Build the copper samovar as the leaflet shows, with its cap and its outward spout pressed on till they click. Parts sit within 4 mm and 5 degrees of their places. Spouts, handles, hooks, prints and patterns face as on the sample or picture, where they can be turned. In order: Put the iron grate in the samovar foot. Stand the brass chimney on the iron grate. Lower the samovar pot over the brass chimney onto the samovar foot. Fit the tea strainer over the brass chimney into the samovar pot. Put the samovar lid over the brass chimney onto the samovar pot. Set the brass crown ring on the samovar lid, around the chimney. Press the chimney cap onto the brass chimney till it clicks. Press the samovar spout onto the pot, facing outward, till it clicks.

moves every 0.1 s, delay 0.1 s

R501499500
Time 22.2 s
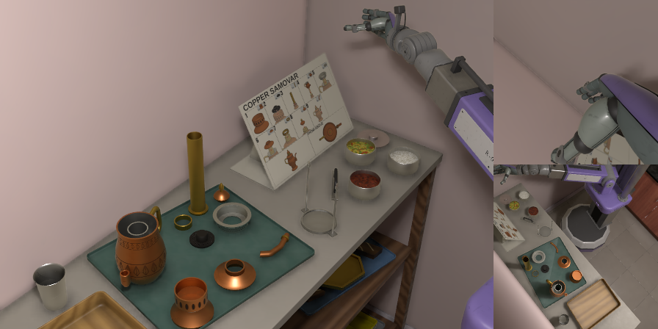C536 R574691671415515550551503586093t515490622i521603619m504605623r487605619l472601598e613692599

Rm500499500
Ri498500500m500485501r500493502l500498501
Ri496500500m500461494r500464501l501481507
Ri495500500m501442477r501442485l504457503
Rm502448466r503438464l509439482
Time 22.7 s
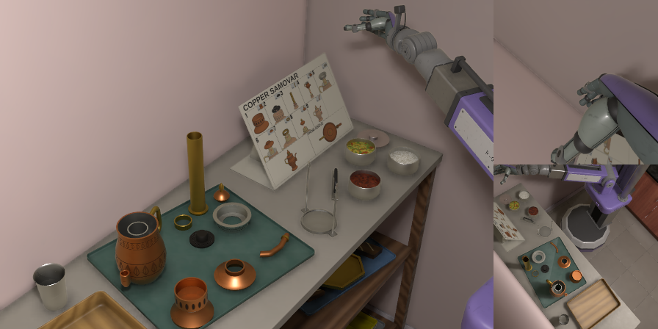C536 R574691671415515550551503586081t515490622i518603619m504568618r487572621l473583605e613692599

Rm502469470r504460461l509450468
Ri499500500m501488483r503483471
Rm501496493l503492483
Rm500499497r500498494
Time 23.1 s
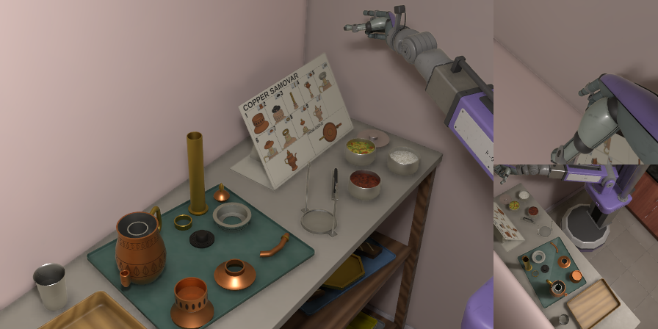C536 R574691671415515550551503586065t515490622i516603619m506537588r491532581l481533574e613692599

R497502495500498499500t500504500i500497501r500499497l501500497
R492506487501496497500t500508500i500494502l501500498
R485512478501492494500t500510500i499491503
R478517469502489491500t500511500i499490503
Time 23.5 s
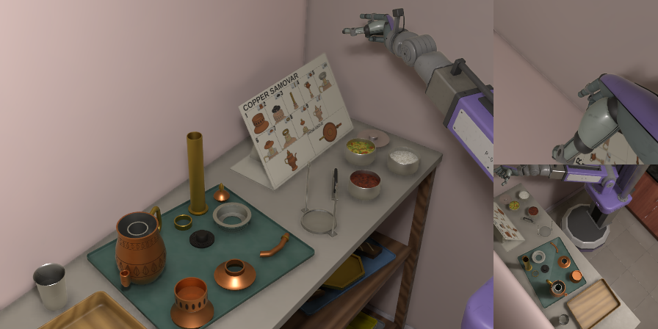C536 R571694666413518545546500589055t515497622i516598620m506537587r491531578l481532571e613694596

R473521463502486489500t500511500i499489502
R471523460502485488500t500511500i500489502
R470523460502484488500t500508500i500496501
R470523460502484488500t500509500i500490501m500499499r500500498l501500499
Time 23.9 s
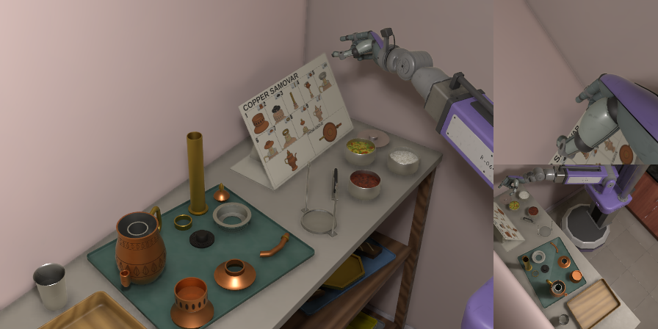C536 R559704650409532528527491596037t515510622i515586623m506536587r491531578l481532571e610699587

R470523460502484488500t500495500i500499500m501500500r500500499l501500500
R469524460502484488500t500497500i500497500m500500501
R468523460501484488500t500499500m500500501r500500501
R468523460501484488500
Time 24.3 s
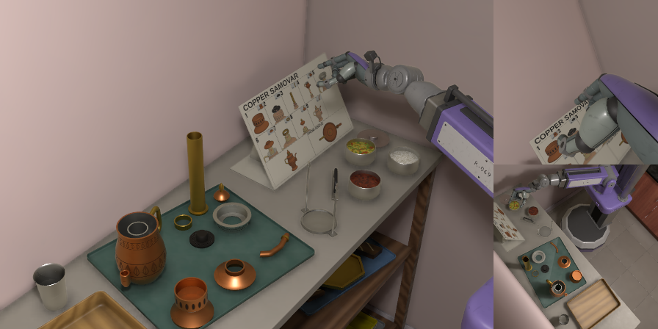C536 R546714632412547510503486599035t515509622i515582623m506536587r491531578l482532570e605702580

R468523460502484488500t500504500i500498500
R467523460502484488500i499500500
R467523461502484487500i499500500
R467523462502484488500i500501500
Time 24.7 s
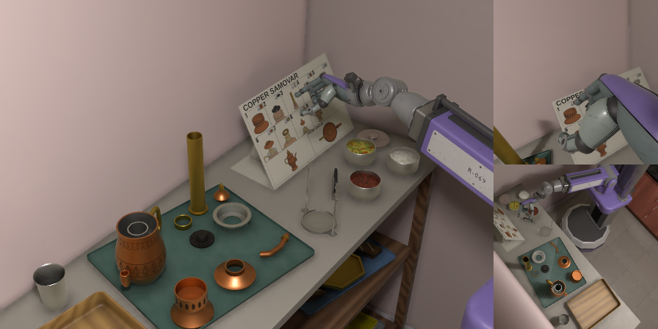C536 R532725615421561493479484596031t515512622i515582623m506536587r491531578l482532570e596705574

R466523462502484488500
R465523462501484488500
R464524462501484487500
R463524464502484487500
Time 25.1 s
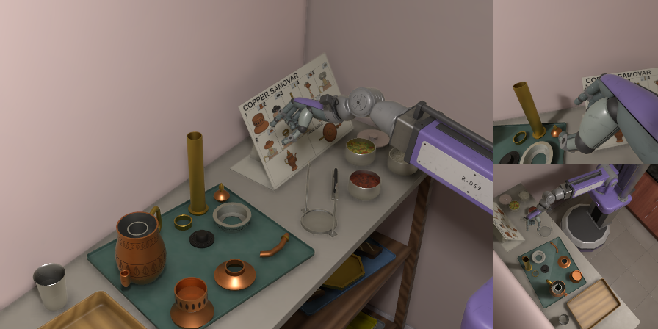C536 R518735599436574479456488589031t515513622i515582623m506536587r491531578l482532570e583707569

R464523467502485488500
R465521469502485489500
R472517475501488491500
R480512483501491494500
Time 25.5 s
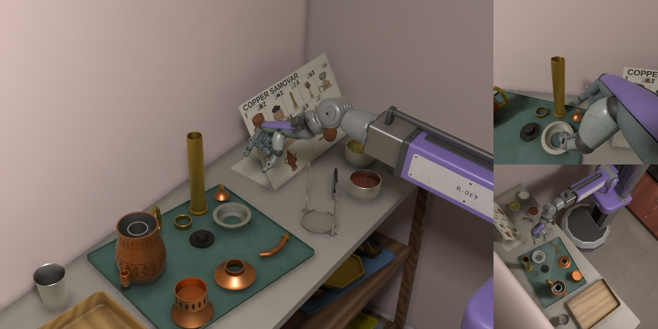C536 R504745585454584470437493578031t515513622i515582623m506536587r491531578l482532570e567709566

R489506491500495497500
R496502496
hold
R502499500500500500500
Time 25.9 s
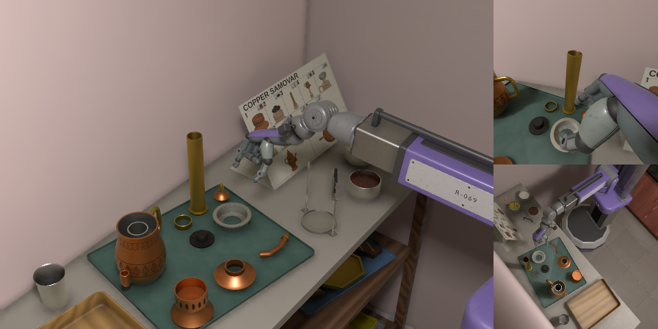C536 R501747583458585468434495575031t515513622i515582623m506536587r491531578l482532570e564710566

R501498501
R497502499500499499500
R490508496501496497500
R480516492501493494500
R472522488501490492500
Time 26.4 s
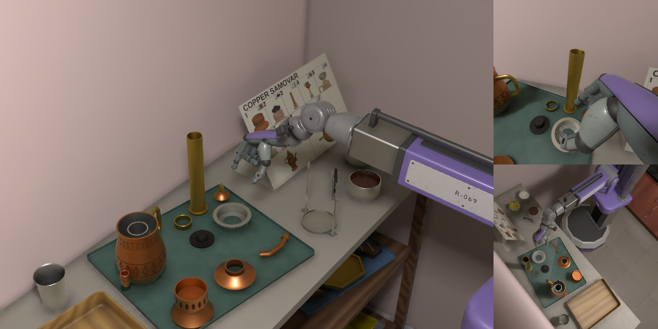C536 R499749582462587467431497572031t515513622i515582623m506536587r491531578l482532570e558711566

R466528485501488491500
R463531484502487490500
R463530484502488490500
R466528486502489491500
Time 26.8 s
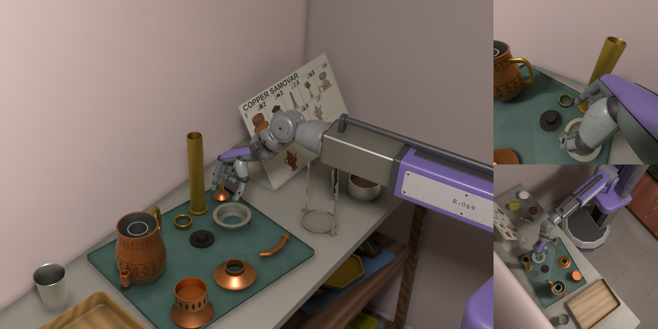C536 R484762575480591464420506559031t515513622i515582623m506536587r491531578l482532570e538717567

R473523490501491493500
R481516493501493495500
R490509496501496497500
hold
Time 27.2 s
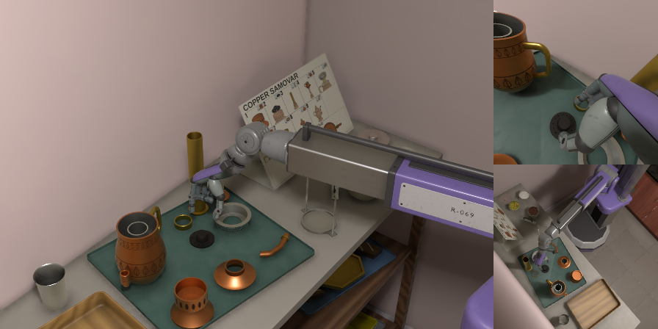C536 R474771571494593464414513549031t515513622i515582623m506536587r491531578l482532570e525722567

hold
hold
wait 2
R502497500
hold
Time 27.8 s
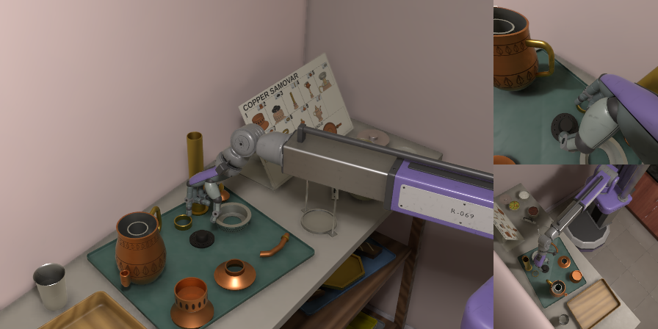C536 R474772571494593465414513549031t515513622i515582623m506536587r491531578l482532570e525722566

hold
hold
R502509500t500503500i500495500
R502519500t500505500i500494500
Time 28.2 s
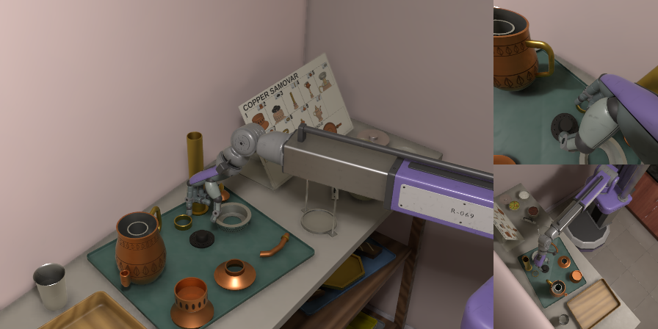C536 R474771571494593465414513549031t515513622i515582623m506536587r491531578l482532570e525722566

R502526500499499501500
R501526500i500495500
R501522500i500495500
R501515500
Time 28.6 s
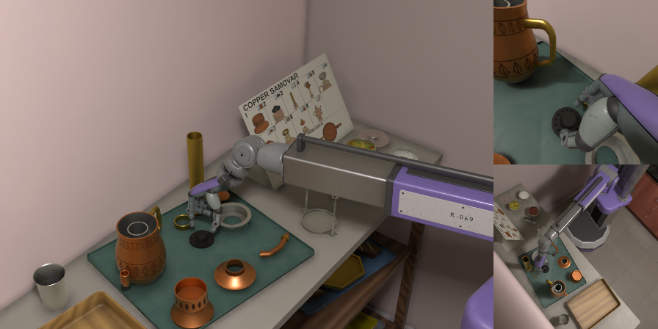C536 R474782571494593464413513548023t515518622i515575623m506536587r491531578l482532570e526732567

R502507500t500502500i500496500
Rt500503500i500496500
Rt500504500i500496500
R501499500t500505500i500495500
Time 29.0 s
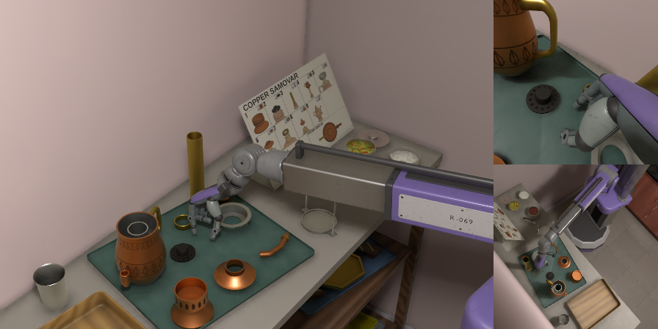C536 R474786571494593464413513548018t515520622i515570623m506536587r491531578l482532570e526734567

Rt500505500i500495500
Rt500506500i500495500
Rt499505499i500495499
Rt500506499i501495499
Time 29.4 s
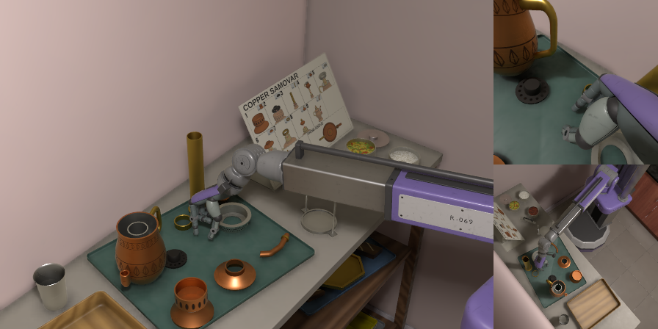C536 R474786571494593464413513548010t515526622i516564623m506536587r491531578l482532570e526734567

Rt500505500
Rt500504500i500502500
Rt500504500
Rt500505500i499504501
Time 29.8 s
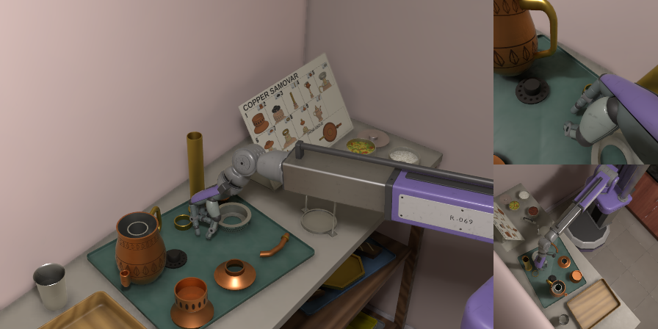C536 R474786571494593464413513548003t515531622i516562622m506536587r491531578l482532570e526734567

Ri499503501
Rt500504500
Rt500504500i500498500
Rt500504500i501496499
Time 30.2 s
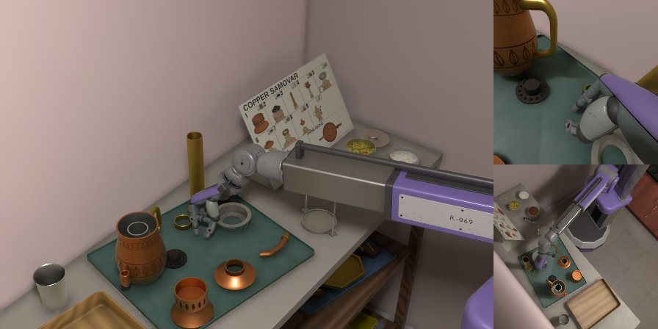C536 R474786571494593464413513548000t515536622i515566623m506536587r491531578l482532570e526734567

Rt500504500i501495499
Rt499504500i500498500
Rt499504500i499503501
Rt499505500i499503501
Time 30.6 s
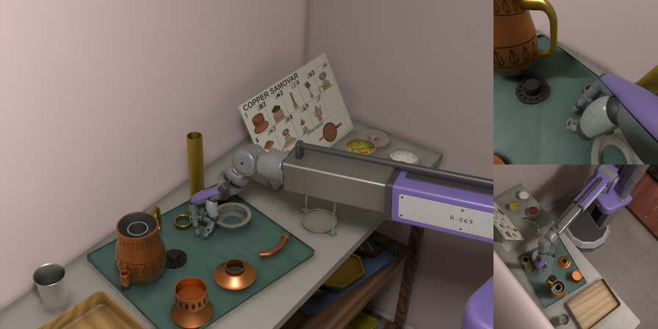C536 R474786571494593464413513548000t515539622i516561622m506536587r491531578l482532570e526734567

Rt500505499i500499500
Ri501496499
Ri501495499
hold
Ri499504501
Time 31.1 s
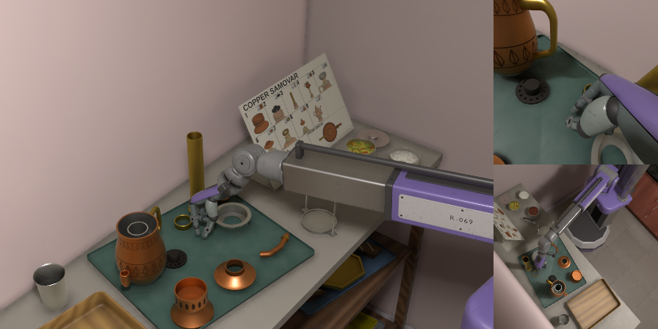C536 R474786571494593464413513548000t516541623i516559621m506537588r491531578l482532570e526734567

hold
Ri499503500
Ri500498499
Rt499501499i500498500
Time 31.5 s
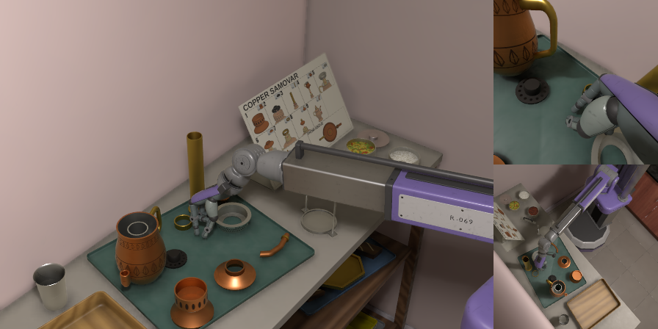C536 R474786571494593464413513548000t516541623i516562622m506537587r491531578l482532570e526734567

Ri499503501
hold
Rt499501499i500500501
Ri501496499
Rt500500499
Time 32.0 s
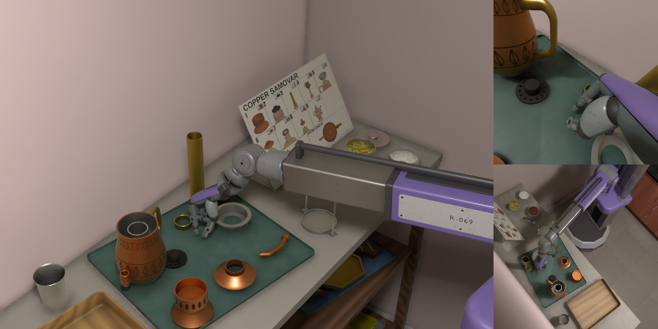C536 R474786571494593464413513548000t515540622i516564622m506537587r491531578l482532570e526734567

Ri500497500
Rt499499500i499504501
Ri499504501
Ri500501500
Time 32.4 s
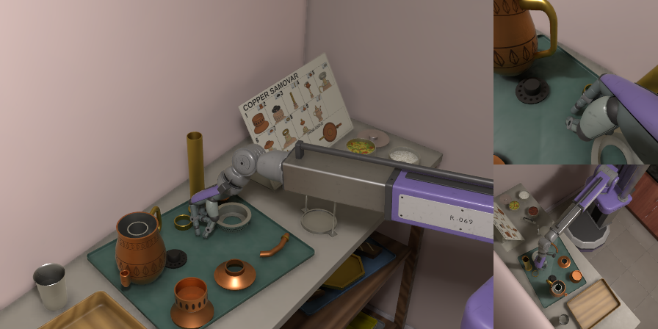C536 R474786571494593464413513548000t515539622i516562622m506536587r491531578l482532570e526734567

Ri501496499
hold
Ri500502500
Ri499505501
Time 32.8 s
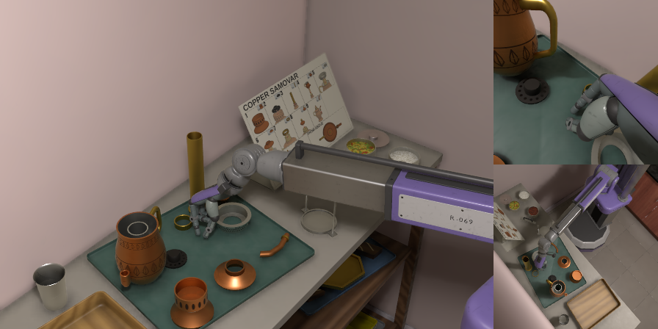C536 R474786571494593464413513548000t515538622i516560622m506536587r491531578l482532570e526734567

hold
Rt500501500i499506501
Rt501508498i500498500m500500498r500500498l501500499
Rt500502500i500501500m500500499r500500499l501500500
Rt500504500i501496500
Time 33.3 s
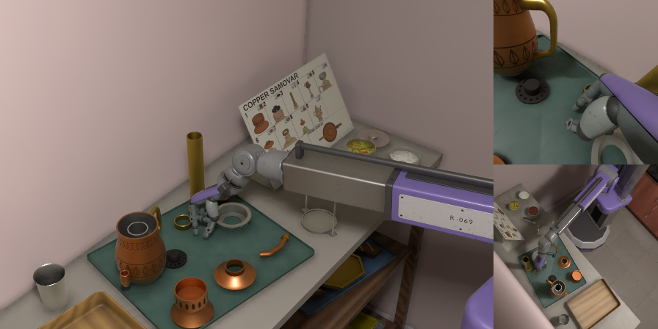C536 R474786571494593464413513548000t516540622i515565623m506537587r491531578l482532570e526734567

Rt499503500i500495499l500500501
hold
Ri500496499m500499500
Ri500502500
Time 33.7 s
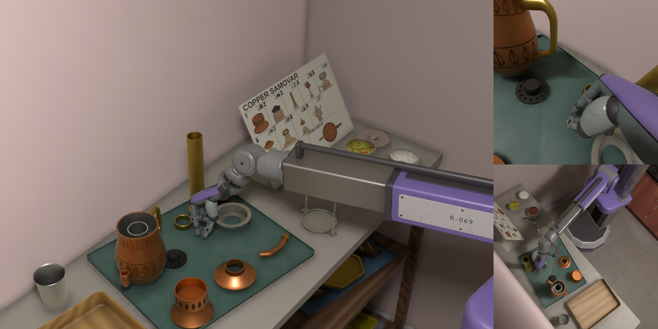C536 R474786571494593464413513548000t515541623i516560622m506537587r491531578l481532570e526734567

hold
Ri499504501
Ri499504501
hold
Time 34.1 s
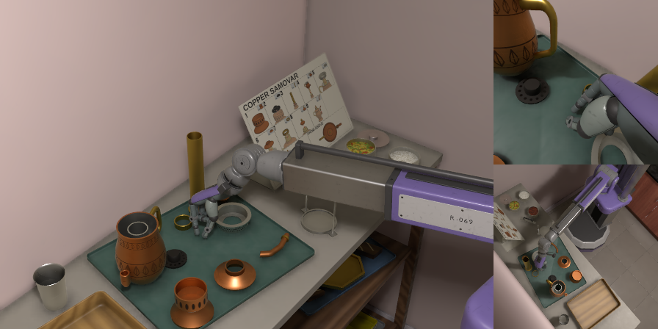C536 R474786571494593464413513548000t515540623i515565623m506537587r491531578l481532570e526734567

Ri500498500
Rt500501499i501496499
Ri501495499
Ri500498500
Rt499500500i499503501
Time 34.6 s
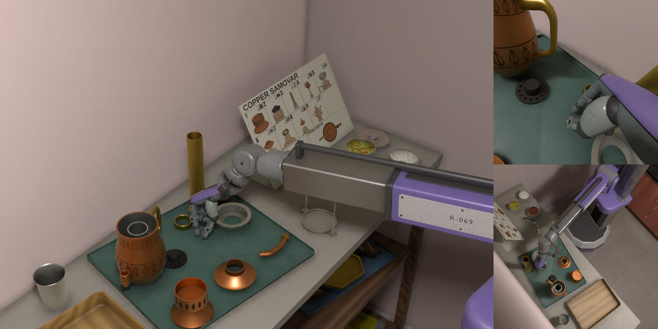C536 R474786571494593464413513548000t516540622i516561622m506537587r491531578l481532570e526734567

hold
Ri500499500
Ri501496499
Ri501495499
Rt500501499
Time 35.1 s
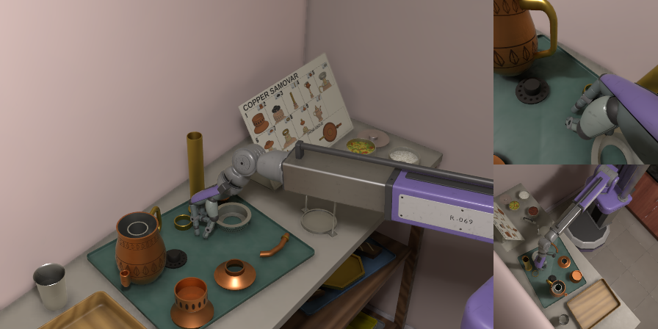C536 R474786571494593464413513548000t515539623i516560622m506536587r491531578l481532570e526734567

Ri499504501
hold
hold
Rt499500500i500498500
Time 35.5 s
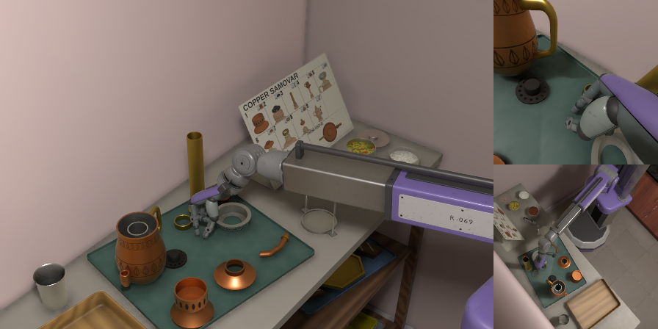C536 R474786571494593464413513548000t515539622i516563622m506536587r491531578l481532570e526734567

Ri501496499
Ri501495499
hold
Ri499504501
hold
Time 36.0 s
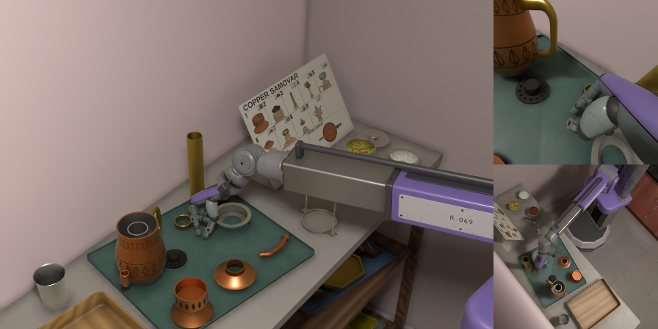C536 R474786571494593464413513548000t515538622i516559622m506536587r491531578l481532570e526734567

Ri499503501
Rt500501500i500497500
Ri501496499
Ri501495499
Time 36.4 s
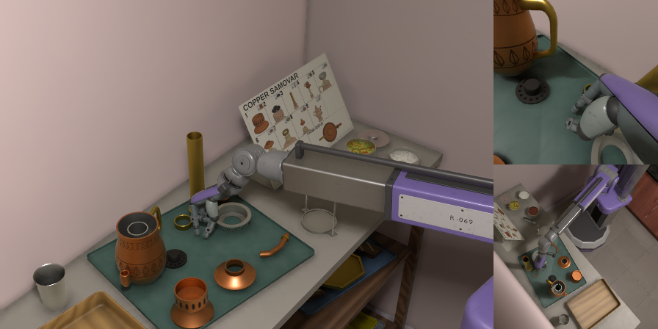C536 R474786571494593464413513548000t515538623i516560622m506536587r491531578l481532570e526734567

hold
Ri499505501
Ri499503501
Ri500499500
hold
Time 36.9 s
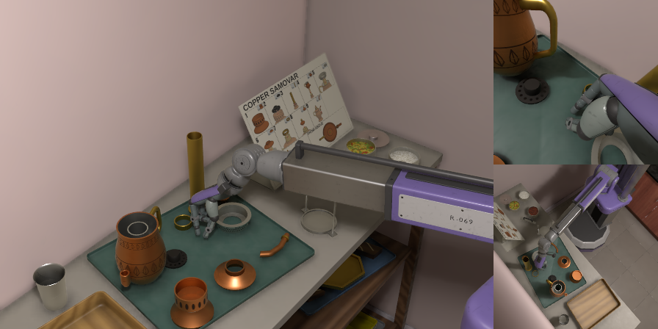C536 R474786571494593464413513548000t515538623i516561622m506536587r491531578l481532570e526734567

Ri501496499
R501498499500501500500t500498499i500501500
R499497497500503500500t500494499i499505501
R497496495500506500500t500491500i499509502
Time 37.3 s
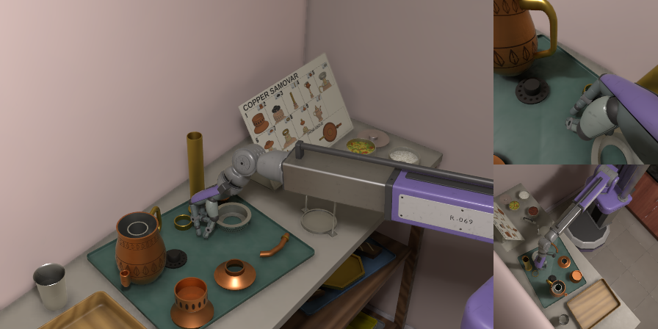C536 R474786571494593464414513549000t515538622i517558621m506536587r491531578l481532570e526734566

R495495492500510500500t500489500i499510501
R494494489500514500500t500489500i499511501
R492493488500516501500t500488500i499511500
R491493487500517501500t500488500i500512500
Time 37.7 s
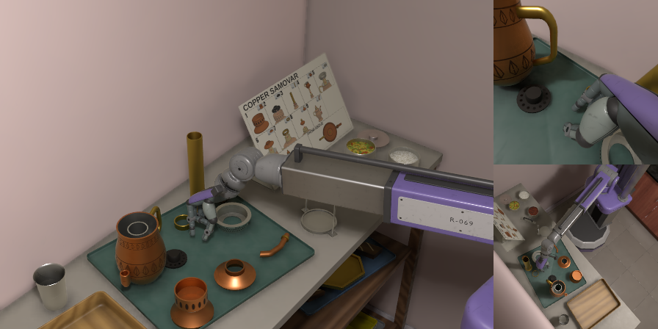C536 R471784567488593465423513562013t515525622i515570623m506536587r491531578l481532570e524732558

R491493486500518500500t500490500i500510500
R490492485500518500500
R490492486500518500500
R490492487500518500500
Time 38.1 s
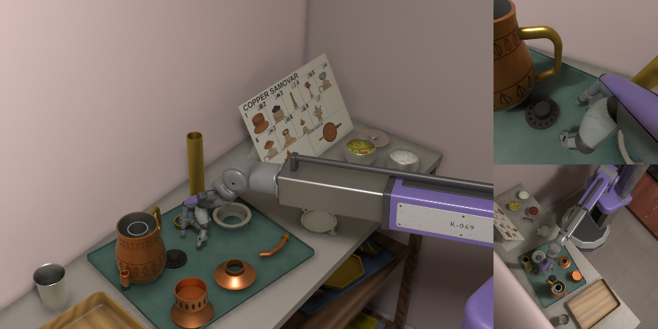C536 R466781562480593469441513579029t515514622i515581623m506536587r491531578l481532570e519730547

R490492486500518500500t500499500
R490493486500517500500
R491494488500516500500
R491494489500514500500
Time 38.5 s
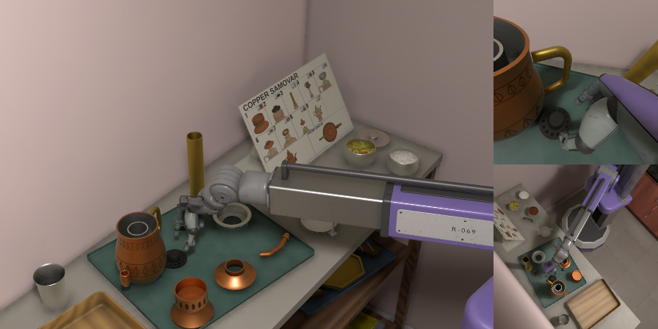C536 R462779556473593475463513592030t515513622i515582623m506536587r491531578l481532570e513728537

R494494492500511500500
R496496494500508500500
hold
R500498499
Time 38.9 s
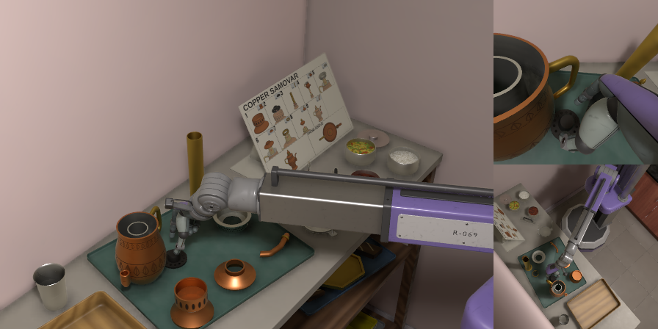C536 R459777553469593480476513596030t515513622i515582623m506536587r491531578l481532570e509727532

hold
hold
R501506500t500502500i500502500
R501512500501500501500t500505500i500498500
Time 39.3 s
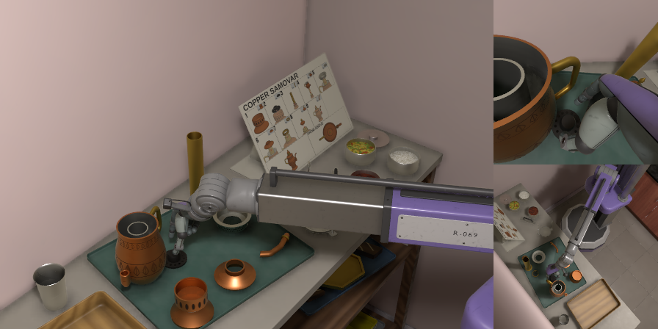C536 R459777553470593480476513596030t515513622i515582623m506536587r491531578l481532570e509727532

R501515500i500498500
R501514499
R501512500i500497500
R501509500
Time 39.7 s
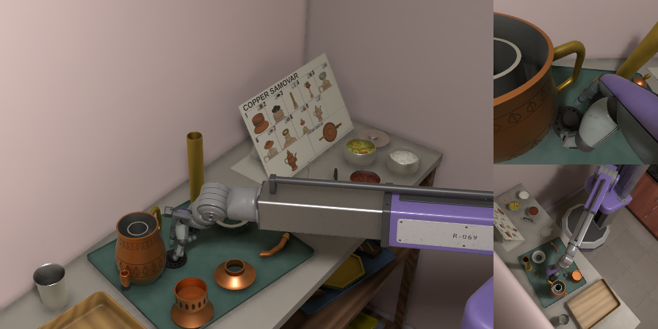C536 R458784553469593480476512596025t515518622i515580623m506536587r491531578l481532570e509733531

R501505500t500495500
Rt500495500i500498500
hold
hold
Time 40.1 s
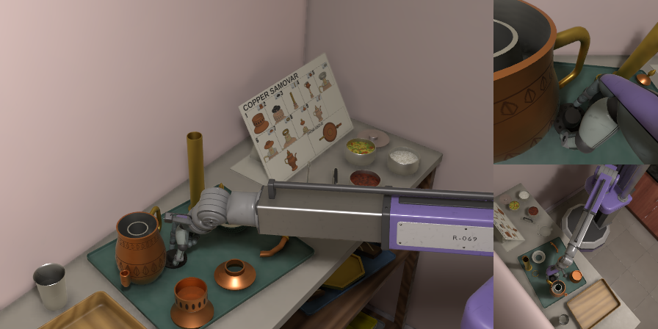C536 R458786553469593480476512596027t515514622i515577623m506536587r491531578l481532570e509735531

Ri499496500
Ri499493500
Ri500492500
Ri501491499
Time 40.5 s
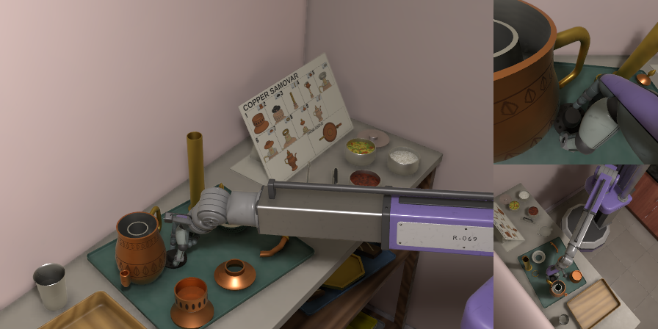C536 R458786553469593480476512596025t515514622i515571623m506536587r491531578l481532570e509735531

Ri501495500
Rt500505499i500493499l501500500
Rt501512498i501489498m500499497r500499496l501500497
Rt501518497i502483496m500498496l502499496
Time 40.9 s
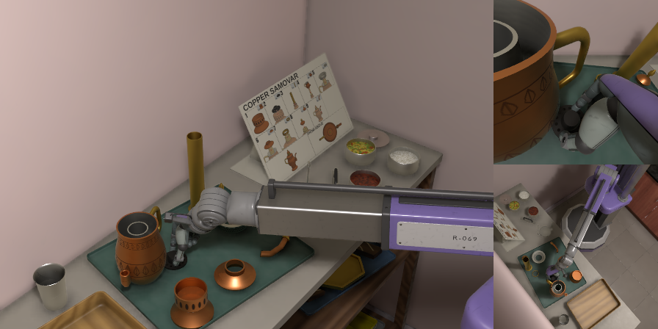C536 R458786553469593480476512596016t515518621i516563622m506536586r491531577l482532570e509735531

Rt501515497i502485496m500498496r500499496
Rt501516497i503485496m500498496r500499496l502500496
Ri503484495m501498496r500499496l502500496
R504496500t501516496m501499496r500499496
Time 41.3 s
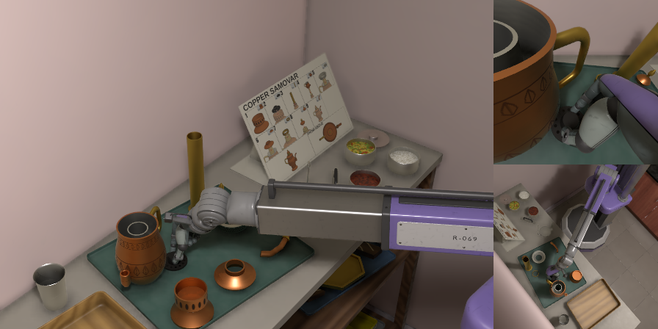C536 R458786553469593480476513596011t516521621i517561622m506533581r492530573l483531564e509734531

R507493500t501518495i502481494m500499496r500499496l501499496
R513486500i502482494m500499496r500499496l500499496
R519478498500499500500m500499496r500499496
R524468489500494500500m500499496r500499496l500500498
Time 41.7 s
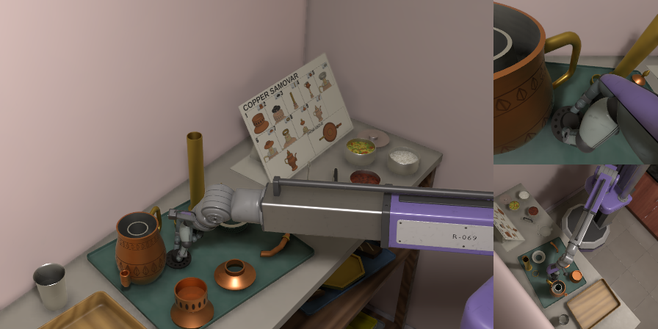C536 R463781553469593480476512596010t514521621i516560622m507532576r492529569l483530559e514730531

R524461478500489500500i503483495m500500496r500500496l501501498
R519459468500487500500
R512461461500486500500
R506470454500486500500t502519495i503483493m500501498r500500497
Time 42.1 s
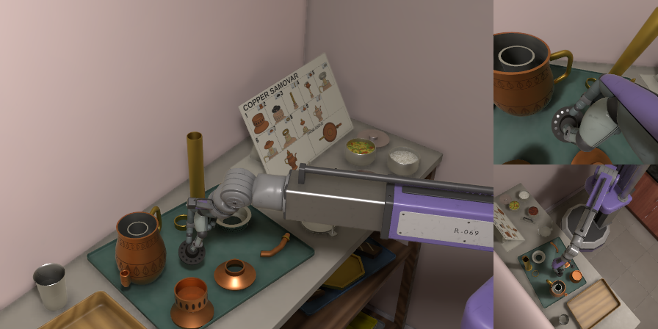C536 R471766541473593476460512591000t516535618i518547618m507532572r492529566l484531557e524717524

R502481448500486500500t501513498i502488495m500501498
R500494451499487500500t499492504i498506502m499504515r499503512l499501514
R500500469499492500500t499494504r499503513
Rt499499502l499502512
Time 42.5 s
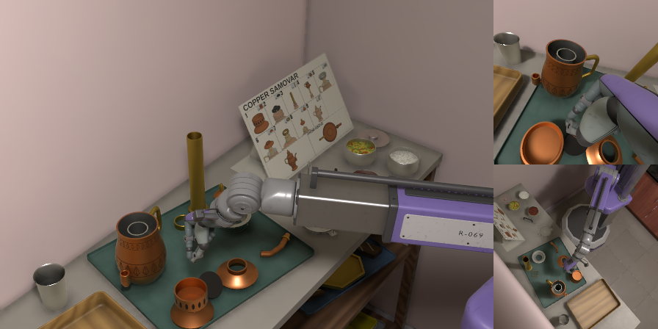C536 R471762522477593472445512583000t515532621i518549619m506534582r492530575l483531566e526714512

R501499500t500506501
R501499500500500500500t500508500
R501499500i499505501
R501500502499499498500t500499500i499508502
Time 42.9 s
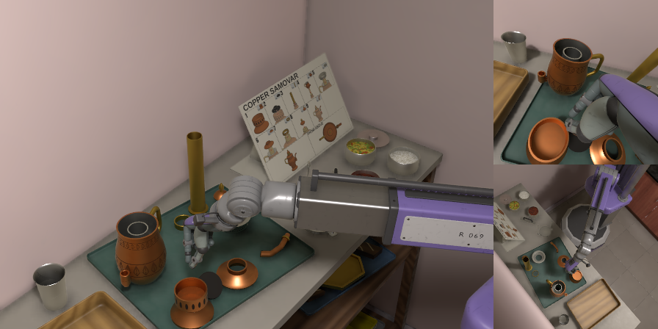C536 R471762522478593472445512583000t515538622i517553620m506536587r491532579l482532570e526714512

R501502505496497496500t500494500i498510502
R501504509494495493500t500491500i499510502
R501506512492493490500i499507501
R501508513490491487500
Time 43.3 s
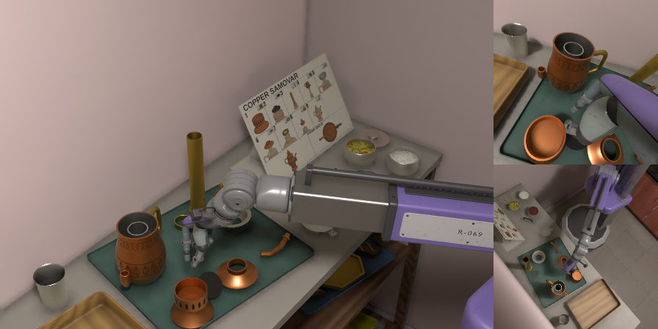C536 R471764524489592463441524578005t515530622i516565623m506536587r491532579l482532570e522713519

R501509513489491486500
R501511512489491486500
R500512511489490486500
R500514510489490486500
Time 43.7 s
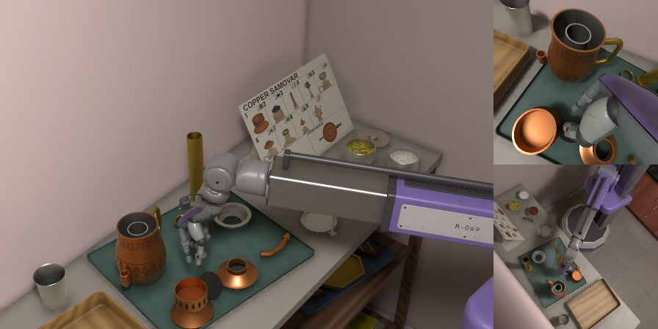C536 R472769529513585450439547564007t515529622i515566623m506536587r491532579l482532570e511714533

R500515509489490486500
R500515509490491487500
R500513508491492488500
R501510506492493490500
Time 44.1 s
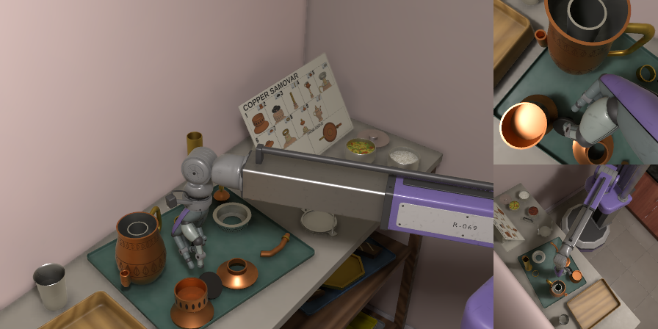C536 R473775532535573441442566548007t515529622i515566623m506536587r491532579l482532570e498720544

R501507504494495492500
R501503502497497496500
hold
R501499500
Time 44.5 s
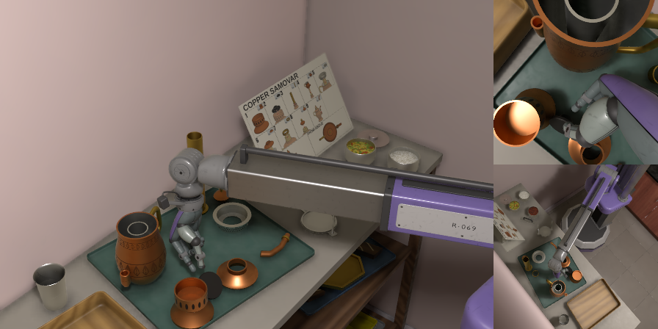C536 R473777533543567439445573541007t515529622i515566623m506536587r491532579l482532570e494723547

R501499500500500500500
Rt500502500i500499500
R503501498t500505500i500496500
R506503497500501500500t500506500i501495499
R508506495500502500500t500505500i501495499
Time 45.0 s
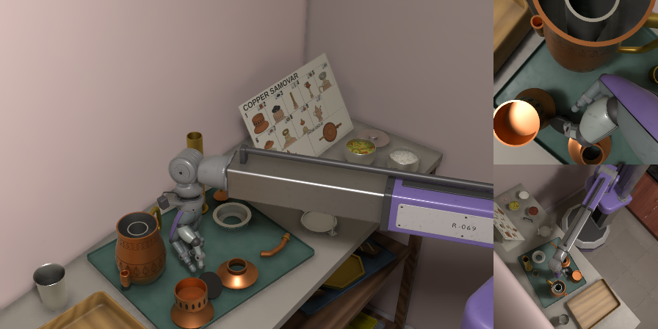C536 R473777532543566439445573541003t515532622i516564622m506536587r491532579l482532570e494724547

R508506495500503500500t500505500
R508506495t500504500i499503501
R508506496501502500500t500504500
R506504497t500505500
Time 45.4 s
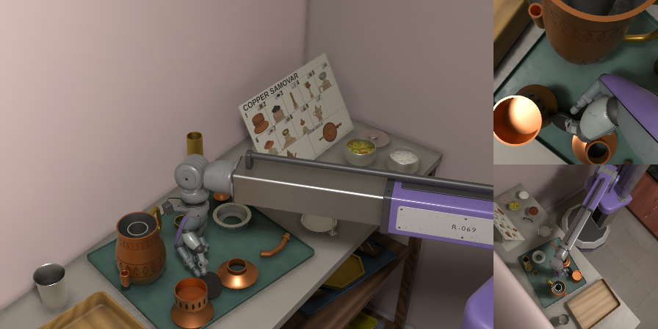C536 R476780530541566438447573543000t515537622i516562622m506536587r491532579l482532570e498726545

R503501498500501500500t500505500i500498500
Rt500505499i501496499
Rt500505499i501495499
hold
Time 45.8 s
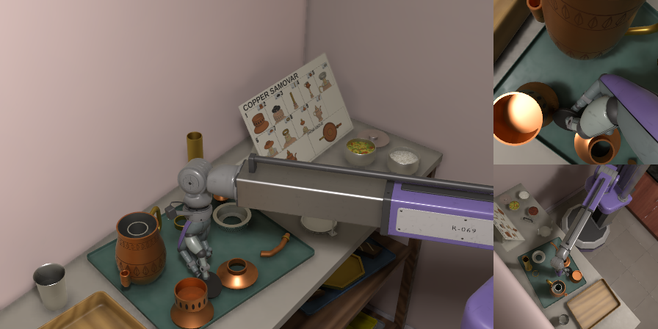C536 R477781530541566437448573544000t516540623i516561622m506537587r491532579l482532570e498727545

Ri499503501
Rt500507497i500502500m500499499r500499499
Rt501515493i501493498m501498496r500499496l501499497
Rt502523488i503481494l501499496
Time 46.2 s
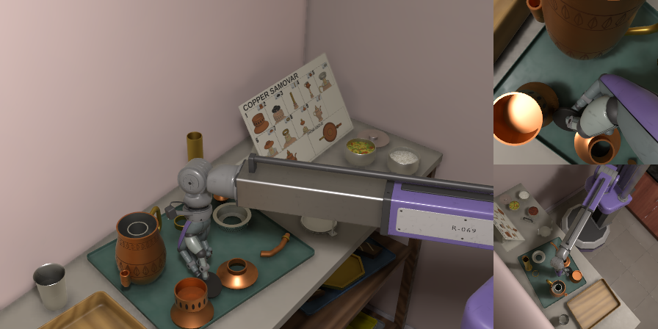C536 R477781530541566437448573544000t516542622i516562622m506537587r491531578l482532570e498727545

Rm501498496r500499496l502499496
Rt501520490m500498496r500499496l502499496
R501496501m500498496r500499496l502500496
R500493502m500498496r500499496l501499496
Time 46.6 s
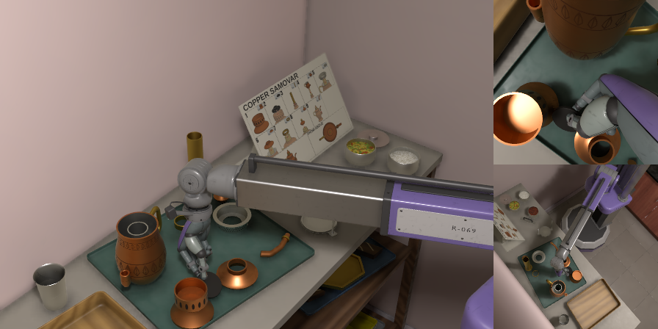C536 R477781530541566437448573544000t517544621i516560622m506537584r492530574l483531565e498727545

R499487504m500498496r500499496l501499496
R498480506m500498496r500499496l500499496
R498479507501499502500
R499482506503498505500m501499496r500499496
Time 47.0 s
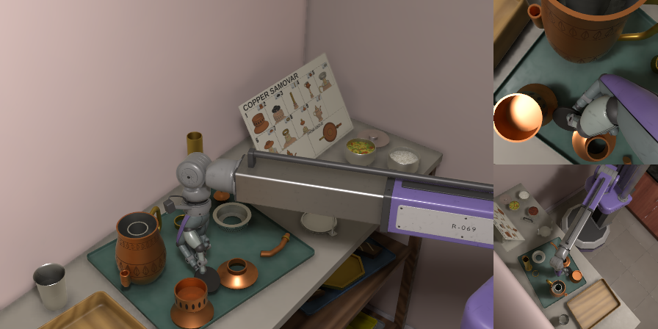C536 R476776532540567437447573544000t516545621i516560622m506536582r492529570l484530560e498721546

R500486505506496509500
R501489504508495513500t501519491m501499496r500500496l500501499
R502491505509494515500
R503492505510494516500
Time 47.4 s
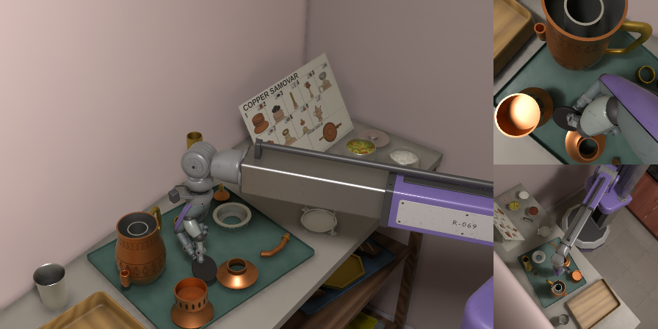C536 R475772534533577446435560546000t516545621i516561622m507537581r492528567l483530558e505716543

R503493506510494516500i503482494m500499496r500500497l500501500
R502494506509495516500
R502495507508495516500
R502496508508494517500m500499496r500500498
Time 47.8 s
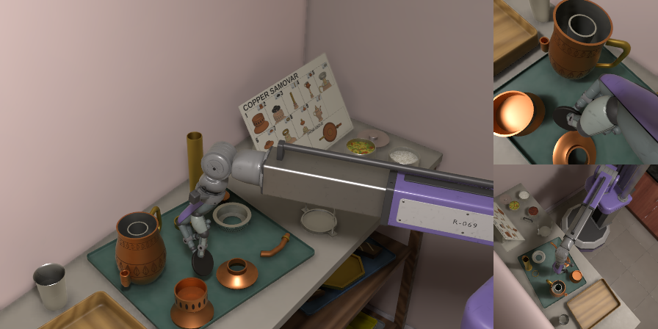C536 R475770537518590460420537547000t516545621i516561622m506537579r492529565l483531557e516716540

R502497508507494517500
R502498507507494517500
R502498508507494517500m500499497
R502499509507495517500
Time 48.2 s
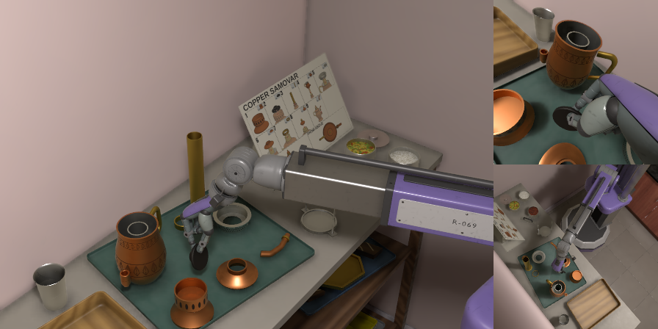C536 R474770541499596470410512542000t516545621i516561622m506536576r492529564l483531557e527720540

R501500510506495518500
R501501510505494518500m501499497
R501502511505494518500
R502503511505494517500
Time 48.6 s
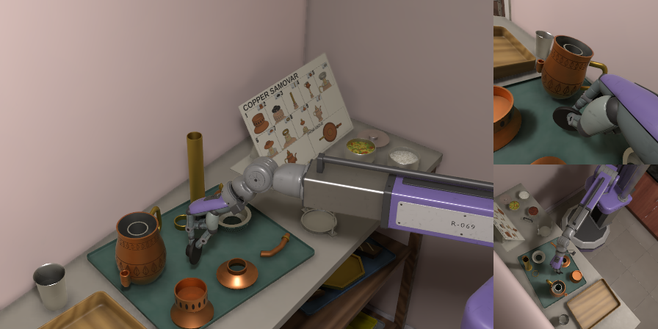C536 R473770545477595477407486534000t516545621i516561622m507535574r492529564l483531556e537728543

R502504512505494517500
R501505513504495518500m500498498
R501507514504495519500
R501508515504494518500
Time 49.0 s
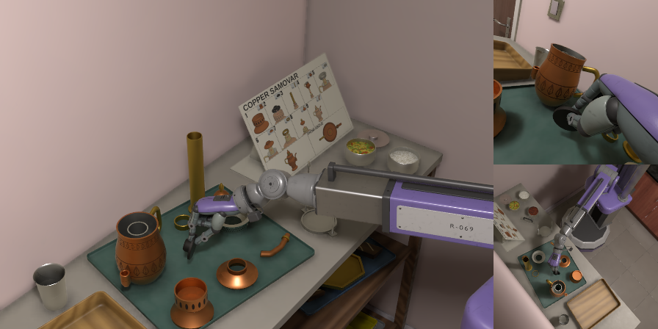C536 R472773550456588481411461525000t516545621i516561622m507535573r492529564l483531557e544739548

R500508516503494517500
R500508515503495516500m500499497
R500508513502496514500
R500505510501497510500
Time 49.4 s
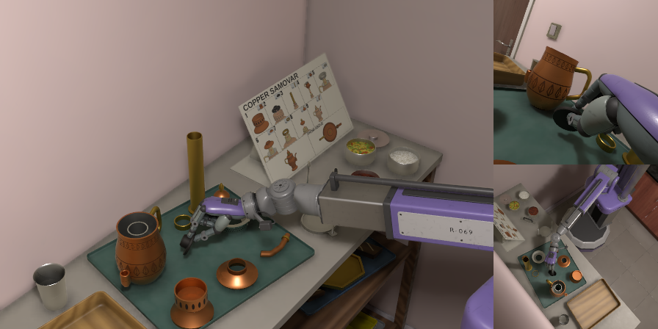C536 R471776557438576481421440516000t516545621i516561622m507534572r492529564l483531557e547751555

R500502506501498506500
hold
hold
R501499501t502516492i503484495
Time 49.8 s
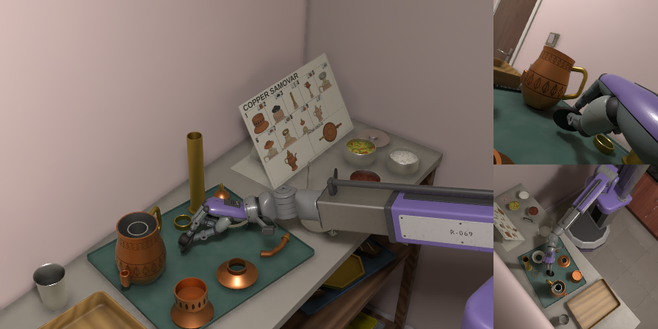C536 R471778559433572480425435513000t516545621i516561622m507534572r492529564l483531557e547754557

R500501501t501508497i501493498m500499499r500500499
R499502501t500499500i500501500m500500501r500500501
R498501501m500501500r499500500
Rm500500499r500500499
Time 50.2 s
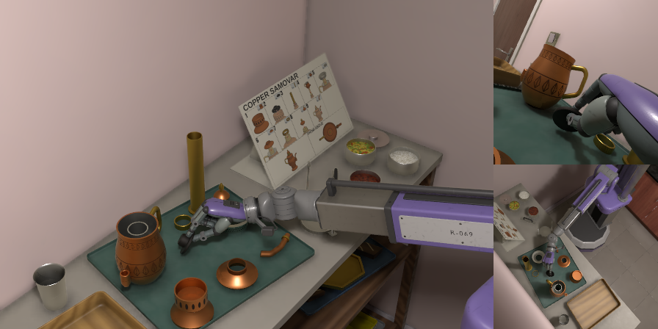C536 R470779559434572480425435513000t516543622i516562622m507534572r492529565l483531557e546755558

R502499501t500501499i500501500m500500499r500500499
Rt500499499i500502500
R502498500t500494499i500507500m500500502r500500502l500500502
R502498500t499484500i499513501m500502504r500500503l500500508
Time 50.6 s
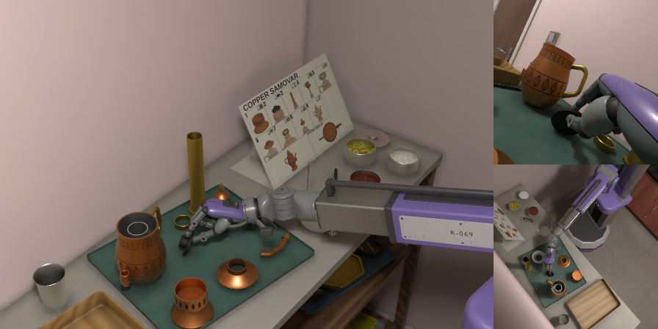C536 R470779560433572480425435513000t516542621i516564622m507534572r492529565l483531557e546755558

R503499500t499483500i499512501m500501507r499502509l500500506
R503501500m500501506l500501508
Rt500492500i500502500m500500509r499501505
R502501500r500501503l500501504
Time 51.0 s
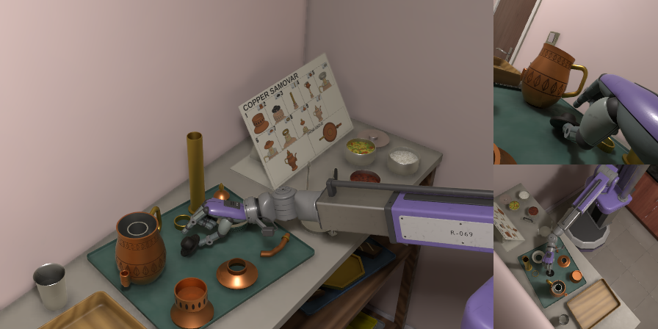C536 R471779559433572480425435514017t514524622i515576623m507535579r491530573l482531565e546755558

R502501500i500498500m500501505r500501503
R502500500t501500500i500498500m499501503r500501503l500501502
Rt501502500i500497500m499501503l500501502
Rt501503500i500497500l500500503
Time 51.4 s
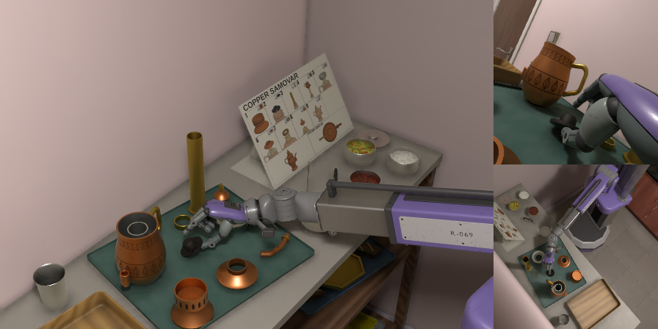C536 R471780559433572480426435514020t515520622i515575623m506536585r491531577l482532568e547756558

Rt501504500i500497500l500500503
Rl500500501
Rt500504500l500500501
R502500500t500497500i499505500
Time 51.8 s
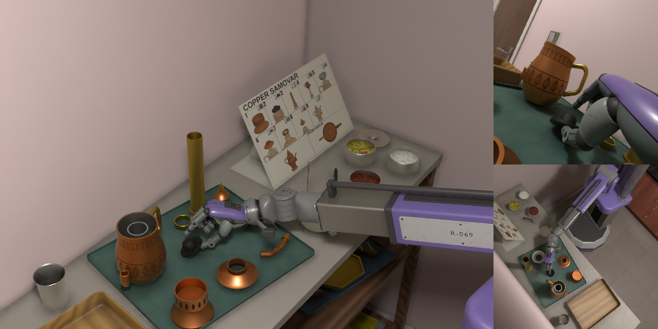C536 R471780559433572480425435514017t515522622i516571623m506536587r491531578l482532570e547756558

R503502500t500492500i499509500
R503503499t500488499i499510500
R504504499t500490499i500506500
R504504500500500499500
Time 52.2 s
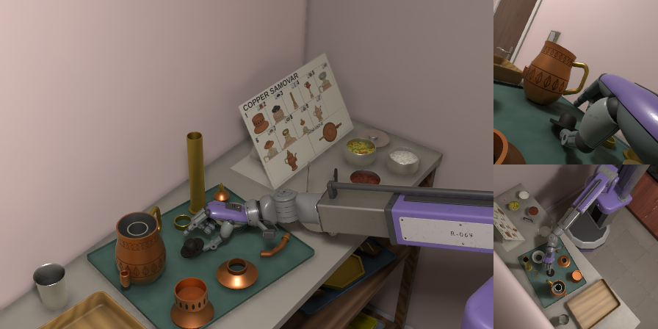C536 R472781559433572480426435513030t515513622i515580623m506536587r491531578l482532570e547757558

R503504500499500498500
R502504500499500496500t500502500
R502503500499500494500t500503501
R503502500499500492500t500502501
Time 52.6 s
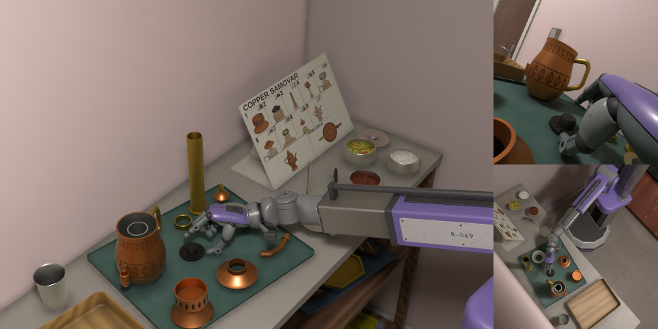C536 R473784559436574479423438514031t515513621i515581623m506536587r491531578l482532570e547757558

R505501499498500490500
R507500499498500488500
R508499499498500488500t500496501
R507499500499500491500t499495501
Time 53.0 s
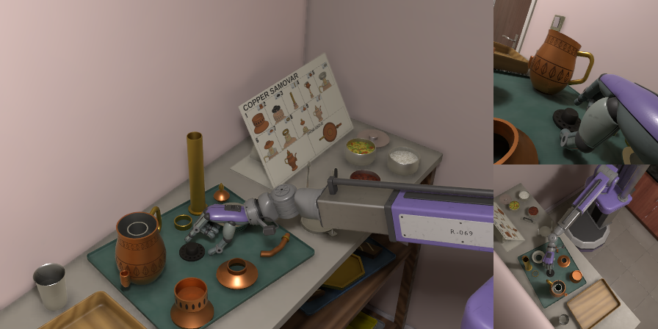C536 R475785559448583477414451516028t515516622i515581623m506536587r491531578l482532570e546751558

Rt499496500
R502499500500500499500t499495500
hold
hold
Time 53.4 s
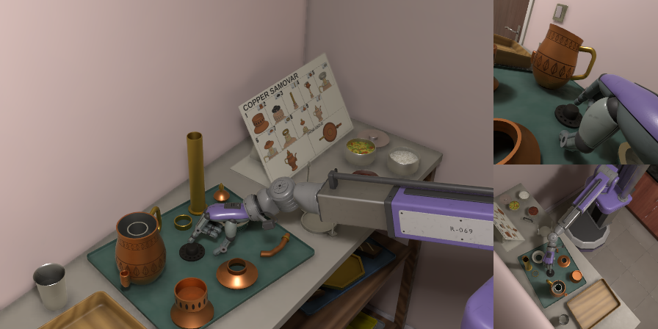C536 R476785559454585477412456516029t515514622i515581623m506536587r491531578l482532570e546749558

R501494500499502499500t499496500
R500488500498504498500
R500486500497508495500t500499500
R499488500495512492500t500502500
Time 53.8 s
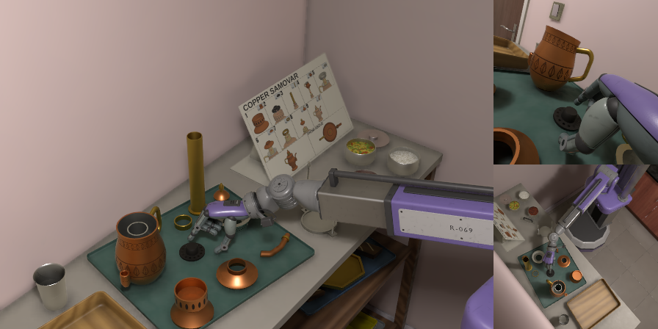C536 R476782559456587477411460522033t515511622i515581623m506536587r491531578l482532570e546745556

R497489500494515491500
R496492501494516491500
R496493501494516491500
R495495500493516491500
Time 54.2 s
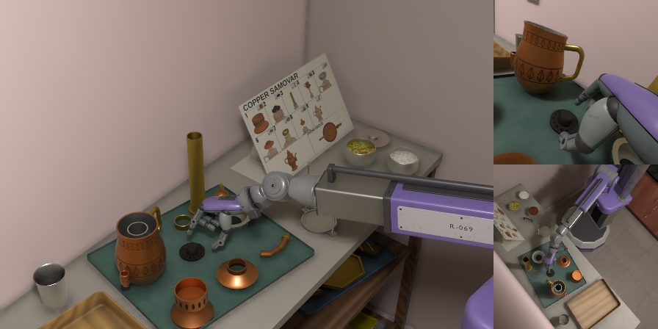C536 R474779559463590478414475544031t515513622i515581623m506536587r491531578l482532570e541738550

R494497501493516491500
R494499501493516490500
R494500502494516490500
R493500501494516491500
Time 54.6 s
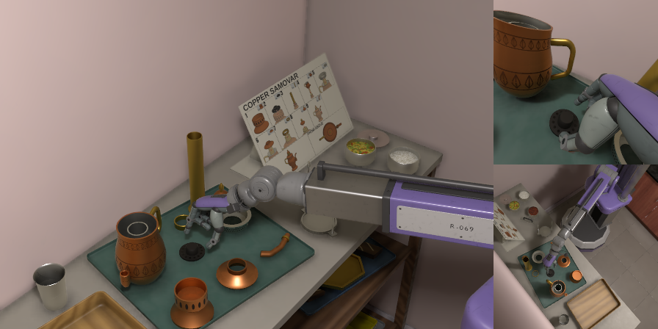C536 R472779559470593477424492565031t515513622i515581623m506536587r491531578l482532570e534733546

R493501501494515491500
R494501501494514492500
R496501501496511494500
R497500501497507496500
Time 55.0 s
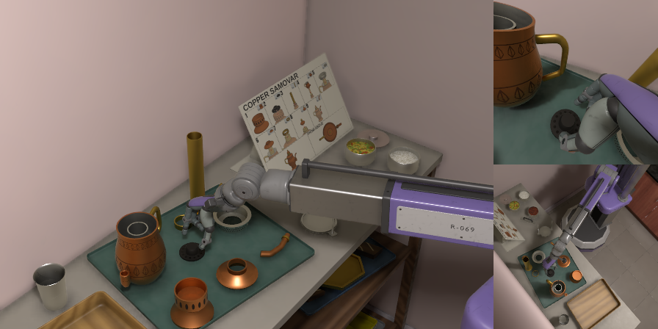C536 R469780559476594475438505578031t515513622i515581623m506536587r491531578l482532570e525730544

hold
R501499500500501499500
hold
hold
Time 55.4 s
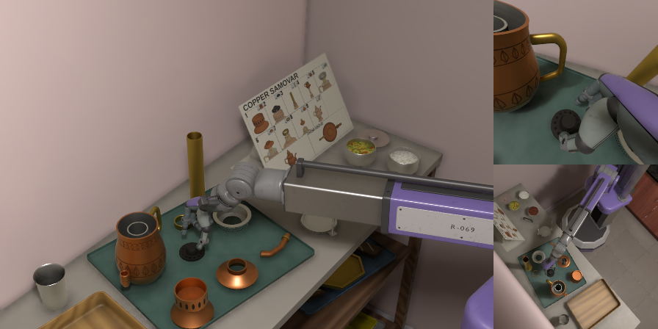C536 R469780560477594475441507580031t515513622i515581623m506536587r491531578l482532570e524730544

R501507499t500501500i500501500
R501515499499499500500t500504500i500498500
R501517499i500498500
R502514500t500504500
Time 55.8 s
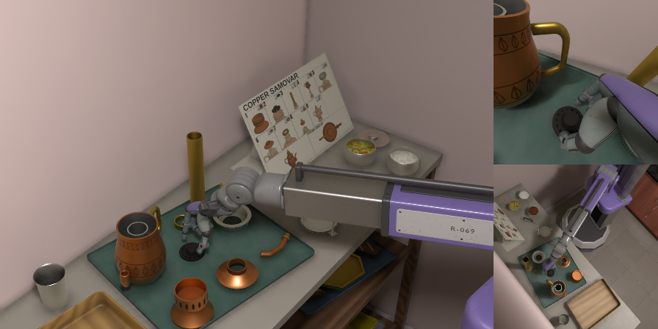C536 R469785559478594474440508580027t515516622i515580623m506536587r491531578l482532570e524734544

R502508500i500498500
hold
Rt500501500i500498500
Rt500502500
hold
Rt500502500
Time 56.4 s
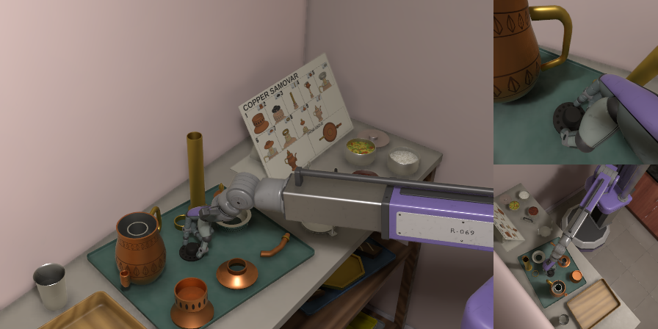C536 R469787559477594474440508580023t515519622i516578623m506536587r491531578l482532570e524736544

Rt500504500
Ri499503500
Rt500504500
Rt500504500i500504500
Rt500504500i500505500
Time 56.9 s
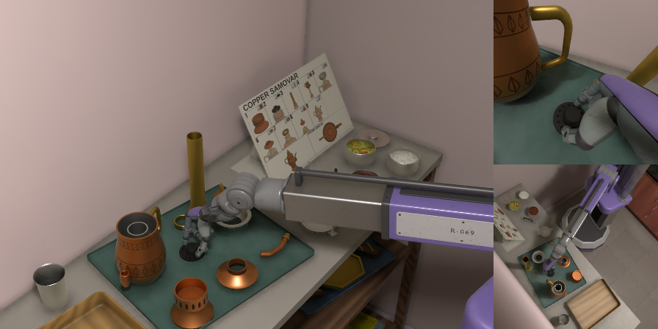C536 R469787559477594474440508579019t515523622i515580623m506536587r491531578l482532570e524736544

Rt500504500
Rt500504500
Rt500504500
Rt500503499i500498500m500500499
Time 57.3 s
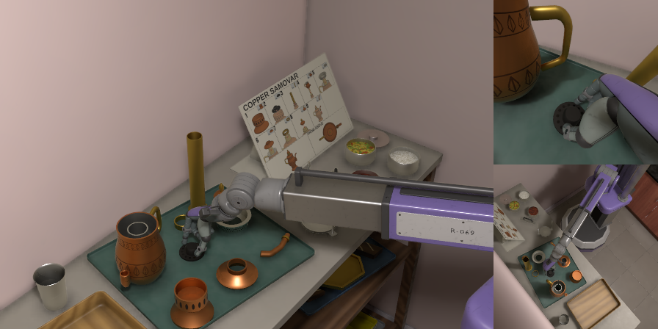C536 R469787559477594474440508580018t515527622i515584623m506536587r491531578l482532570e524736544

Rt501509497i501490500m501499497r500499496l501499498
Rt501515494i501482499m501498496l501499496
Rt502516494i501483499m501498496r500499496l502499496
Rt501514496m500498496r500499496l502500496
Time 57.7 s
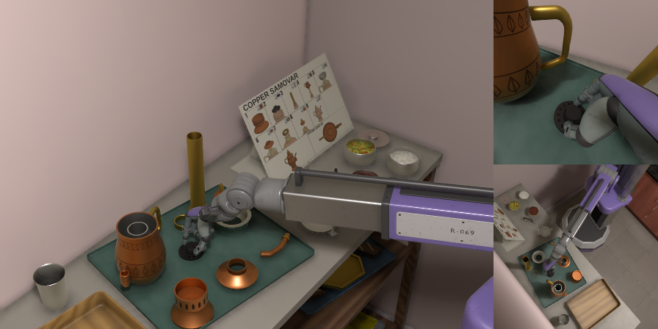C536 R469787559477594474440508580011t515531621i516580623m507535584r491530575l483531567e524736544

Rt500508499i500491500m500498496r500499496l502500496
Rt500505499i500493500m500498496r500499496l501499496
Rm500499496r500499496l501499496
Rt501506498m500499496r500499496l500500497
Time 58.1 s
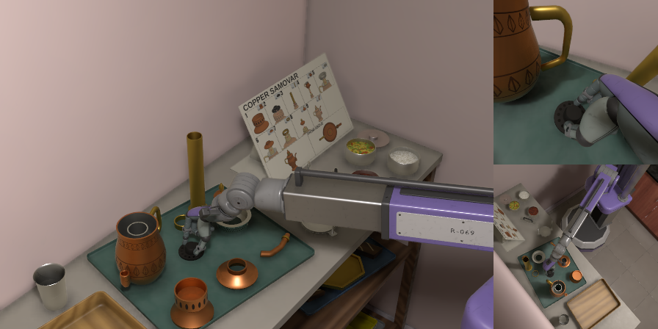C536 R469787559477594474440508579011t515530622i516580623m507532578r492529571l484530561e524736544

Rm500499496r500499496
Rm500499496r500499496l500500498
hold
hold
Rm500501498r500500497
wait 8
R501499500501501501500
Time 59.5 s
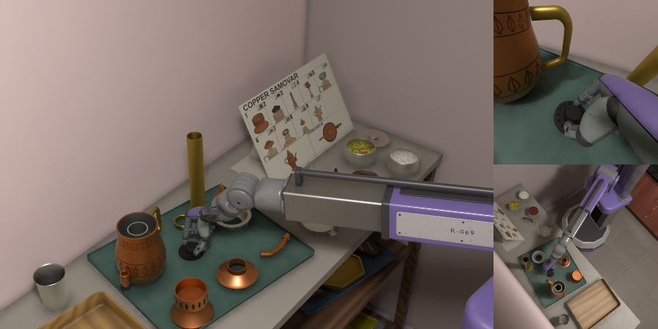C536 R469787559477594474440508579011t515530622i516580623m507532572r492528566l483530558e524736544

R501498500502501502500
hold
hold
hold
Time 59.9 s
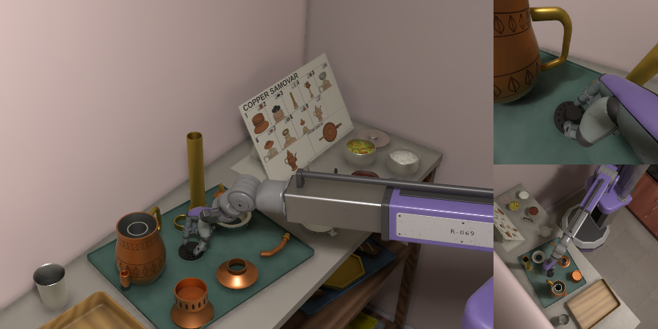C536 R469787559476594476440505580010t515530622i515579623m507532572r492528566l483530558e525736543

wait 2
Ri503492500m500500499r500501498
Ri503494500
hold
Rt501505498
Ri501496500
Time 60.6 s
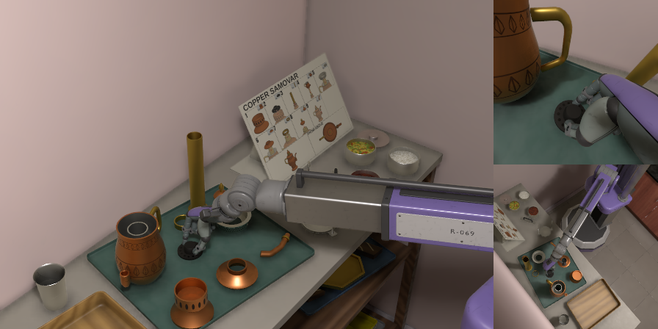C536 R469787559476594476440505580007t515532621i518576623m507532571r492529566l483530558e525736543

Ri501495500
Rt501504499i501494500
hold
hold
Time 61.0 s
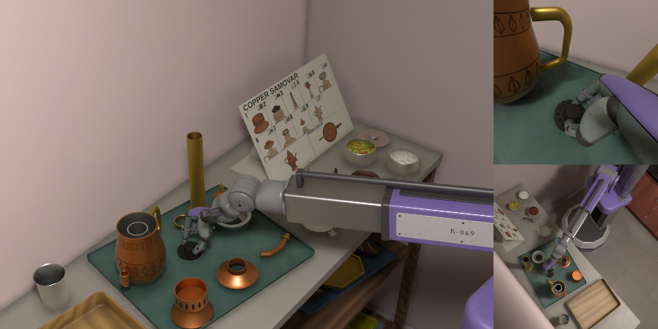C536 R469787559476594476440505580007t516533621i519576624m507532571r492529566l483530558e525736543

R501495500
R501491500
R502484499501498500500
R502477497501496500500
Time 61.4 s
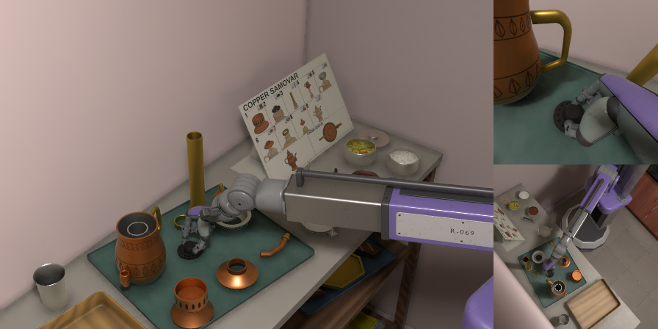C536 R469785559476594476440505580007t515532621i519576624m507532571r492529566l483530558e525734543

R504468489500491500500
R506463479499487500500
R507462468500485501500
R507466462500484501500
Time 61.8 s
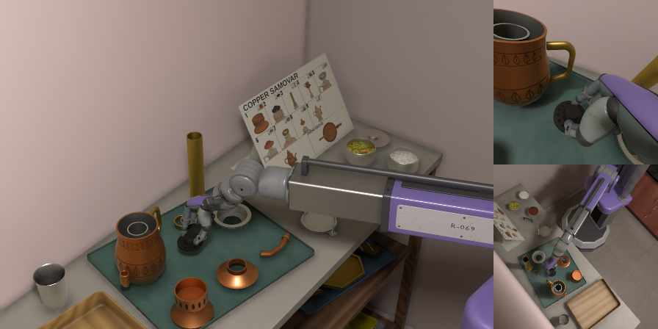C536 R470773553480594473430505571007t515532621i519576624m507532571r492529566l483530558e528723540

R506472456499483500500
R505478453499483500500
R504487449499482500500
R503494450499482500500
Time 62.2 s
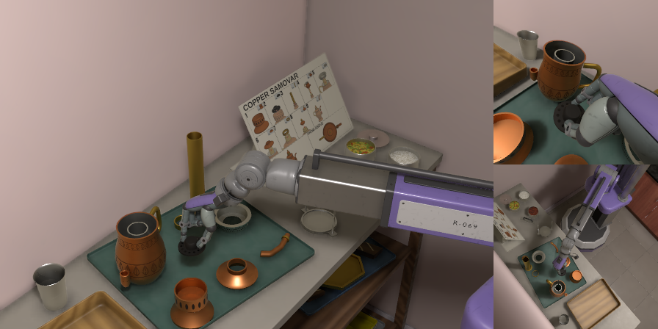C536 R473762534486594469415505552007t515532621i519576624m507532571r492529566l483530558e530715530

R502501453499484500500
R501505458499486500500
R501505468499489500500
R501504478500492500500
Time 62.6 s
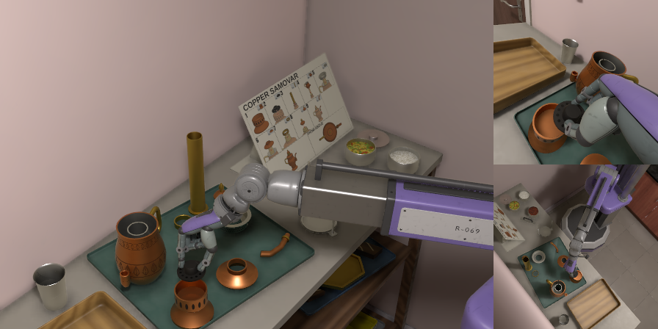C536 R473764515494594466405505532007t515532621i519576624m507532571r492529566l483530558e529717521

R502501490500496500500
hold
hold
hold
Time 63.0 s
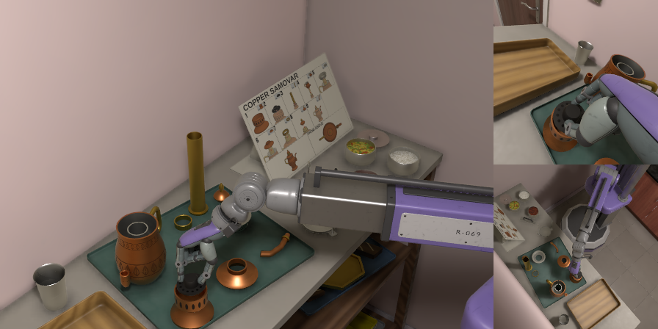C536 R474765511496594466404505527007t515532621i519576624m507532571r492529566l483530558e529717520

R500503501
R499507502
R499509502
R500509501
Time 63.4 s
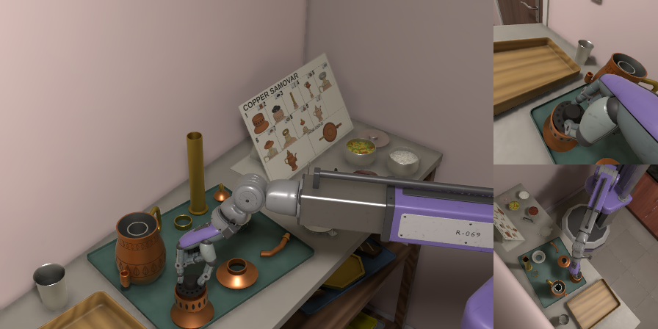C536 R473767512496594466404506527007t515532621i519576624m507532571r492529566l483530558e528720520

R501509500
R501509500
R501508500
R501508500
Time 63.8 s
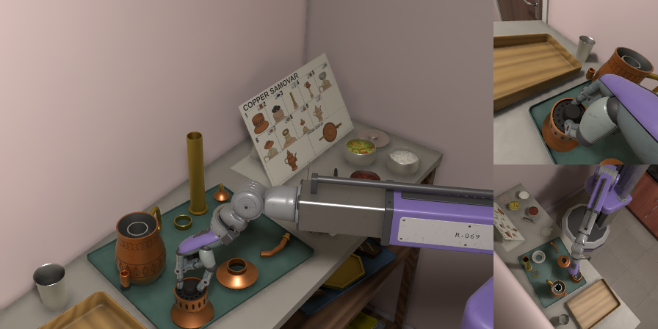C536 R473771512496594466404506527007t515532621i519576624m507532571r492529566l483530558e528723520

R501505500
hold
hold
R502499500t500503499i500496500
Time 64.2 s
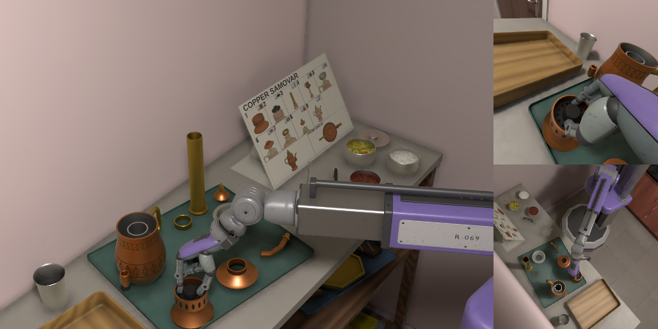C536 R473773512496594466404506527006t516533621i519576624m507532571r492529566l483530558e528725520

R502500500t500501500i500499500r500500499
R502499500t500499500i500499500r500500499l500500499
R502498500i500501500r499500500l499500500
R502495500t500498500r499500500l500500501
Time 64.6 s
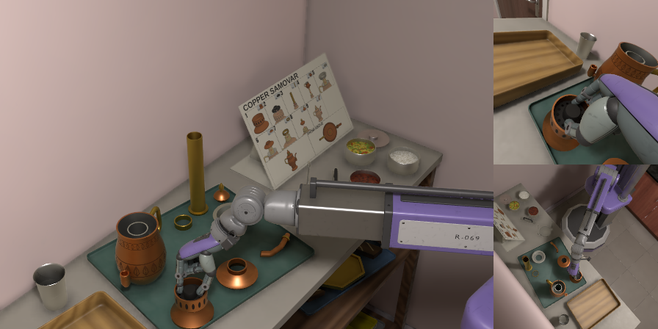C536 R473774512496594466404506527007t516533621i519577624m507532571r492529565l483530557e528725520

R503493500t500498500i500501500r500500501l500500501
R502491500t500495500i500503500m500500501l501500501
R502489500t499487501i498509499m500501508r500501506l500501504
R501485501499502501500t499482501i497512499m500502509r500501506l500500505
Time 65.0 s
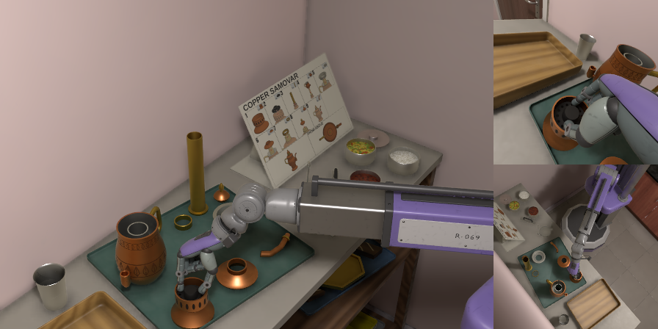C536 R473771511496594466404505527012t516529621i519579624m507532572r492529567l483530558e528722520

R502480504499504501500t500484501i497509499m500502509r500500506l500501509
R502473514499509502500t500490500i498505499m499503508r499502506l500501509
R502468525499513503500i498501500m499502506r499502505l500502507
R501466535498515503500i499499500m500502505r499501503
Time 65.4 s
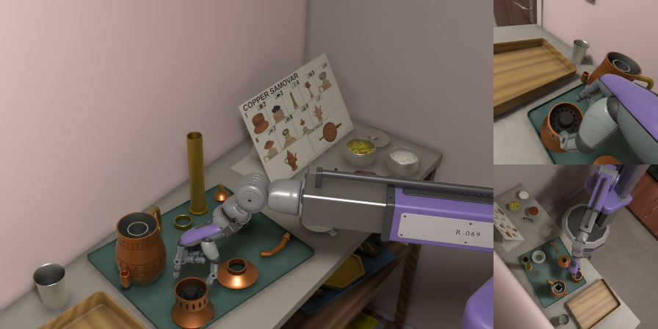C536 R473762515491593466407504536035t515512622i516589622m506535583r492530575l482531567e531714522

R501467540498516503500i499498500r500501501l500501502
R501468544498516503500i500497500
R501470545498516503500
R501472546498516503500i500498500l500500501
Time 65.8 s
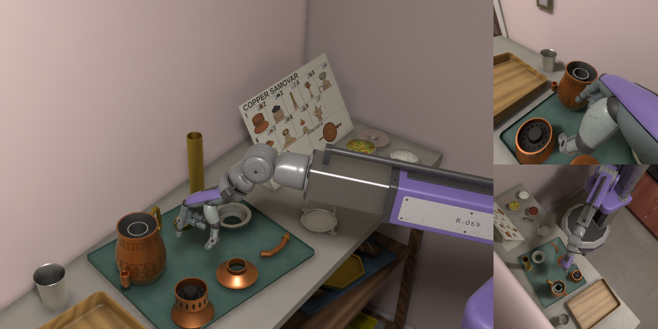C536 R473749532479592466417502556036t515511622i515587622m507536587r491532578l482532570e533705532

R501472546499516504500i500498500
R501474546499515503500
R501474547499515503500
R501476548499515503500
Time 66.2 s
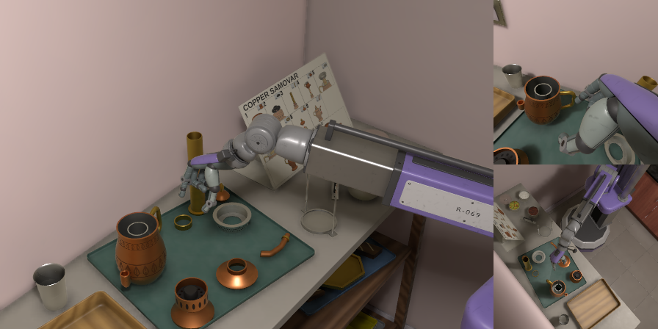C536 R472738551468590469431500573034t515511622i515585622m507536587r491532578l482532570e534697542

R501477548499516503500
R500479549498516503500
R500481550498515503500
R501484551499515504500
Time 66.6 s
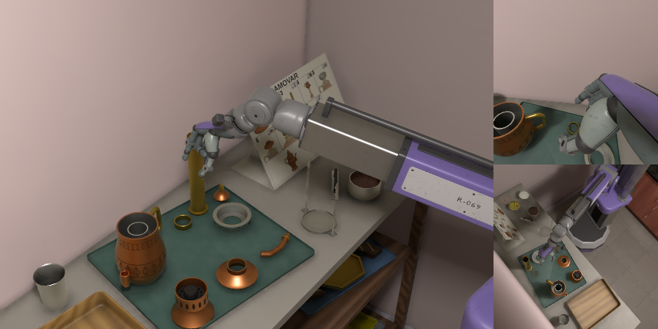C536 R472729572459587475449500586034t515511622i515585622m507536587r491532578l482532570e532691554

R501487551499516504500
R501494548499516503500
R500500542499514503500
R501504532499511502500
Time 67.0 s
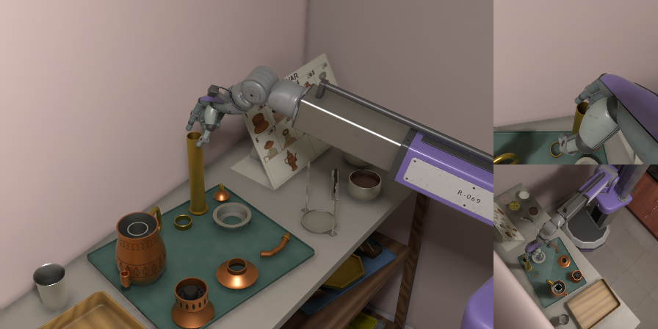C536 R471725593450585483469500595034t515511622i515585622m507536587r491532578l482532570e530690566

R501504522500508501500
R502502511500504501500
hold
hold
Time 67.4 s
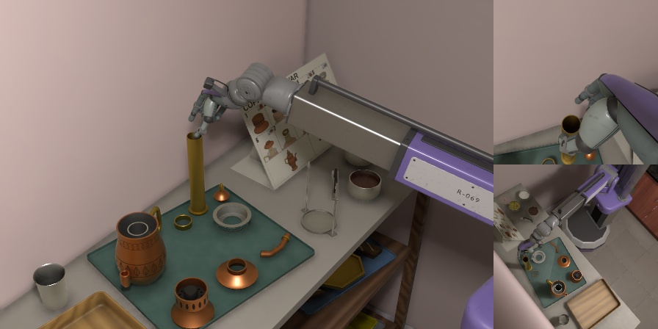C536 R471727601447584487478501597034t515511622i515585622m507536587r491532578l482532570e529691569

hold
R501507499501500500500i500493501
R501515499t500503500i500490501
R502519499
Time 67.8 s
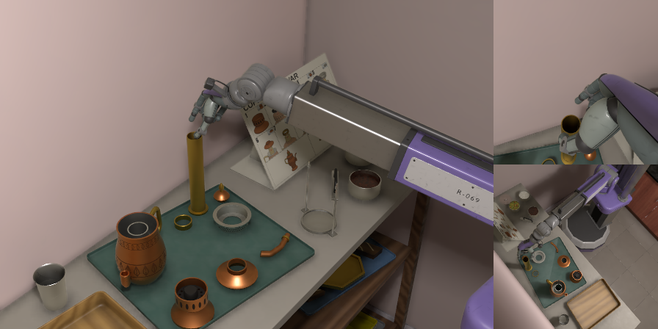C536 R471729600447584488478500597033t515511622i515581623m507536587r491532578l482532570e528694568

R502518499t500503500i500498500
R502515500t500502500
R502512500t500502500i500498500
R502506500t500503500i500494500
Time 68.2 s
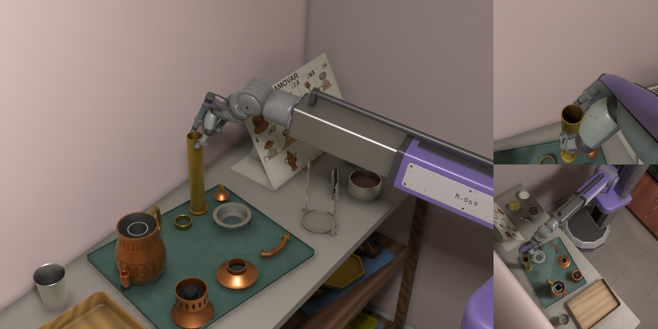C536 R471736600447584488478500597027t515515622i515577623m507536587r491532578l482532570e529700568

Rt500504500i500491499
Rt500504500i500490499
Rt500504500i500497500
Ri500497500
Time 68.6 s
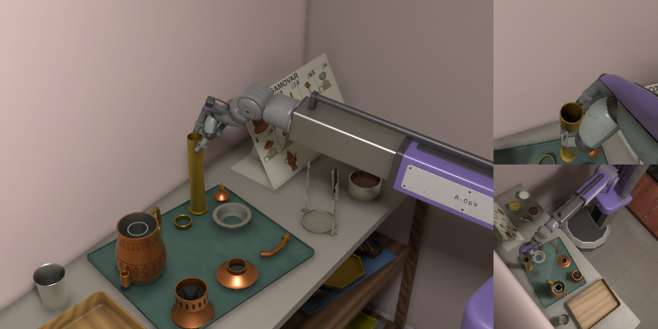C536 R471738600447584488478500597020t515517622i515568623m507536587r491532578l482532570e529701568

Rt501515497i502486497m500499497r500499497l501500498
Rt502525492i504473492m500498496r500499496l502499496
Rt503528490i505470490m500498496r500499496
Rt503530490i505470490m500498496r500499496l502499496
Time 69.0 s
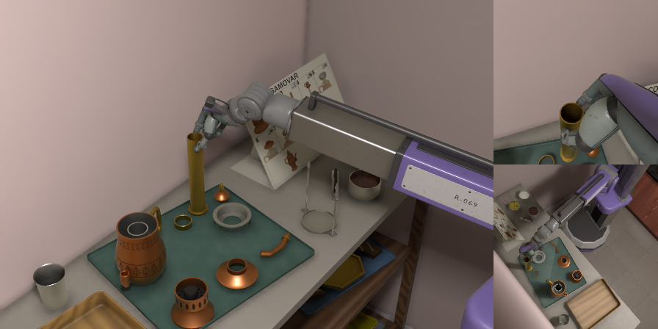C536 R471738600447584488478500597016t515520622i515567623m507535584r492531575l483531567e529701568

Ri505470490m500498496r500499496l501499496
Rm500498496r500499496
Rm500499496r500499496l501500496
R502497500501500500500m500499496r500499496l501500497
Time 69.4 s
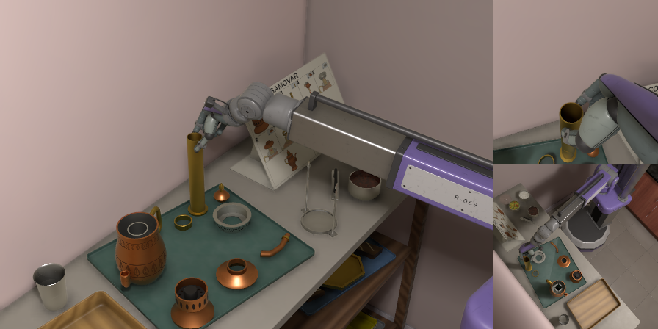C536 R471738600447584488478500597015t515520622i518567623m507533579r492530572l483530563e529701568

R502495500t504529490m500499496r500499496l501500497
R501491499m500499496r500499496l500500498
R501484496500499500500m500499496r500499496l500500498
R501478491500497500500
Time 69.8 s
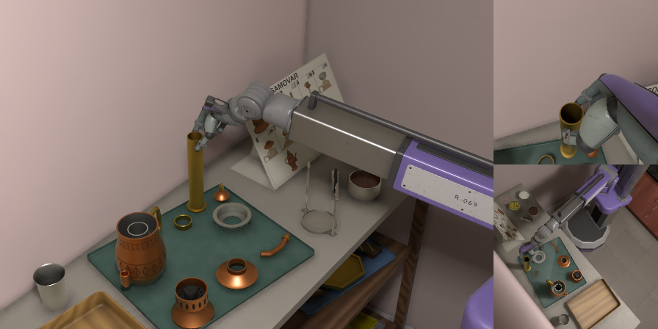C536 R471736600447584488477499597014t513520621i518567623m507532575r492529568l483530559e529698567

R501475478500495500500t507529490m500500497r500500496l500501499
R500475464500494500500
R500477454500494500500
R500480450500493500500m500501498
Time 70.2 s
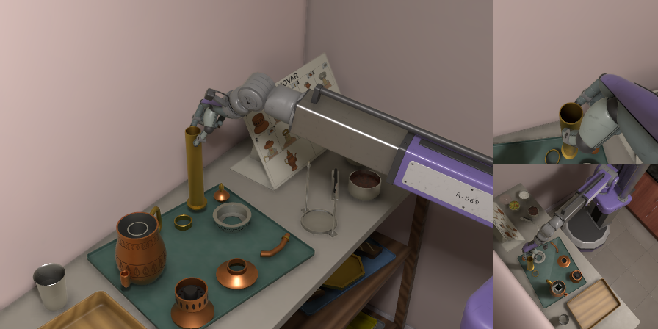C536 R470727589449585485471499596014t515520622i518567623m507532571r492529564l483531557e530690558

R501482449499493501500
R502482449499493501500
R502483449500493500500
R502484450500494500500
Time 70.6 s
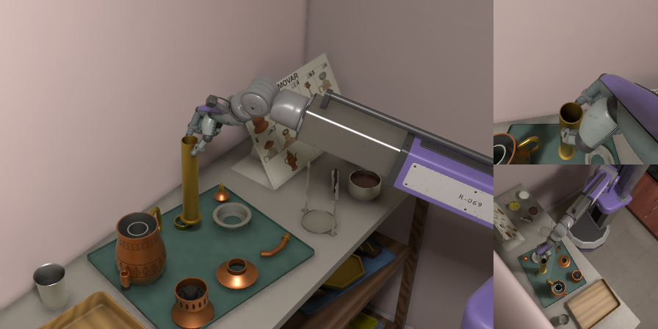C536 R470720567450584480462499592015t516520622i518567623m507533570r492529564l483531557e532685543

R503486449499494500500
R503486448499493500500
R503488448500493500500
R502491448500494500500
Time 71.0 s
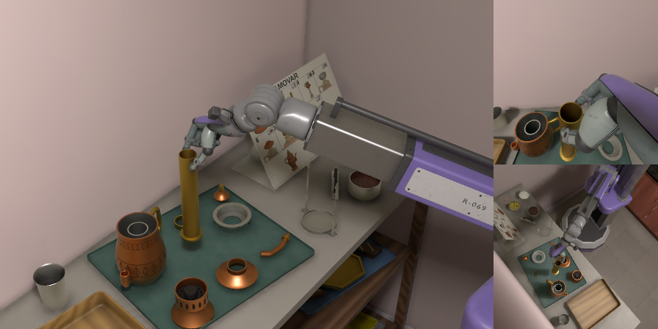C536 R471715546452584476454499589015t516520622i518567623m507533570r492529564l483531557e535681527

R502494448499494500500
R503497448499494500500t506529490
R503501452500494500500
R502504457500495500500
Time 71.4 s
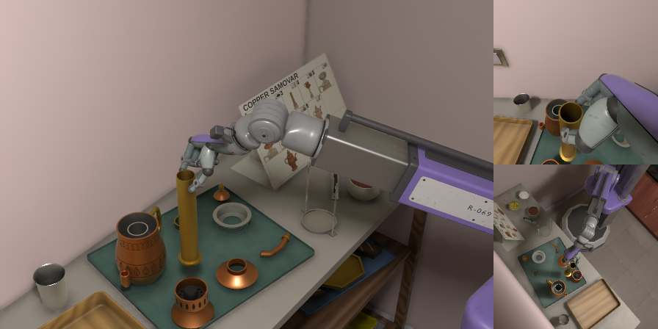C536 R471714524455585472447500585015t517520622i518567623m507533570r492529564l483531557e536681512

R502504468499496500500
R502502478499497501500
R502500489
R501499497500499500500
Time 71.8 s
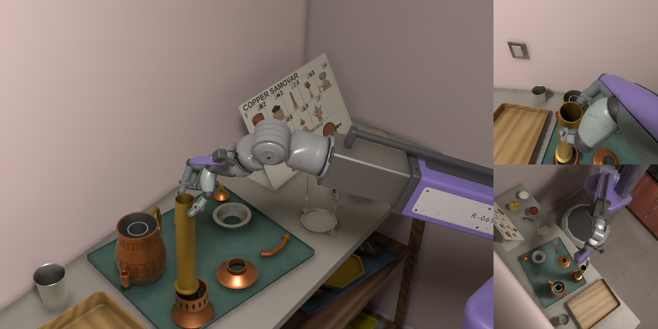C536 R472716511456584469443499582015t518520622i518567623m507533570r492529564l483531557e537683504

hold
hold
hold
R502498500
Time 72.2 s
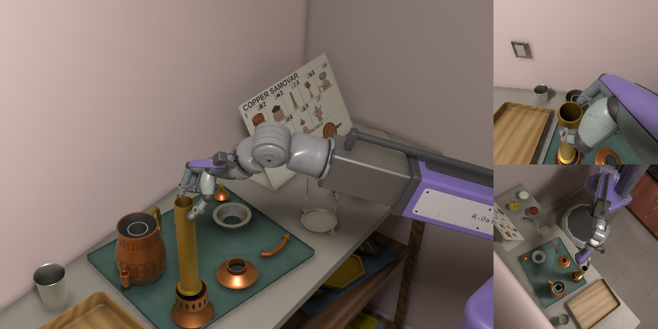C536 R472716511456584469442500582015t518520622i518567623m507533570r492529564l483531557e537683505

R502500501
R502504504
R502507505t502530490
R502508503
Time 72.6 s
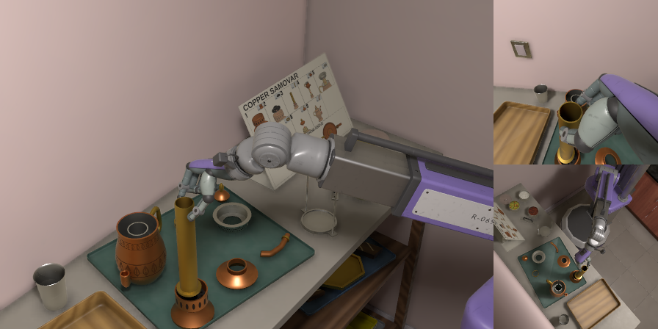C536 R472718512456584469442500582015t518520622i518567623m507533570r492529564l483531557e537685506

R502508501
R502507501
R502507501
R502507500
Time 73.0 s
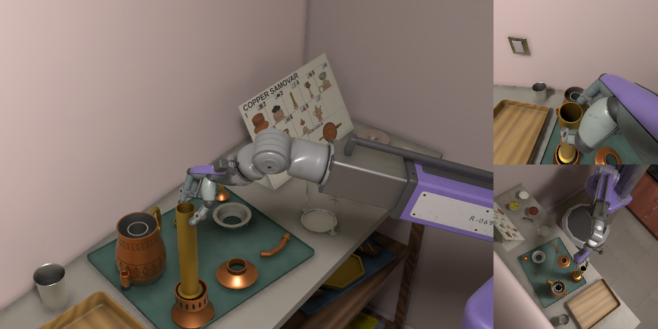C536 R472722513456584469442500582015t517520622i518567623m507533570r492529564l483531557e537688506

R502505500
hold
hold
hold
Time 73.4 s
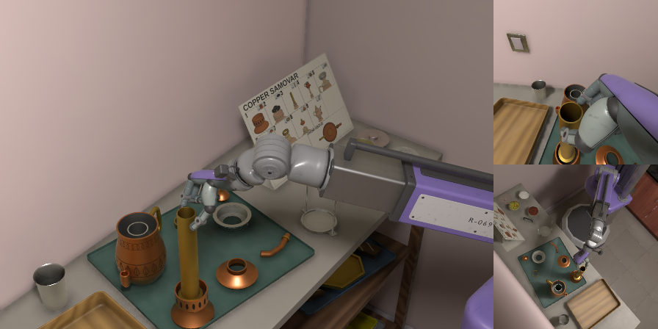C536 R472724512456584469442500582015t517520622i518567623m507533570r492529564l483531557e538689506

R502499500t502515496i501484496r500500499
R503499500t499500500i500499500r500500501
Rt500499500i500501500r499500500
R502499500r500500499
R501500500t501500500i501500500r500500499
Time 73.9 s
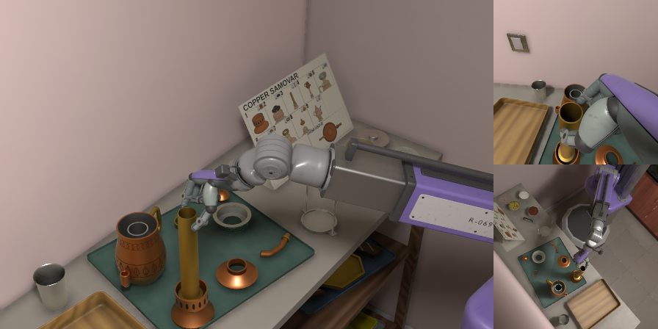C536 R472724512456584469442500582018t517518622i518569623m507533570r492529565l483531557e538690506

Rt500499500i500501500
R501498500t500496500i500505500m500500501r500500501
R501496500t499494500i499511500m500501508r500500503l499501504
R502491500t499492500i498513500m500502509r499502509l500500508
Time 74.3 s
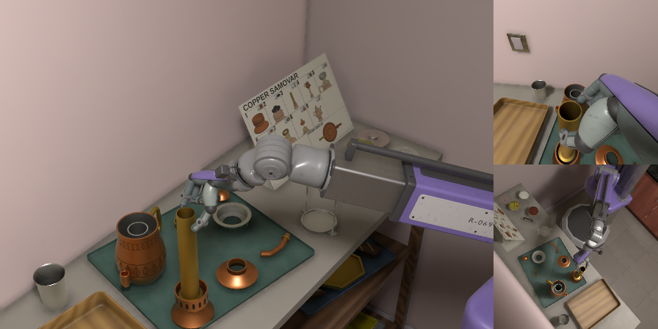C536 R472724512456584469442500582024t517515622i518575623m507533572r492529566l482531558e538689505

R501486501t499495500m500502509l500501510
R500482502499499501500t499498500m499503508r499501506l500500506
R498480504499498501500t499500500i499501500m499502507r500501504l500501504
R497483505499497501500m500501506r500501503
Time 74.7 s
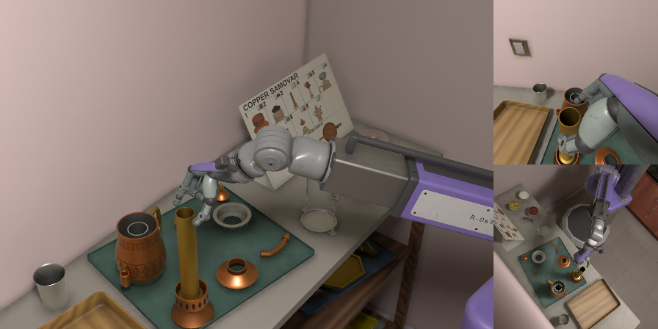C536 R472717513456584468441500581034t515511622i516584623m506536583r491530575l482532566e537684507

R496488506499497501500i499500500m500501504r500501503l500501502
R497493504l500501502
Rl500500503
R501499500
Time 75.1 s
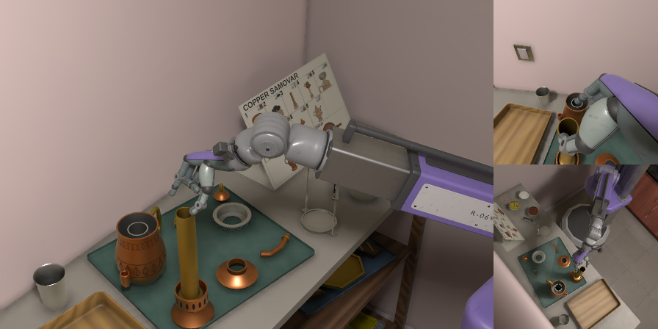C536 R470714514456583466439500579035t515511622i515584623m506536587r491531578l482532569e536682509

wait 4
R501500501
hold
hold
hold
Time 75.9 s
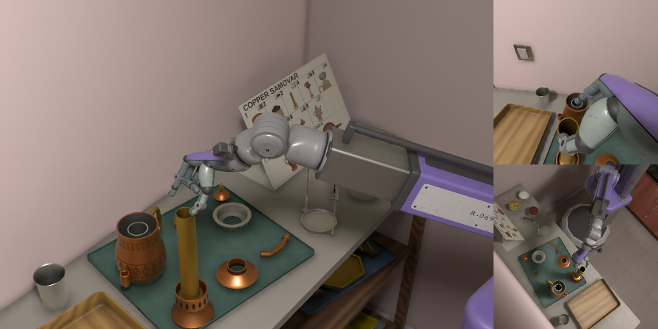C536 R470715514456583466439500579035t515511622i515584623m506536587r491531578l482532570e536682509

Rt500499500i500503499m500500501
Rt499488502i501516497m499507509r499502505l500501502
Rt498471498i502533488m498537527r497522527l498508516
Rt499461489i504540480m497570524r495560536l491538532
Rt499466484i504531479m499580509r496585522l486573520
Rt500479485i504516485m500562491r499576499l488580493
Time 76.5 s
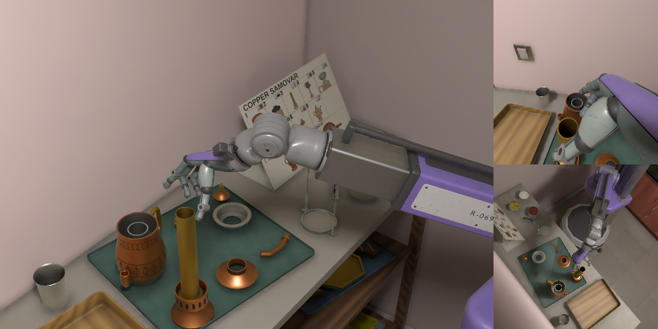C536 R470715514456583466439500579093t514478618i518620610m504584615r487566612l476551596e536682509

Rt501490490m501531489l492556479
Rm500513493r501518491l500523483
Rm500505497r500510493l502507492
R499498504500499500500t500503501i500496503m500498503r500498502l504498503
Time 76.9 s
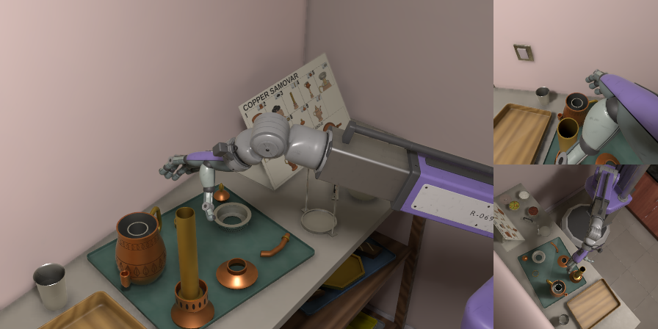C536 R470715514456583466439500579093t515463605i521630599m504630604r487628604l467620582e536682509

R496497512500497500500t500507504i500493507m500493507r500493506l503494507
R490497522499495501500t500509507i500490509m500489509r500488510l503491510
R485497532498493502500t500510508i500489509m500489509r500489509l502491509
R479500538498492502500t500512508i500489509m500489509r500495504l501495504
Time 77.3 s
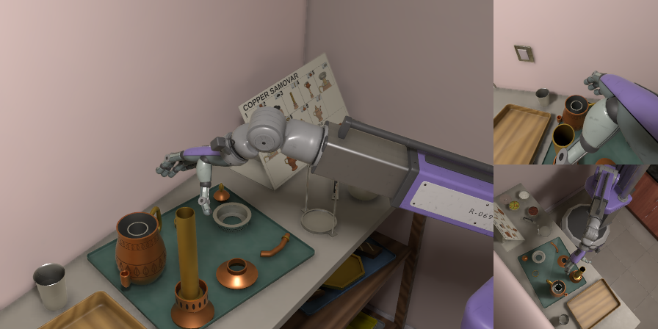C536 R467714520458583463435500576093t515470610i521622606m504623611r487621610l471614589e532681519

R475504540498490502500t500507505i500496504m500496504r500495503l500497503
R473514536498490502500t500502501i500496503m500496503r500497502
R472525528498491502500t500499499i500497502m500498501
R473535519498491502500t500500499
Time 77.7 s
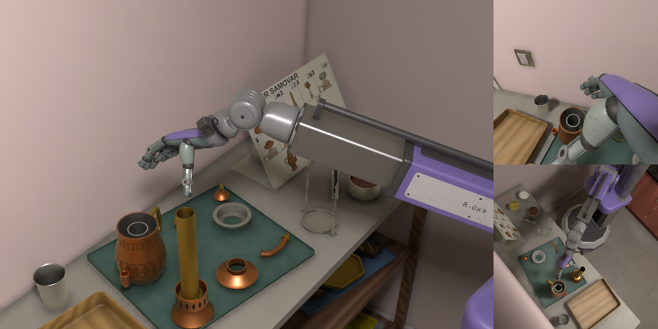C536 R456718535461580455425501566093t515479617i521615613m504615617r487615614l472609593e521687537

R475541512498492502500t501503501
R478541507498493502500t500502501i500498501m500499501
R481538504499494502500t500506502i500496501m500497501
R485530503499496502500t500501501i501500500m500499500
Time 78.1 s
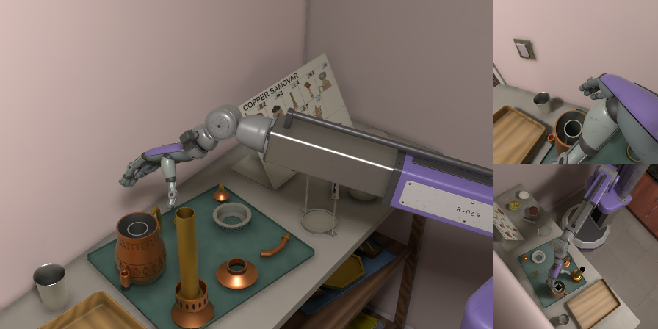C536 R446734540465578448417501557093t515481617i521611615m504613618r487614615l472609593e511702545

R489521502499497501500
R495512501i500502499m500501499
R499504500m500501500
hold
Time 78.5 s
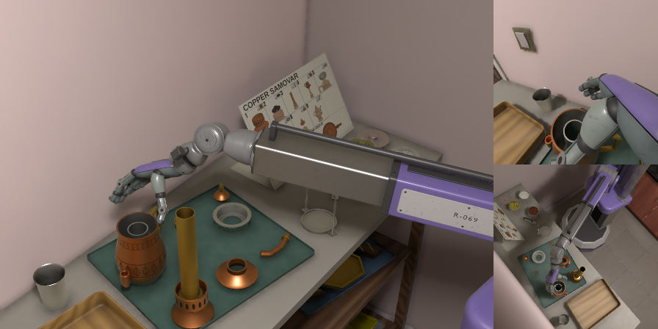C536 R441743540467577446415501553093t515482618i521612614m504613618r487614615l472609593e507708547

hold
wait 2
R501498499
hold
hold
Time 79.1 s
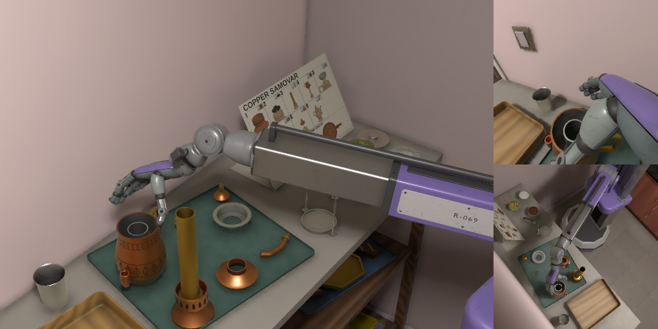C536 R441743540467577446415501553093t515481618i521612614m504613618r487614615l472609593e507708547

hold
R502507500500499501500t500504502i500497502m500496502r500496503l500497502
R501517500t500506503i500496503m500495503r500494503l500496503
R501523500i500496503m500495503r500493504l500496503
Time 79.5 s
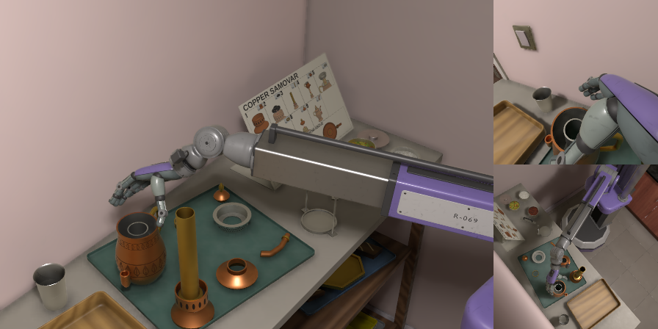C536 R441746540466577446415500553093t515484619i521609616m504610620r487611617l472607595e507711547

R501522500i500495503m500495503r500492503l500495503
R502518500i500494503m500495502l500495503
R502513500t500501500i500494502m500495501r500494501l500495503
R501507500t500504501i500495502m500495500r500496500l500498502
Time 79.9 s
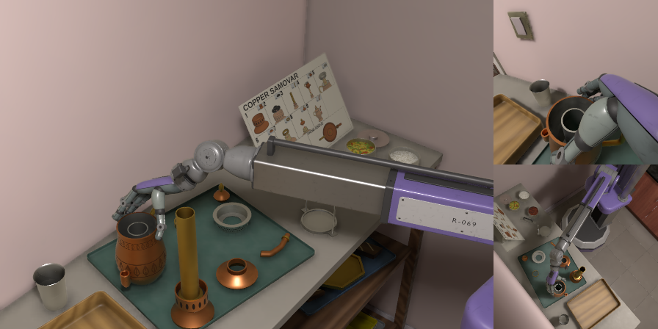C536 R441755540466577446415500553093t515488621i521603619m504604623r487603620l472601598e507718547

Rt500504501m500495500r500496500
Rt500504501i500503499m500494500r500497499
Rt500503500i500503499m500494500r500496500l500498501
Rt500504500m500494500r500496500l500497502
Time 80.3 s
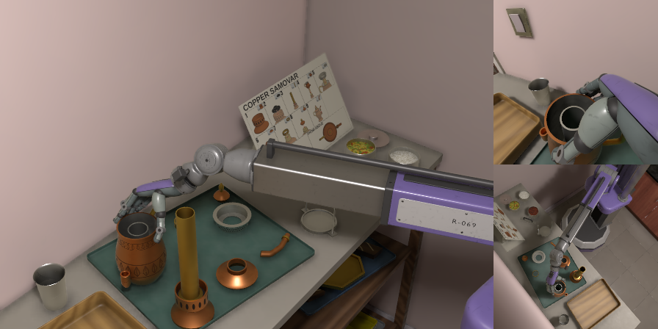C536 R441755540466577446415500553093t515493622i521604619m504599623r488598619l472600599e507719547

R502498500t500505500m500500501r500495500
Rt500502500i500499500m500499500r500499500l500499500
Rt500516502i500492503m500494501l500498501
Rt501531500i500484504m500488500r500497500l501497501
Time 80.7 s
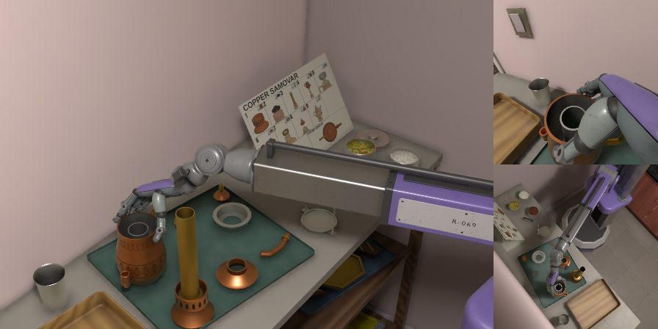C536 R441755540466577446415500553091t515495622i521602619m504598623r488596620l471597601e507719547

Rt502543497i499480504m500485500r500495501
Rm500484500
Rt502542496i499481503m500483500r500494501l500499501
Rr501495500
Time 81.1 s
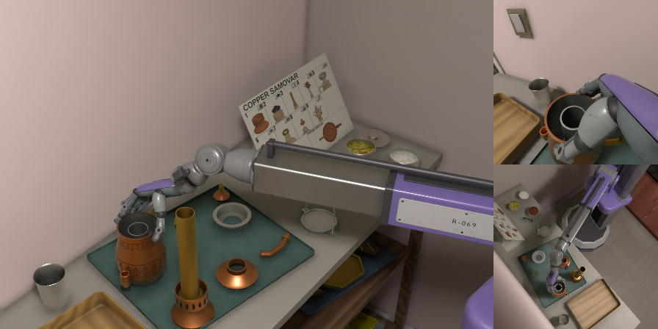C536 R441755540466577446415500553087t515497623i521600620m504598623r487594620l472594602e508719547

R501497500r501496500
R501495500t501542496
R501491500r501495500
R501486500
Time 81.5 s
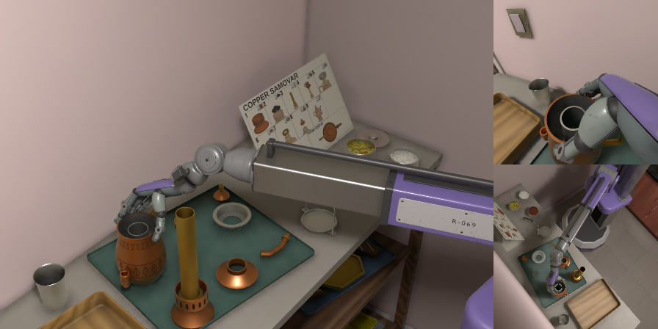C536 R441755540467577446415500553087t514497623i521599620m503598623r487594619l472594602e507718547

R502482500
R503482500t504542496r500496501
R503485501
hold
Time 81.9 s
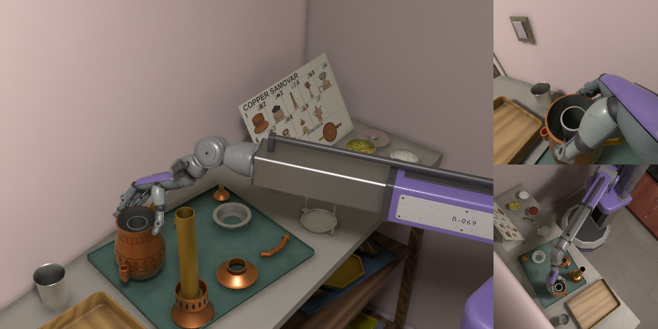C536 R441749540466577446415500553087t514497623i520599620m503598623r487595620l472594602e508714547

Rr501494501
hold
R502495500
R502487500500502501500
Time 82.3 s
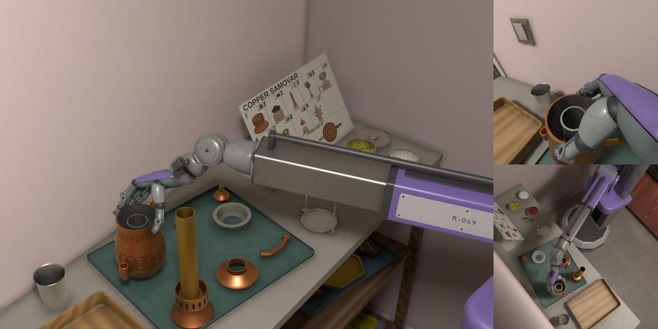C536 R441749540466577446415500553087t514497623i520599620m503598623r487594620l472594602e508713547

R503477499500505501500t504542496i500483503r501496500
R505464497501508500500
R507455495501510500500
R509449493500511500500i500482503r500494501
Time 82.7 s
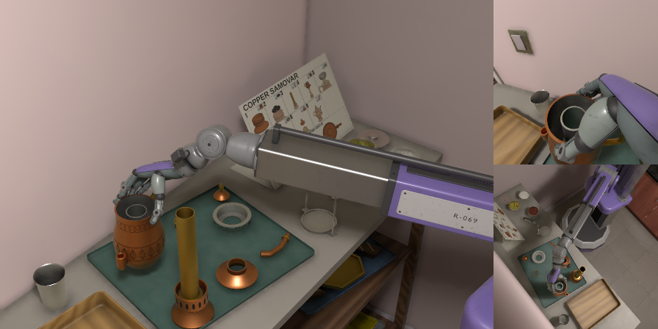C536 R442737539461577450421499561087t514497623i520600620m503598623r487595619l472594602e510703542

R510445491500511500500
R511444489500512500500
R511444488500512500500
R511445487500512500500
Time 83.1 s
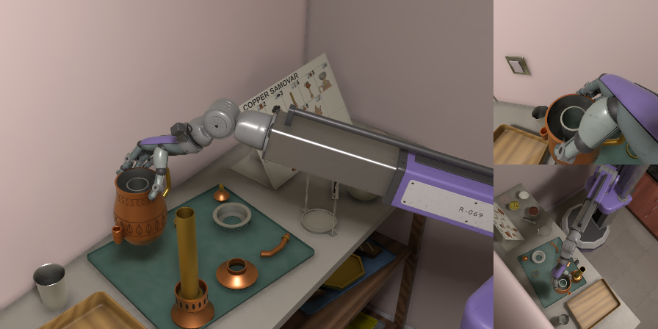C536 R445716535453577457432500574087t514497623i520599620m503598623r486594620l472594602e514685532

R511445487500512500500
R512446486500511500500
R514447485500511500500
R517448483500512500500
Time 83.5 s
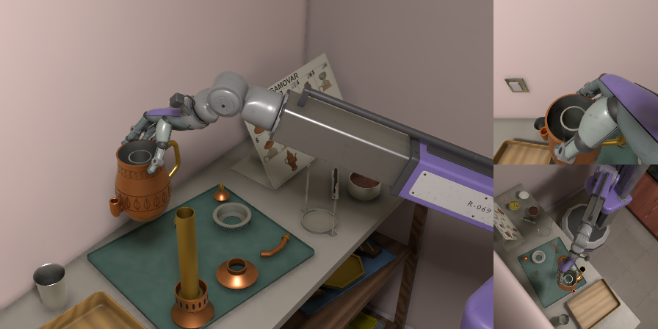C536 R450694530447577466446500584087t514497623i520599620m503598623r486594620l472594602e518666521

R521452481500513500500
R528459476500514500500
R534469471500514500500
R537484470499513500500
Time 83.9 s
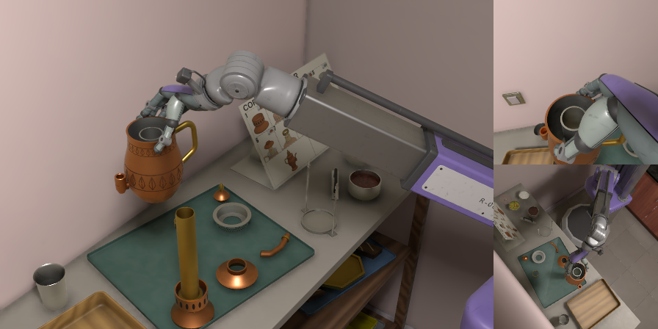C536 R460678521440577477464500593087t514497623i520599620m503598623r486594620l472594602e525653506

R535497473499512500500
R527504480500508499500
R519504486500505499500
R511502493
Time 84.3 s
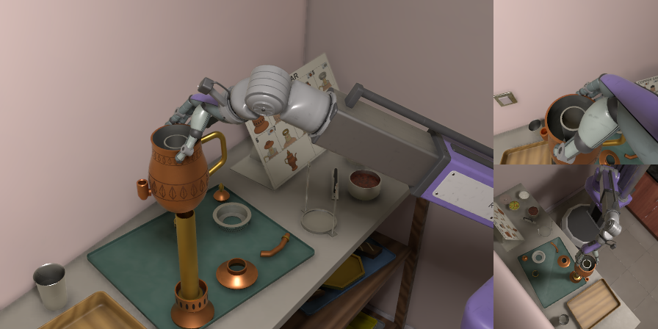C536 R471679512438577485477500597087t514497623i520599620m503597623r486594620l472594602e534654494

hold
hold
hold
hold
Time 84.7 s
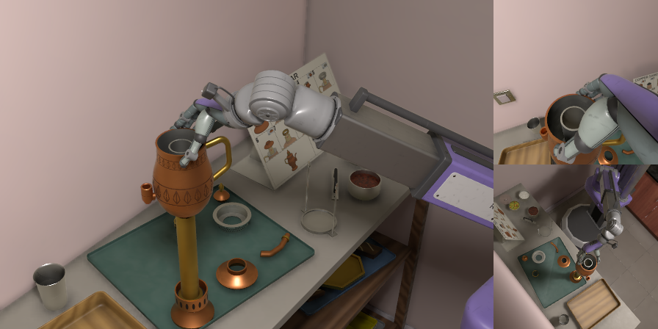C536 R471680511438577485477501597087t514497623i520599620m503597623r486594620l472594602e534654494

hold
hold
R503497501
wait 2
R502497500
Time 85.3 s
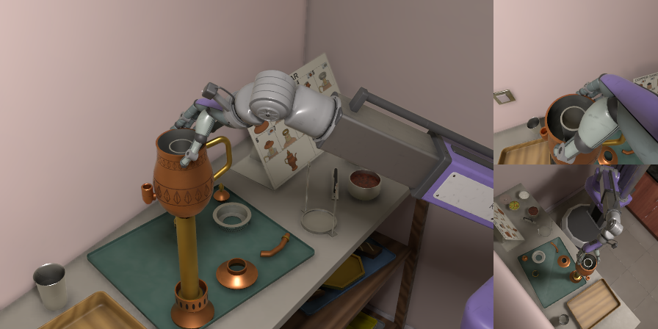C536 R471680512438577485477501597087t514497623i520599620m503597623r486594620l472594602e535654494

hold
R502500499
R502505499501501500500
R501508499
R501509500
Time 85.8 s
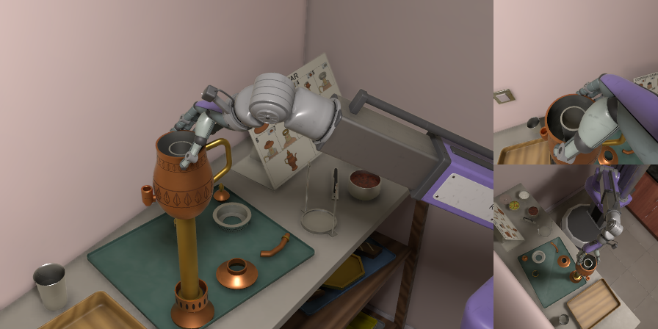C536 R471682511438577486478500597087t514497623i520599620m503597623r486594620l472594602e534657493

R502508500
R503508501
R503510500500502500500
R502514500500506500500
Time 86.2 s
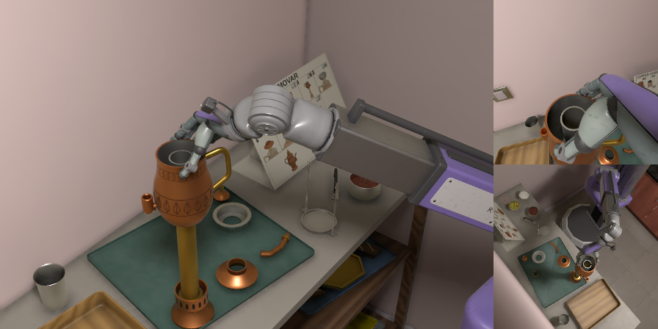C536 R471687511438577486478500598087t514497623i520599620m503597623r486594620l472594602e534662493

R502520499500510499500
R503526498500514500500
R503530498500516500500
R503531499500517500500
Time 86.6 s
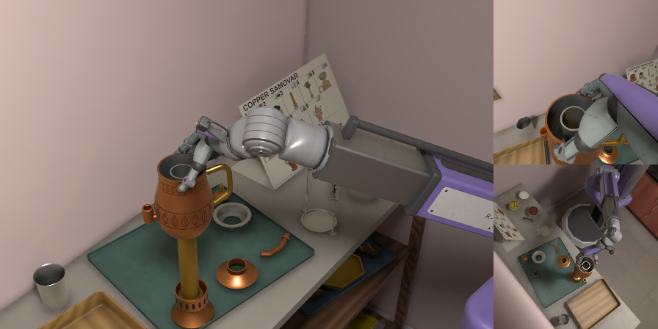C536 R471697511437577496494500600087t514497623i520599620m503597623r486594620l472594602e531671487

R502531499500517499500i499483503m502484500r501495500
R502529498500516500500
R502529498500516500500
R502530498500517500500
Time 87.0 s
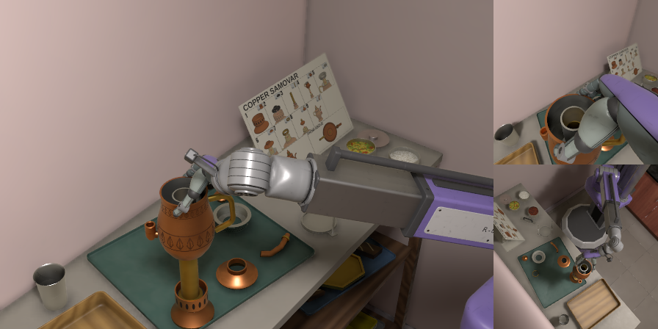C536 R471711511437577511518500598087t514497623i520600620m504598623r487594620l472594602e524683480

R502532499500517499500i500483503r501494501
R502532499500517499500
R502529498500516500500
R501525498500514500500
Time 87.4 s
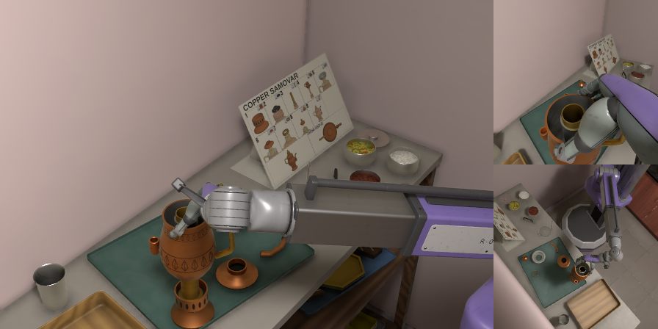C536 R471726511443577526541500591087t514497623i520600620m504598623r487594620l472594602e516695475

R502520499500511500500
R502515500499507499500
R502511500
R502509500
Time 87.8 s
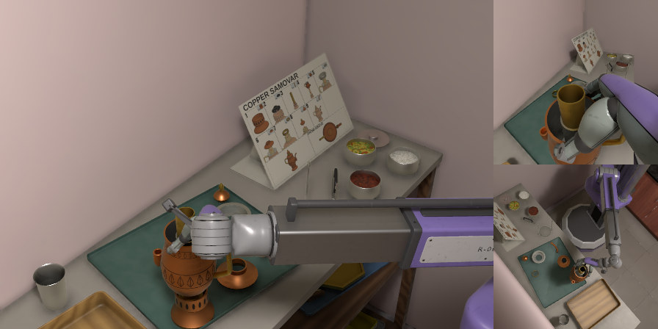C536 R471735511447578534553500584087t514497623i520600620m504598623r487594620l472594602e511702473

R502505500500500500500
hold
hold
hold
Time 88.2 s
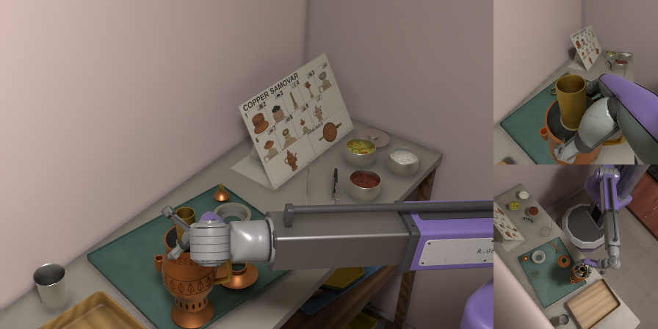C536 R471738511447578534554500584087t514497623i520599620m504598623r487594620l472594602e511704473

hold
R502499500t502532499i500488503m501487500r501496500
Rt500511501i500496501m500496500r500499500
Rt500499500i499500500m500501500r500501500
R501499500i500501500l500501500
Rm500501500r500501500
Rt500500501i500501500m500501500r500501500l500502499
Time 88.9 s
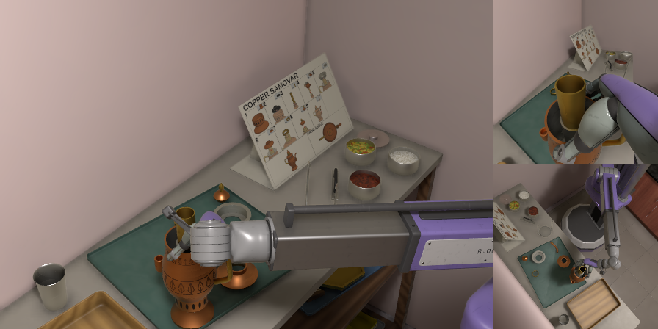C536 R472738511447578534554500584091t514494622i520601620m504599623r487595620l472594602e511704473

R501498500t500498500i500503499m500503500r500503500l500503499
R501496500t500493497i500510495m500509498r500509500l500506497
R501487500t501491496i501508495m500510497r501511498l501505497
R504478501t501493497i501504497r501511497l500509495
R514475502501496499500i501500500
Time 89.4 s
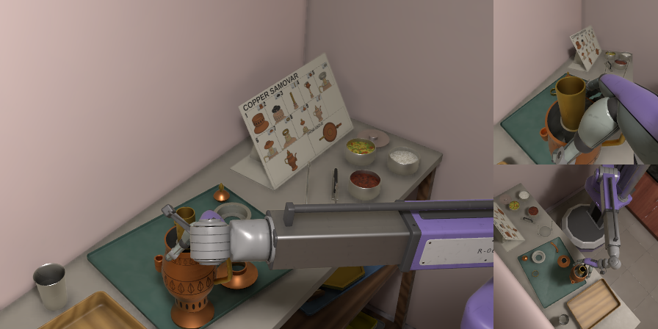C536 R472735511447578534554500584093t515487620i521610615m504608621r487605619l472600599e511700473

R525479503502492498500i500499501r500504498l499505496
R529484503503492498500
R524491503502495499500
R513496503
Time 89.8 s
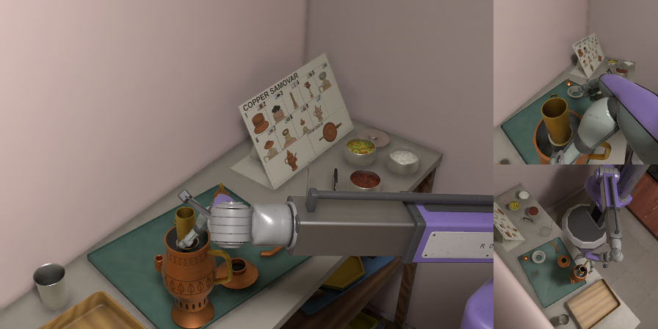C536 R481727512446578531546496589093t515485619i521609616m504610620r487610616l472606595e524695475

hold
hold
hold
hold
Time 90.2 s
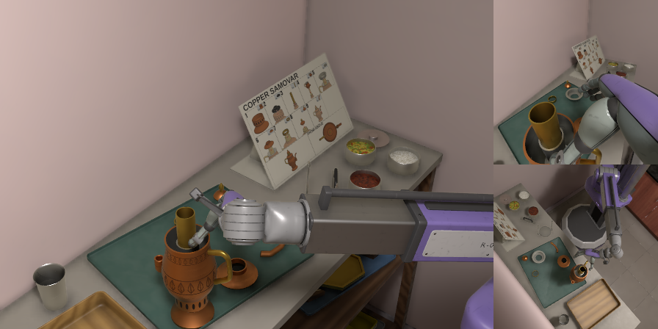C536 R482727512446578531545496589093t515485619i521609616m504610620r487611616l472606595e525695475

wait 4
Rm500499500
Rt500501501i499499501m500486502r500493503
Rt500503502i497497502m501456496r500471504l501483508
Rt500504502i495495502m501441482r501439490l504453506
Rt500504502m502444469r503434467l508434487
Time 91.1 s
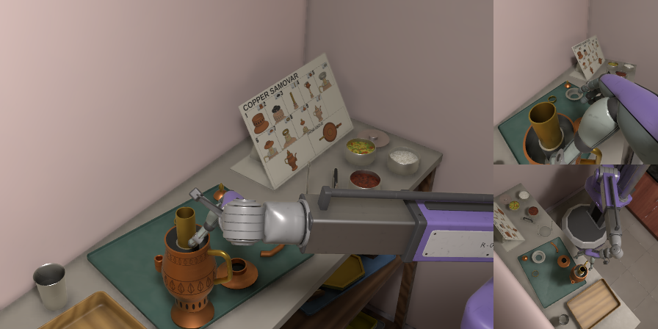C536 R482727512446578531545496589086t515487621i518606618m502570618r487581620l473589603e525695475

Rt500503501m504468474r503451460l509444470
Rm503488486r503478469l507470470
Rm500495492l503492485
Rm500497494r501499495l502499496
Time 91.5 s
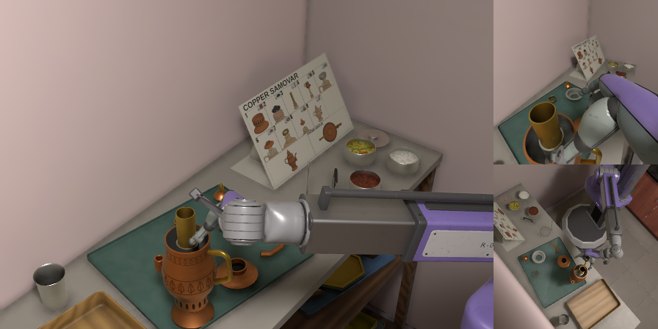C536 R482727512446578531545496589066t515490622i516603618m506539592r491532580l480533574e525695475

R505499504501498499500t500504500i500497501r500499498l502499496
R513497509501495499500t500508500i499494502
R522497519502492498500t500510500i499491503
R528498532503489497500t500511500i500492502r500500499
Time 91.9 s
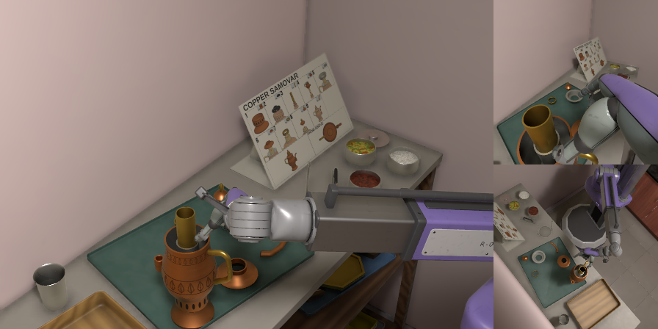C536 R487726516445579529539494592055t515497622i515598620m506536587r491531579l481532571e531695479

R525504543504487496500t500511500i500492502
R518513549505486496500t500512500i500492502
R511522550505487496500t500510500i500492501
R506528549505488496500t500507500i500491501
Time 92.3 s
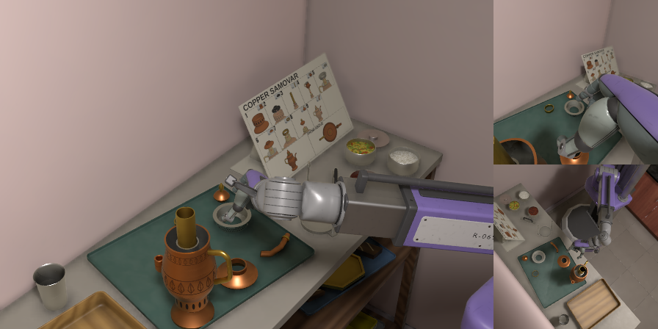C536 R494732535445580523520486597037t515510622i515588622m506536587r491531578l482532570e545701496

R503532547504489496500t500505500i500490501
R501535544504490496500t500504500i500490500
R500538542504490497500t500504500i500489500
R500540540504490497500t500505500i500492500
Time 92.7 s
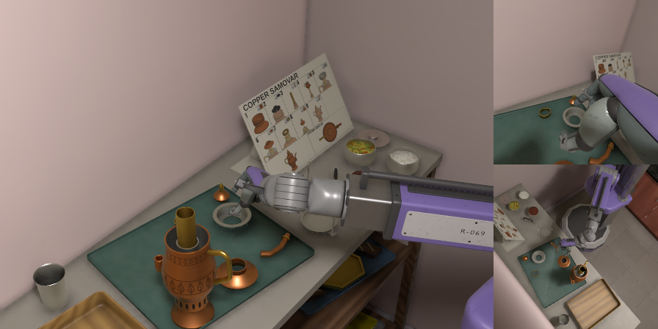C536 R495746553446582519504479598025t515516622i516576623m506536587r491531578l482532570e549714513

R501543539503490497500t500506500
R501545536503490497500t500507500i500496500
R500544534503490497500t500507500
R500540531503491497500t500504499i500490499m500500499r500500499
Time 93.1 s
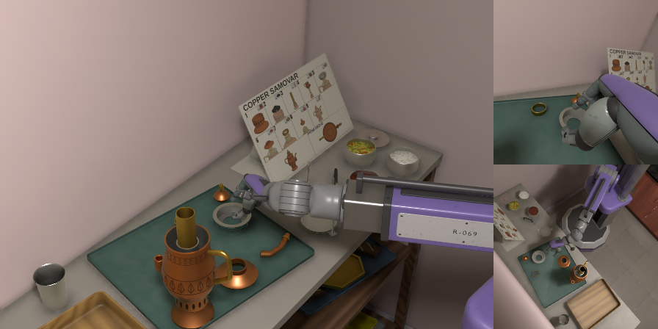C536 R495764568447584515489475596014t515524622i516570623m506536587r491531578l482532570e552729528

R500534526503493497500t499500500i500499500m499500500
R501525518502495498500t499500500m500500501
R501516511501497499500t500501500m500500501
R501506505
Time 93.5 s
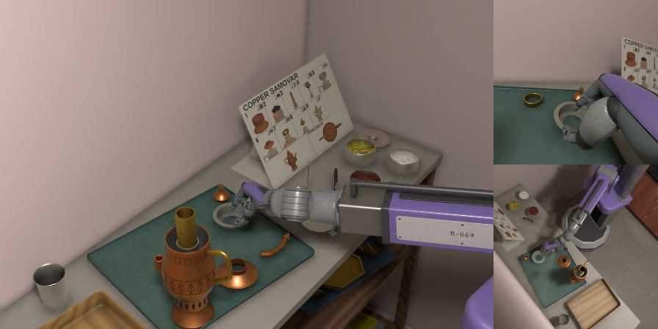C536 R495776576449585514480473594012t515525622i516568623m506536587r491531578l482532570e553738536

Ri499501500
hold
R501499500
R501504500
R501512498
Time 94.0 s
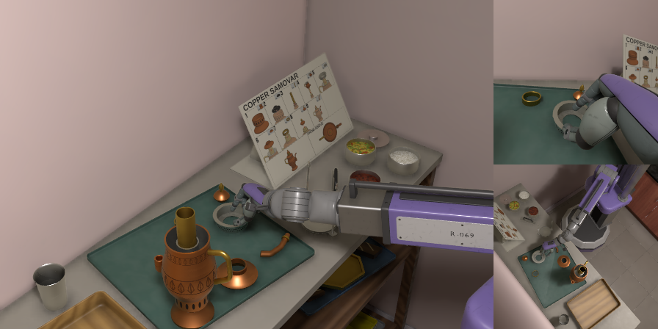C536 R495776577449585514480473594011t515526622i515569623m506536587r491531578l482532570e552739536

R501517498
R501517499
R502516500
R501514500
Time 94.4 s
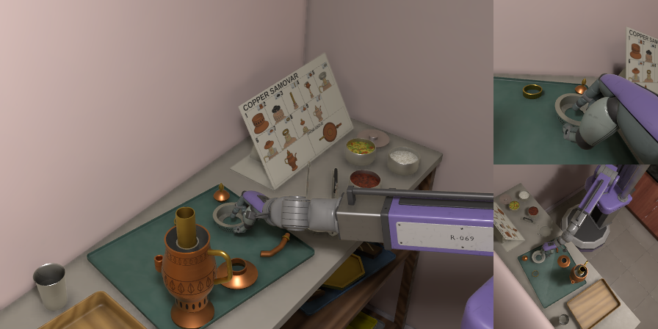C536 R494783576449585514480473594011t515526622i515569623m506536587r491531578l482532570e552745536

R501511500
R501505500
hold
hold
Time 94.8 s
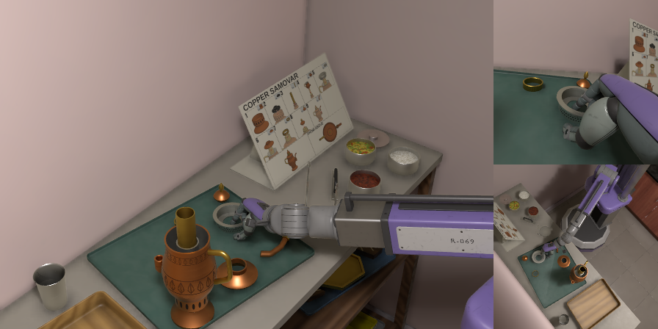C536 R495787576449585514480473594011t516527622i515569623m506536587r491531578l482532570e552748536

hold
R501500501t500502500i501495499
Rt499504500i501493499
R500501502i500495499
Rt499503500i500501500
Rt500503501i500502501
R501500501t499503501
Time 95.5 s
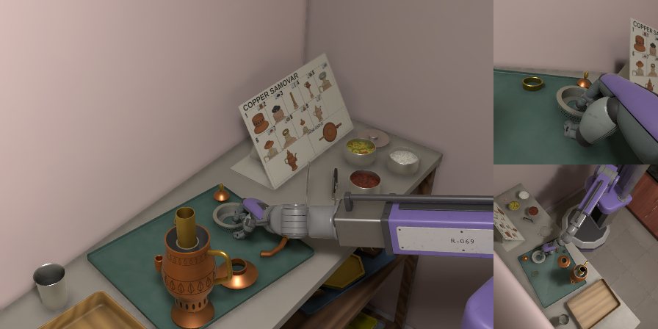C536 R494787576449585514480473594004t516531621i516564622m506536587r491531578l482532570e552748536

Rt499503500
Rt499504500i500497500
Rt499504500i500496499
Ri500495499
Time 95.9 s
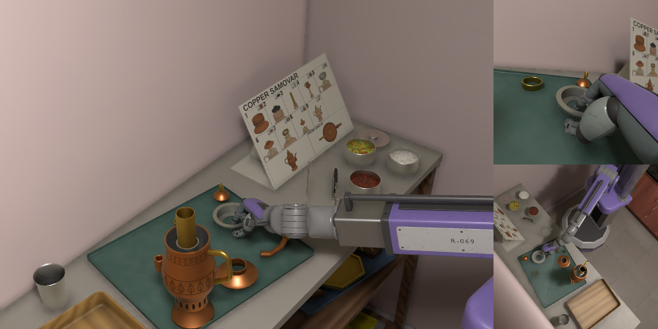C536 R494788576449585514480473594000t516536622i516564622m506536587r491531578l482532570e552748536

Rt499504500
Rt500504500i500502501
Rt500504500
Rt500504500
Rt500505500i500497500m500500499
Ri501497499
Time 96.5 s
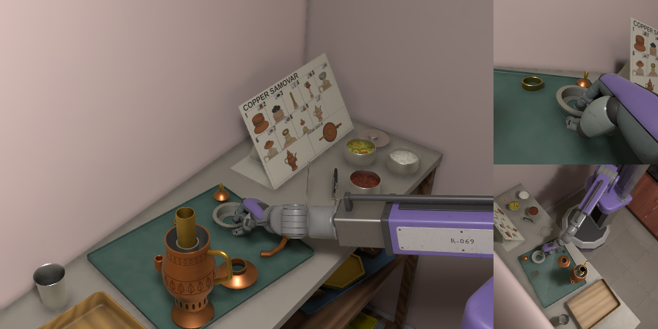C536 R494788576449585514480473594000t515540623i516563622m506537588r491531578l482532570e552748536

Ri503491498
Ri502494499
Ri502494499
Ri501491498
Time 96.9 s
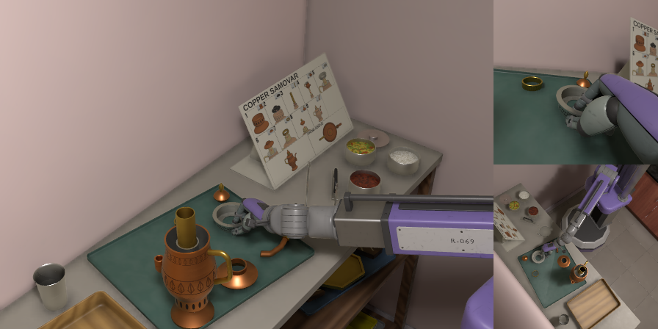C536 R494788577449585514480473594000t516541623i518557621m506538587r491531578l482532570e552748536

hold
Rt499504498i501493498
Ri501495498
Rt499505498
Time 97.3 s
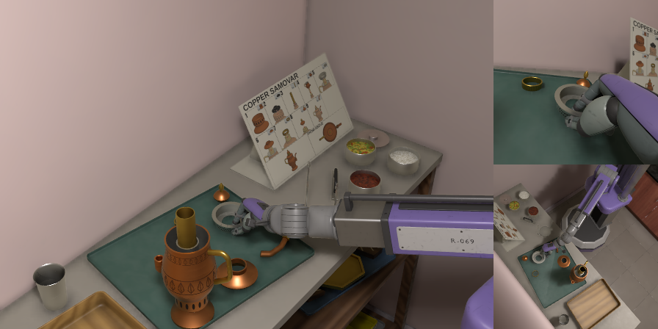C536 R494788577449585514480473594000t516540623i519554621m506537587r491531578l482532570e552748536

R501499500
hold
hold
R501497500
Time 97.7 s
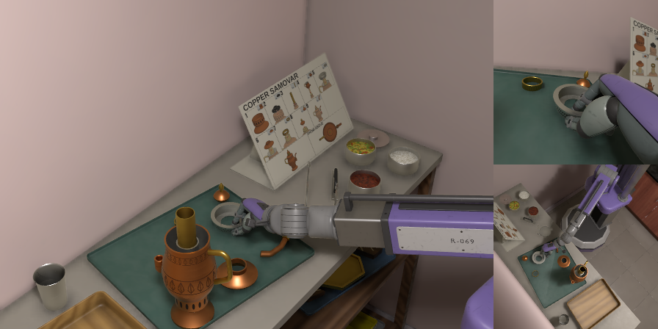C536 R494788576449585514480473594000t516539623i520554621m506537587r491531578l482532570e552748536

R501494500
R501490500
R501487500
R501486500
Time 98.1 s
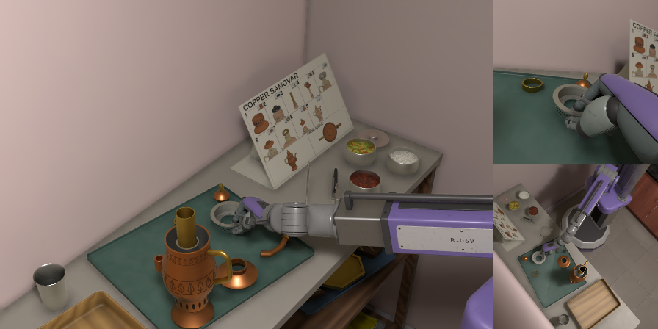C536 R494785576449585514480473594000t516539623i520554621m506537587r491531578l482532570e552745536

R501487500
R501492500
hold
R501498501
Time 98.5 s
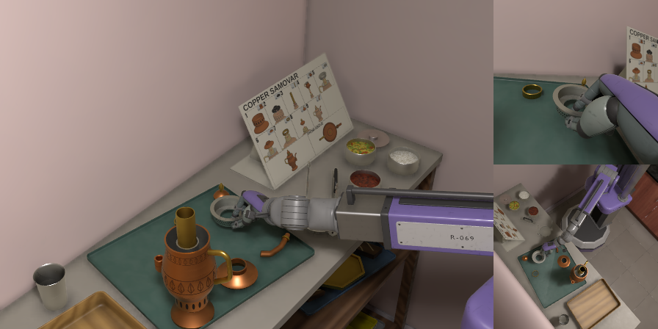C536 R494781576449585514480473594000t516539623i520554621m506537587r491531578l482532570e552743536

hold
R501497500
R501489498501499500500
R500478496501497500500
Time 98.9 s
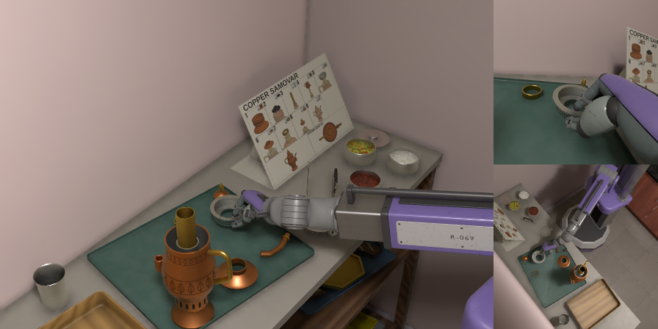C536 R494781576449585514480473594000t516539623i520554621m506537587r491531578l482532570e552742536

R499465490500495500500
R498457484499494501500
R496453478500493500500
R495453474500493500500
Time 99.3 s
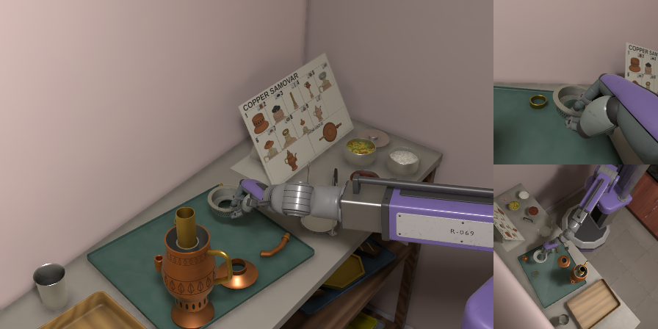C536 R493766571448585510473473592000t516539623i520554621m506537587r491531578l482532570e554728533

R494453471500493500500
R494453469499493501500
R494453469499493501500
R494454469500493500500
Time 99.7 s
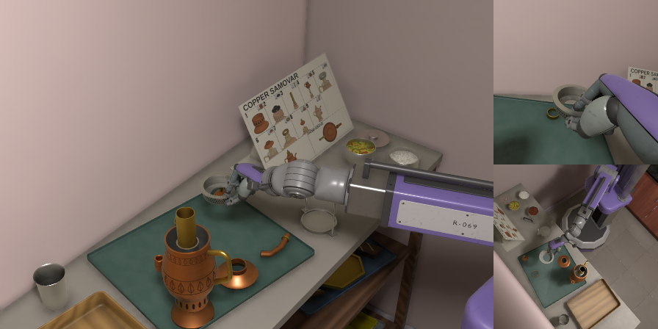C536 R490747559448585504464474589000t516539623i520554621m506537587r491531578l482532570e554712526

R493455468500493500500
R493456466499493500500
R493457465499492500500
R493458464500492501500
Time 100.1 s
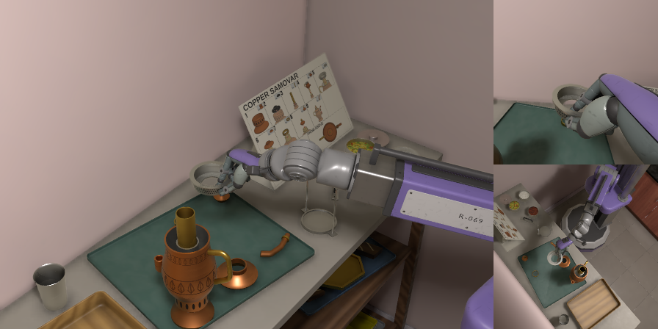C536 R487729545448586499455474586000t516539623i520554621m506537587r491531578l482532570e553697518

R492461462500492501500
R492463459499492500500
R492470455499492500500
R491477452499491500500
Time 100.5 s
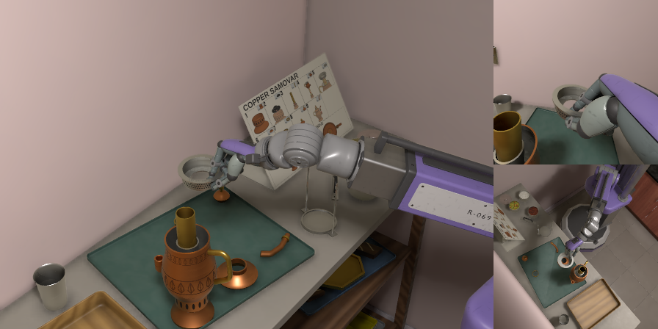C536 R484713528449586493446475580000t516539623i520554621m506537587r491531578l482532570e551685507

R491490453499491500500
R492501457499492500500
R495506467499494501500
R497507479500496501500
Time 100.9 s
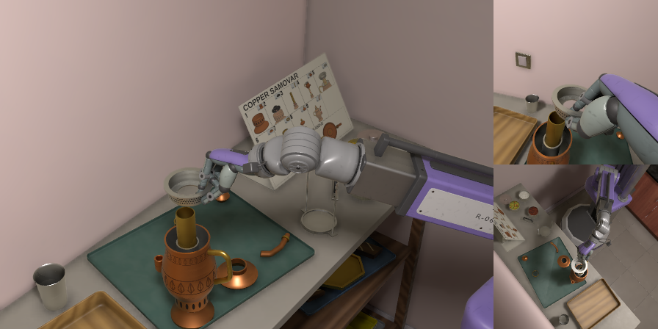C536 R480710508450586486437475574000t516539624i520554621m506537587r491531578l482532570e549684497

R499504490500497500500
hold
hold
hold
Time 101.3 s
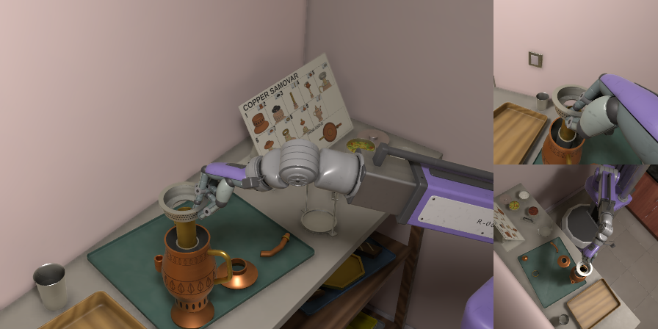C536 R479712504451586485435475572000t515539624i520554621m506537587r491531578l482532570e548685495

R502507501499500502500
R502516502
R502525502499500502500
R502530501
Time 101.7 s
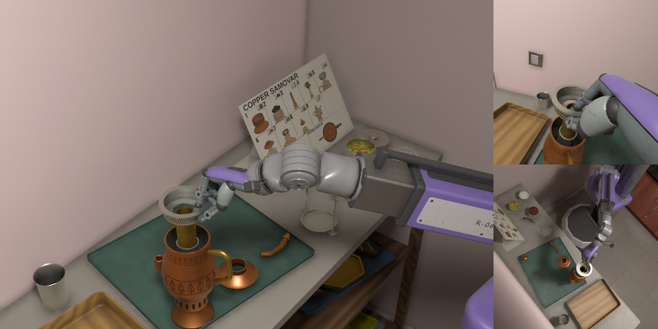C536 R479717505449585484435475572000t515539624i520554621m506537587r491531578l482532570e550691496

R502531501
R501528501
R501521501
R501514500
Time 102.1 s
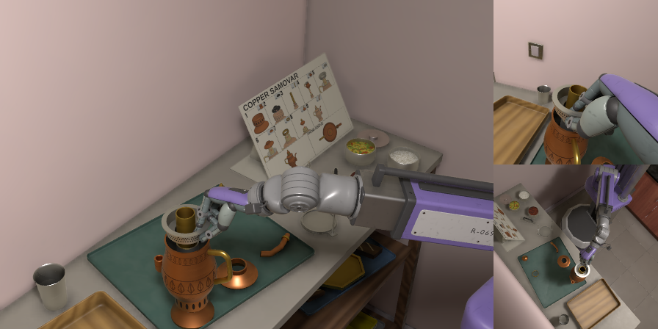C536 R479729505449584483435475572000t515538624i520554621m506537587r491531578l482532570e550701496

R501508500498500498500
R500503501497500496500
R500500502496500496500
R500499502496500496500
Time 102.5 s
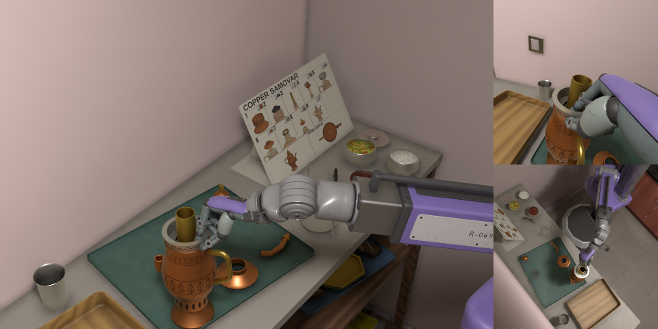C536 R479733505452585481434479573000t515538624i520554621m506537587r491531578l482532570e549701497

R501499501497500497500
hold
hold
hold
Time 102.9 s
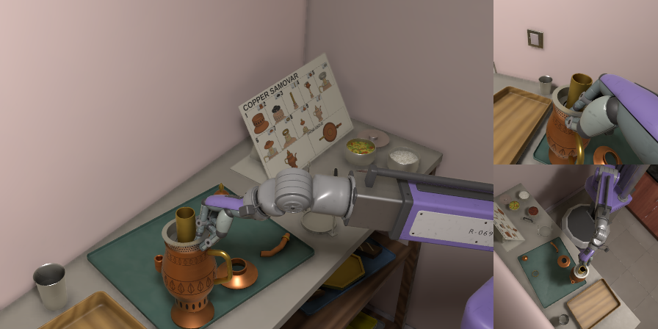C536 R479733505455586478434484573000t516539624i520554621m506537587r491531578l482532570e548700498

Rt500503499i500498499
Rt501500500i500501500
R502499500t500499500
Rt500499500
Rt500499500i500501500
R501499500t500499500
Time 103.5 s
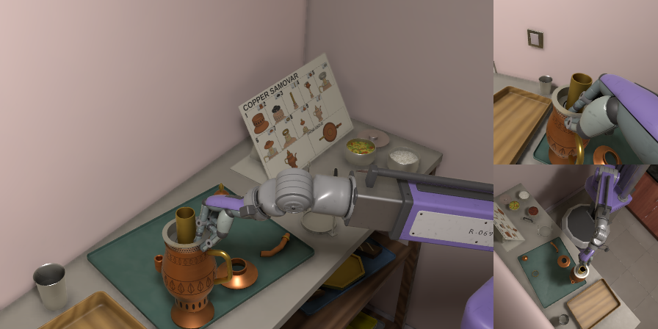C536 R479733505455586478434484573000t516537624i520555621m506537587r491531578l482532570e548700498

R502500499t500496499i500504501
R503500499t500494499i498507502
R504499498t500493498i498509501
R504497497t499495499i497506501
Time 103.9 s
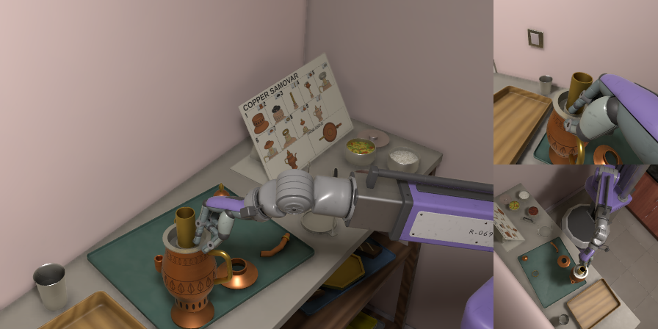C536 R480733504455586478434484573001t516532623i519561622m506537587r491531578l482532570e549700497

R506491496t499498499i497503500
R509484495500501500500
R515480498500502499500t500501500
R519481501499503497500
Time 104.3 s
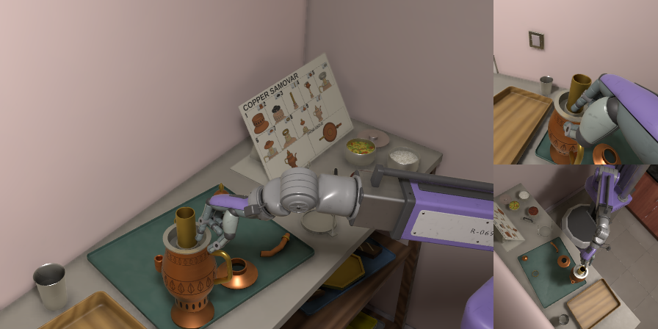C536 R483729502454586478434484574006t515530622i516565623m506537587r491531578l482532570e552696496

R519490506499503497500
R515498509500502498500
R509501508500501499500
hold
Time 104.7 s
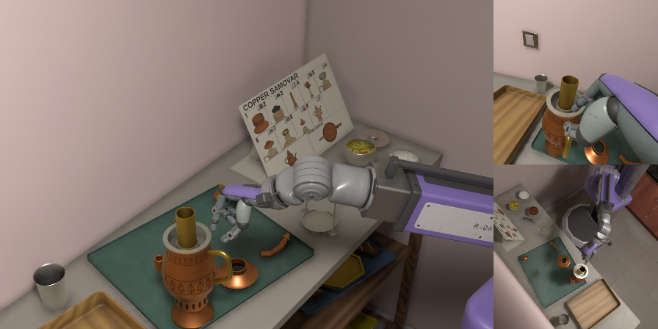C536 R489726505457588479437487576006t515530622i515565622m506537587r491531578l482532570e556693497

hold
hold
Rt500499500i500502500m500500501
Rt500491502i501512501m499505509
Rt500477503i501524500m499521527
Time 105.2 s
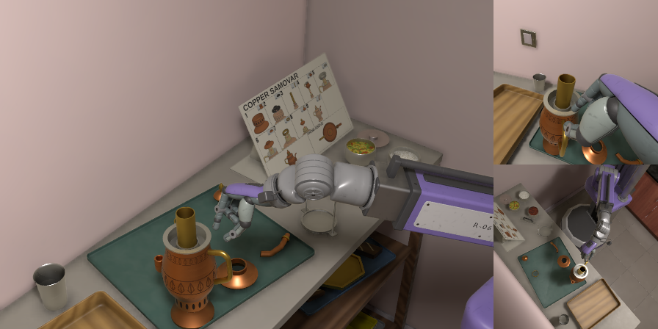C536 R490726505457588479437487576009t515528622i516568623m506537589r491531578l482532570e556693497

Rt500468501i504531498m498550535
Rt500469498i506526496m500559526
Rt500479497i505517496m501547511
Ri505508498m502526501
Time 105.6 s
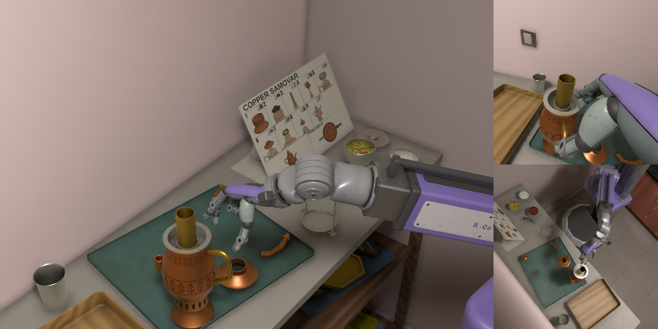C536 R490726505457588479437487576089t515494623i521601620m505595624r491531578l482532570e556693497

Rm501510499
hold
R502501505500501499500t500503500i500497501m500497499
R505505512500502498500t500507500i500493502m500493500
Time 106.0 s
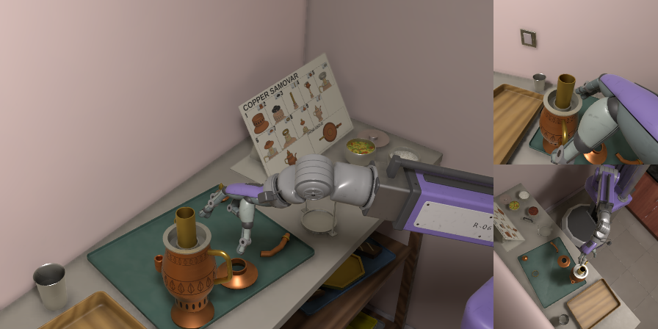C536 R490726506457588480437487577093t515490622i524603619m506604623r491531578l482532570e556693497

R507511521499503497500t500510500i500491503m500490500
R509519530499504496500t500511500i500490502m500489500
R509527534499506495500t500509500i500492502m500495500
R508534534499506495500t500504500i500498501m500495500
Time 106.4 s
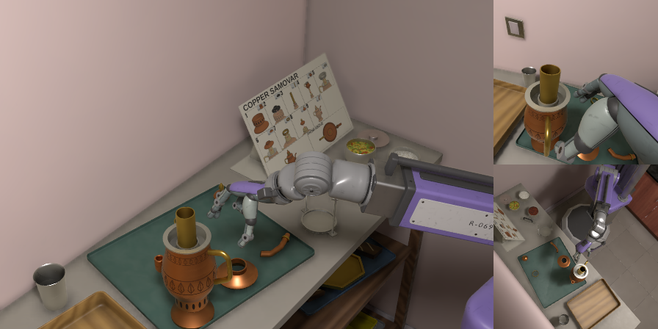C536 R493734517461590481441492580075t515502622i524592622m506592623r491531578l482532570e556698505

R506540532499506495500i500498501m501500500
R505542529500506495500t500503500i500496501m500497500
R504544527500505495500t500499500i500499500m500499500
R504545526500505496500t500500499
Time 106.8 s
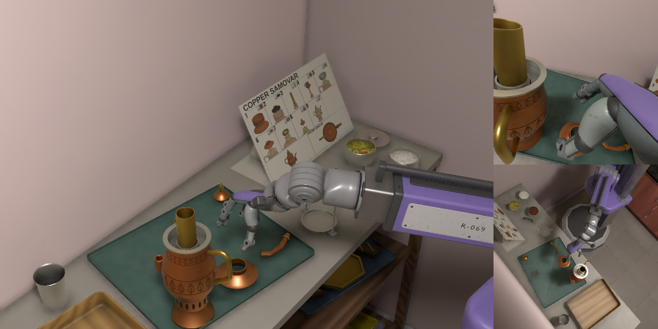C536 R495752529466592483447496585069t515505622i524588623m506590623r491531578l482532570e554710513

R504543523499505496500t500507500i500497500m500496500r500499498l501500499
R505540521499504497500t500501500i500501500m500499500r500499500l500500501
R504532517500503497500t500504500i500499500m500497500r500500499l501500500
R503523513500503498500t500497500i500502500m500502500r500500501l500501501
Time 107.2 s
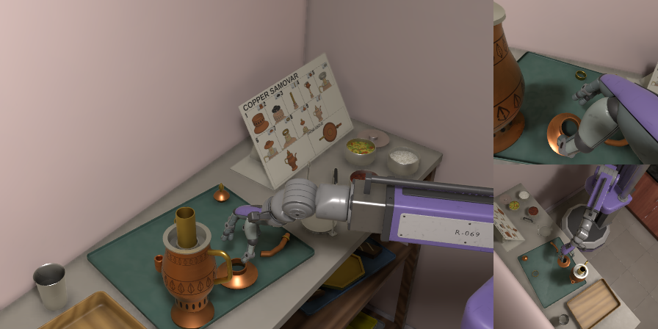C536 R496769538469594483452500588066t515507622i524589623m506588623r491531578l482532570e553722519

R502513508
Rm500502500
R501500501
Rr500500499
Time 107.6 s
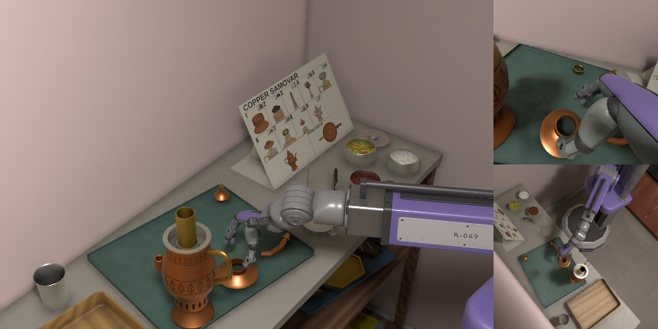C536 R496773540470594484453500588069t515506622i524590623m506590623r491531579l481533570e552725520

hold
R501503500t500503500i500498500m500497500
R501510500501500500500t500505500i500496500m500495500
R501515500i500495500
R501517500i500495500m500495500
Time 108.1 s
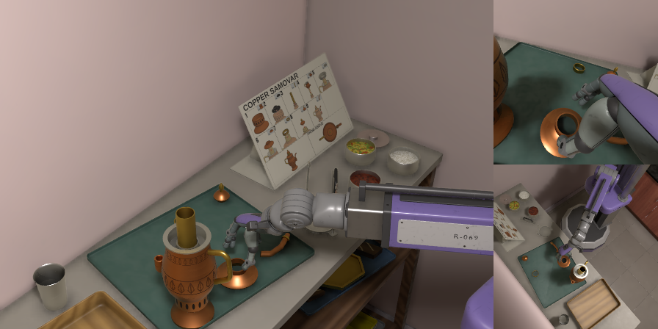C536 R496776540470594484453500588062t515509622i524586623m506586623r491531578l481533570e552728520

R501514500t500502500i500494500m500495500
R501513500t500502500i500494500m500495500
R501508500t500502500i500494500m500495500
R501503501t500503500i500495500m500495500
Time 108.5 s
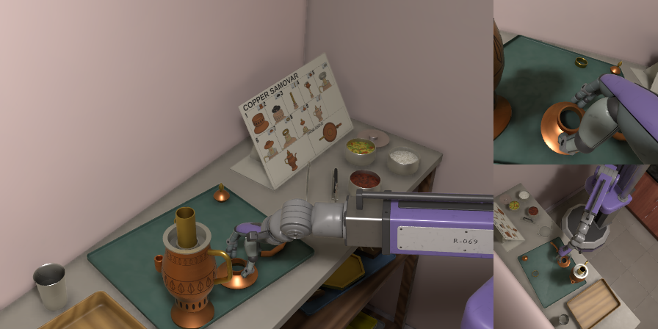C536 R496782540470594485453499588053t515512622i524579623m506580623r491531578l481533570e552733520

R501500501t500503500i500495500m500495500
Rt500504500i500495500m500495500
Rt500504500i500495500m500495500
Rt500504500i500495500m500495500
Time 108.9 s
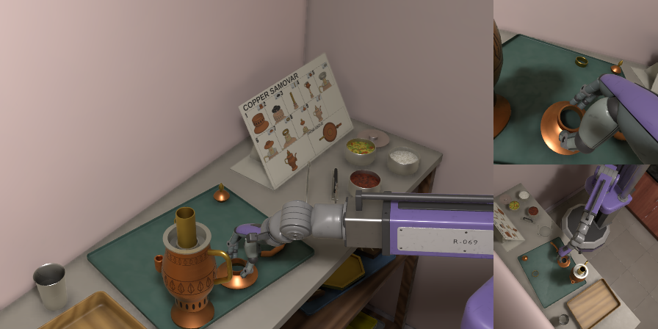C536 R496782540470594485453500588043t515515622i524574623m506574623r491531578l481533570e552733520

R501499500t500499500i500501500m500495500
Rt500504499i500498500m500498499l501500500
Rt500512497i499495499m500496498r500499497l501499498
Rt501520496i499491499m500493498r500499496l502499496
Rt501519496i499491498m500491497r500499496
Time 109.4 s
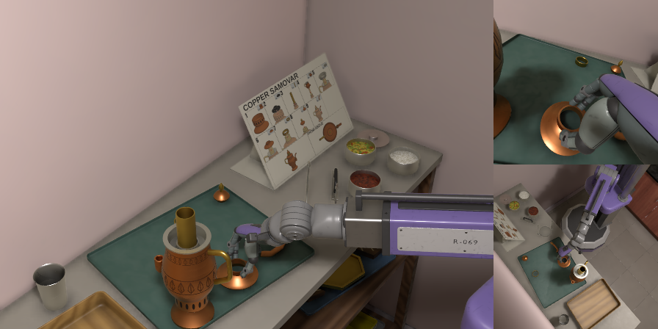C536 R496782540470594485453500588041t515517622i524572623m506573623r491530576l482532568e552733520

Rt502519496i499489498m500489497r500499496l502499496
Rt502519496r500499496l501499496
Rr500499496
Rr500499496l501499496
R501497500r500499496l501500496
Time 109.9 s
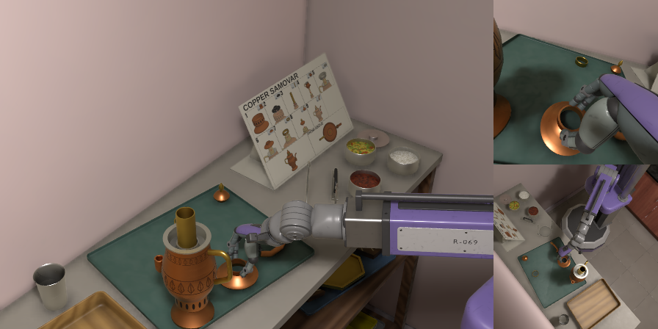C536 R496782540470594485453499588040t515517622i524572623m507572623r492529572l483531563e552733520

R501494500
R501487500r500499496l500500498
R501478500r500499496l500500498
R500466499500499500500
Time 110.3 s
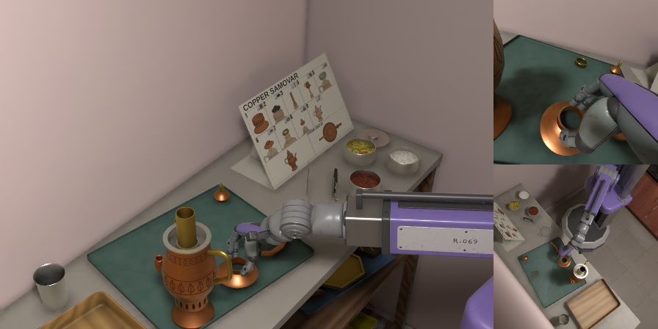C536 R496779540470594485453500588040t515517622i524571623m507572623r492528568l483530559e552729520

R499455498500497500500
R498447497500496500500
R497444496500496500500t502520496r500501498l500501500
R496443495500496500500
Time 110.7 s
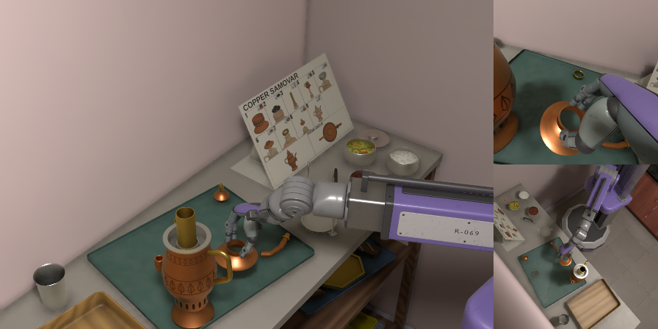C536 R495761539471594483450500586040t515517622i524571623m506572623r492527566l483530557e552713520

R496443495500496500500
R496443494500496500500
R496444494500496500500m499491497r500501498l501500500
R495444493500496501500
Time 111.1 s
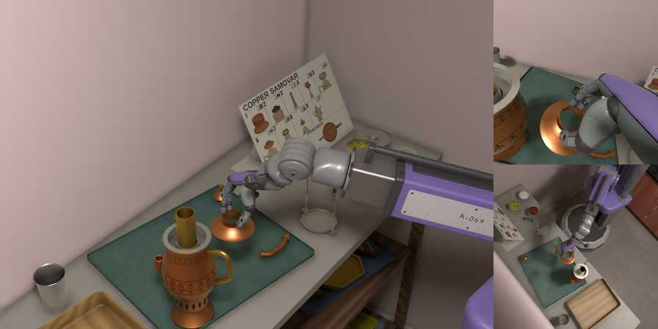C536 R493737536472594482445500584040t515517622i524571623m506572623r492528565l483531557e550694519

R493445492500496501500
R490446488500496500500
R486448484499496500500
R480455478499496501500
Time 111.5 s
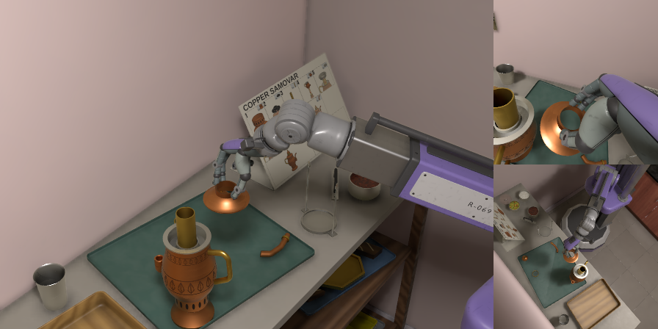C536 R489715532473594481440499580040t515517622i524572623m506572623r492529564l483531556e545675517

R473465471500495501500
R469480467500495500500
R469495466500495500500
R475506472500496501500
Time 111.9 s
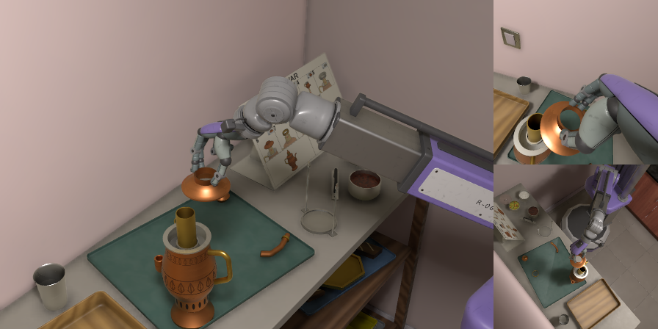C536 R478703519475594479435500576040t515517622i524572623m506572623r492529564l483531556e533667508

R483510480500497501500
R492507489
R497503496499499500500
hold
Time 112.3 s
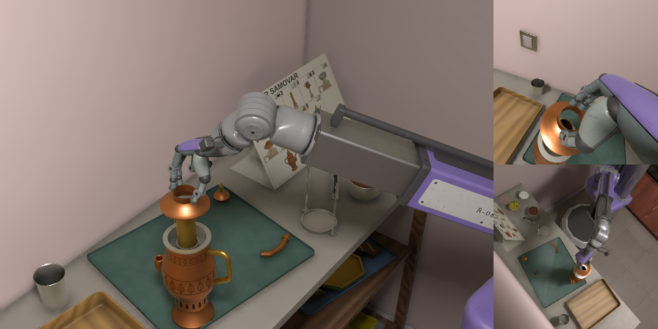C536 R471707512475594478433499574040t515517622i524572623m506572623r492529564l483531556e529670504

hold
R502498500500500501500
hold
hold
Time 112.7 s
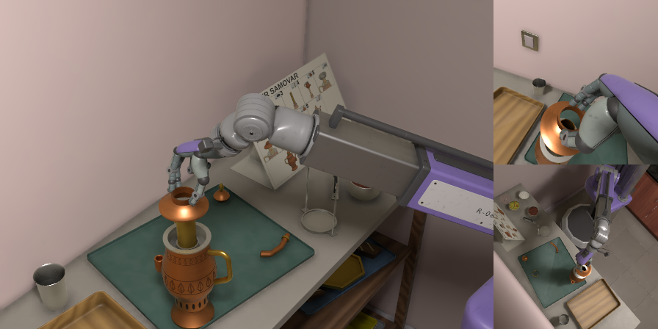C536 R471707512475594478432499574040t515517622i524572623m506572623r492529564l483531556e529670504

R502507501
R503516502501500499500
R503520502
R502519501
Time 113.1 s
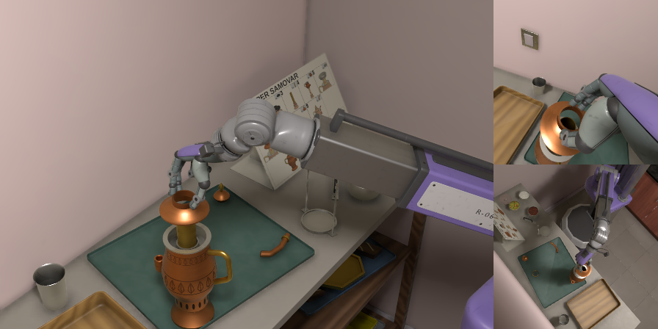C536 R471712512476595478432499574040t515517622i524572623m506572623r492529564l483531556e529675504

R501519501
R501519500
R501520500
R502519500
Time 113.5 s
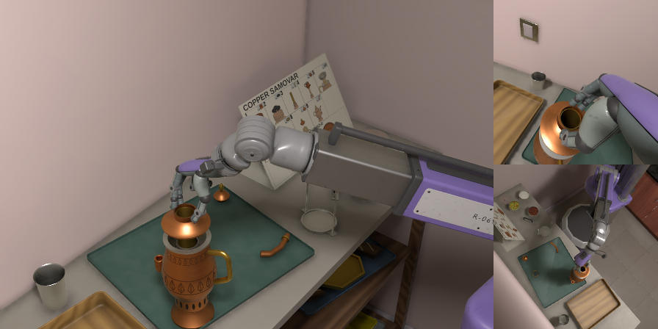C536 R471720512476595478432499573040t515517622i524572623m506572623r492529564l483531556e529682504

R502516501
R502510501
R502505500
hold
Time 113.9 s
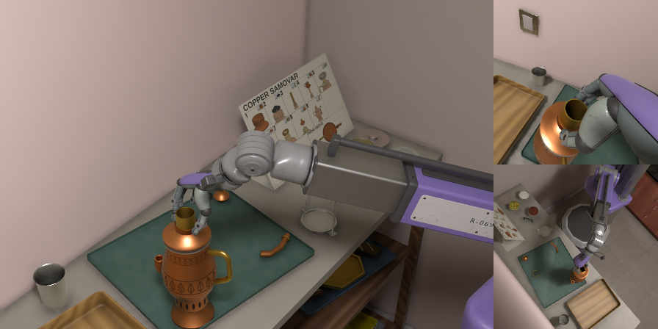C536 R471727512476595478432499574040t515517622i524572623m506572623r492529564l483531556e530687504

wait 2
R501499501t501510498i500495499m500495499
Rt500501500i500501500m500499500r500500501
Rt500499500m500501500r500500501
Rr500500499
R502498500t500499500i500501500m500501500r500500499
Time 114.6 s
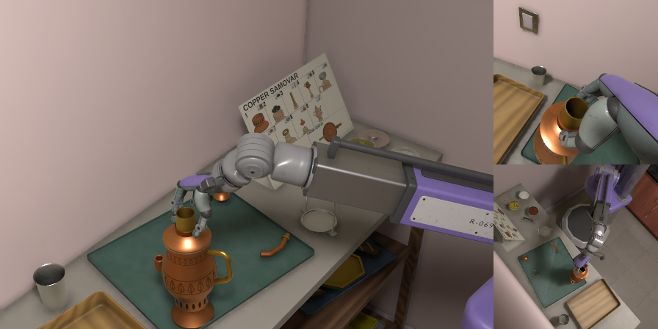C536 R471727512476595478432499574043t515515622i524573623m506573623r492529565l483531557e530687504

R502496500m500501500
R501488500t500495500i500506500m500505500r500500501l500500501
R502479502t500494500i500510500m500510500r499500503l499500502
R509475509500503501500t500492500i500512500m500513500r499501509l499500508
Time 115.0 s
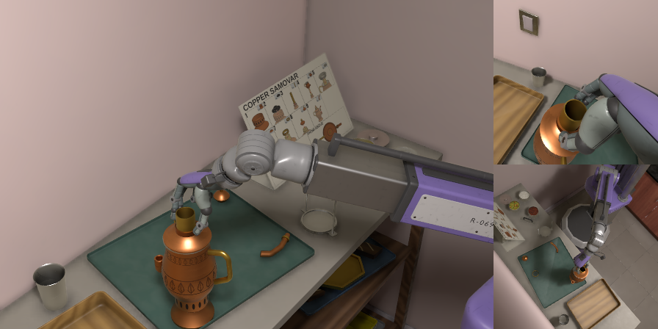C536 R471723512476595479432499574052t515511622i524578623m506578623r492529566l483531557e530684504

R515477519499506501500t500493500i500510500m500512500l500499508
R518493532499509501500t500496500i500507500l500501508
R517510542499510501500t500499500r500501503l500501504
R511524546500511501500r500501503l500501503
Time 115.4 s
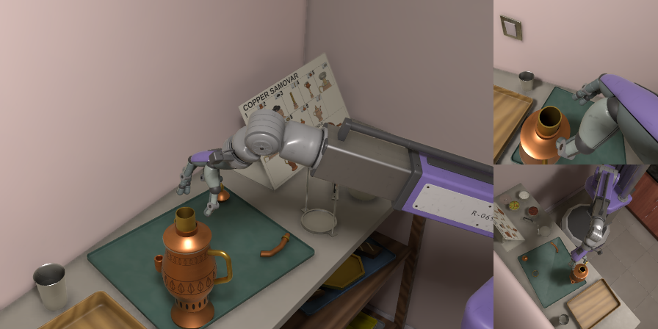C536 R477720524472594480441499581070t515505622i524589623m506590623r492530574l482531566e535682511

R503530546500511501500r500501503l500501502
R496534544500510501500l500501502
R493534542500510501500l500501504
R490535541500510501500
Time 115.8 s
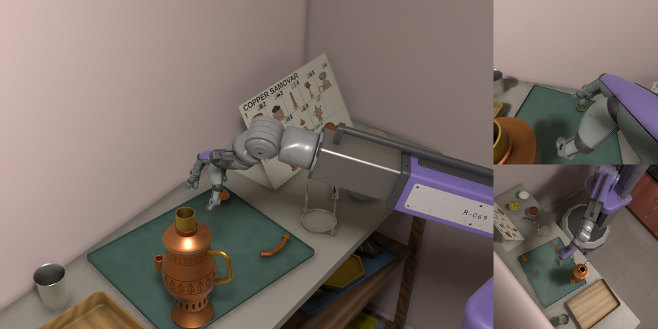C536 R476734542468593484453499588070t515505622i524590623m506590623r492531577l482532569e533693523

R489536540500510501500l500500502
R489537540500510501500
R490536539500510501500
R490537538500510501500
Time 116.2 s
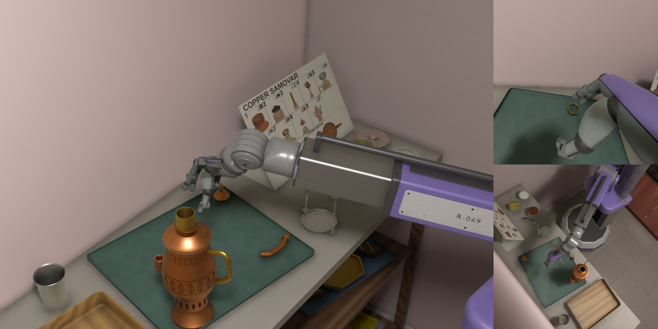C536 R471749559465593488466499594070t515505622i524590623m506590623r492531578l482532570e526706534

R489538538500510501500
R489538537500510501500
R489538535500510501500
R489536532500510501500
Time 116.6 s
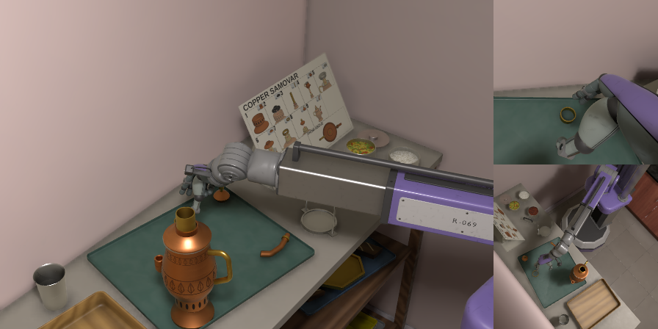C536 R466766575463592493480500598070t515505622i524590623m506590623r492531578l482532570e518720544

R490533529500509501500
R492524522500507501500
R495516515500504501500
R499507508500502500500
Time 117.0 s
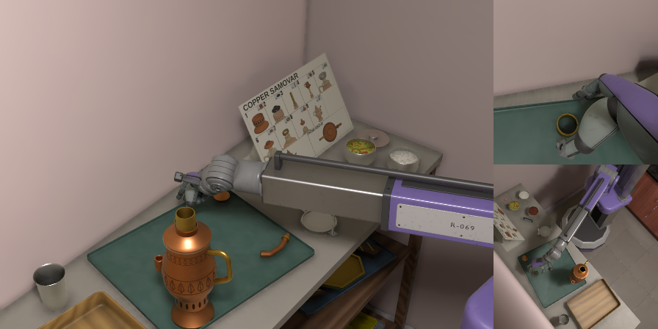C536 R462777585461592496490500599070t515505622i524590623m506590623r492531578l482532570e512730551

hold
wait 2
R501499499
hold
hold
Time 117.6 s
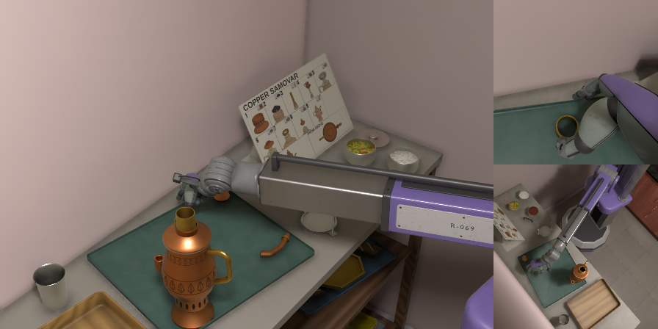C536 R462778585461592496490500600070t515505622i524590623m506590623r492531578l482532570e511731551

R501498499
hold
hold
hold
R502506500t500504500i500498500m500497500
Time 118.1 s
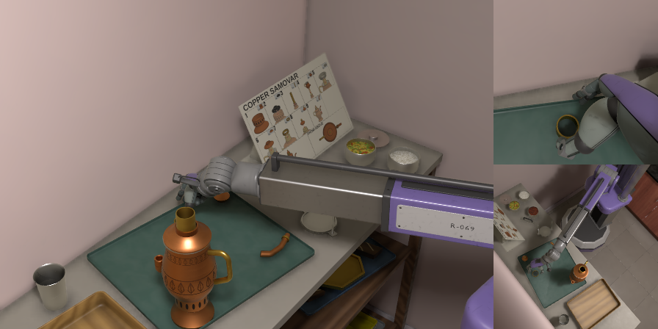C536 R462778585461592496490500600070t515505622i524590623m506590623r492531578l482532570e511731551

R502513499t500505500i500496500m500495500
R501517499i500495500
R501516500t500503500i500495500m501495500
R501514500i500494500m501495500
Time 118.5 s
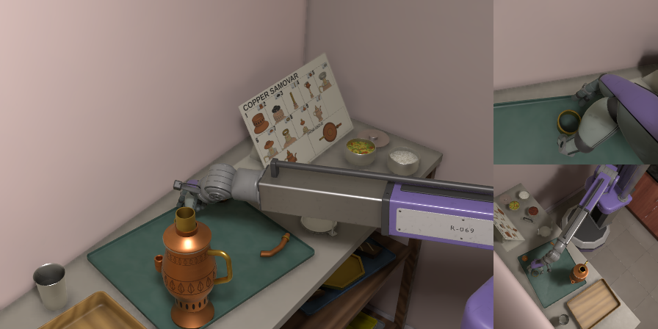C536 R462785585461592496490500600060t515510622i524584623m506585623r492531578l482532570e511737551

R502510500t500502500i500494500m500495500
R502505500t500502500i500494500m500495500
Rt500503500i500495500m500495500
R501500500t500504500i500495500m500495500
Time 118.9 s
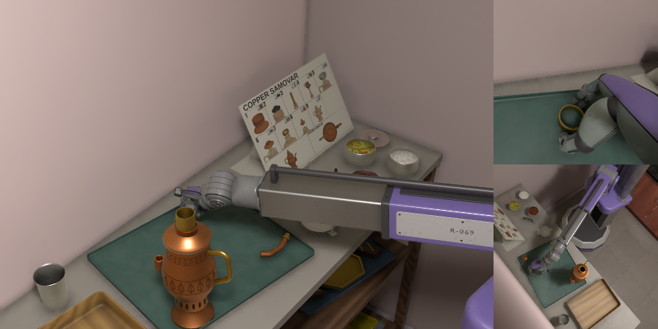C536 R462787585461592496490500600051t516512622i524577623m507579623r492531578l482532570e511739551

Rt499504500i500495500m500494500
Rt499504500i500495500m500494500
Rt500504500i500495500m500494500
Rt500499500i500501500m499494500
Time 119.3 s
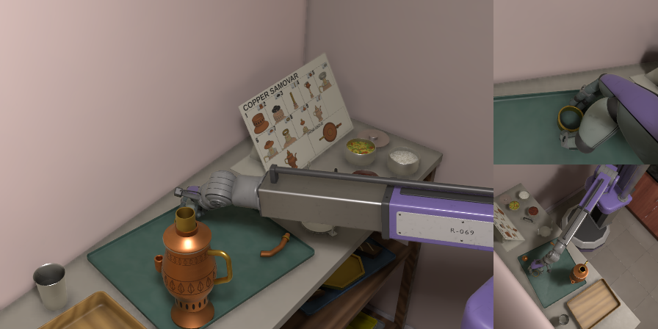C536 R462787585461592496490500600043t515516622i524573623m507574623r492531578l482532570e511739551

Ri500501500m499494500
Rm499497500
Rt501508499i499495500m500497499
Rt501514497i499493499m500496498r500499496l501499497
Rt501518497i499491499m500493498
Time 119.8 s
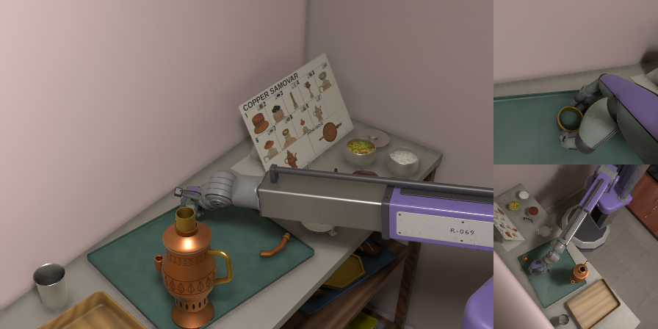C536 R462788585461592496490500600040t515517622i524572623m507572623r492531577l482532569e511739551

Rt501515497m499493498r500499496l502499496
Rt501515497i499491499m499491498r500499496l502500496
R501499500r500499496l502500496
R501496500r500499496l501499496
R501492500500500500500m500492498r500499496l500499496
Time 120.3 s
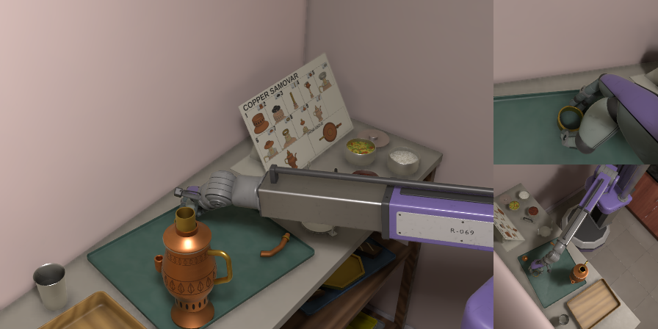C536 R462787585461592496490500600040t515517622i524572623m506571623r492529572l484531563e511739551

R501482499500499500500t501511498i500494499m500495498r500499496l500499496
R502473497500496500500r500499496
R503461491500493500500r500499496l501500498
R504454484500491500500t501513498i499493499m500494499r500500496
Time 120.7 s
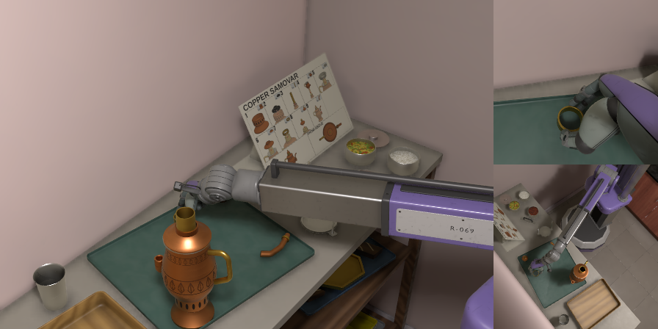C536 R462780584462592495487500599040t515517622i524572623m506571623r492528568l483530559e513730551

R505450477500489501500t501514498i499492499m500493499l500501499
R505450474500489501500t501516497m500492498r500500497l500501499
R506451471500489500500
R506453469500489500500r500500497
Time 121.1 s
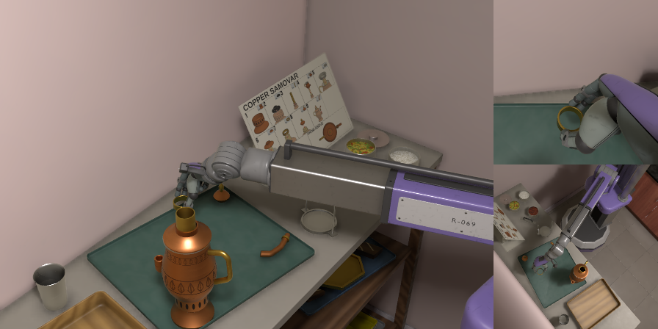C536 R464760574462592490472499596040t515517622i524572623m507571623r492528565l483531557e518713545

R506453467500488500500
R506454467499488500500
R506455467499489500500
R506456466500489500500
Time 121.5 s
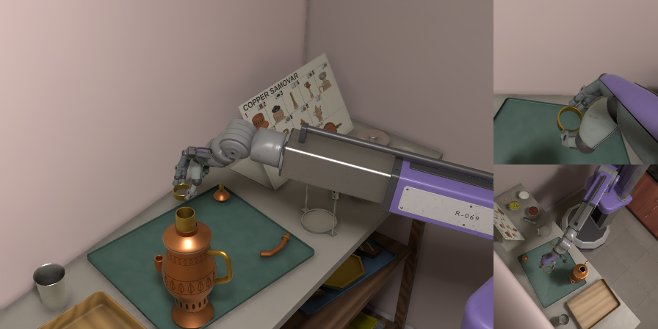C536 R466741560465592484457500590040t514517622i524571623m507571623r492528564l483531556e523697537

R506456464500489500500
R506457463499489501500
R506459460499489501500
R507462458500489500500
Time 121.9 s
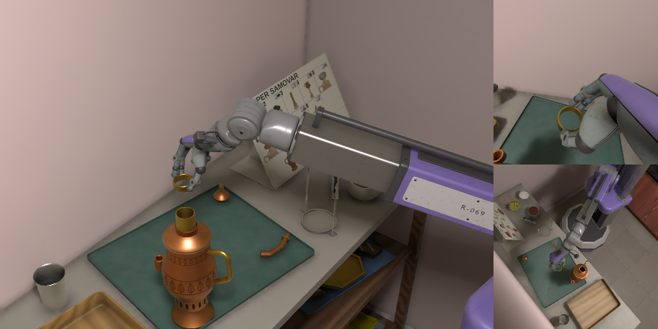C536 R468723545468592478443500583040t514517622i524571623m507571623r492528564l483531556e527683528

R506468454500488500500
R506476452499488500500
R505486451499488500500
R505495455500489500500
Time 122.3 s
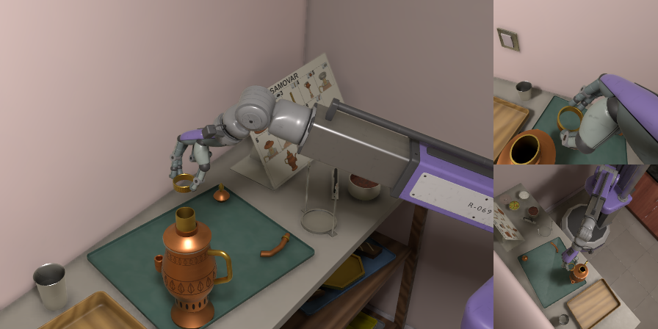C536 R470712525472592473431500572040t514517622i524571623m507571623r492528564l483531556e530675516

R503501466500492500500
R503502477499494500500
R502502489
Rt502516497i498492498r499501498
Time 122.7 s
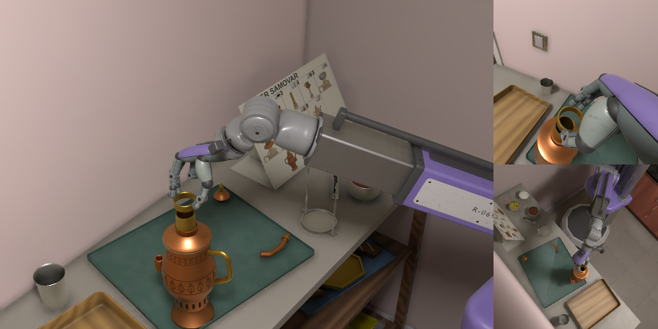C536 R471712512475592471423500564040t514517622i524571623m507571623r492528564l483531556e532675510

R501499500t502511498i499494499m499495498
hold
hold
Rr500500499
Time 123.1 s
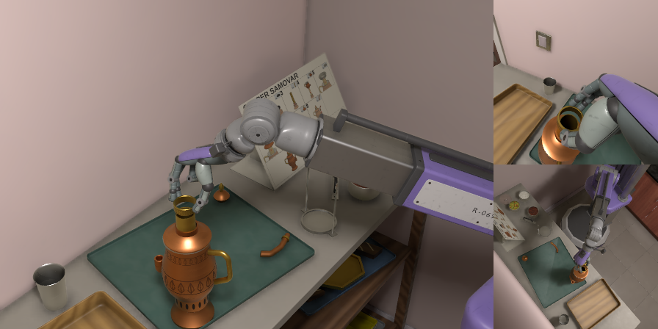C536 R471712512475592470423500564040t515516622i524572623m506571623r492529564l483531556e532676510

hold
R501498502
hold
hold
R502499500
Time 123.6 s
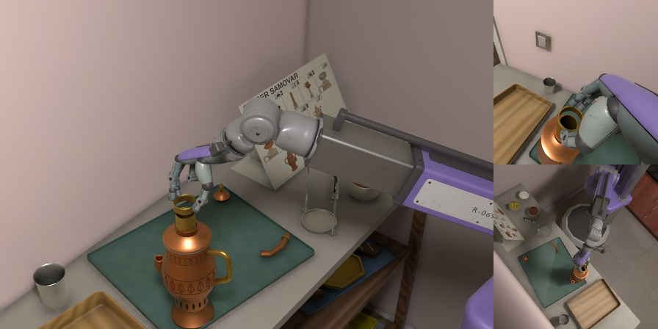C536 R471712512475592470423500564040t515516622i524572623m506571623r492529564l483531556e531675510

hold
R501502500500500501500
R501507501
R501511501499500502500t500511498
R501511501
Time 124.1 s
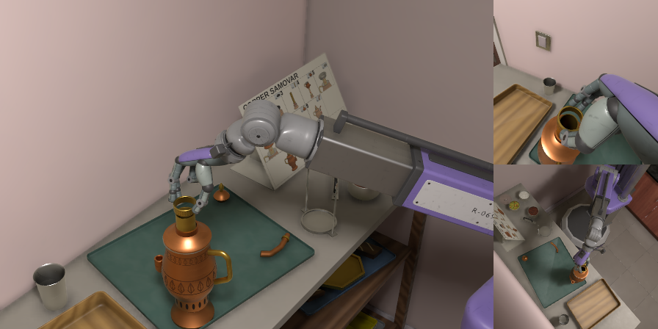C536 R471714512474592470423499564040t515516622i524572623m506571623r492529564l483531556e532678510

R501511500
R501512500
R501513500
R501513501
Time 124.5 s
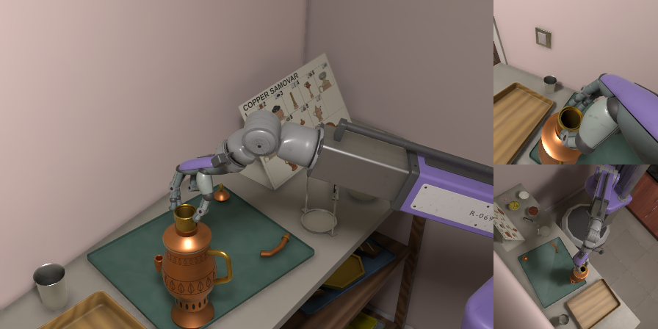C536 R471720512473591469423499564040t515516622i524572623m506571623r492529564l483531556e533683510

R502510501
hold
hold
R501499500
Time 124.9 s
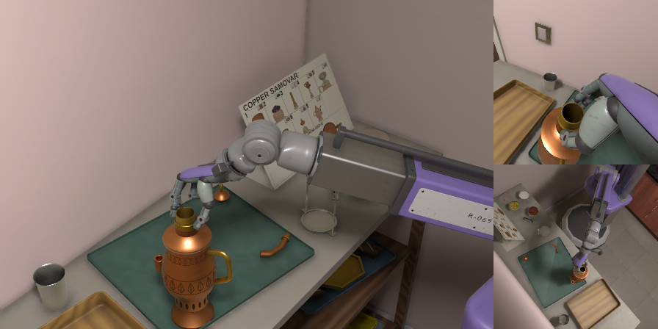C536 R471723512473591469423499564040t515516622i524572623m506571623r492529564l483531556e533686510

R501499500
R501499500t500506499i499497499m500498499
R501499500t500500501i501500500m500501500r500500499l500500499
R501500500t500499500i500501500r500500499l500500499
Rr500500501l500500501
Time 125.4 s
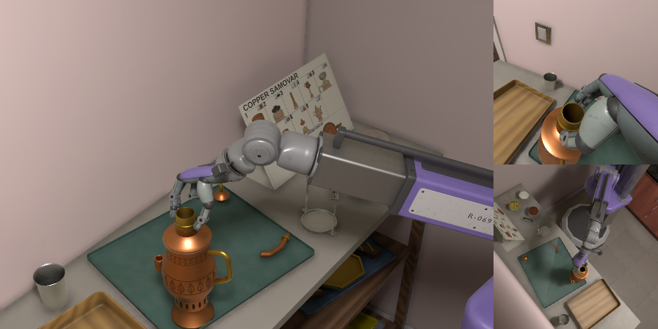C536 R471724512473591469423499564043t515515623i524573623m506572623r492529564l483531556e533686510

Rt500499499i500501500m500501500r500500501l500500501
R501498501i500501500m500502500
R501493501t500495500i500505500m500505500l500500501
R501486500t500493500i500510500m500510500r500500504l500500505
R504484503500501500500t500491500i500513500m500512500r499501509l500500509
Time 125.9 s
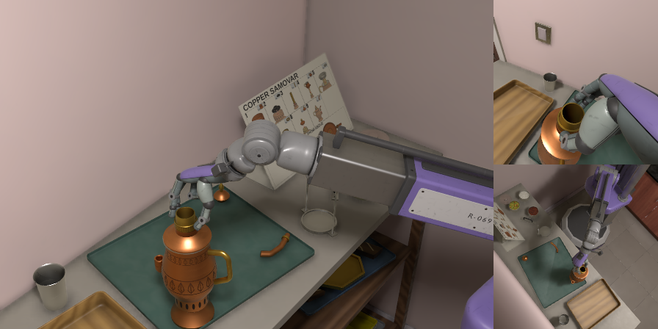C536 R471722512473591469423499564049t515512622i524576623m506576623r492529565l482531557e532684510

R509488509501504499500t500494500i500510500m500510500l500500506
R511495514501505499500t500498500m500506500l500501508
R510499514501504500500t500501500r500501503l500501506
R507501510501503500500t500502500r500501503l500501506
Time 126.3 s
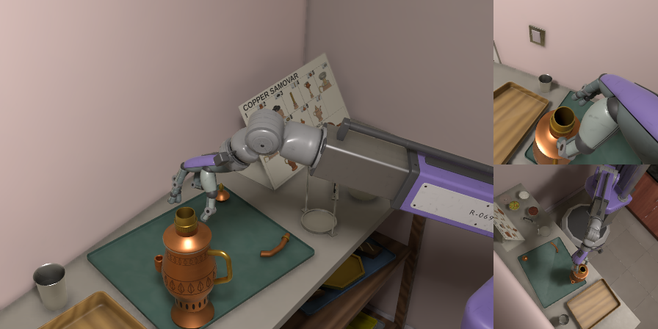C536 R474719516473592471426499568067t515505622i524588623m506587623r491530574l482531566e535682512

R504501505r500501503l500501502
Rr500501502l500501502
Rl500501502
hold
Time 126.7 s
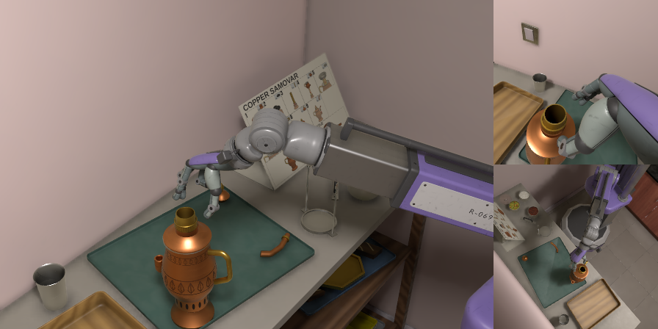C536 R475719518472592473428499569066t515507622i524588623m506588623r492531578l482532570e536682512

R503501505t500503500i500499500m500497500
R505505513500502500500t500506500i500496500m500493500
R507510523501504500500t500510500i500493500m500490500
R509516532501506499500t500510500i500490500m500489500
R510520540501508499500t500508500i500490500m500495500
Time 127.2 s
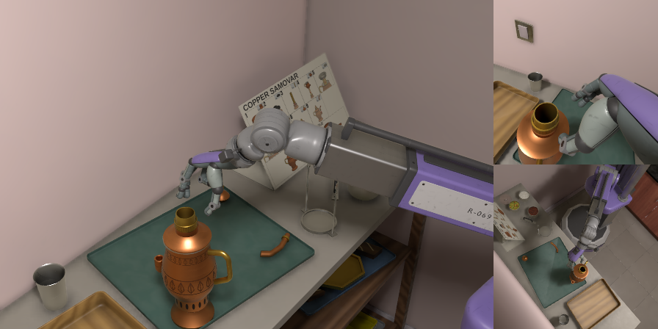C536 R477722525471592474430498572052t515514622i524583623m506580623r492531578l482532570e537686518

R510523545502509499500i500497500m500496500
R509524546502509499500t500503500i500497500
R508525546502509499500t500496500i500496500m500497500r500500499
R507525546502509499500t501501499i499493499m500495499r500499497l501500498
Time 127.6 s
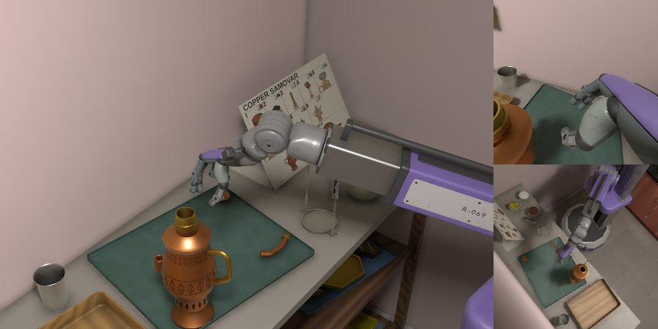C536 R480733543470593479439498580040t515520622i524576623m506575623r492531578l482532570e539694529

R506525546502509499500t500498500i500499500m501500500r499500500l500500501
R506526547502509499500m500501500l500500501
R506525546503509499500t500501500r500500501
R506525546503510499500t500502500m500501500
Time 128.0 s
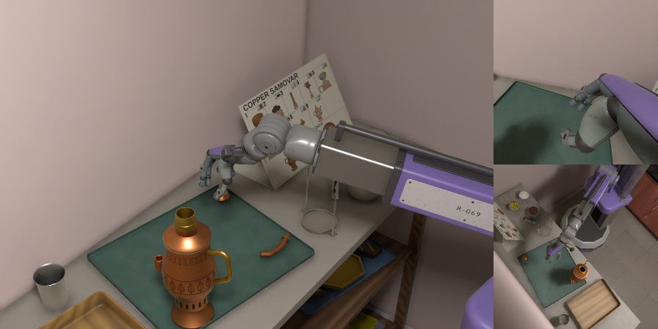C536 R482744563469594485450497586040t515519622i524573623m506573623r491531578l481532570e538703541

R505524546502510500500
R504524546502509500500
R505525546502509499500
R505525547502509499500
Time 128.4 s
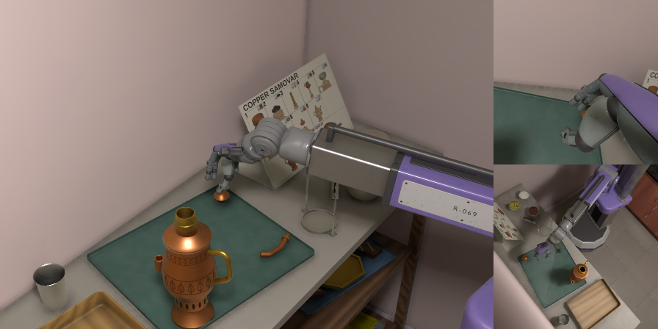C536 R483755582468595492462495592038t515521622i524574623m507574623r491531579l481532571e536712554

R504524547502509499500
R504523544502509499500
R504521542502509499500
R504517534502507500500
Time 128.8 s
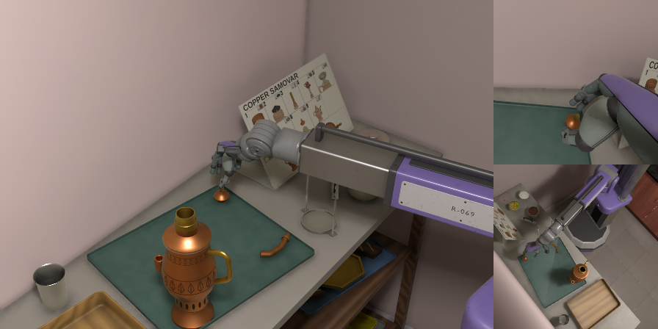C536 R485765602469595498474494596038t515521622i524574623m507574623r491531579l482532571e533721566

R503512524502505500500
R502506514
R502502506
R502500502500501500500
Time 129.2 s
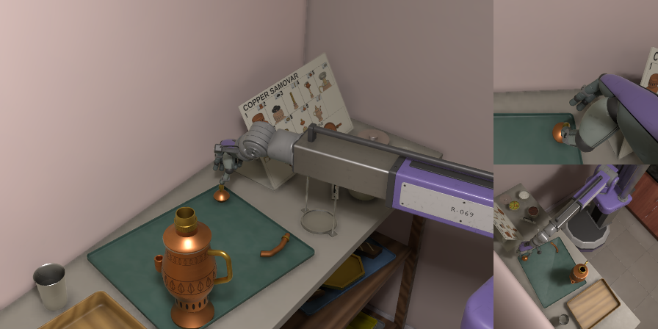C536 R485770611470595502479492597038t515521622i524574623m507574623r491531579l482532571e532725571

R502499500
hold
R502503499t500503500i500495500m500497500
R502511499t500505500i500493500m500495500
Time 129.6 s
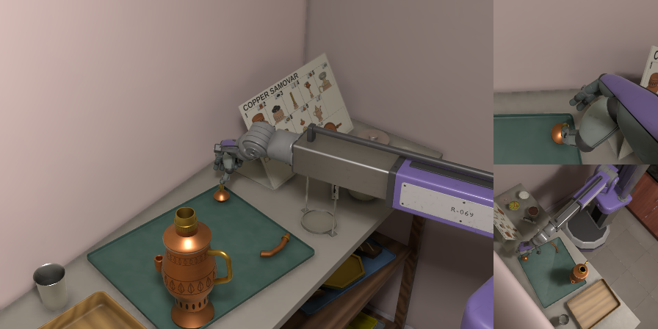C536 R485770611470595502480492598038t515521622i524574623m507574623r491531579l482532571e531725571

R502518499i500493500
R502520500t500504500i500493500m500495500
R502519500t500504500i500493499m500495500
R502515500i500493499m500495500
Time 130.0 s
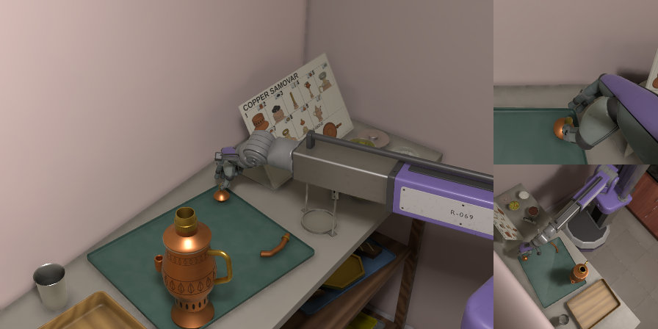C536 R485778611470595502480492598026t515526622i524565623m506568623r491531579l482532571e532732571

R501509500t500504500m500495500
R501504500t500504500m500495500
Rt500504500i500497499m500495500
Rt500504500i500495499m500495500
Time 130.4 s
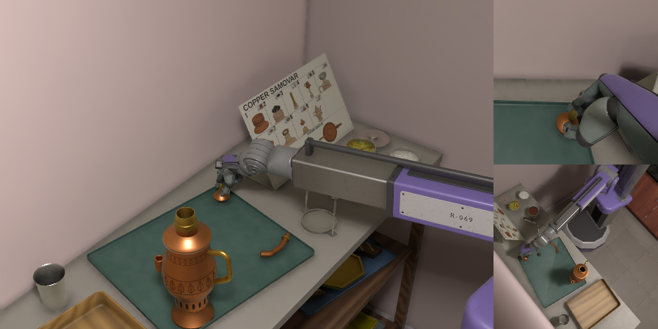C536 R485782611470595502480492598015t515530622i524559622m506562623r491531579l482532571e532735571

Rt500505500i500496499m500495500
Rt500505500i500501500m500495500
Rt499500500i499500500m500495500
Rm500495500
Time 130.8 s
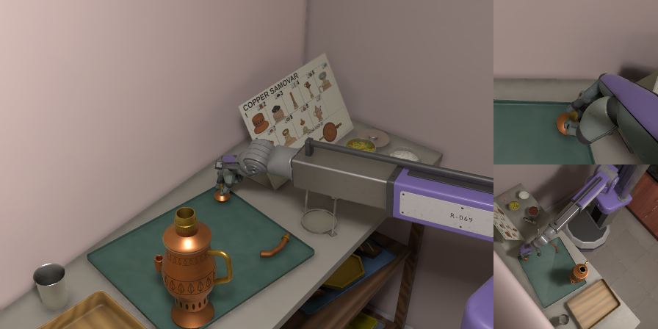C536 R485782611470595502480492598007t515534622i524557622m507556623r491531579l482532571e532735571

Rt500506498i499495499m500499499r500500499l501500500
Rt501515495i499493498m499497497r500499496l501500497
Rm499498498l502499496
Rt502514495m499496497r500499496
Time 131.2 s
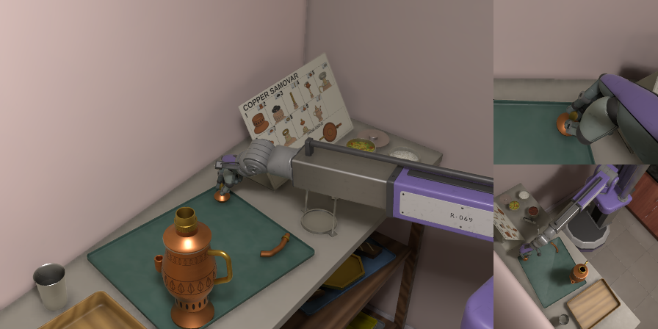C536 R485782611470595502480492598004t514535622i524555621m506554622r492531577l482532569e532735571

Rt503514495i499494498m500495498r500499496l502500496
Rt503515495i498493498m500494498r500499496l502499496
Rm500494498r500499496
R502496500t503515494i498492497r500499496l501499496
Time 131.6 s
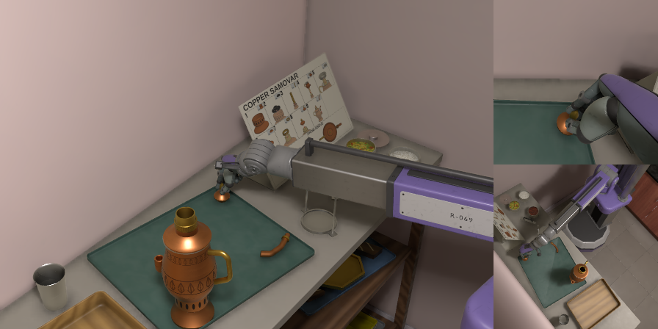C536 R485782611470595502480492598004t515536622i524556621m506554622r492530573l484531564e532735571

R502494500t503516494m499494497r500499496l500499496
R501488499r500499496l500500497
R501480498500499500500t503517493i498491497m500493496r500499496l500500498
R500470492500497500500m500493497r500499496
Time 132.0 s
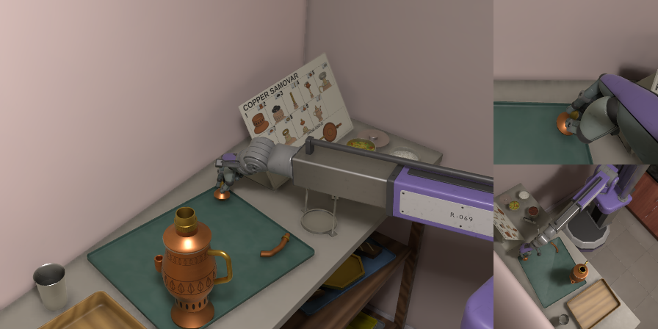C536 R485779610470595502480492598003t515536622i524555621m505554622r492528569l484530559e532731571

R499462483500495500500t503519492i498491497m500492496r500500496l500501499
R497458474500494500500i498490496l500501499
R496457468500493500500
R495458464500493500500t504520492r500501497
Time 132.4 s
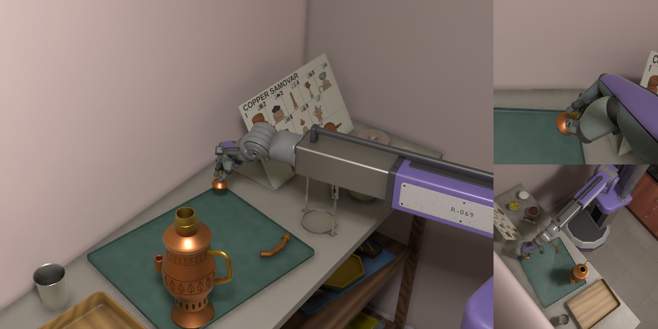C536 R484764602470595500473492596003t515536622i524554621m506554622r492528566l483531557e533717564

R495460463500494500500
R495462461500494500500
R495462460500494500500
R495462461500494499500
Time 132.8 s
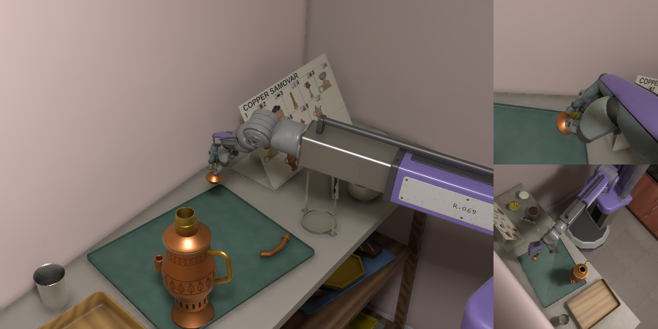C536 R482748587471596498465492593002t515537622i524554621m507554622r492529564l483531557e533704552

R495462460500494499500
R495463459499494500500
R495465459499494500500
R495466459500494500500
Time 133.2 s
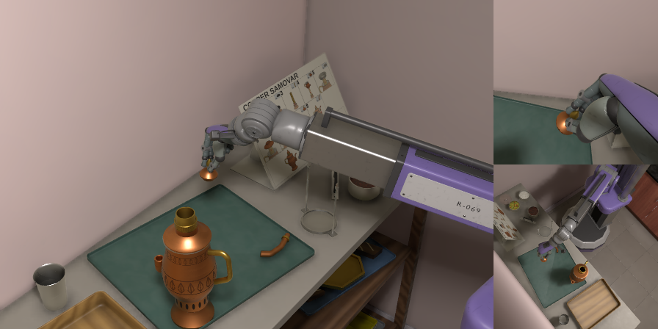C536 R479733570472596495457492590002t515537622i524554621m507554622r492529564l483531557e532691539

R495465457500493500500
R495466457499493500500
R494468456499494500500
R494470455500494500500
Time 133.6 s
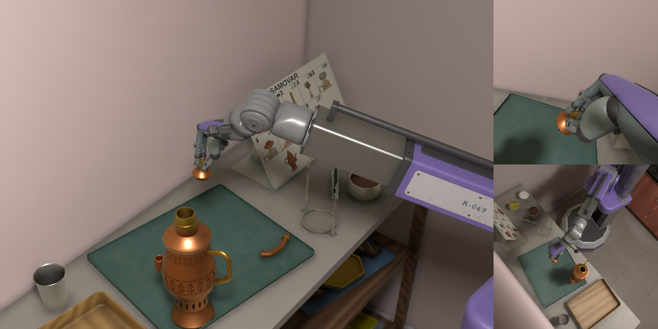C536 R477719552473596492449492586002t515537622i524554621m507554622r492529564l483531557e531680526

R494472454500494500500
R494476453499493500500
R494480451499493500500
R494486451500493500500
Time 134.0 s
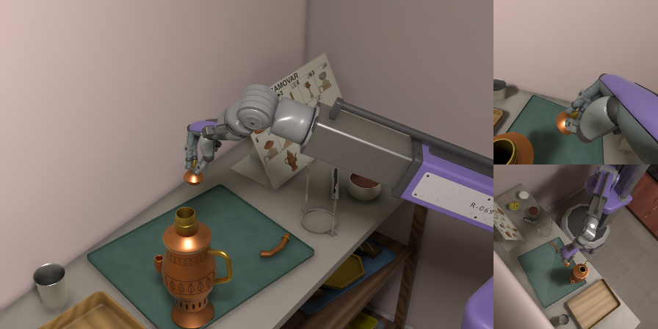C536 R474709532474596490441492581002t515537622i524554621m507554622r492529564l483531557e530671512

R495493454500494500500t505520491i497491497m499491496l501500500
R496498461499495500500
R497501472499496500500
R498501483
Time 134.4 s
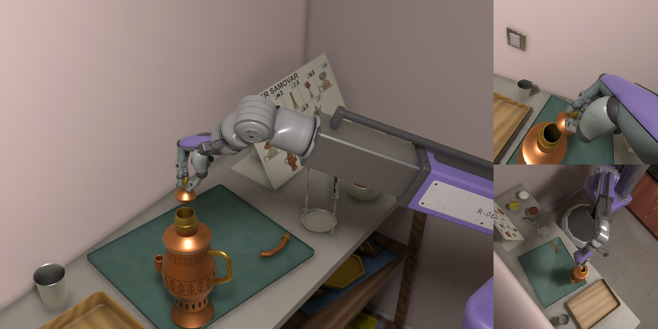C536 R471706514475596488435493576002t516536622i524554621m506554622r492529564l483531556e528670500

R500500494
R501499499500499500500
hold
hold
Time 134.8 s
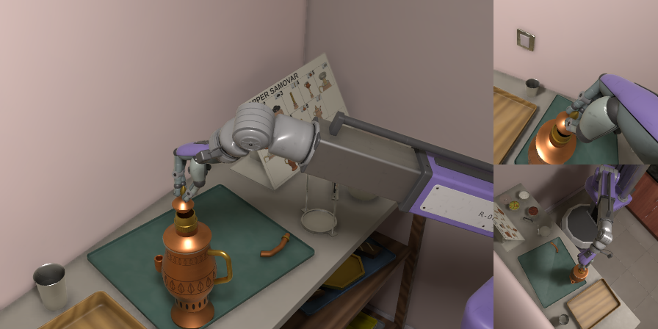C536 R471707511476596488434493575002t516536622i524554621m506553622r492529564l483531556e528670499

R501502501502500498500
R501504501504500496500
R501506500505500495500
R502507501505500495500
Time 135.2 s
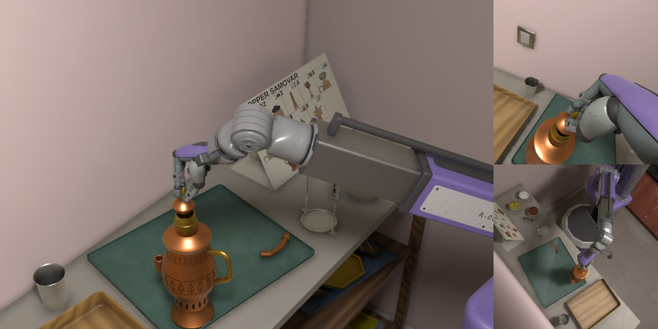C536 R471708511479597491433492574002t516536622i524554621m506553622r492529564l483531556e526671497

R502508501
R501508501
hold
hold
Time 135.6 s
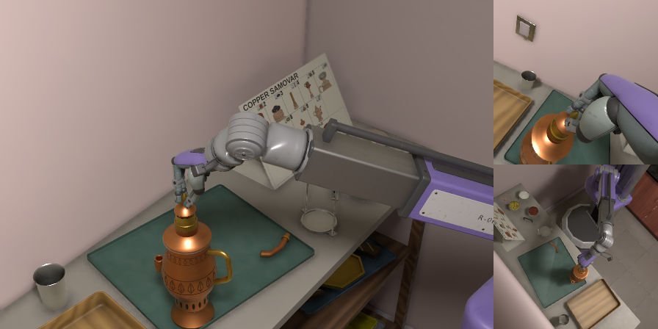C536 R471712511483598495433492574002t516536622i524554621m506553622r492529564l483531556e525674496

hold
R501502500t504527486i497487495m499489494
R501505500t504529484i496486494m499488493
R501507500
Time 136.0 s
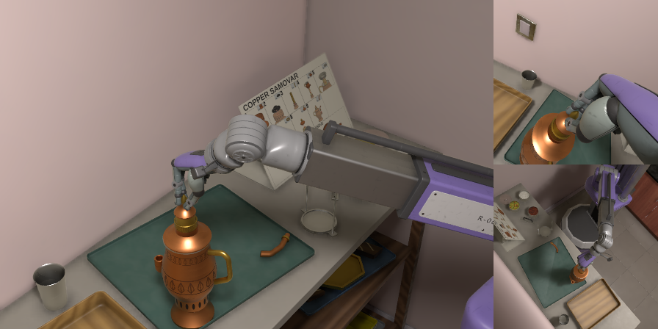C536 R471713511482598495433492574002t516537622i524554621m508554622r492529564l483531556e525674496

R501510500500500499500
R500512500
R500514500t503529486i499485494
R500515501
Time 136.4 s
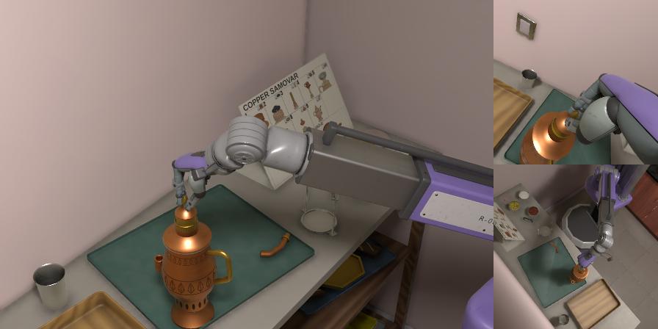C536 R471713511483598495433492574003t516536621i521555621m509554621r492529564l483531556e525675496

R500514501
R499511501
R499507501
R500503501
R500500501
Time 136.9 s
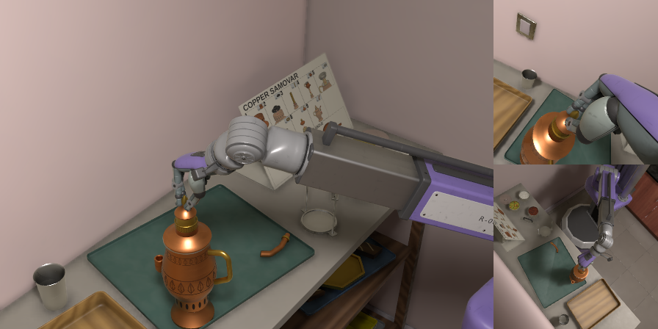C536 R471713511483598495433493574003t516537621i523555621m509554622r492529564l483531556e525674496

R501497501
R501495501
hold
R502495501
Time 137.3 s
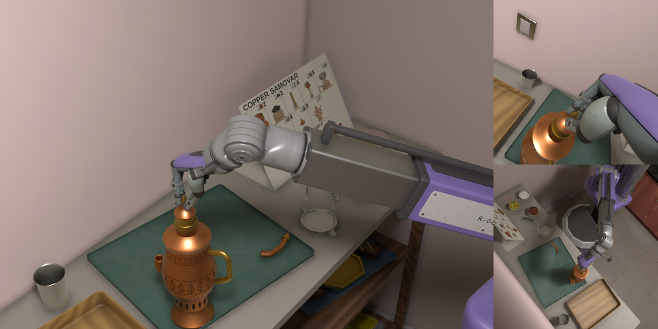C536 R471713511484598495433493574003t516537622i523555621m509554622r492529564l483531556e525673496

hold
hold
hold
R501501500t503522490i498489496m497489495
R501503500t501508498i499496499m499497499r500500499
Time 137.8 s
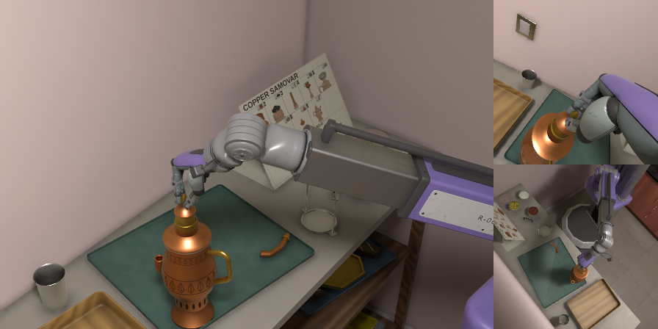C536 R471712511483598495433493574003t516537622i523555621m509554622r492529564l483531556e525674496

Rt500499500i500501500m500501500r500500501
Rr499500500
Ri500501500m501501499r500500499
R501498500t500499499m501501499r500500499
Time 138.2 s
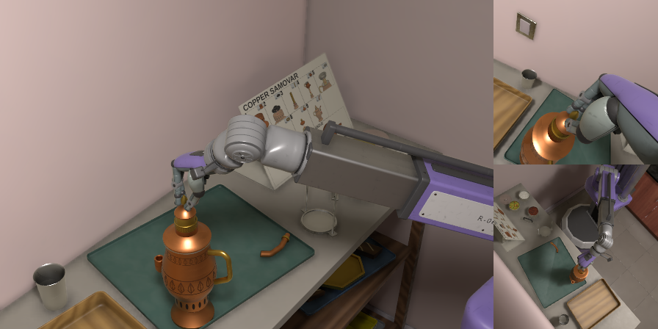C536 R471713511483598495433493574006t515535622i523556622m509556622r492529565l483531556e525674496

R501497500t500497500i500503501m501503500
R501494501t500494499i500509501m500509500r500500503l500499503
R502486501t500491500i501512501m498514500r500499505l499500509
R504482503t500490500i500512501m498515500r499501509l499500507
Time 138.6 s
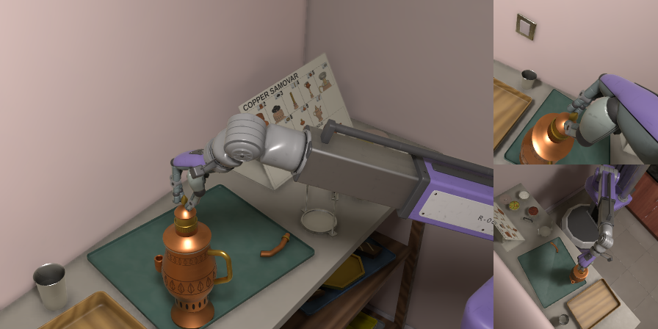C536 R471710511483598495433493574020t515529621i524564623m509564622r493528567l483530559e525672496

R513491514501499498500t500492501i500510500m498511501
R523505527501499497500m499505501l500502507
R529517533501499496500r499502505
R531524533501499496500m499500500r500501503l500501502
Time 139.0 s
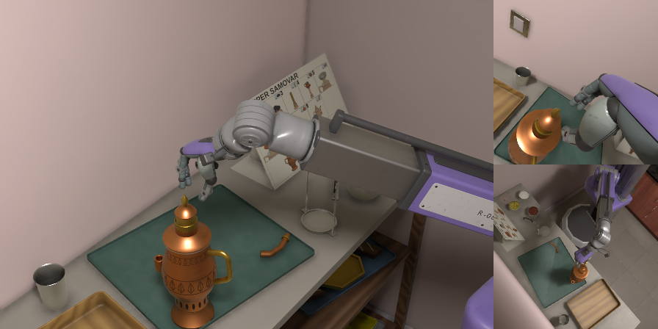C536 R479711520487599496432494573038t515521622i524574623m507574623r492530575l482532567e531672504

R531530531501499497500r500501502l500501502
R530533529501499497500r500501501l500501502
R529535527501500497500
R528536526501500497500
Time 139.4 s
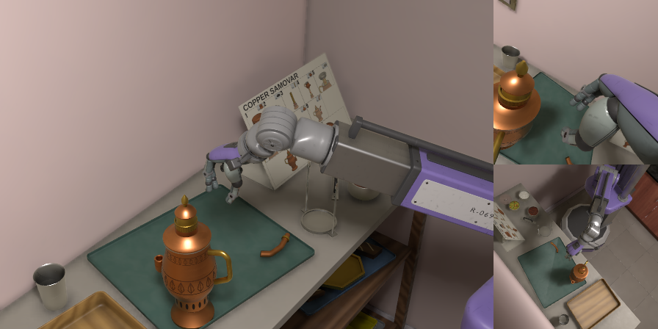C536 R491725533491600497431496572038t515521622i524574623m506574623r491531578l482533569e541684514

R527538525501499497500
R526539524501499498500
R525540523501500498500
R525541522501500498500
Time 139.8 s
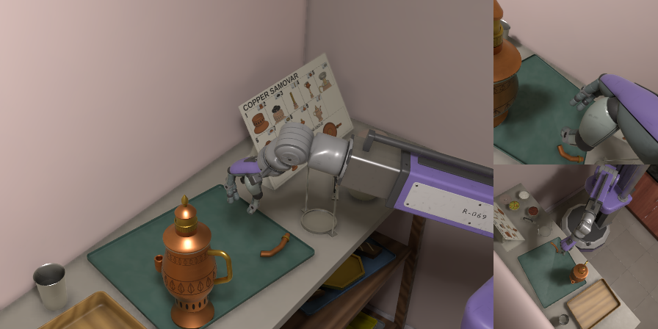C536 R501742543494600498430498571038t515521622i524574623m506574623r491532578l482533570e551697521

R524542522501499498500
R523542521501499498500
R522542521501500498500
R522542520501500498500
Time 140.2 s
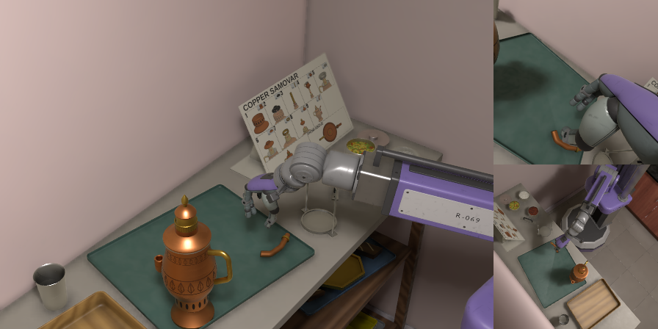C536 R511760552497600499429499571038t515521622i524574623m506574623r491532578l482533570e559712528

R520539518501500498500
R518535517
R514527513500500499500
R510518509
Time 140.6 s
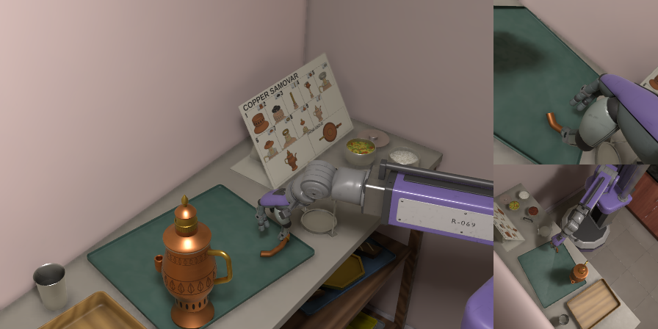C536 R518775558499600499429500571038t515521622i524574623m506574623r491532578l482533570e564724533

R505509504
hold
hold
hold
R502507501501500499500t500504500i500495500m500497500l500500501
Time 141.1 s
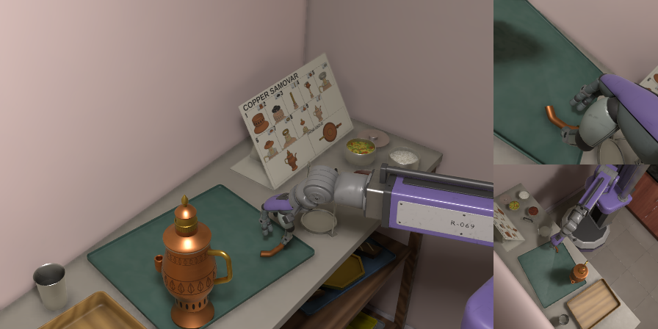C536 R519777559500600499429500571038t515521622i524574623m506574623r491532578l482533570e565725534

R502516501t500506500i500494500m500495500
R502520501i500494500m500495500
R502519501t500505500i500494500m500495500
R502516501t500505500i500494500m500495500
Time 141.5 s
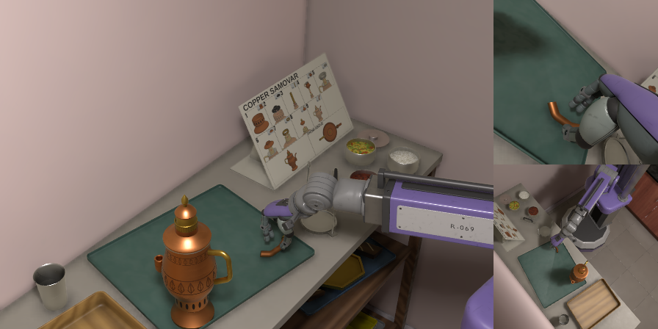C536 R519784560501600500429500571027t515526622i524568623m506569623r491532578l482533570e565731534

R501512500t500505500i500493499m500495500
R501507500t500505500i500494499m500495500
Rt499505500i500495499m500495500
Rt500505500i500498500m500495500
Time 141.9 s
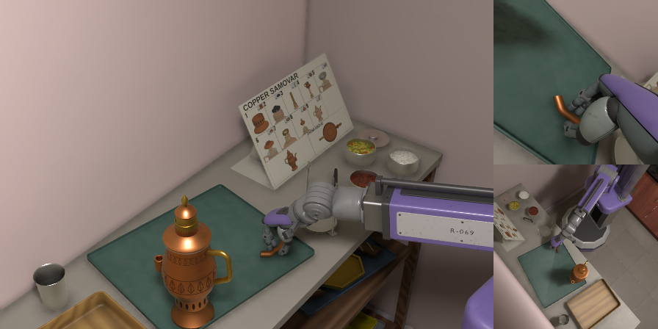C536 R519788560501600500429500571016t515531622i524560622m506563623r491532578l482533570e565734534

Rt500506500i500499500m500495500
Rt500501499i500503500m500495500
Rt500504499i500499500m500499500
Rt501509496i499496499m500496498r500499498l501499499
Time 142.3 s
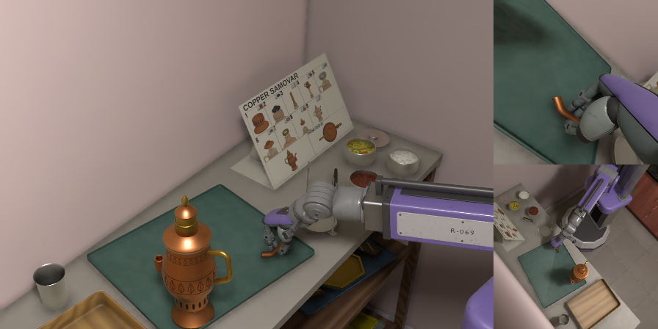C536 R519788560501600500429500571012t515533623i524561623m506559624r491532578l482533570e565734534

Rt501516494i499492498m500494496r500499496l501499496
Rt501517494i499492498m500493496l502499496
Rr500499496l502500496
Rm499493497r500499496l502500496
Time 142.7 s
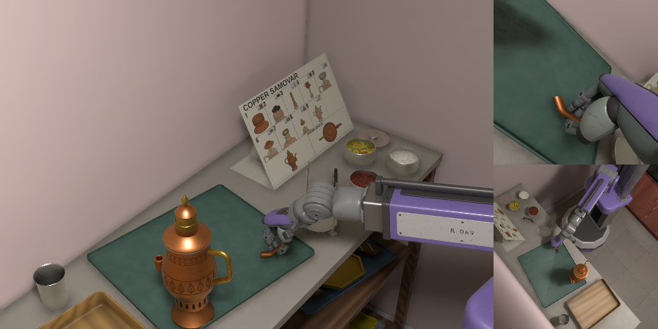C536 R519788560501600500429500571009t515534622i524559622m507559622r491531575l483531567e565734534

Rr500499496l501499496
Ri498494498r500499496l501499496
R501497501r500499496l500499496
R501493501
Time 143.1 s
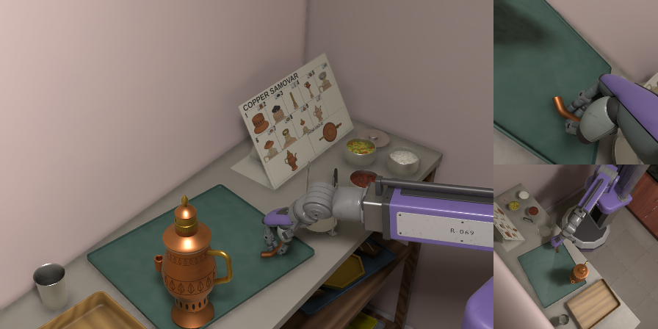C536 R519788560501600500429500571009t515535622i524559622m506559622r492530571l484531561e565734534

R500487501498499501500t502514495i499493498r500499496l500500497
R499483500495499502500i499492498r500499496
R495480500490499503500
R490478498486498503500t501514495r500500496l500501499
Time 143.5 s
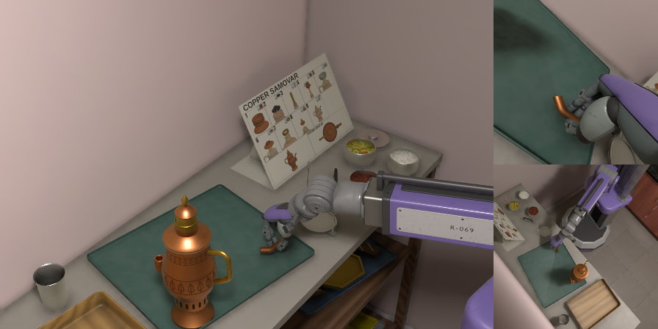C536 R519783559499600495429503570009t515535622i524559622m506559623r492528567l483530558e565729537

R484477497483498504500
R479476496482498505500
R476477495482498505500
R474477494481498505500
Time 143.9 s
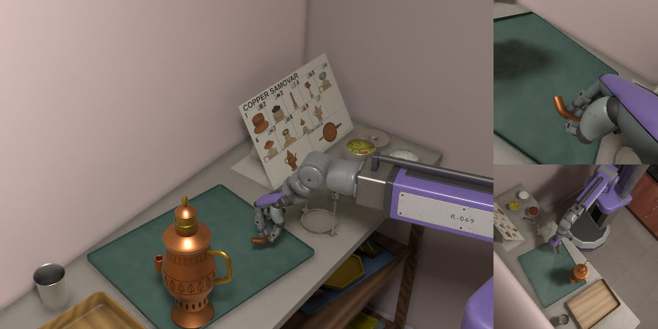C536 R511774557494596472426515566009t515535622i524559622m506559623r492528565l483531556e559721546

R473478493481498505500
R473479493481498506500
R472480493482498506500
R472481492482498505500
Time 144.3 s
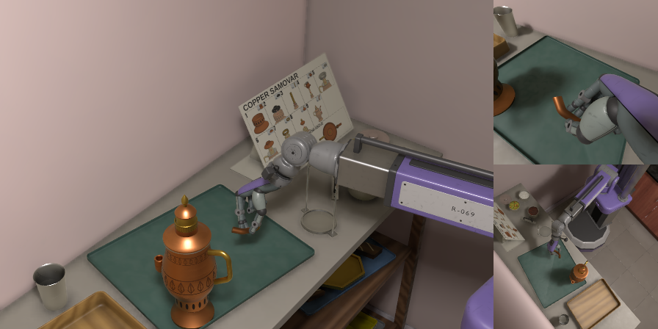C536 R499765553489584447423526558009t515535622i524559622m506559623r492528565l483531556e550717555

R471482491482498505500
R470482490481498505500
R470483489481498505500
R470484489481498505500
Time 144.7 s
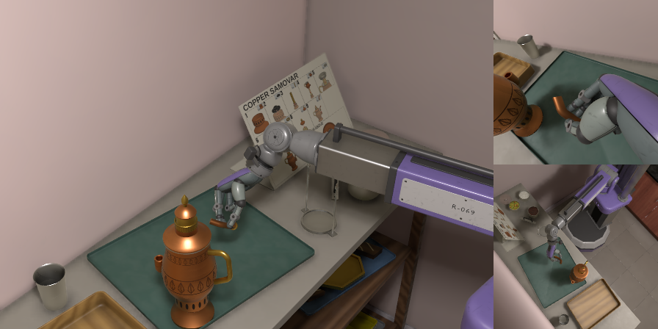C536 R486757548486567427419535547009t515535622i524559622m506559623r492528565l483531556e539717562

R469484487481499505500
R469485486481499505500
R470486484482498505500
R470487483482498505500
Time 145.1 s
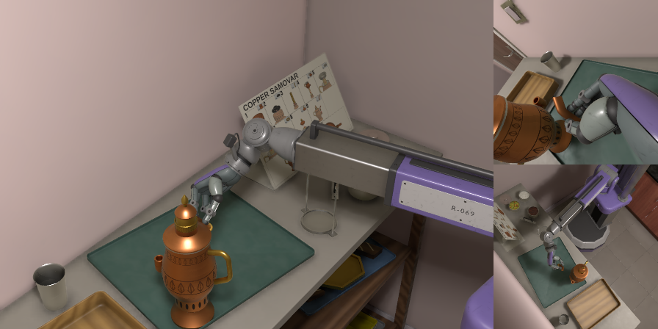C536 R473750542485545412416540535009t515535622i524559622m506559623r492528565l483531556e527720566

R472487480481498505500
R475488479481499505500
R478489477481499505500
R480490476482498505500
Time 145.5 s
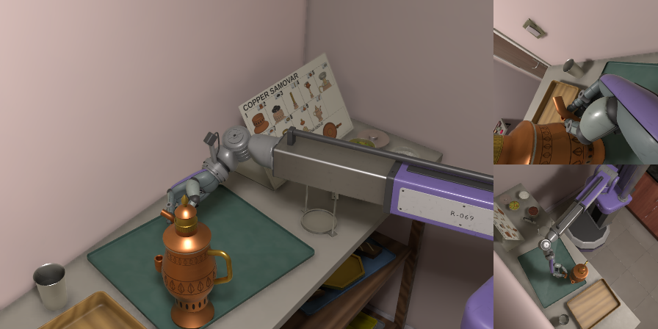C536 R461744533485519403412542522009t515535622i524559622m506559623r492528565l483531556e517726565

R484491475483498505500
R488493477485499504500
R493496481488499503500
R496496486492499502500
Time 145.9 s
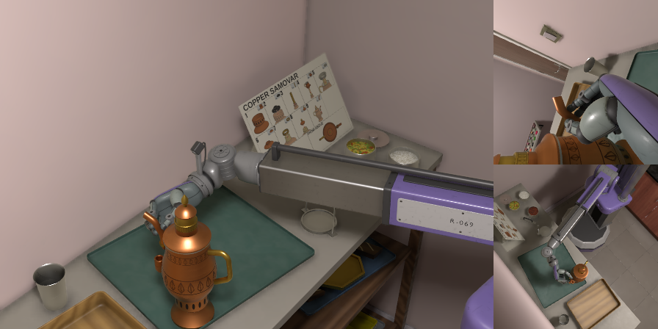C536 R454741523487495401409540510009t515535622i524559622m506559623r492528565l483531556e511733559

R499497493496500501500
hold
hold
hold
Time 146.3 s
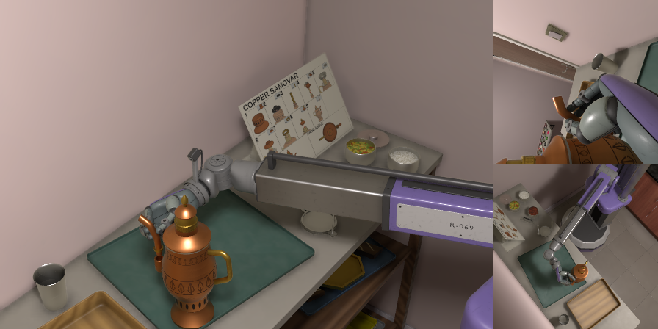C536 R453740521488490401409540507009t515535622i524559622m506559623r492528565l483531556e510735558

R502502500499500501500
R502504500498500502500
R501505500498500502500
R501505500
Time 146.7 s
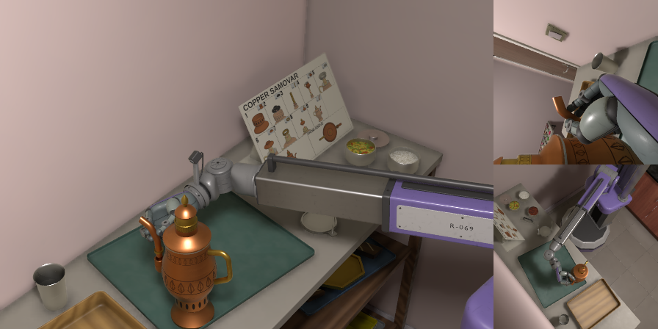C536 R453742521488487402408538506009t515535622i524559622m506559623r492528565l483531556e510738558

R501505500
R502505500
R502506500
R502506500
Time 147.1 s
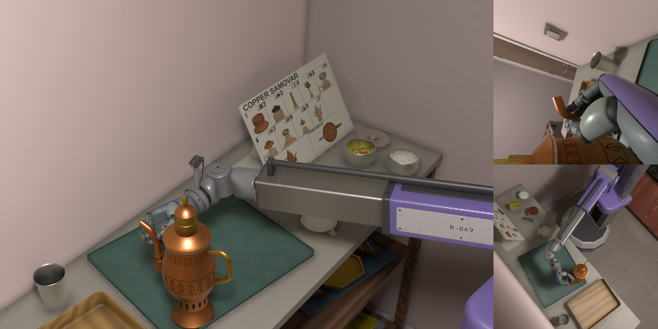C536 R453745521488487402408538506009t515535622i524559622m506559623r492528565l483531556e510740558

R501503500
hold
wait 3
R502498499
hold
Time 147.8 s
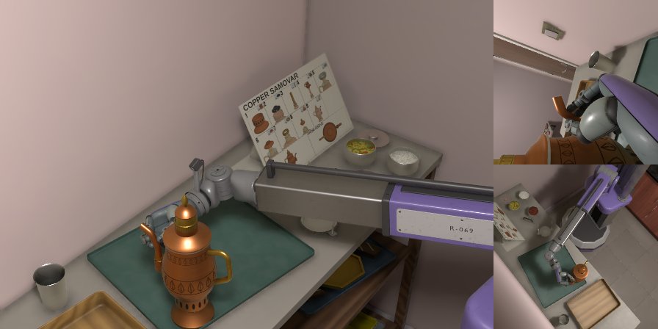C536 R453746521488487402408538506009t515535622i524559622m506559623r492528565l483531556e510741558

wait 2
Rt502523490i498488496m499488494r500501499l501500502
R501500500t505534482i497481493m499482490
Rt505534481m499481490r500501498l501500501
R502501499t505535481i496481493
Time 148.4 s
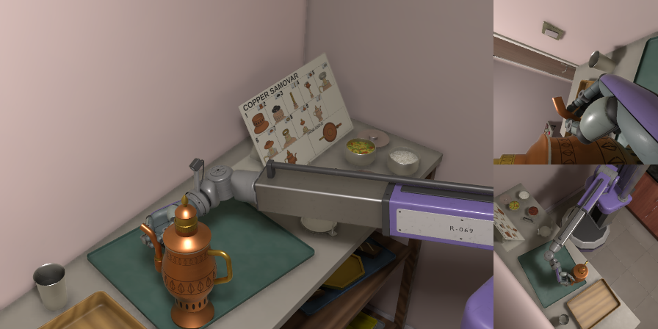C536 R453746520488487402408538506008t515535622i525558622m505558622r492529565l483531557e510741558

R503503499t505536480
R503505499
R502506499
R502506499
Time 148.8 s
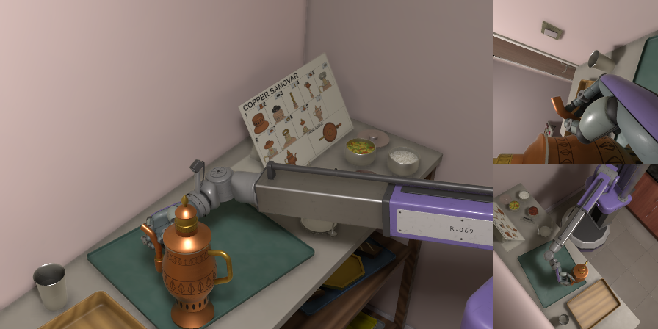C536 R454747520488487402408538506008t516535622i526557622m506558622r492529565l483531557e510742558

hold
Rt504537478i494483493
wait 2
R502502499t502532483i494485495m499485492r500500498
R501500499t501529486i494487496m499487494
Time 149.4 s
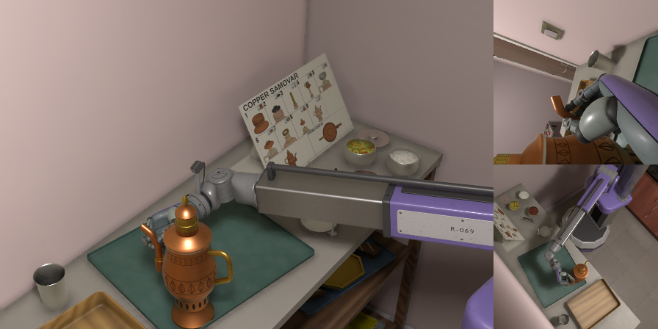C536 R454747520488487402408537506008t518535622i527558622m506558622r492529565l483531557e510743558

R501498499t501526488i495488496m499488494
R500495500t501524489i496489497m499489495
R501493500t502523490i497490497m499490495
R501492500t503522490i498491497
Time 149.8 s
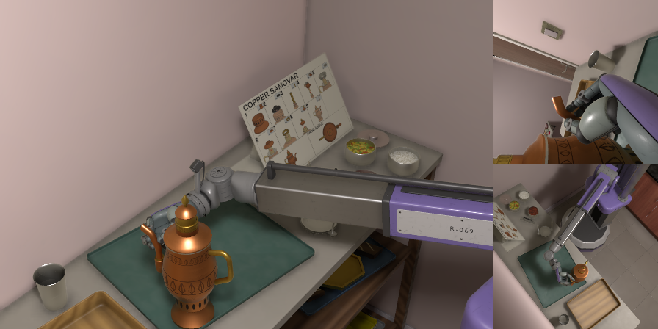C536 R453746520488487402408538506008t515535622i524558622m506558622r492529564l483531557e510741558

R502492500t504521491m500490496
hold
Rt504520492i498492498m500490496
hold
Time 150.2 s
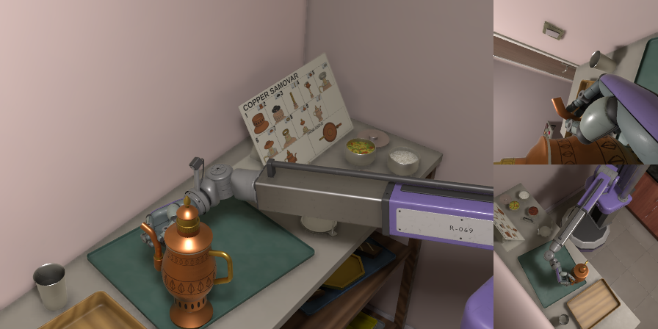C536 R454745520488488401408538506008t514535622i524558622m506559623r492529564l483531557e510740558

R501498500t503515494i499494498m499492496
R500501500t501505498i500498499m500497499r500500499l501500500
R498503500t501500500i501500500m501500500r500501500l499500500
R499502500t500499500i500501500m501501500r499500500l500500501
Rm500501500r499500500l500500501
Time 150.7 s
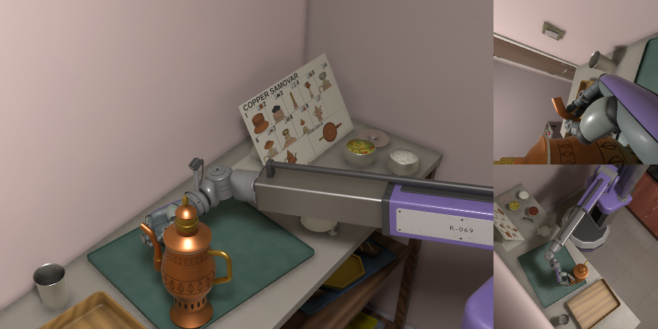C536 R453746521488487402408538506011t515533622i524559622m507560623r493530564l483531556e509741558

Rt500499500i500501500m500501500r500499500l501500500
R502498501t500497500i500502501m500503500
R503498508t500494500i500507501m500507500r500500503l500500502
R503498516t500492500i500514501m499510499l500500508
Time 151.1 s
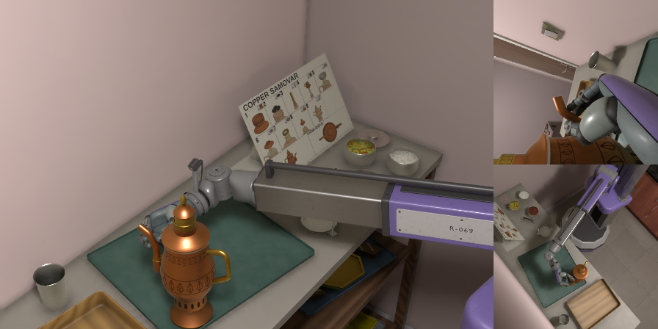C536 R453746522488487402408538506018t515531622i524563623m507564623r492529565l483531557e510741559

R503497524i499510500m499507500r499502509l500500506
R501494528i499504500l500501509
R498489530i499498499r499501507l499501505
R495485531499499500500l499502504
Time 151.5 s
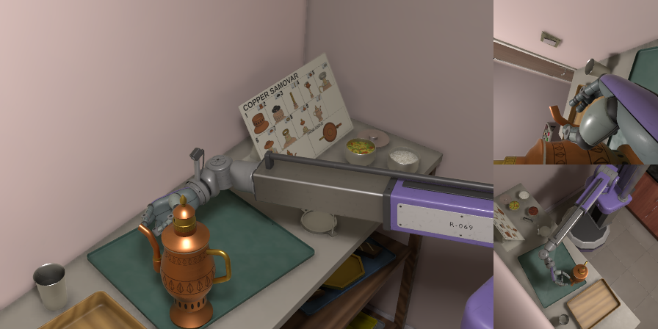C536 R453744532488487402408538506031t514525622i524572623m506571623r491531575l482531566e509739569

R495485526r500501503l500501502
R496488518m500499500l500500504
R499493509
hold
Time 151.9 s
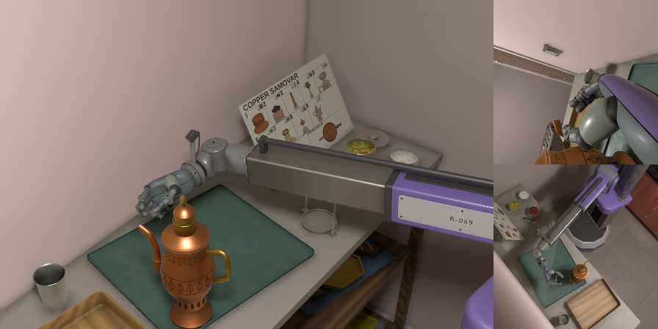C536 R451739541489487402408538505031t514524622i523570623m506570623r491532578l482532570e506736576

hold
hold
hold
hold
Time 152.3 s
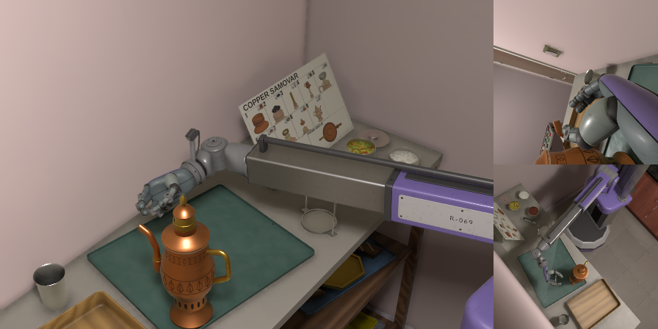C536 R451739541489487402408538505030t514524622i523570623m506570623r491532578l482532570e506736576

hold
hold
hold
hold
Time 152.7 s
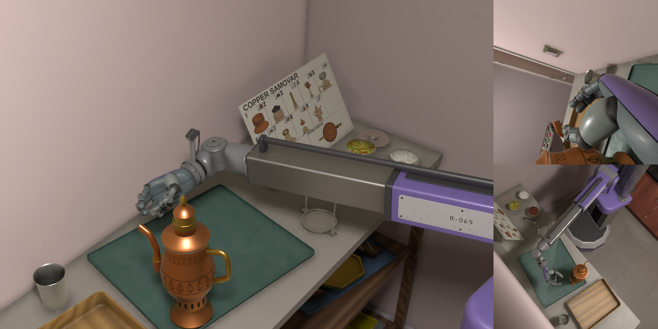C536 R451739541489486402408538505030t514524622i523570623m506570623r491532578l482532570e506736576

done
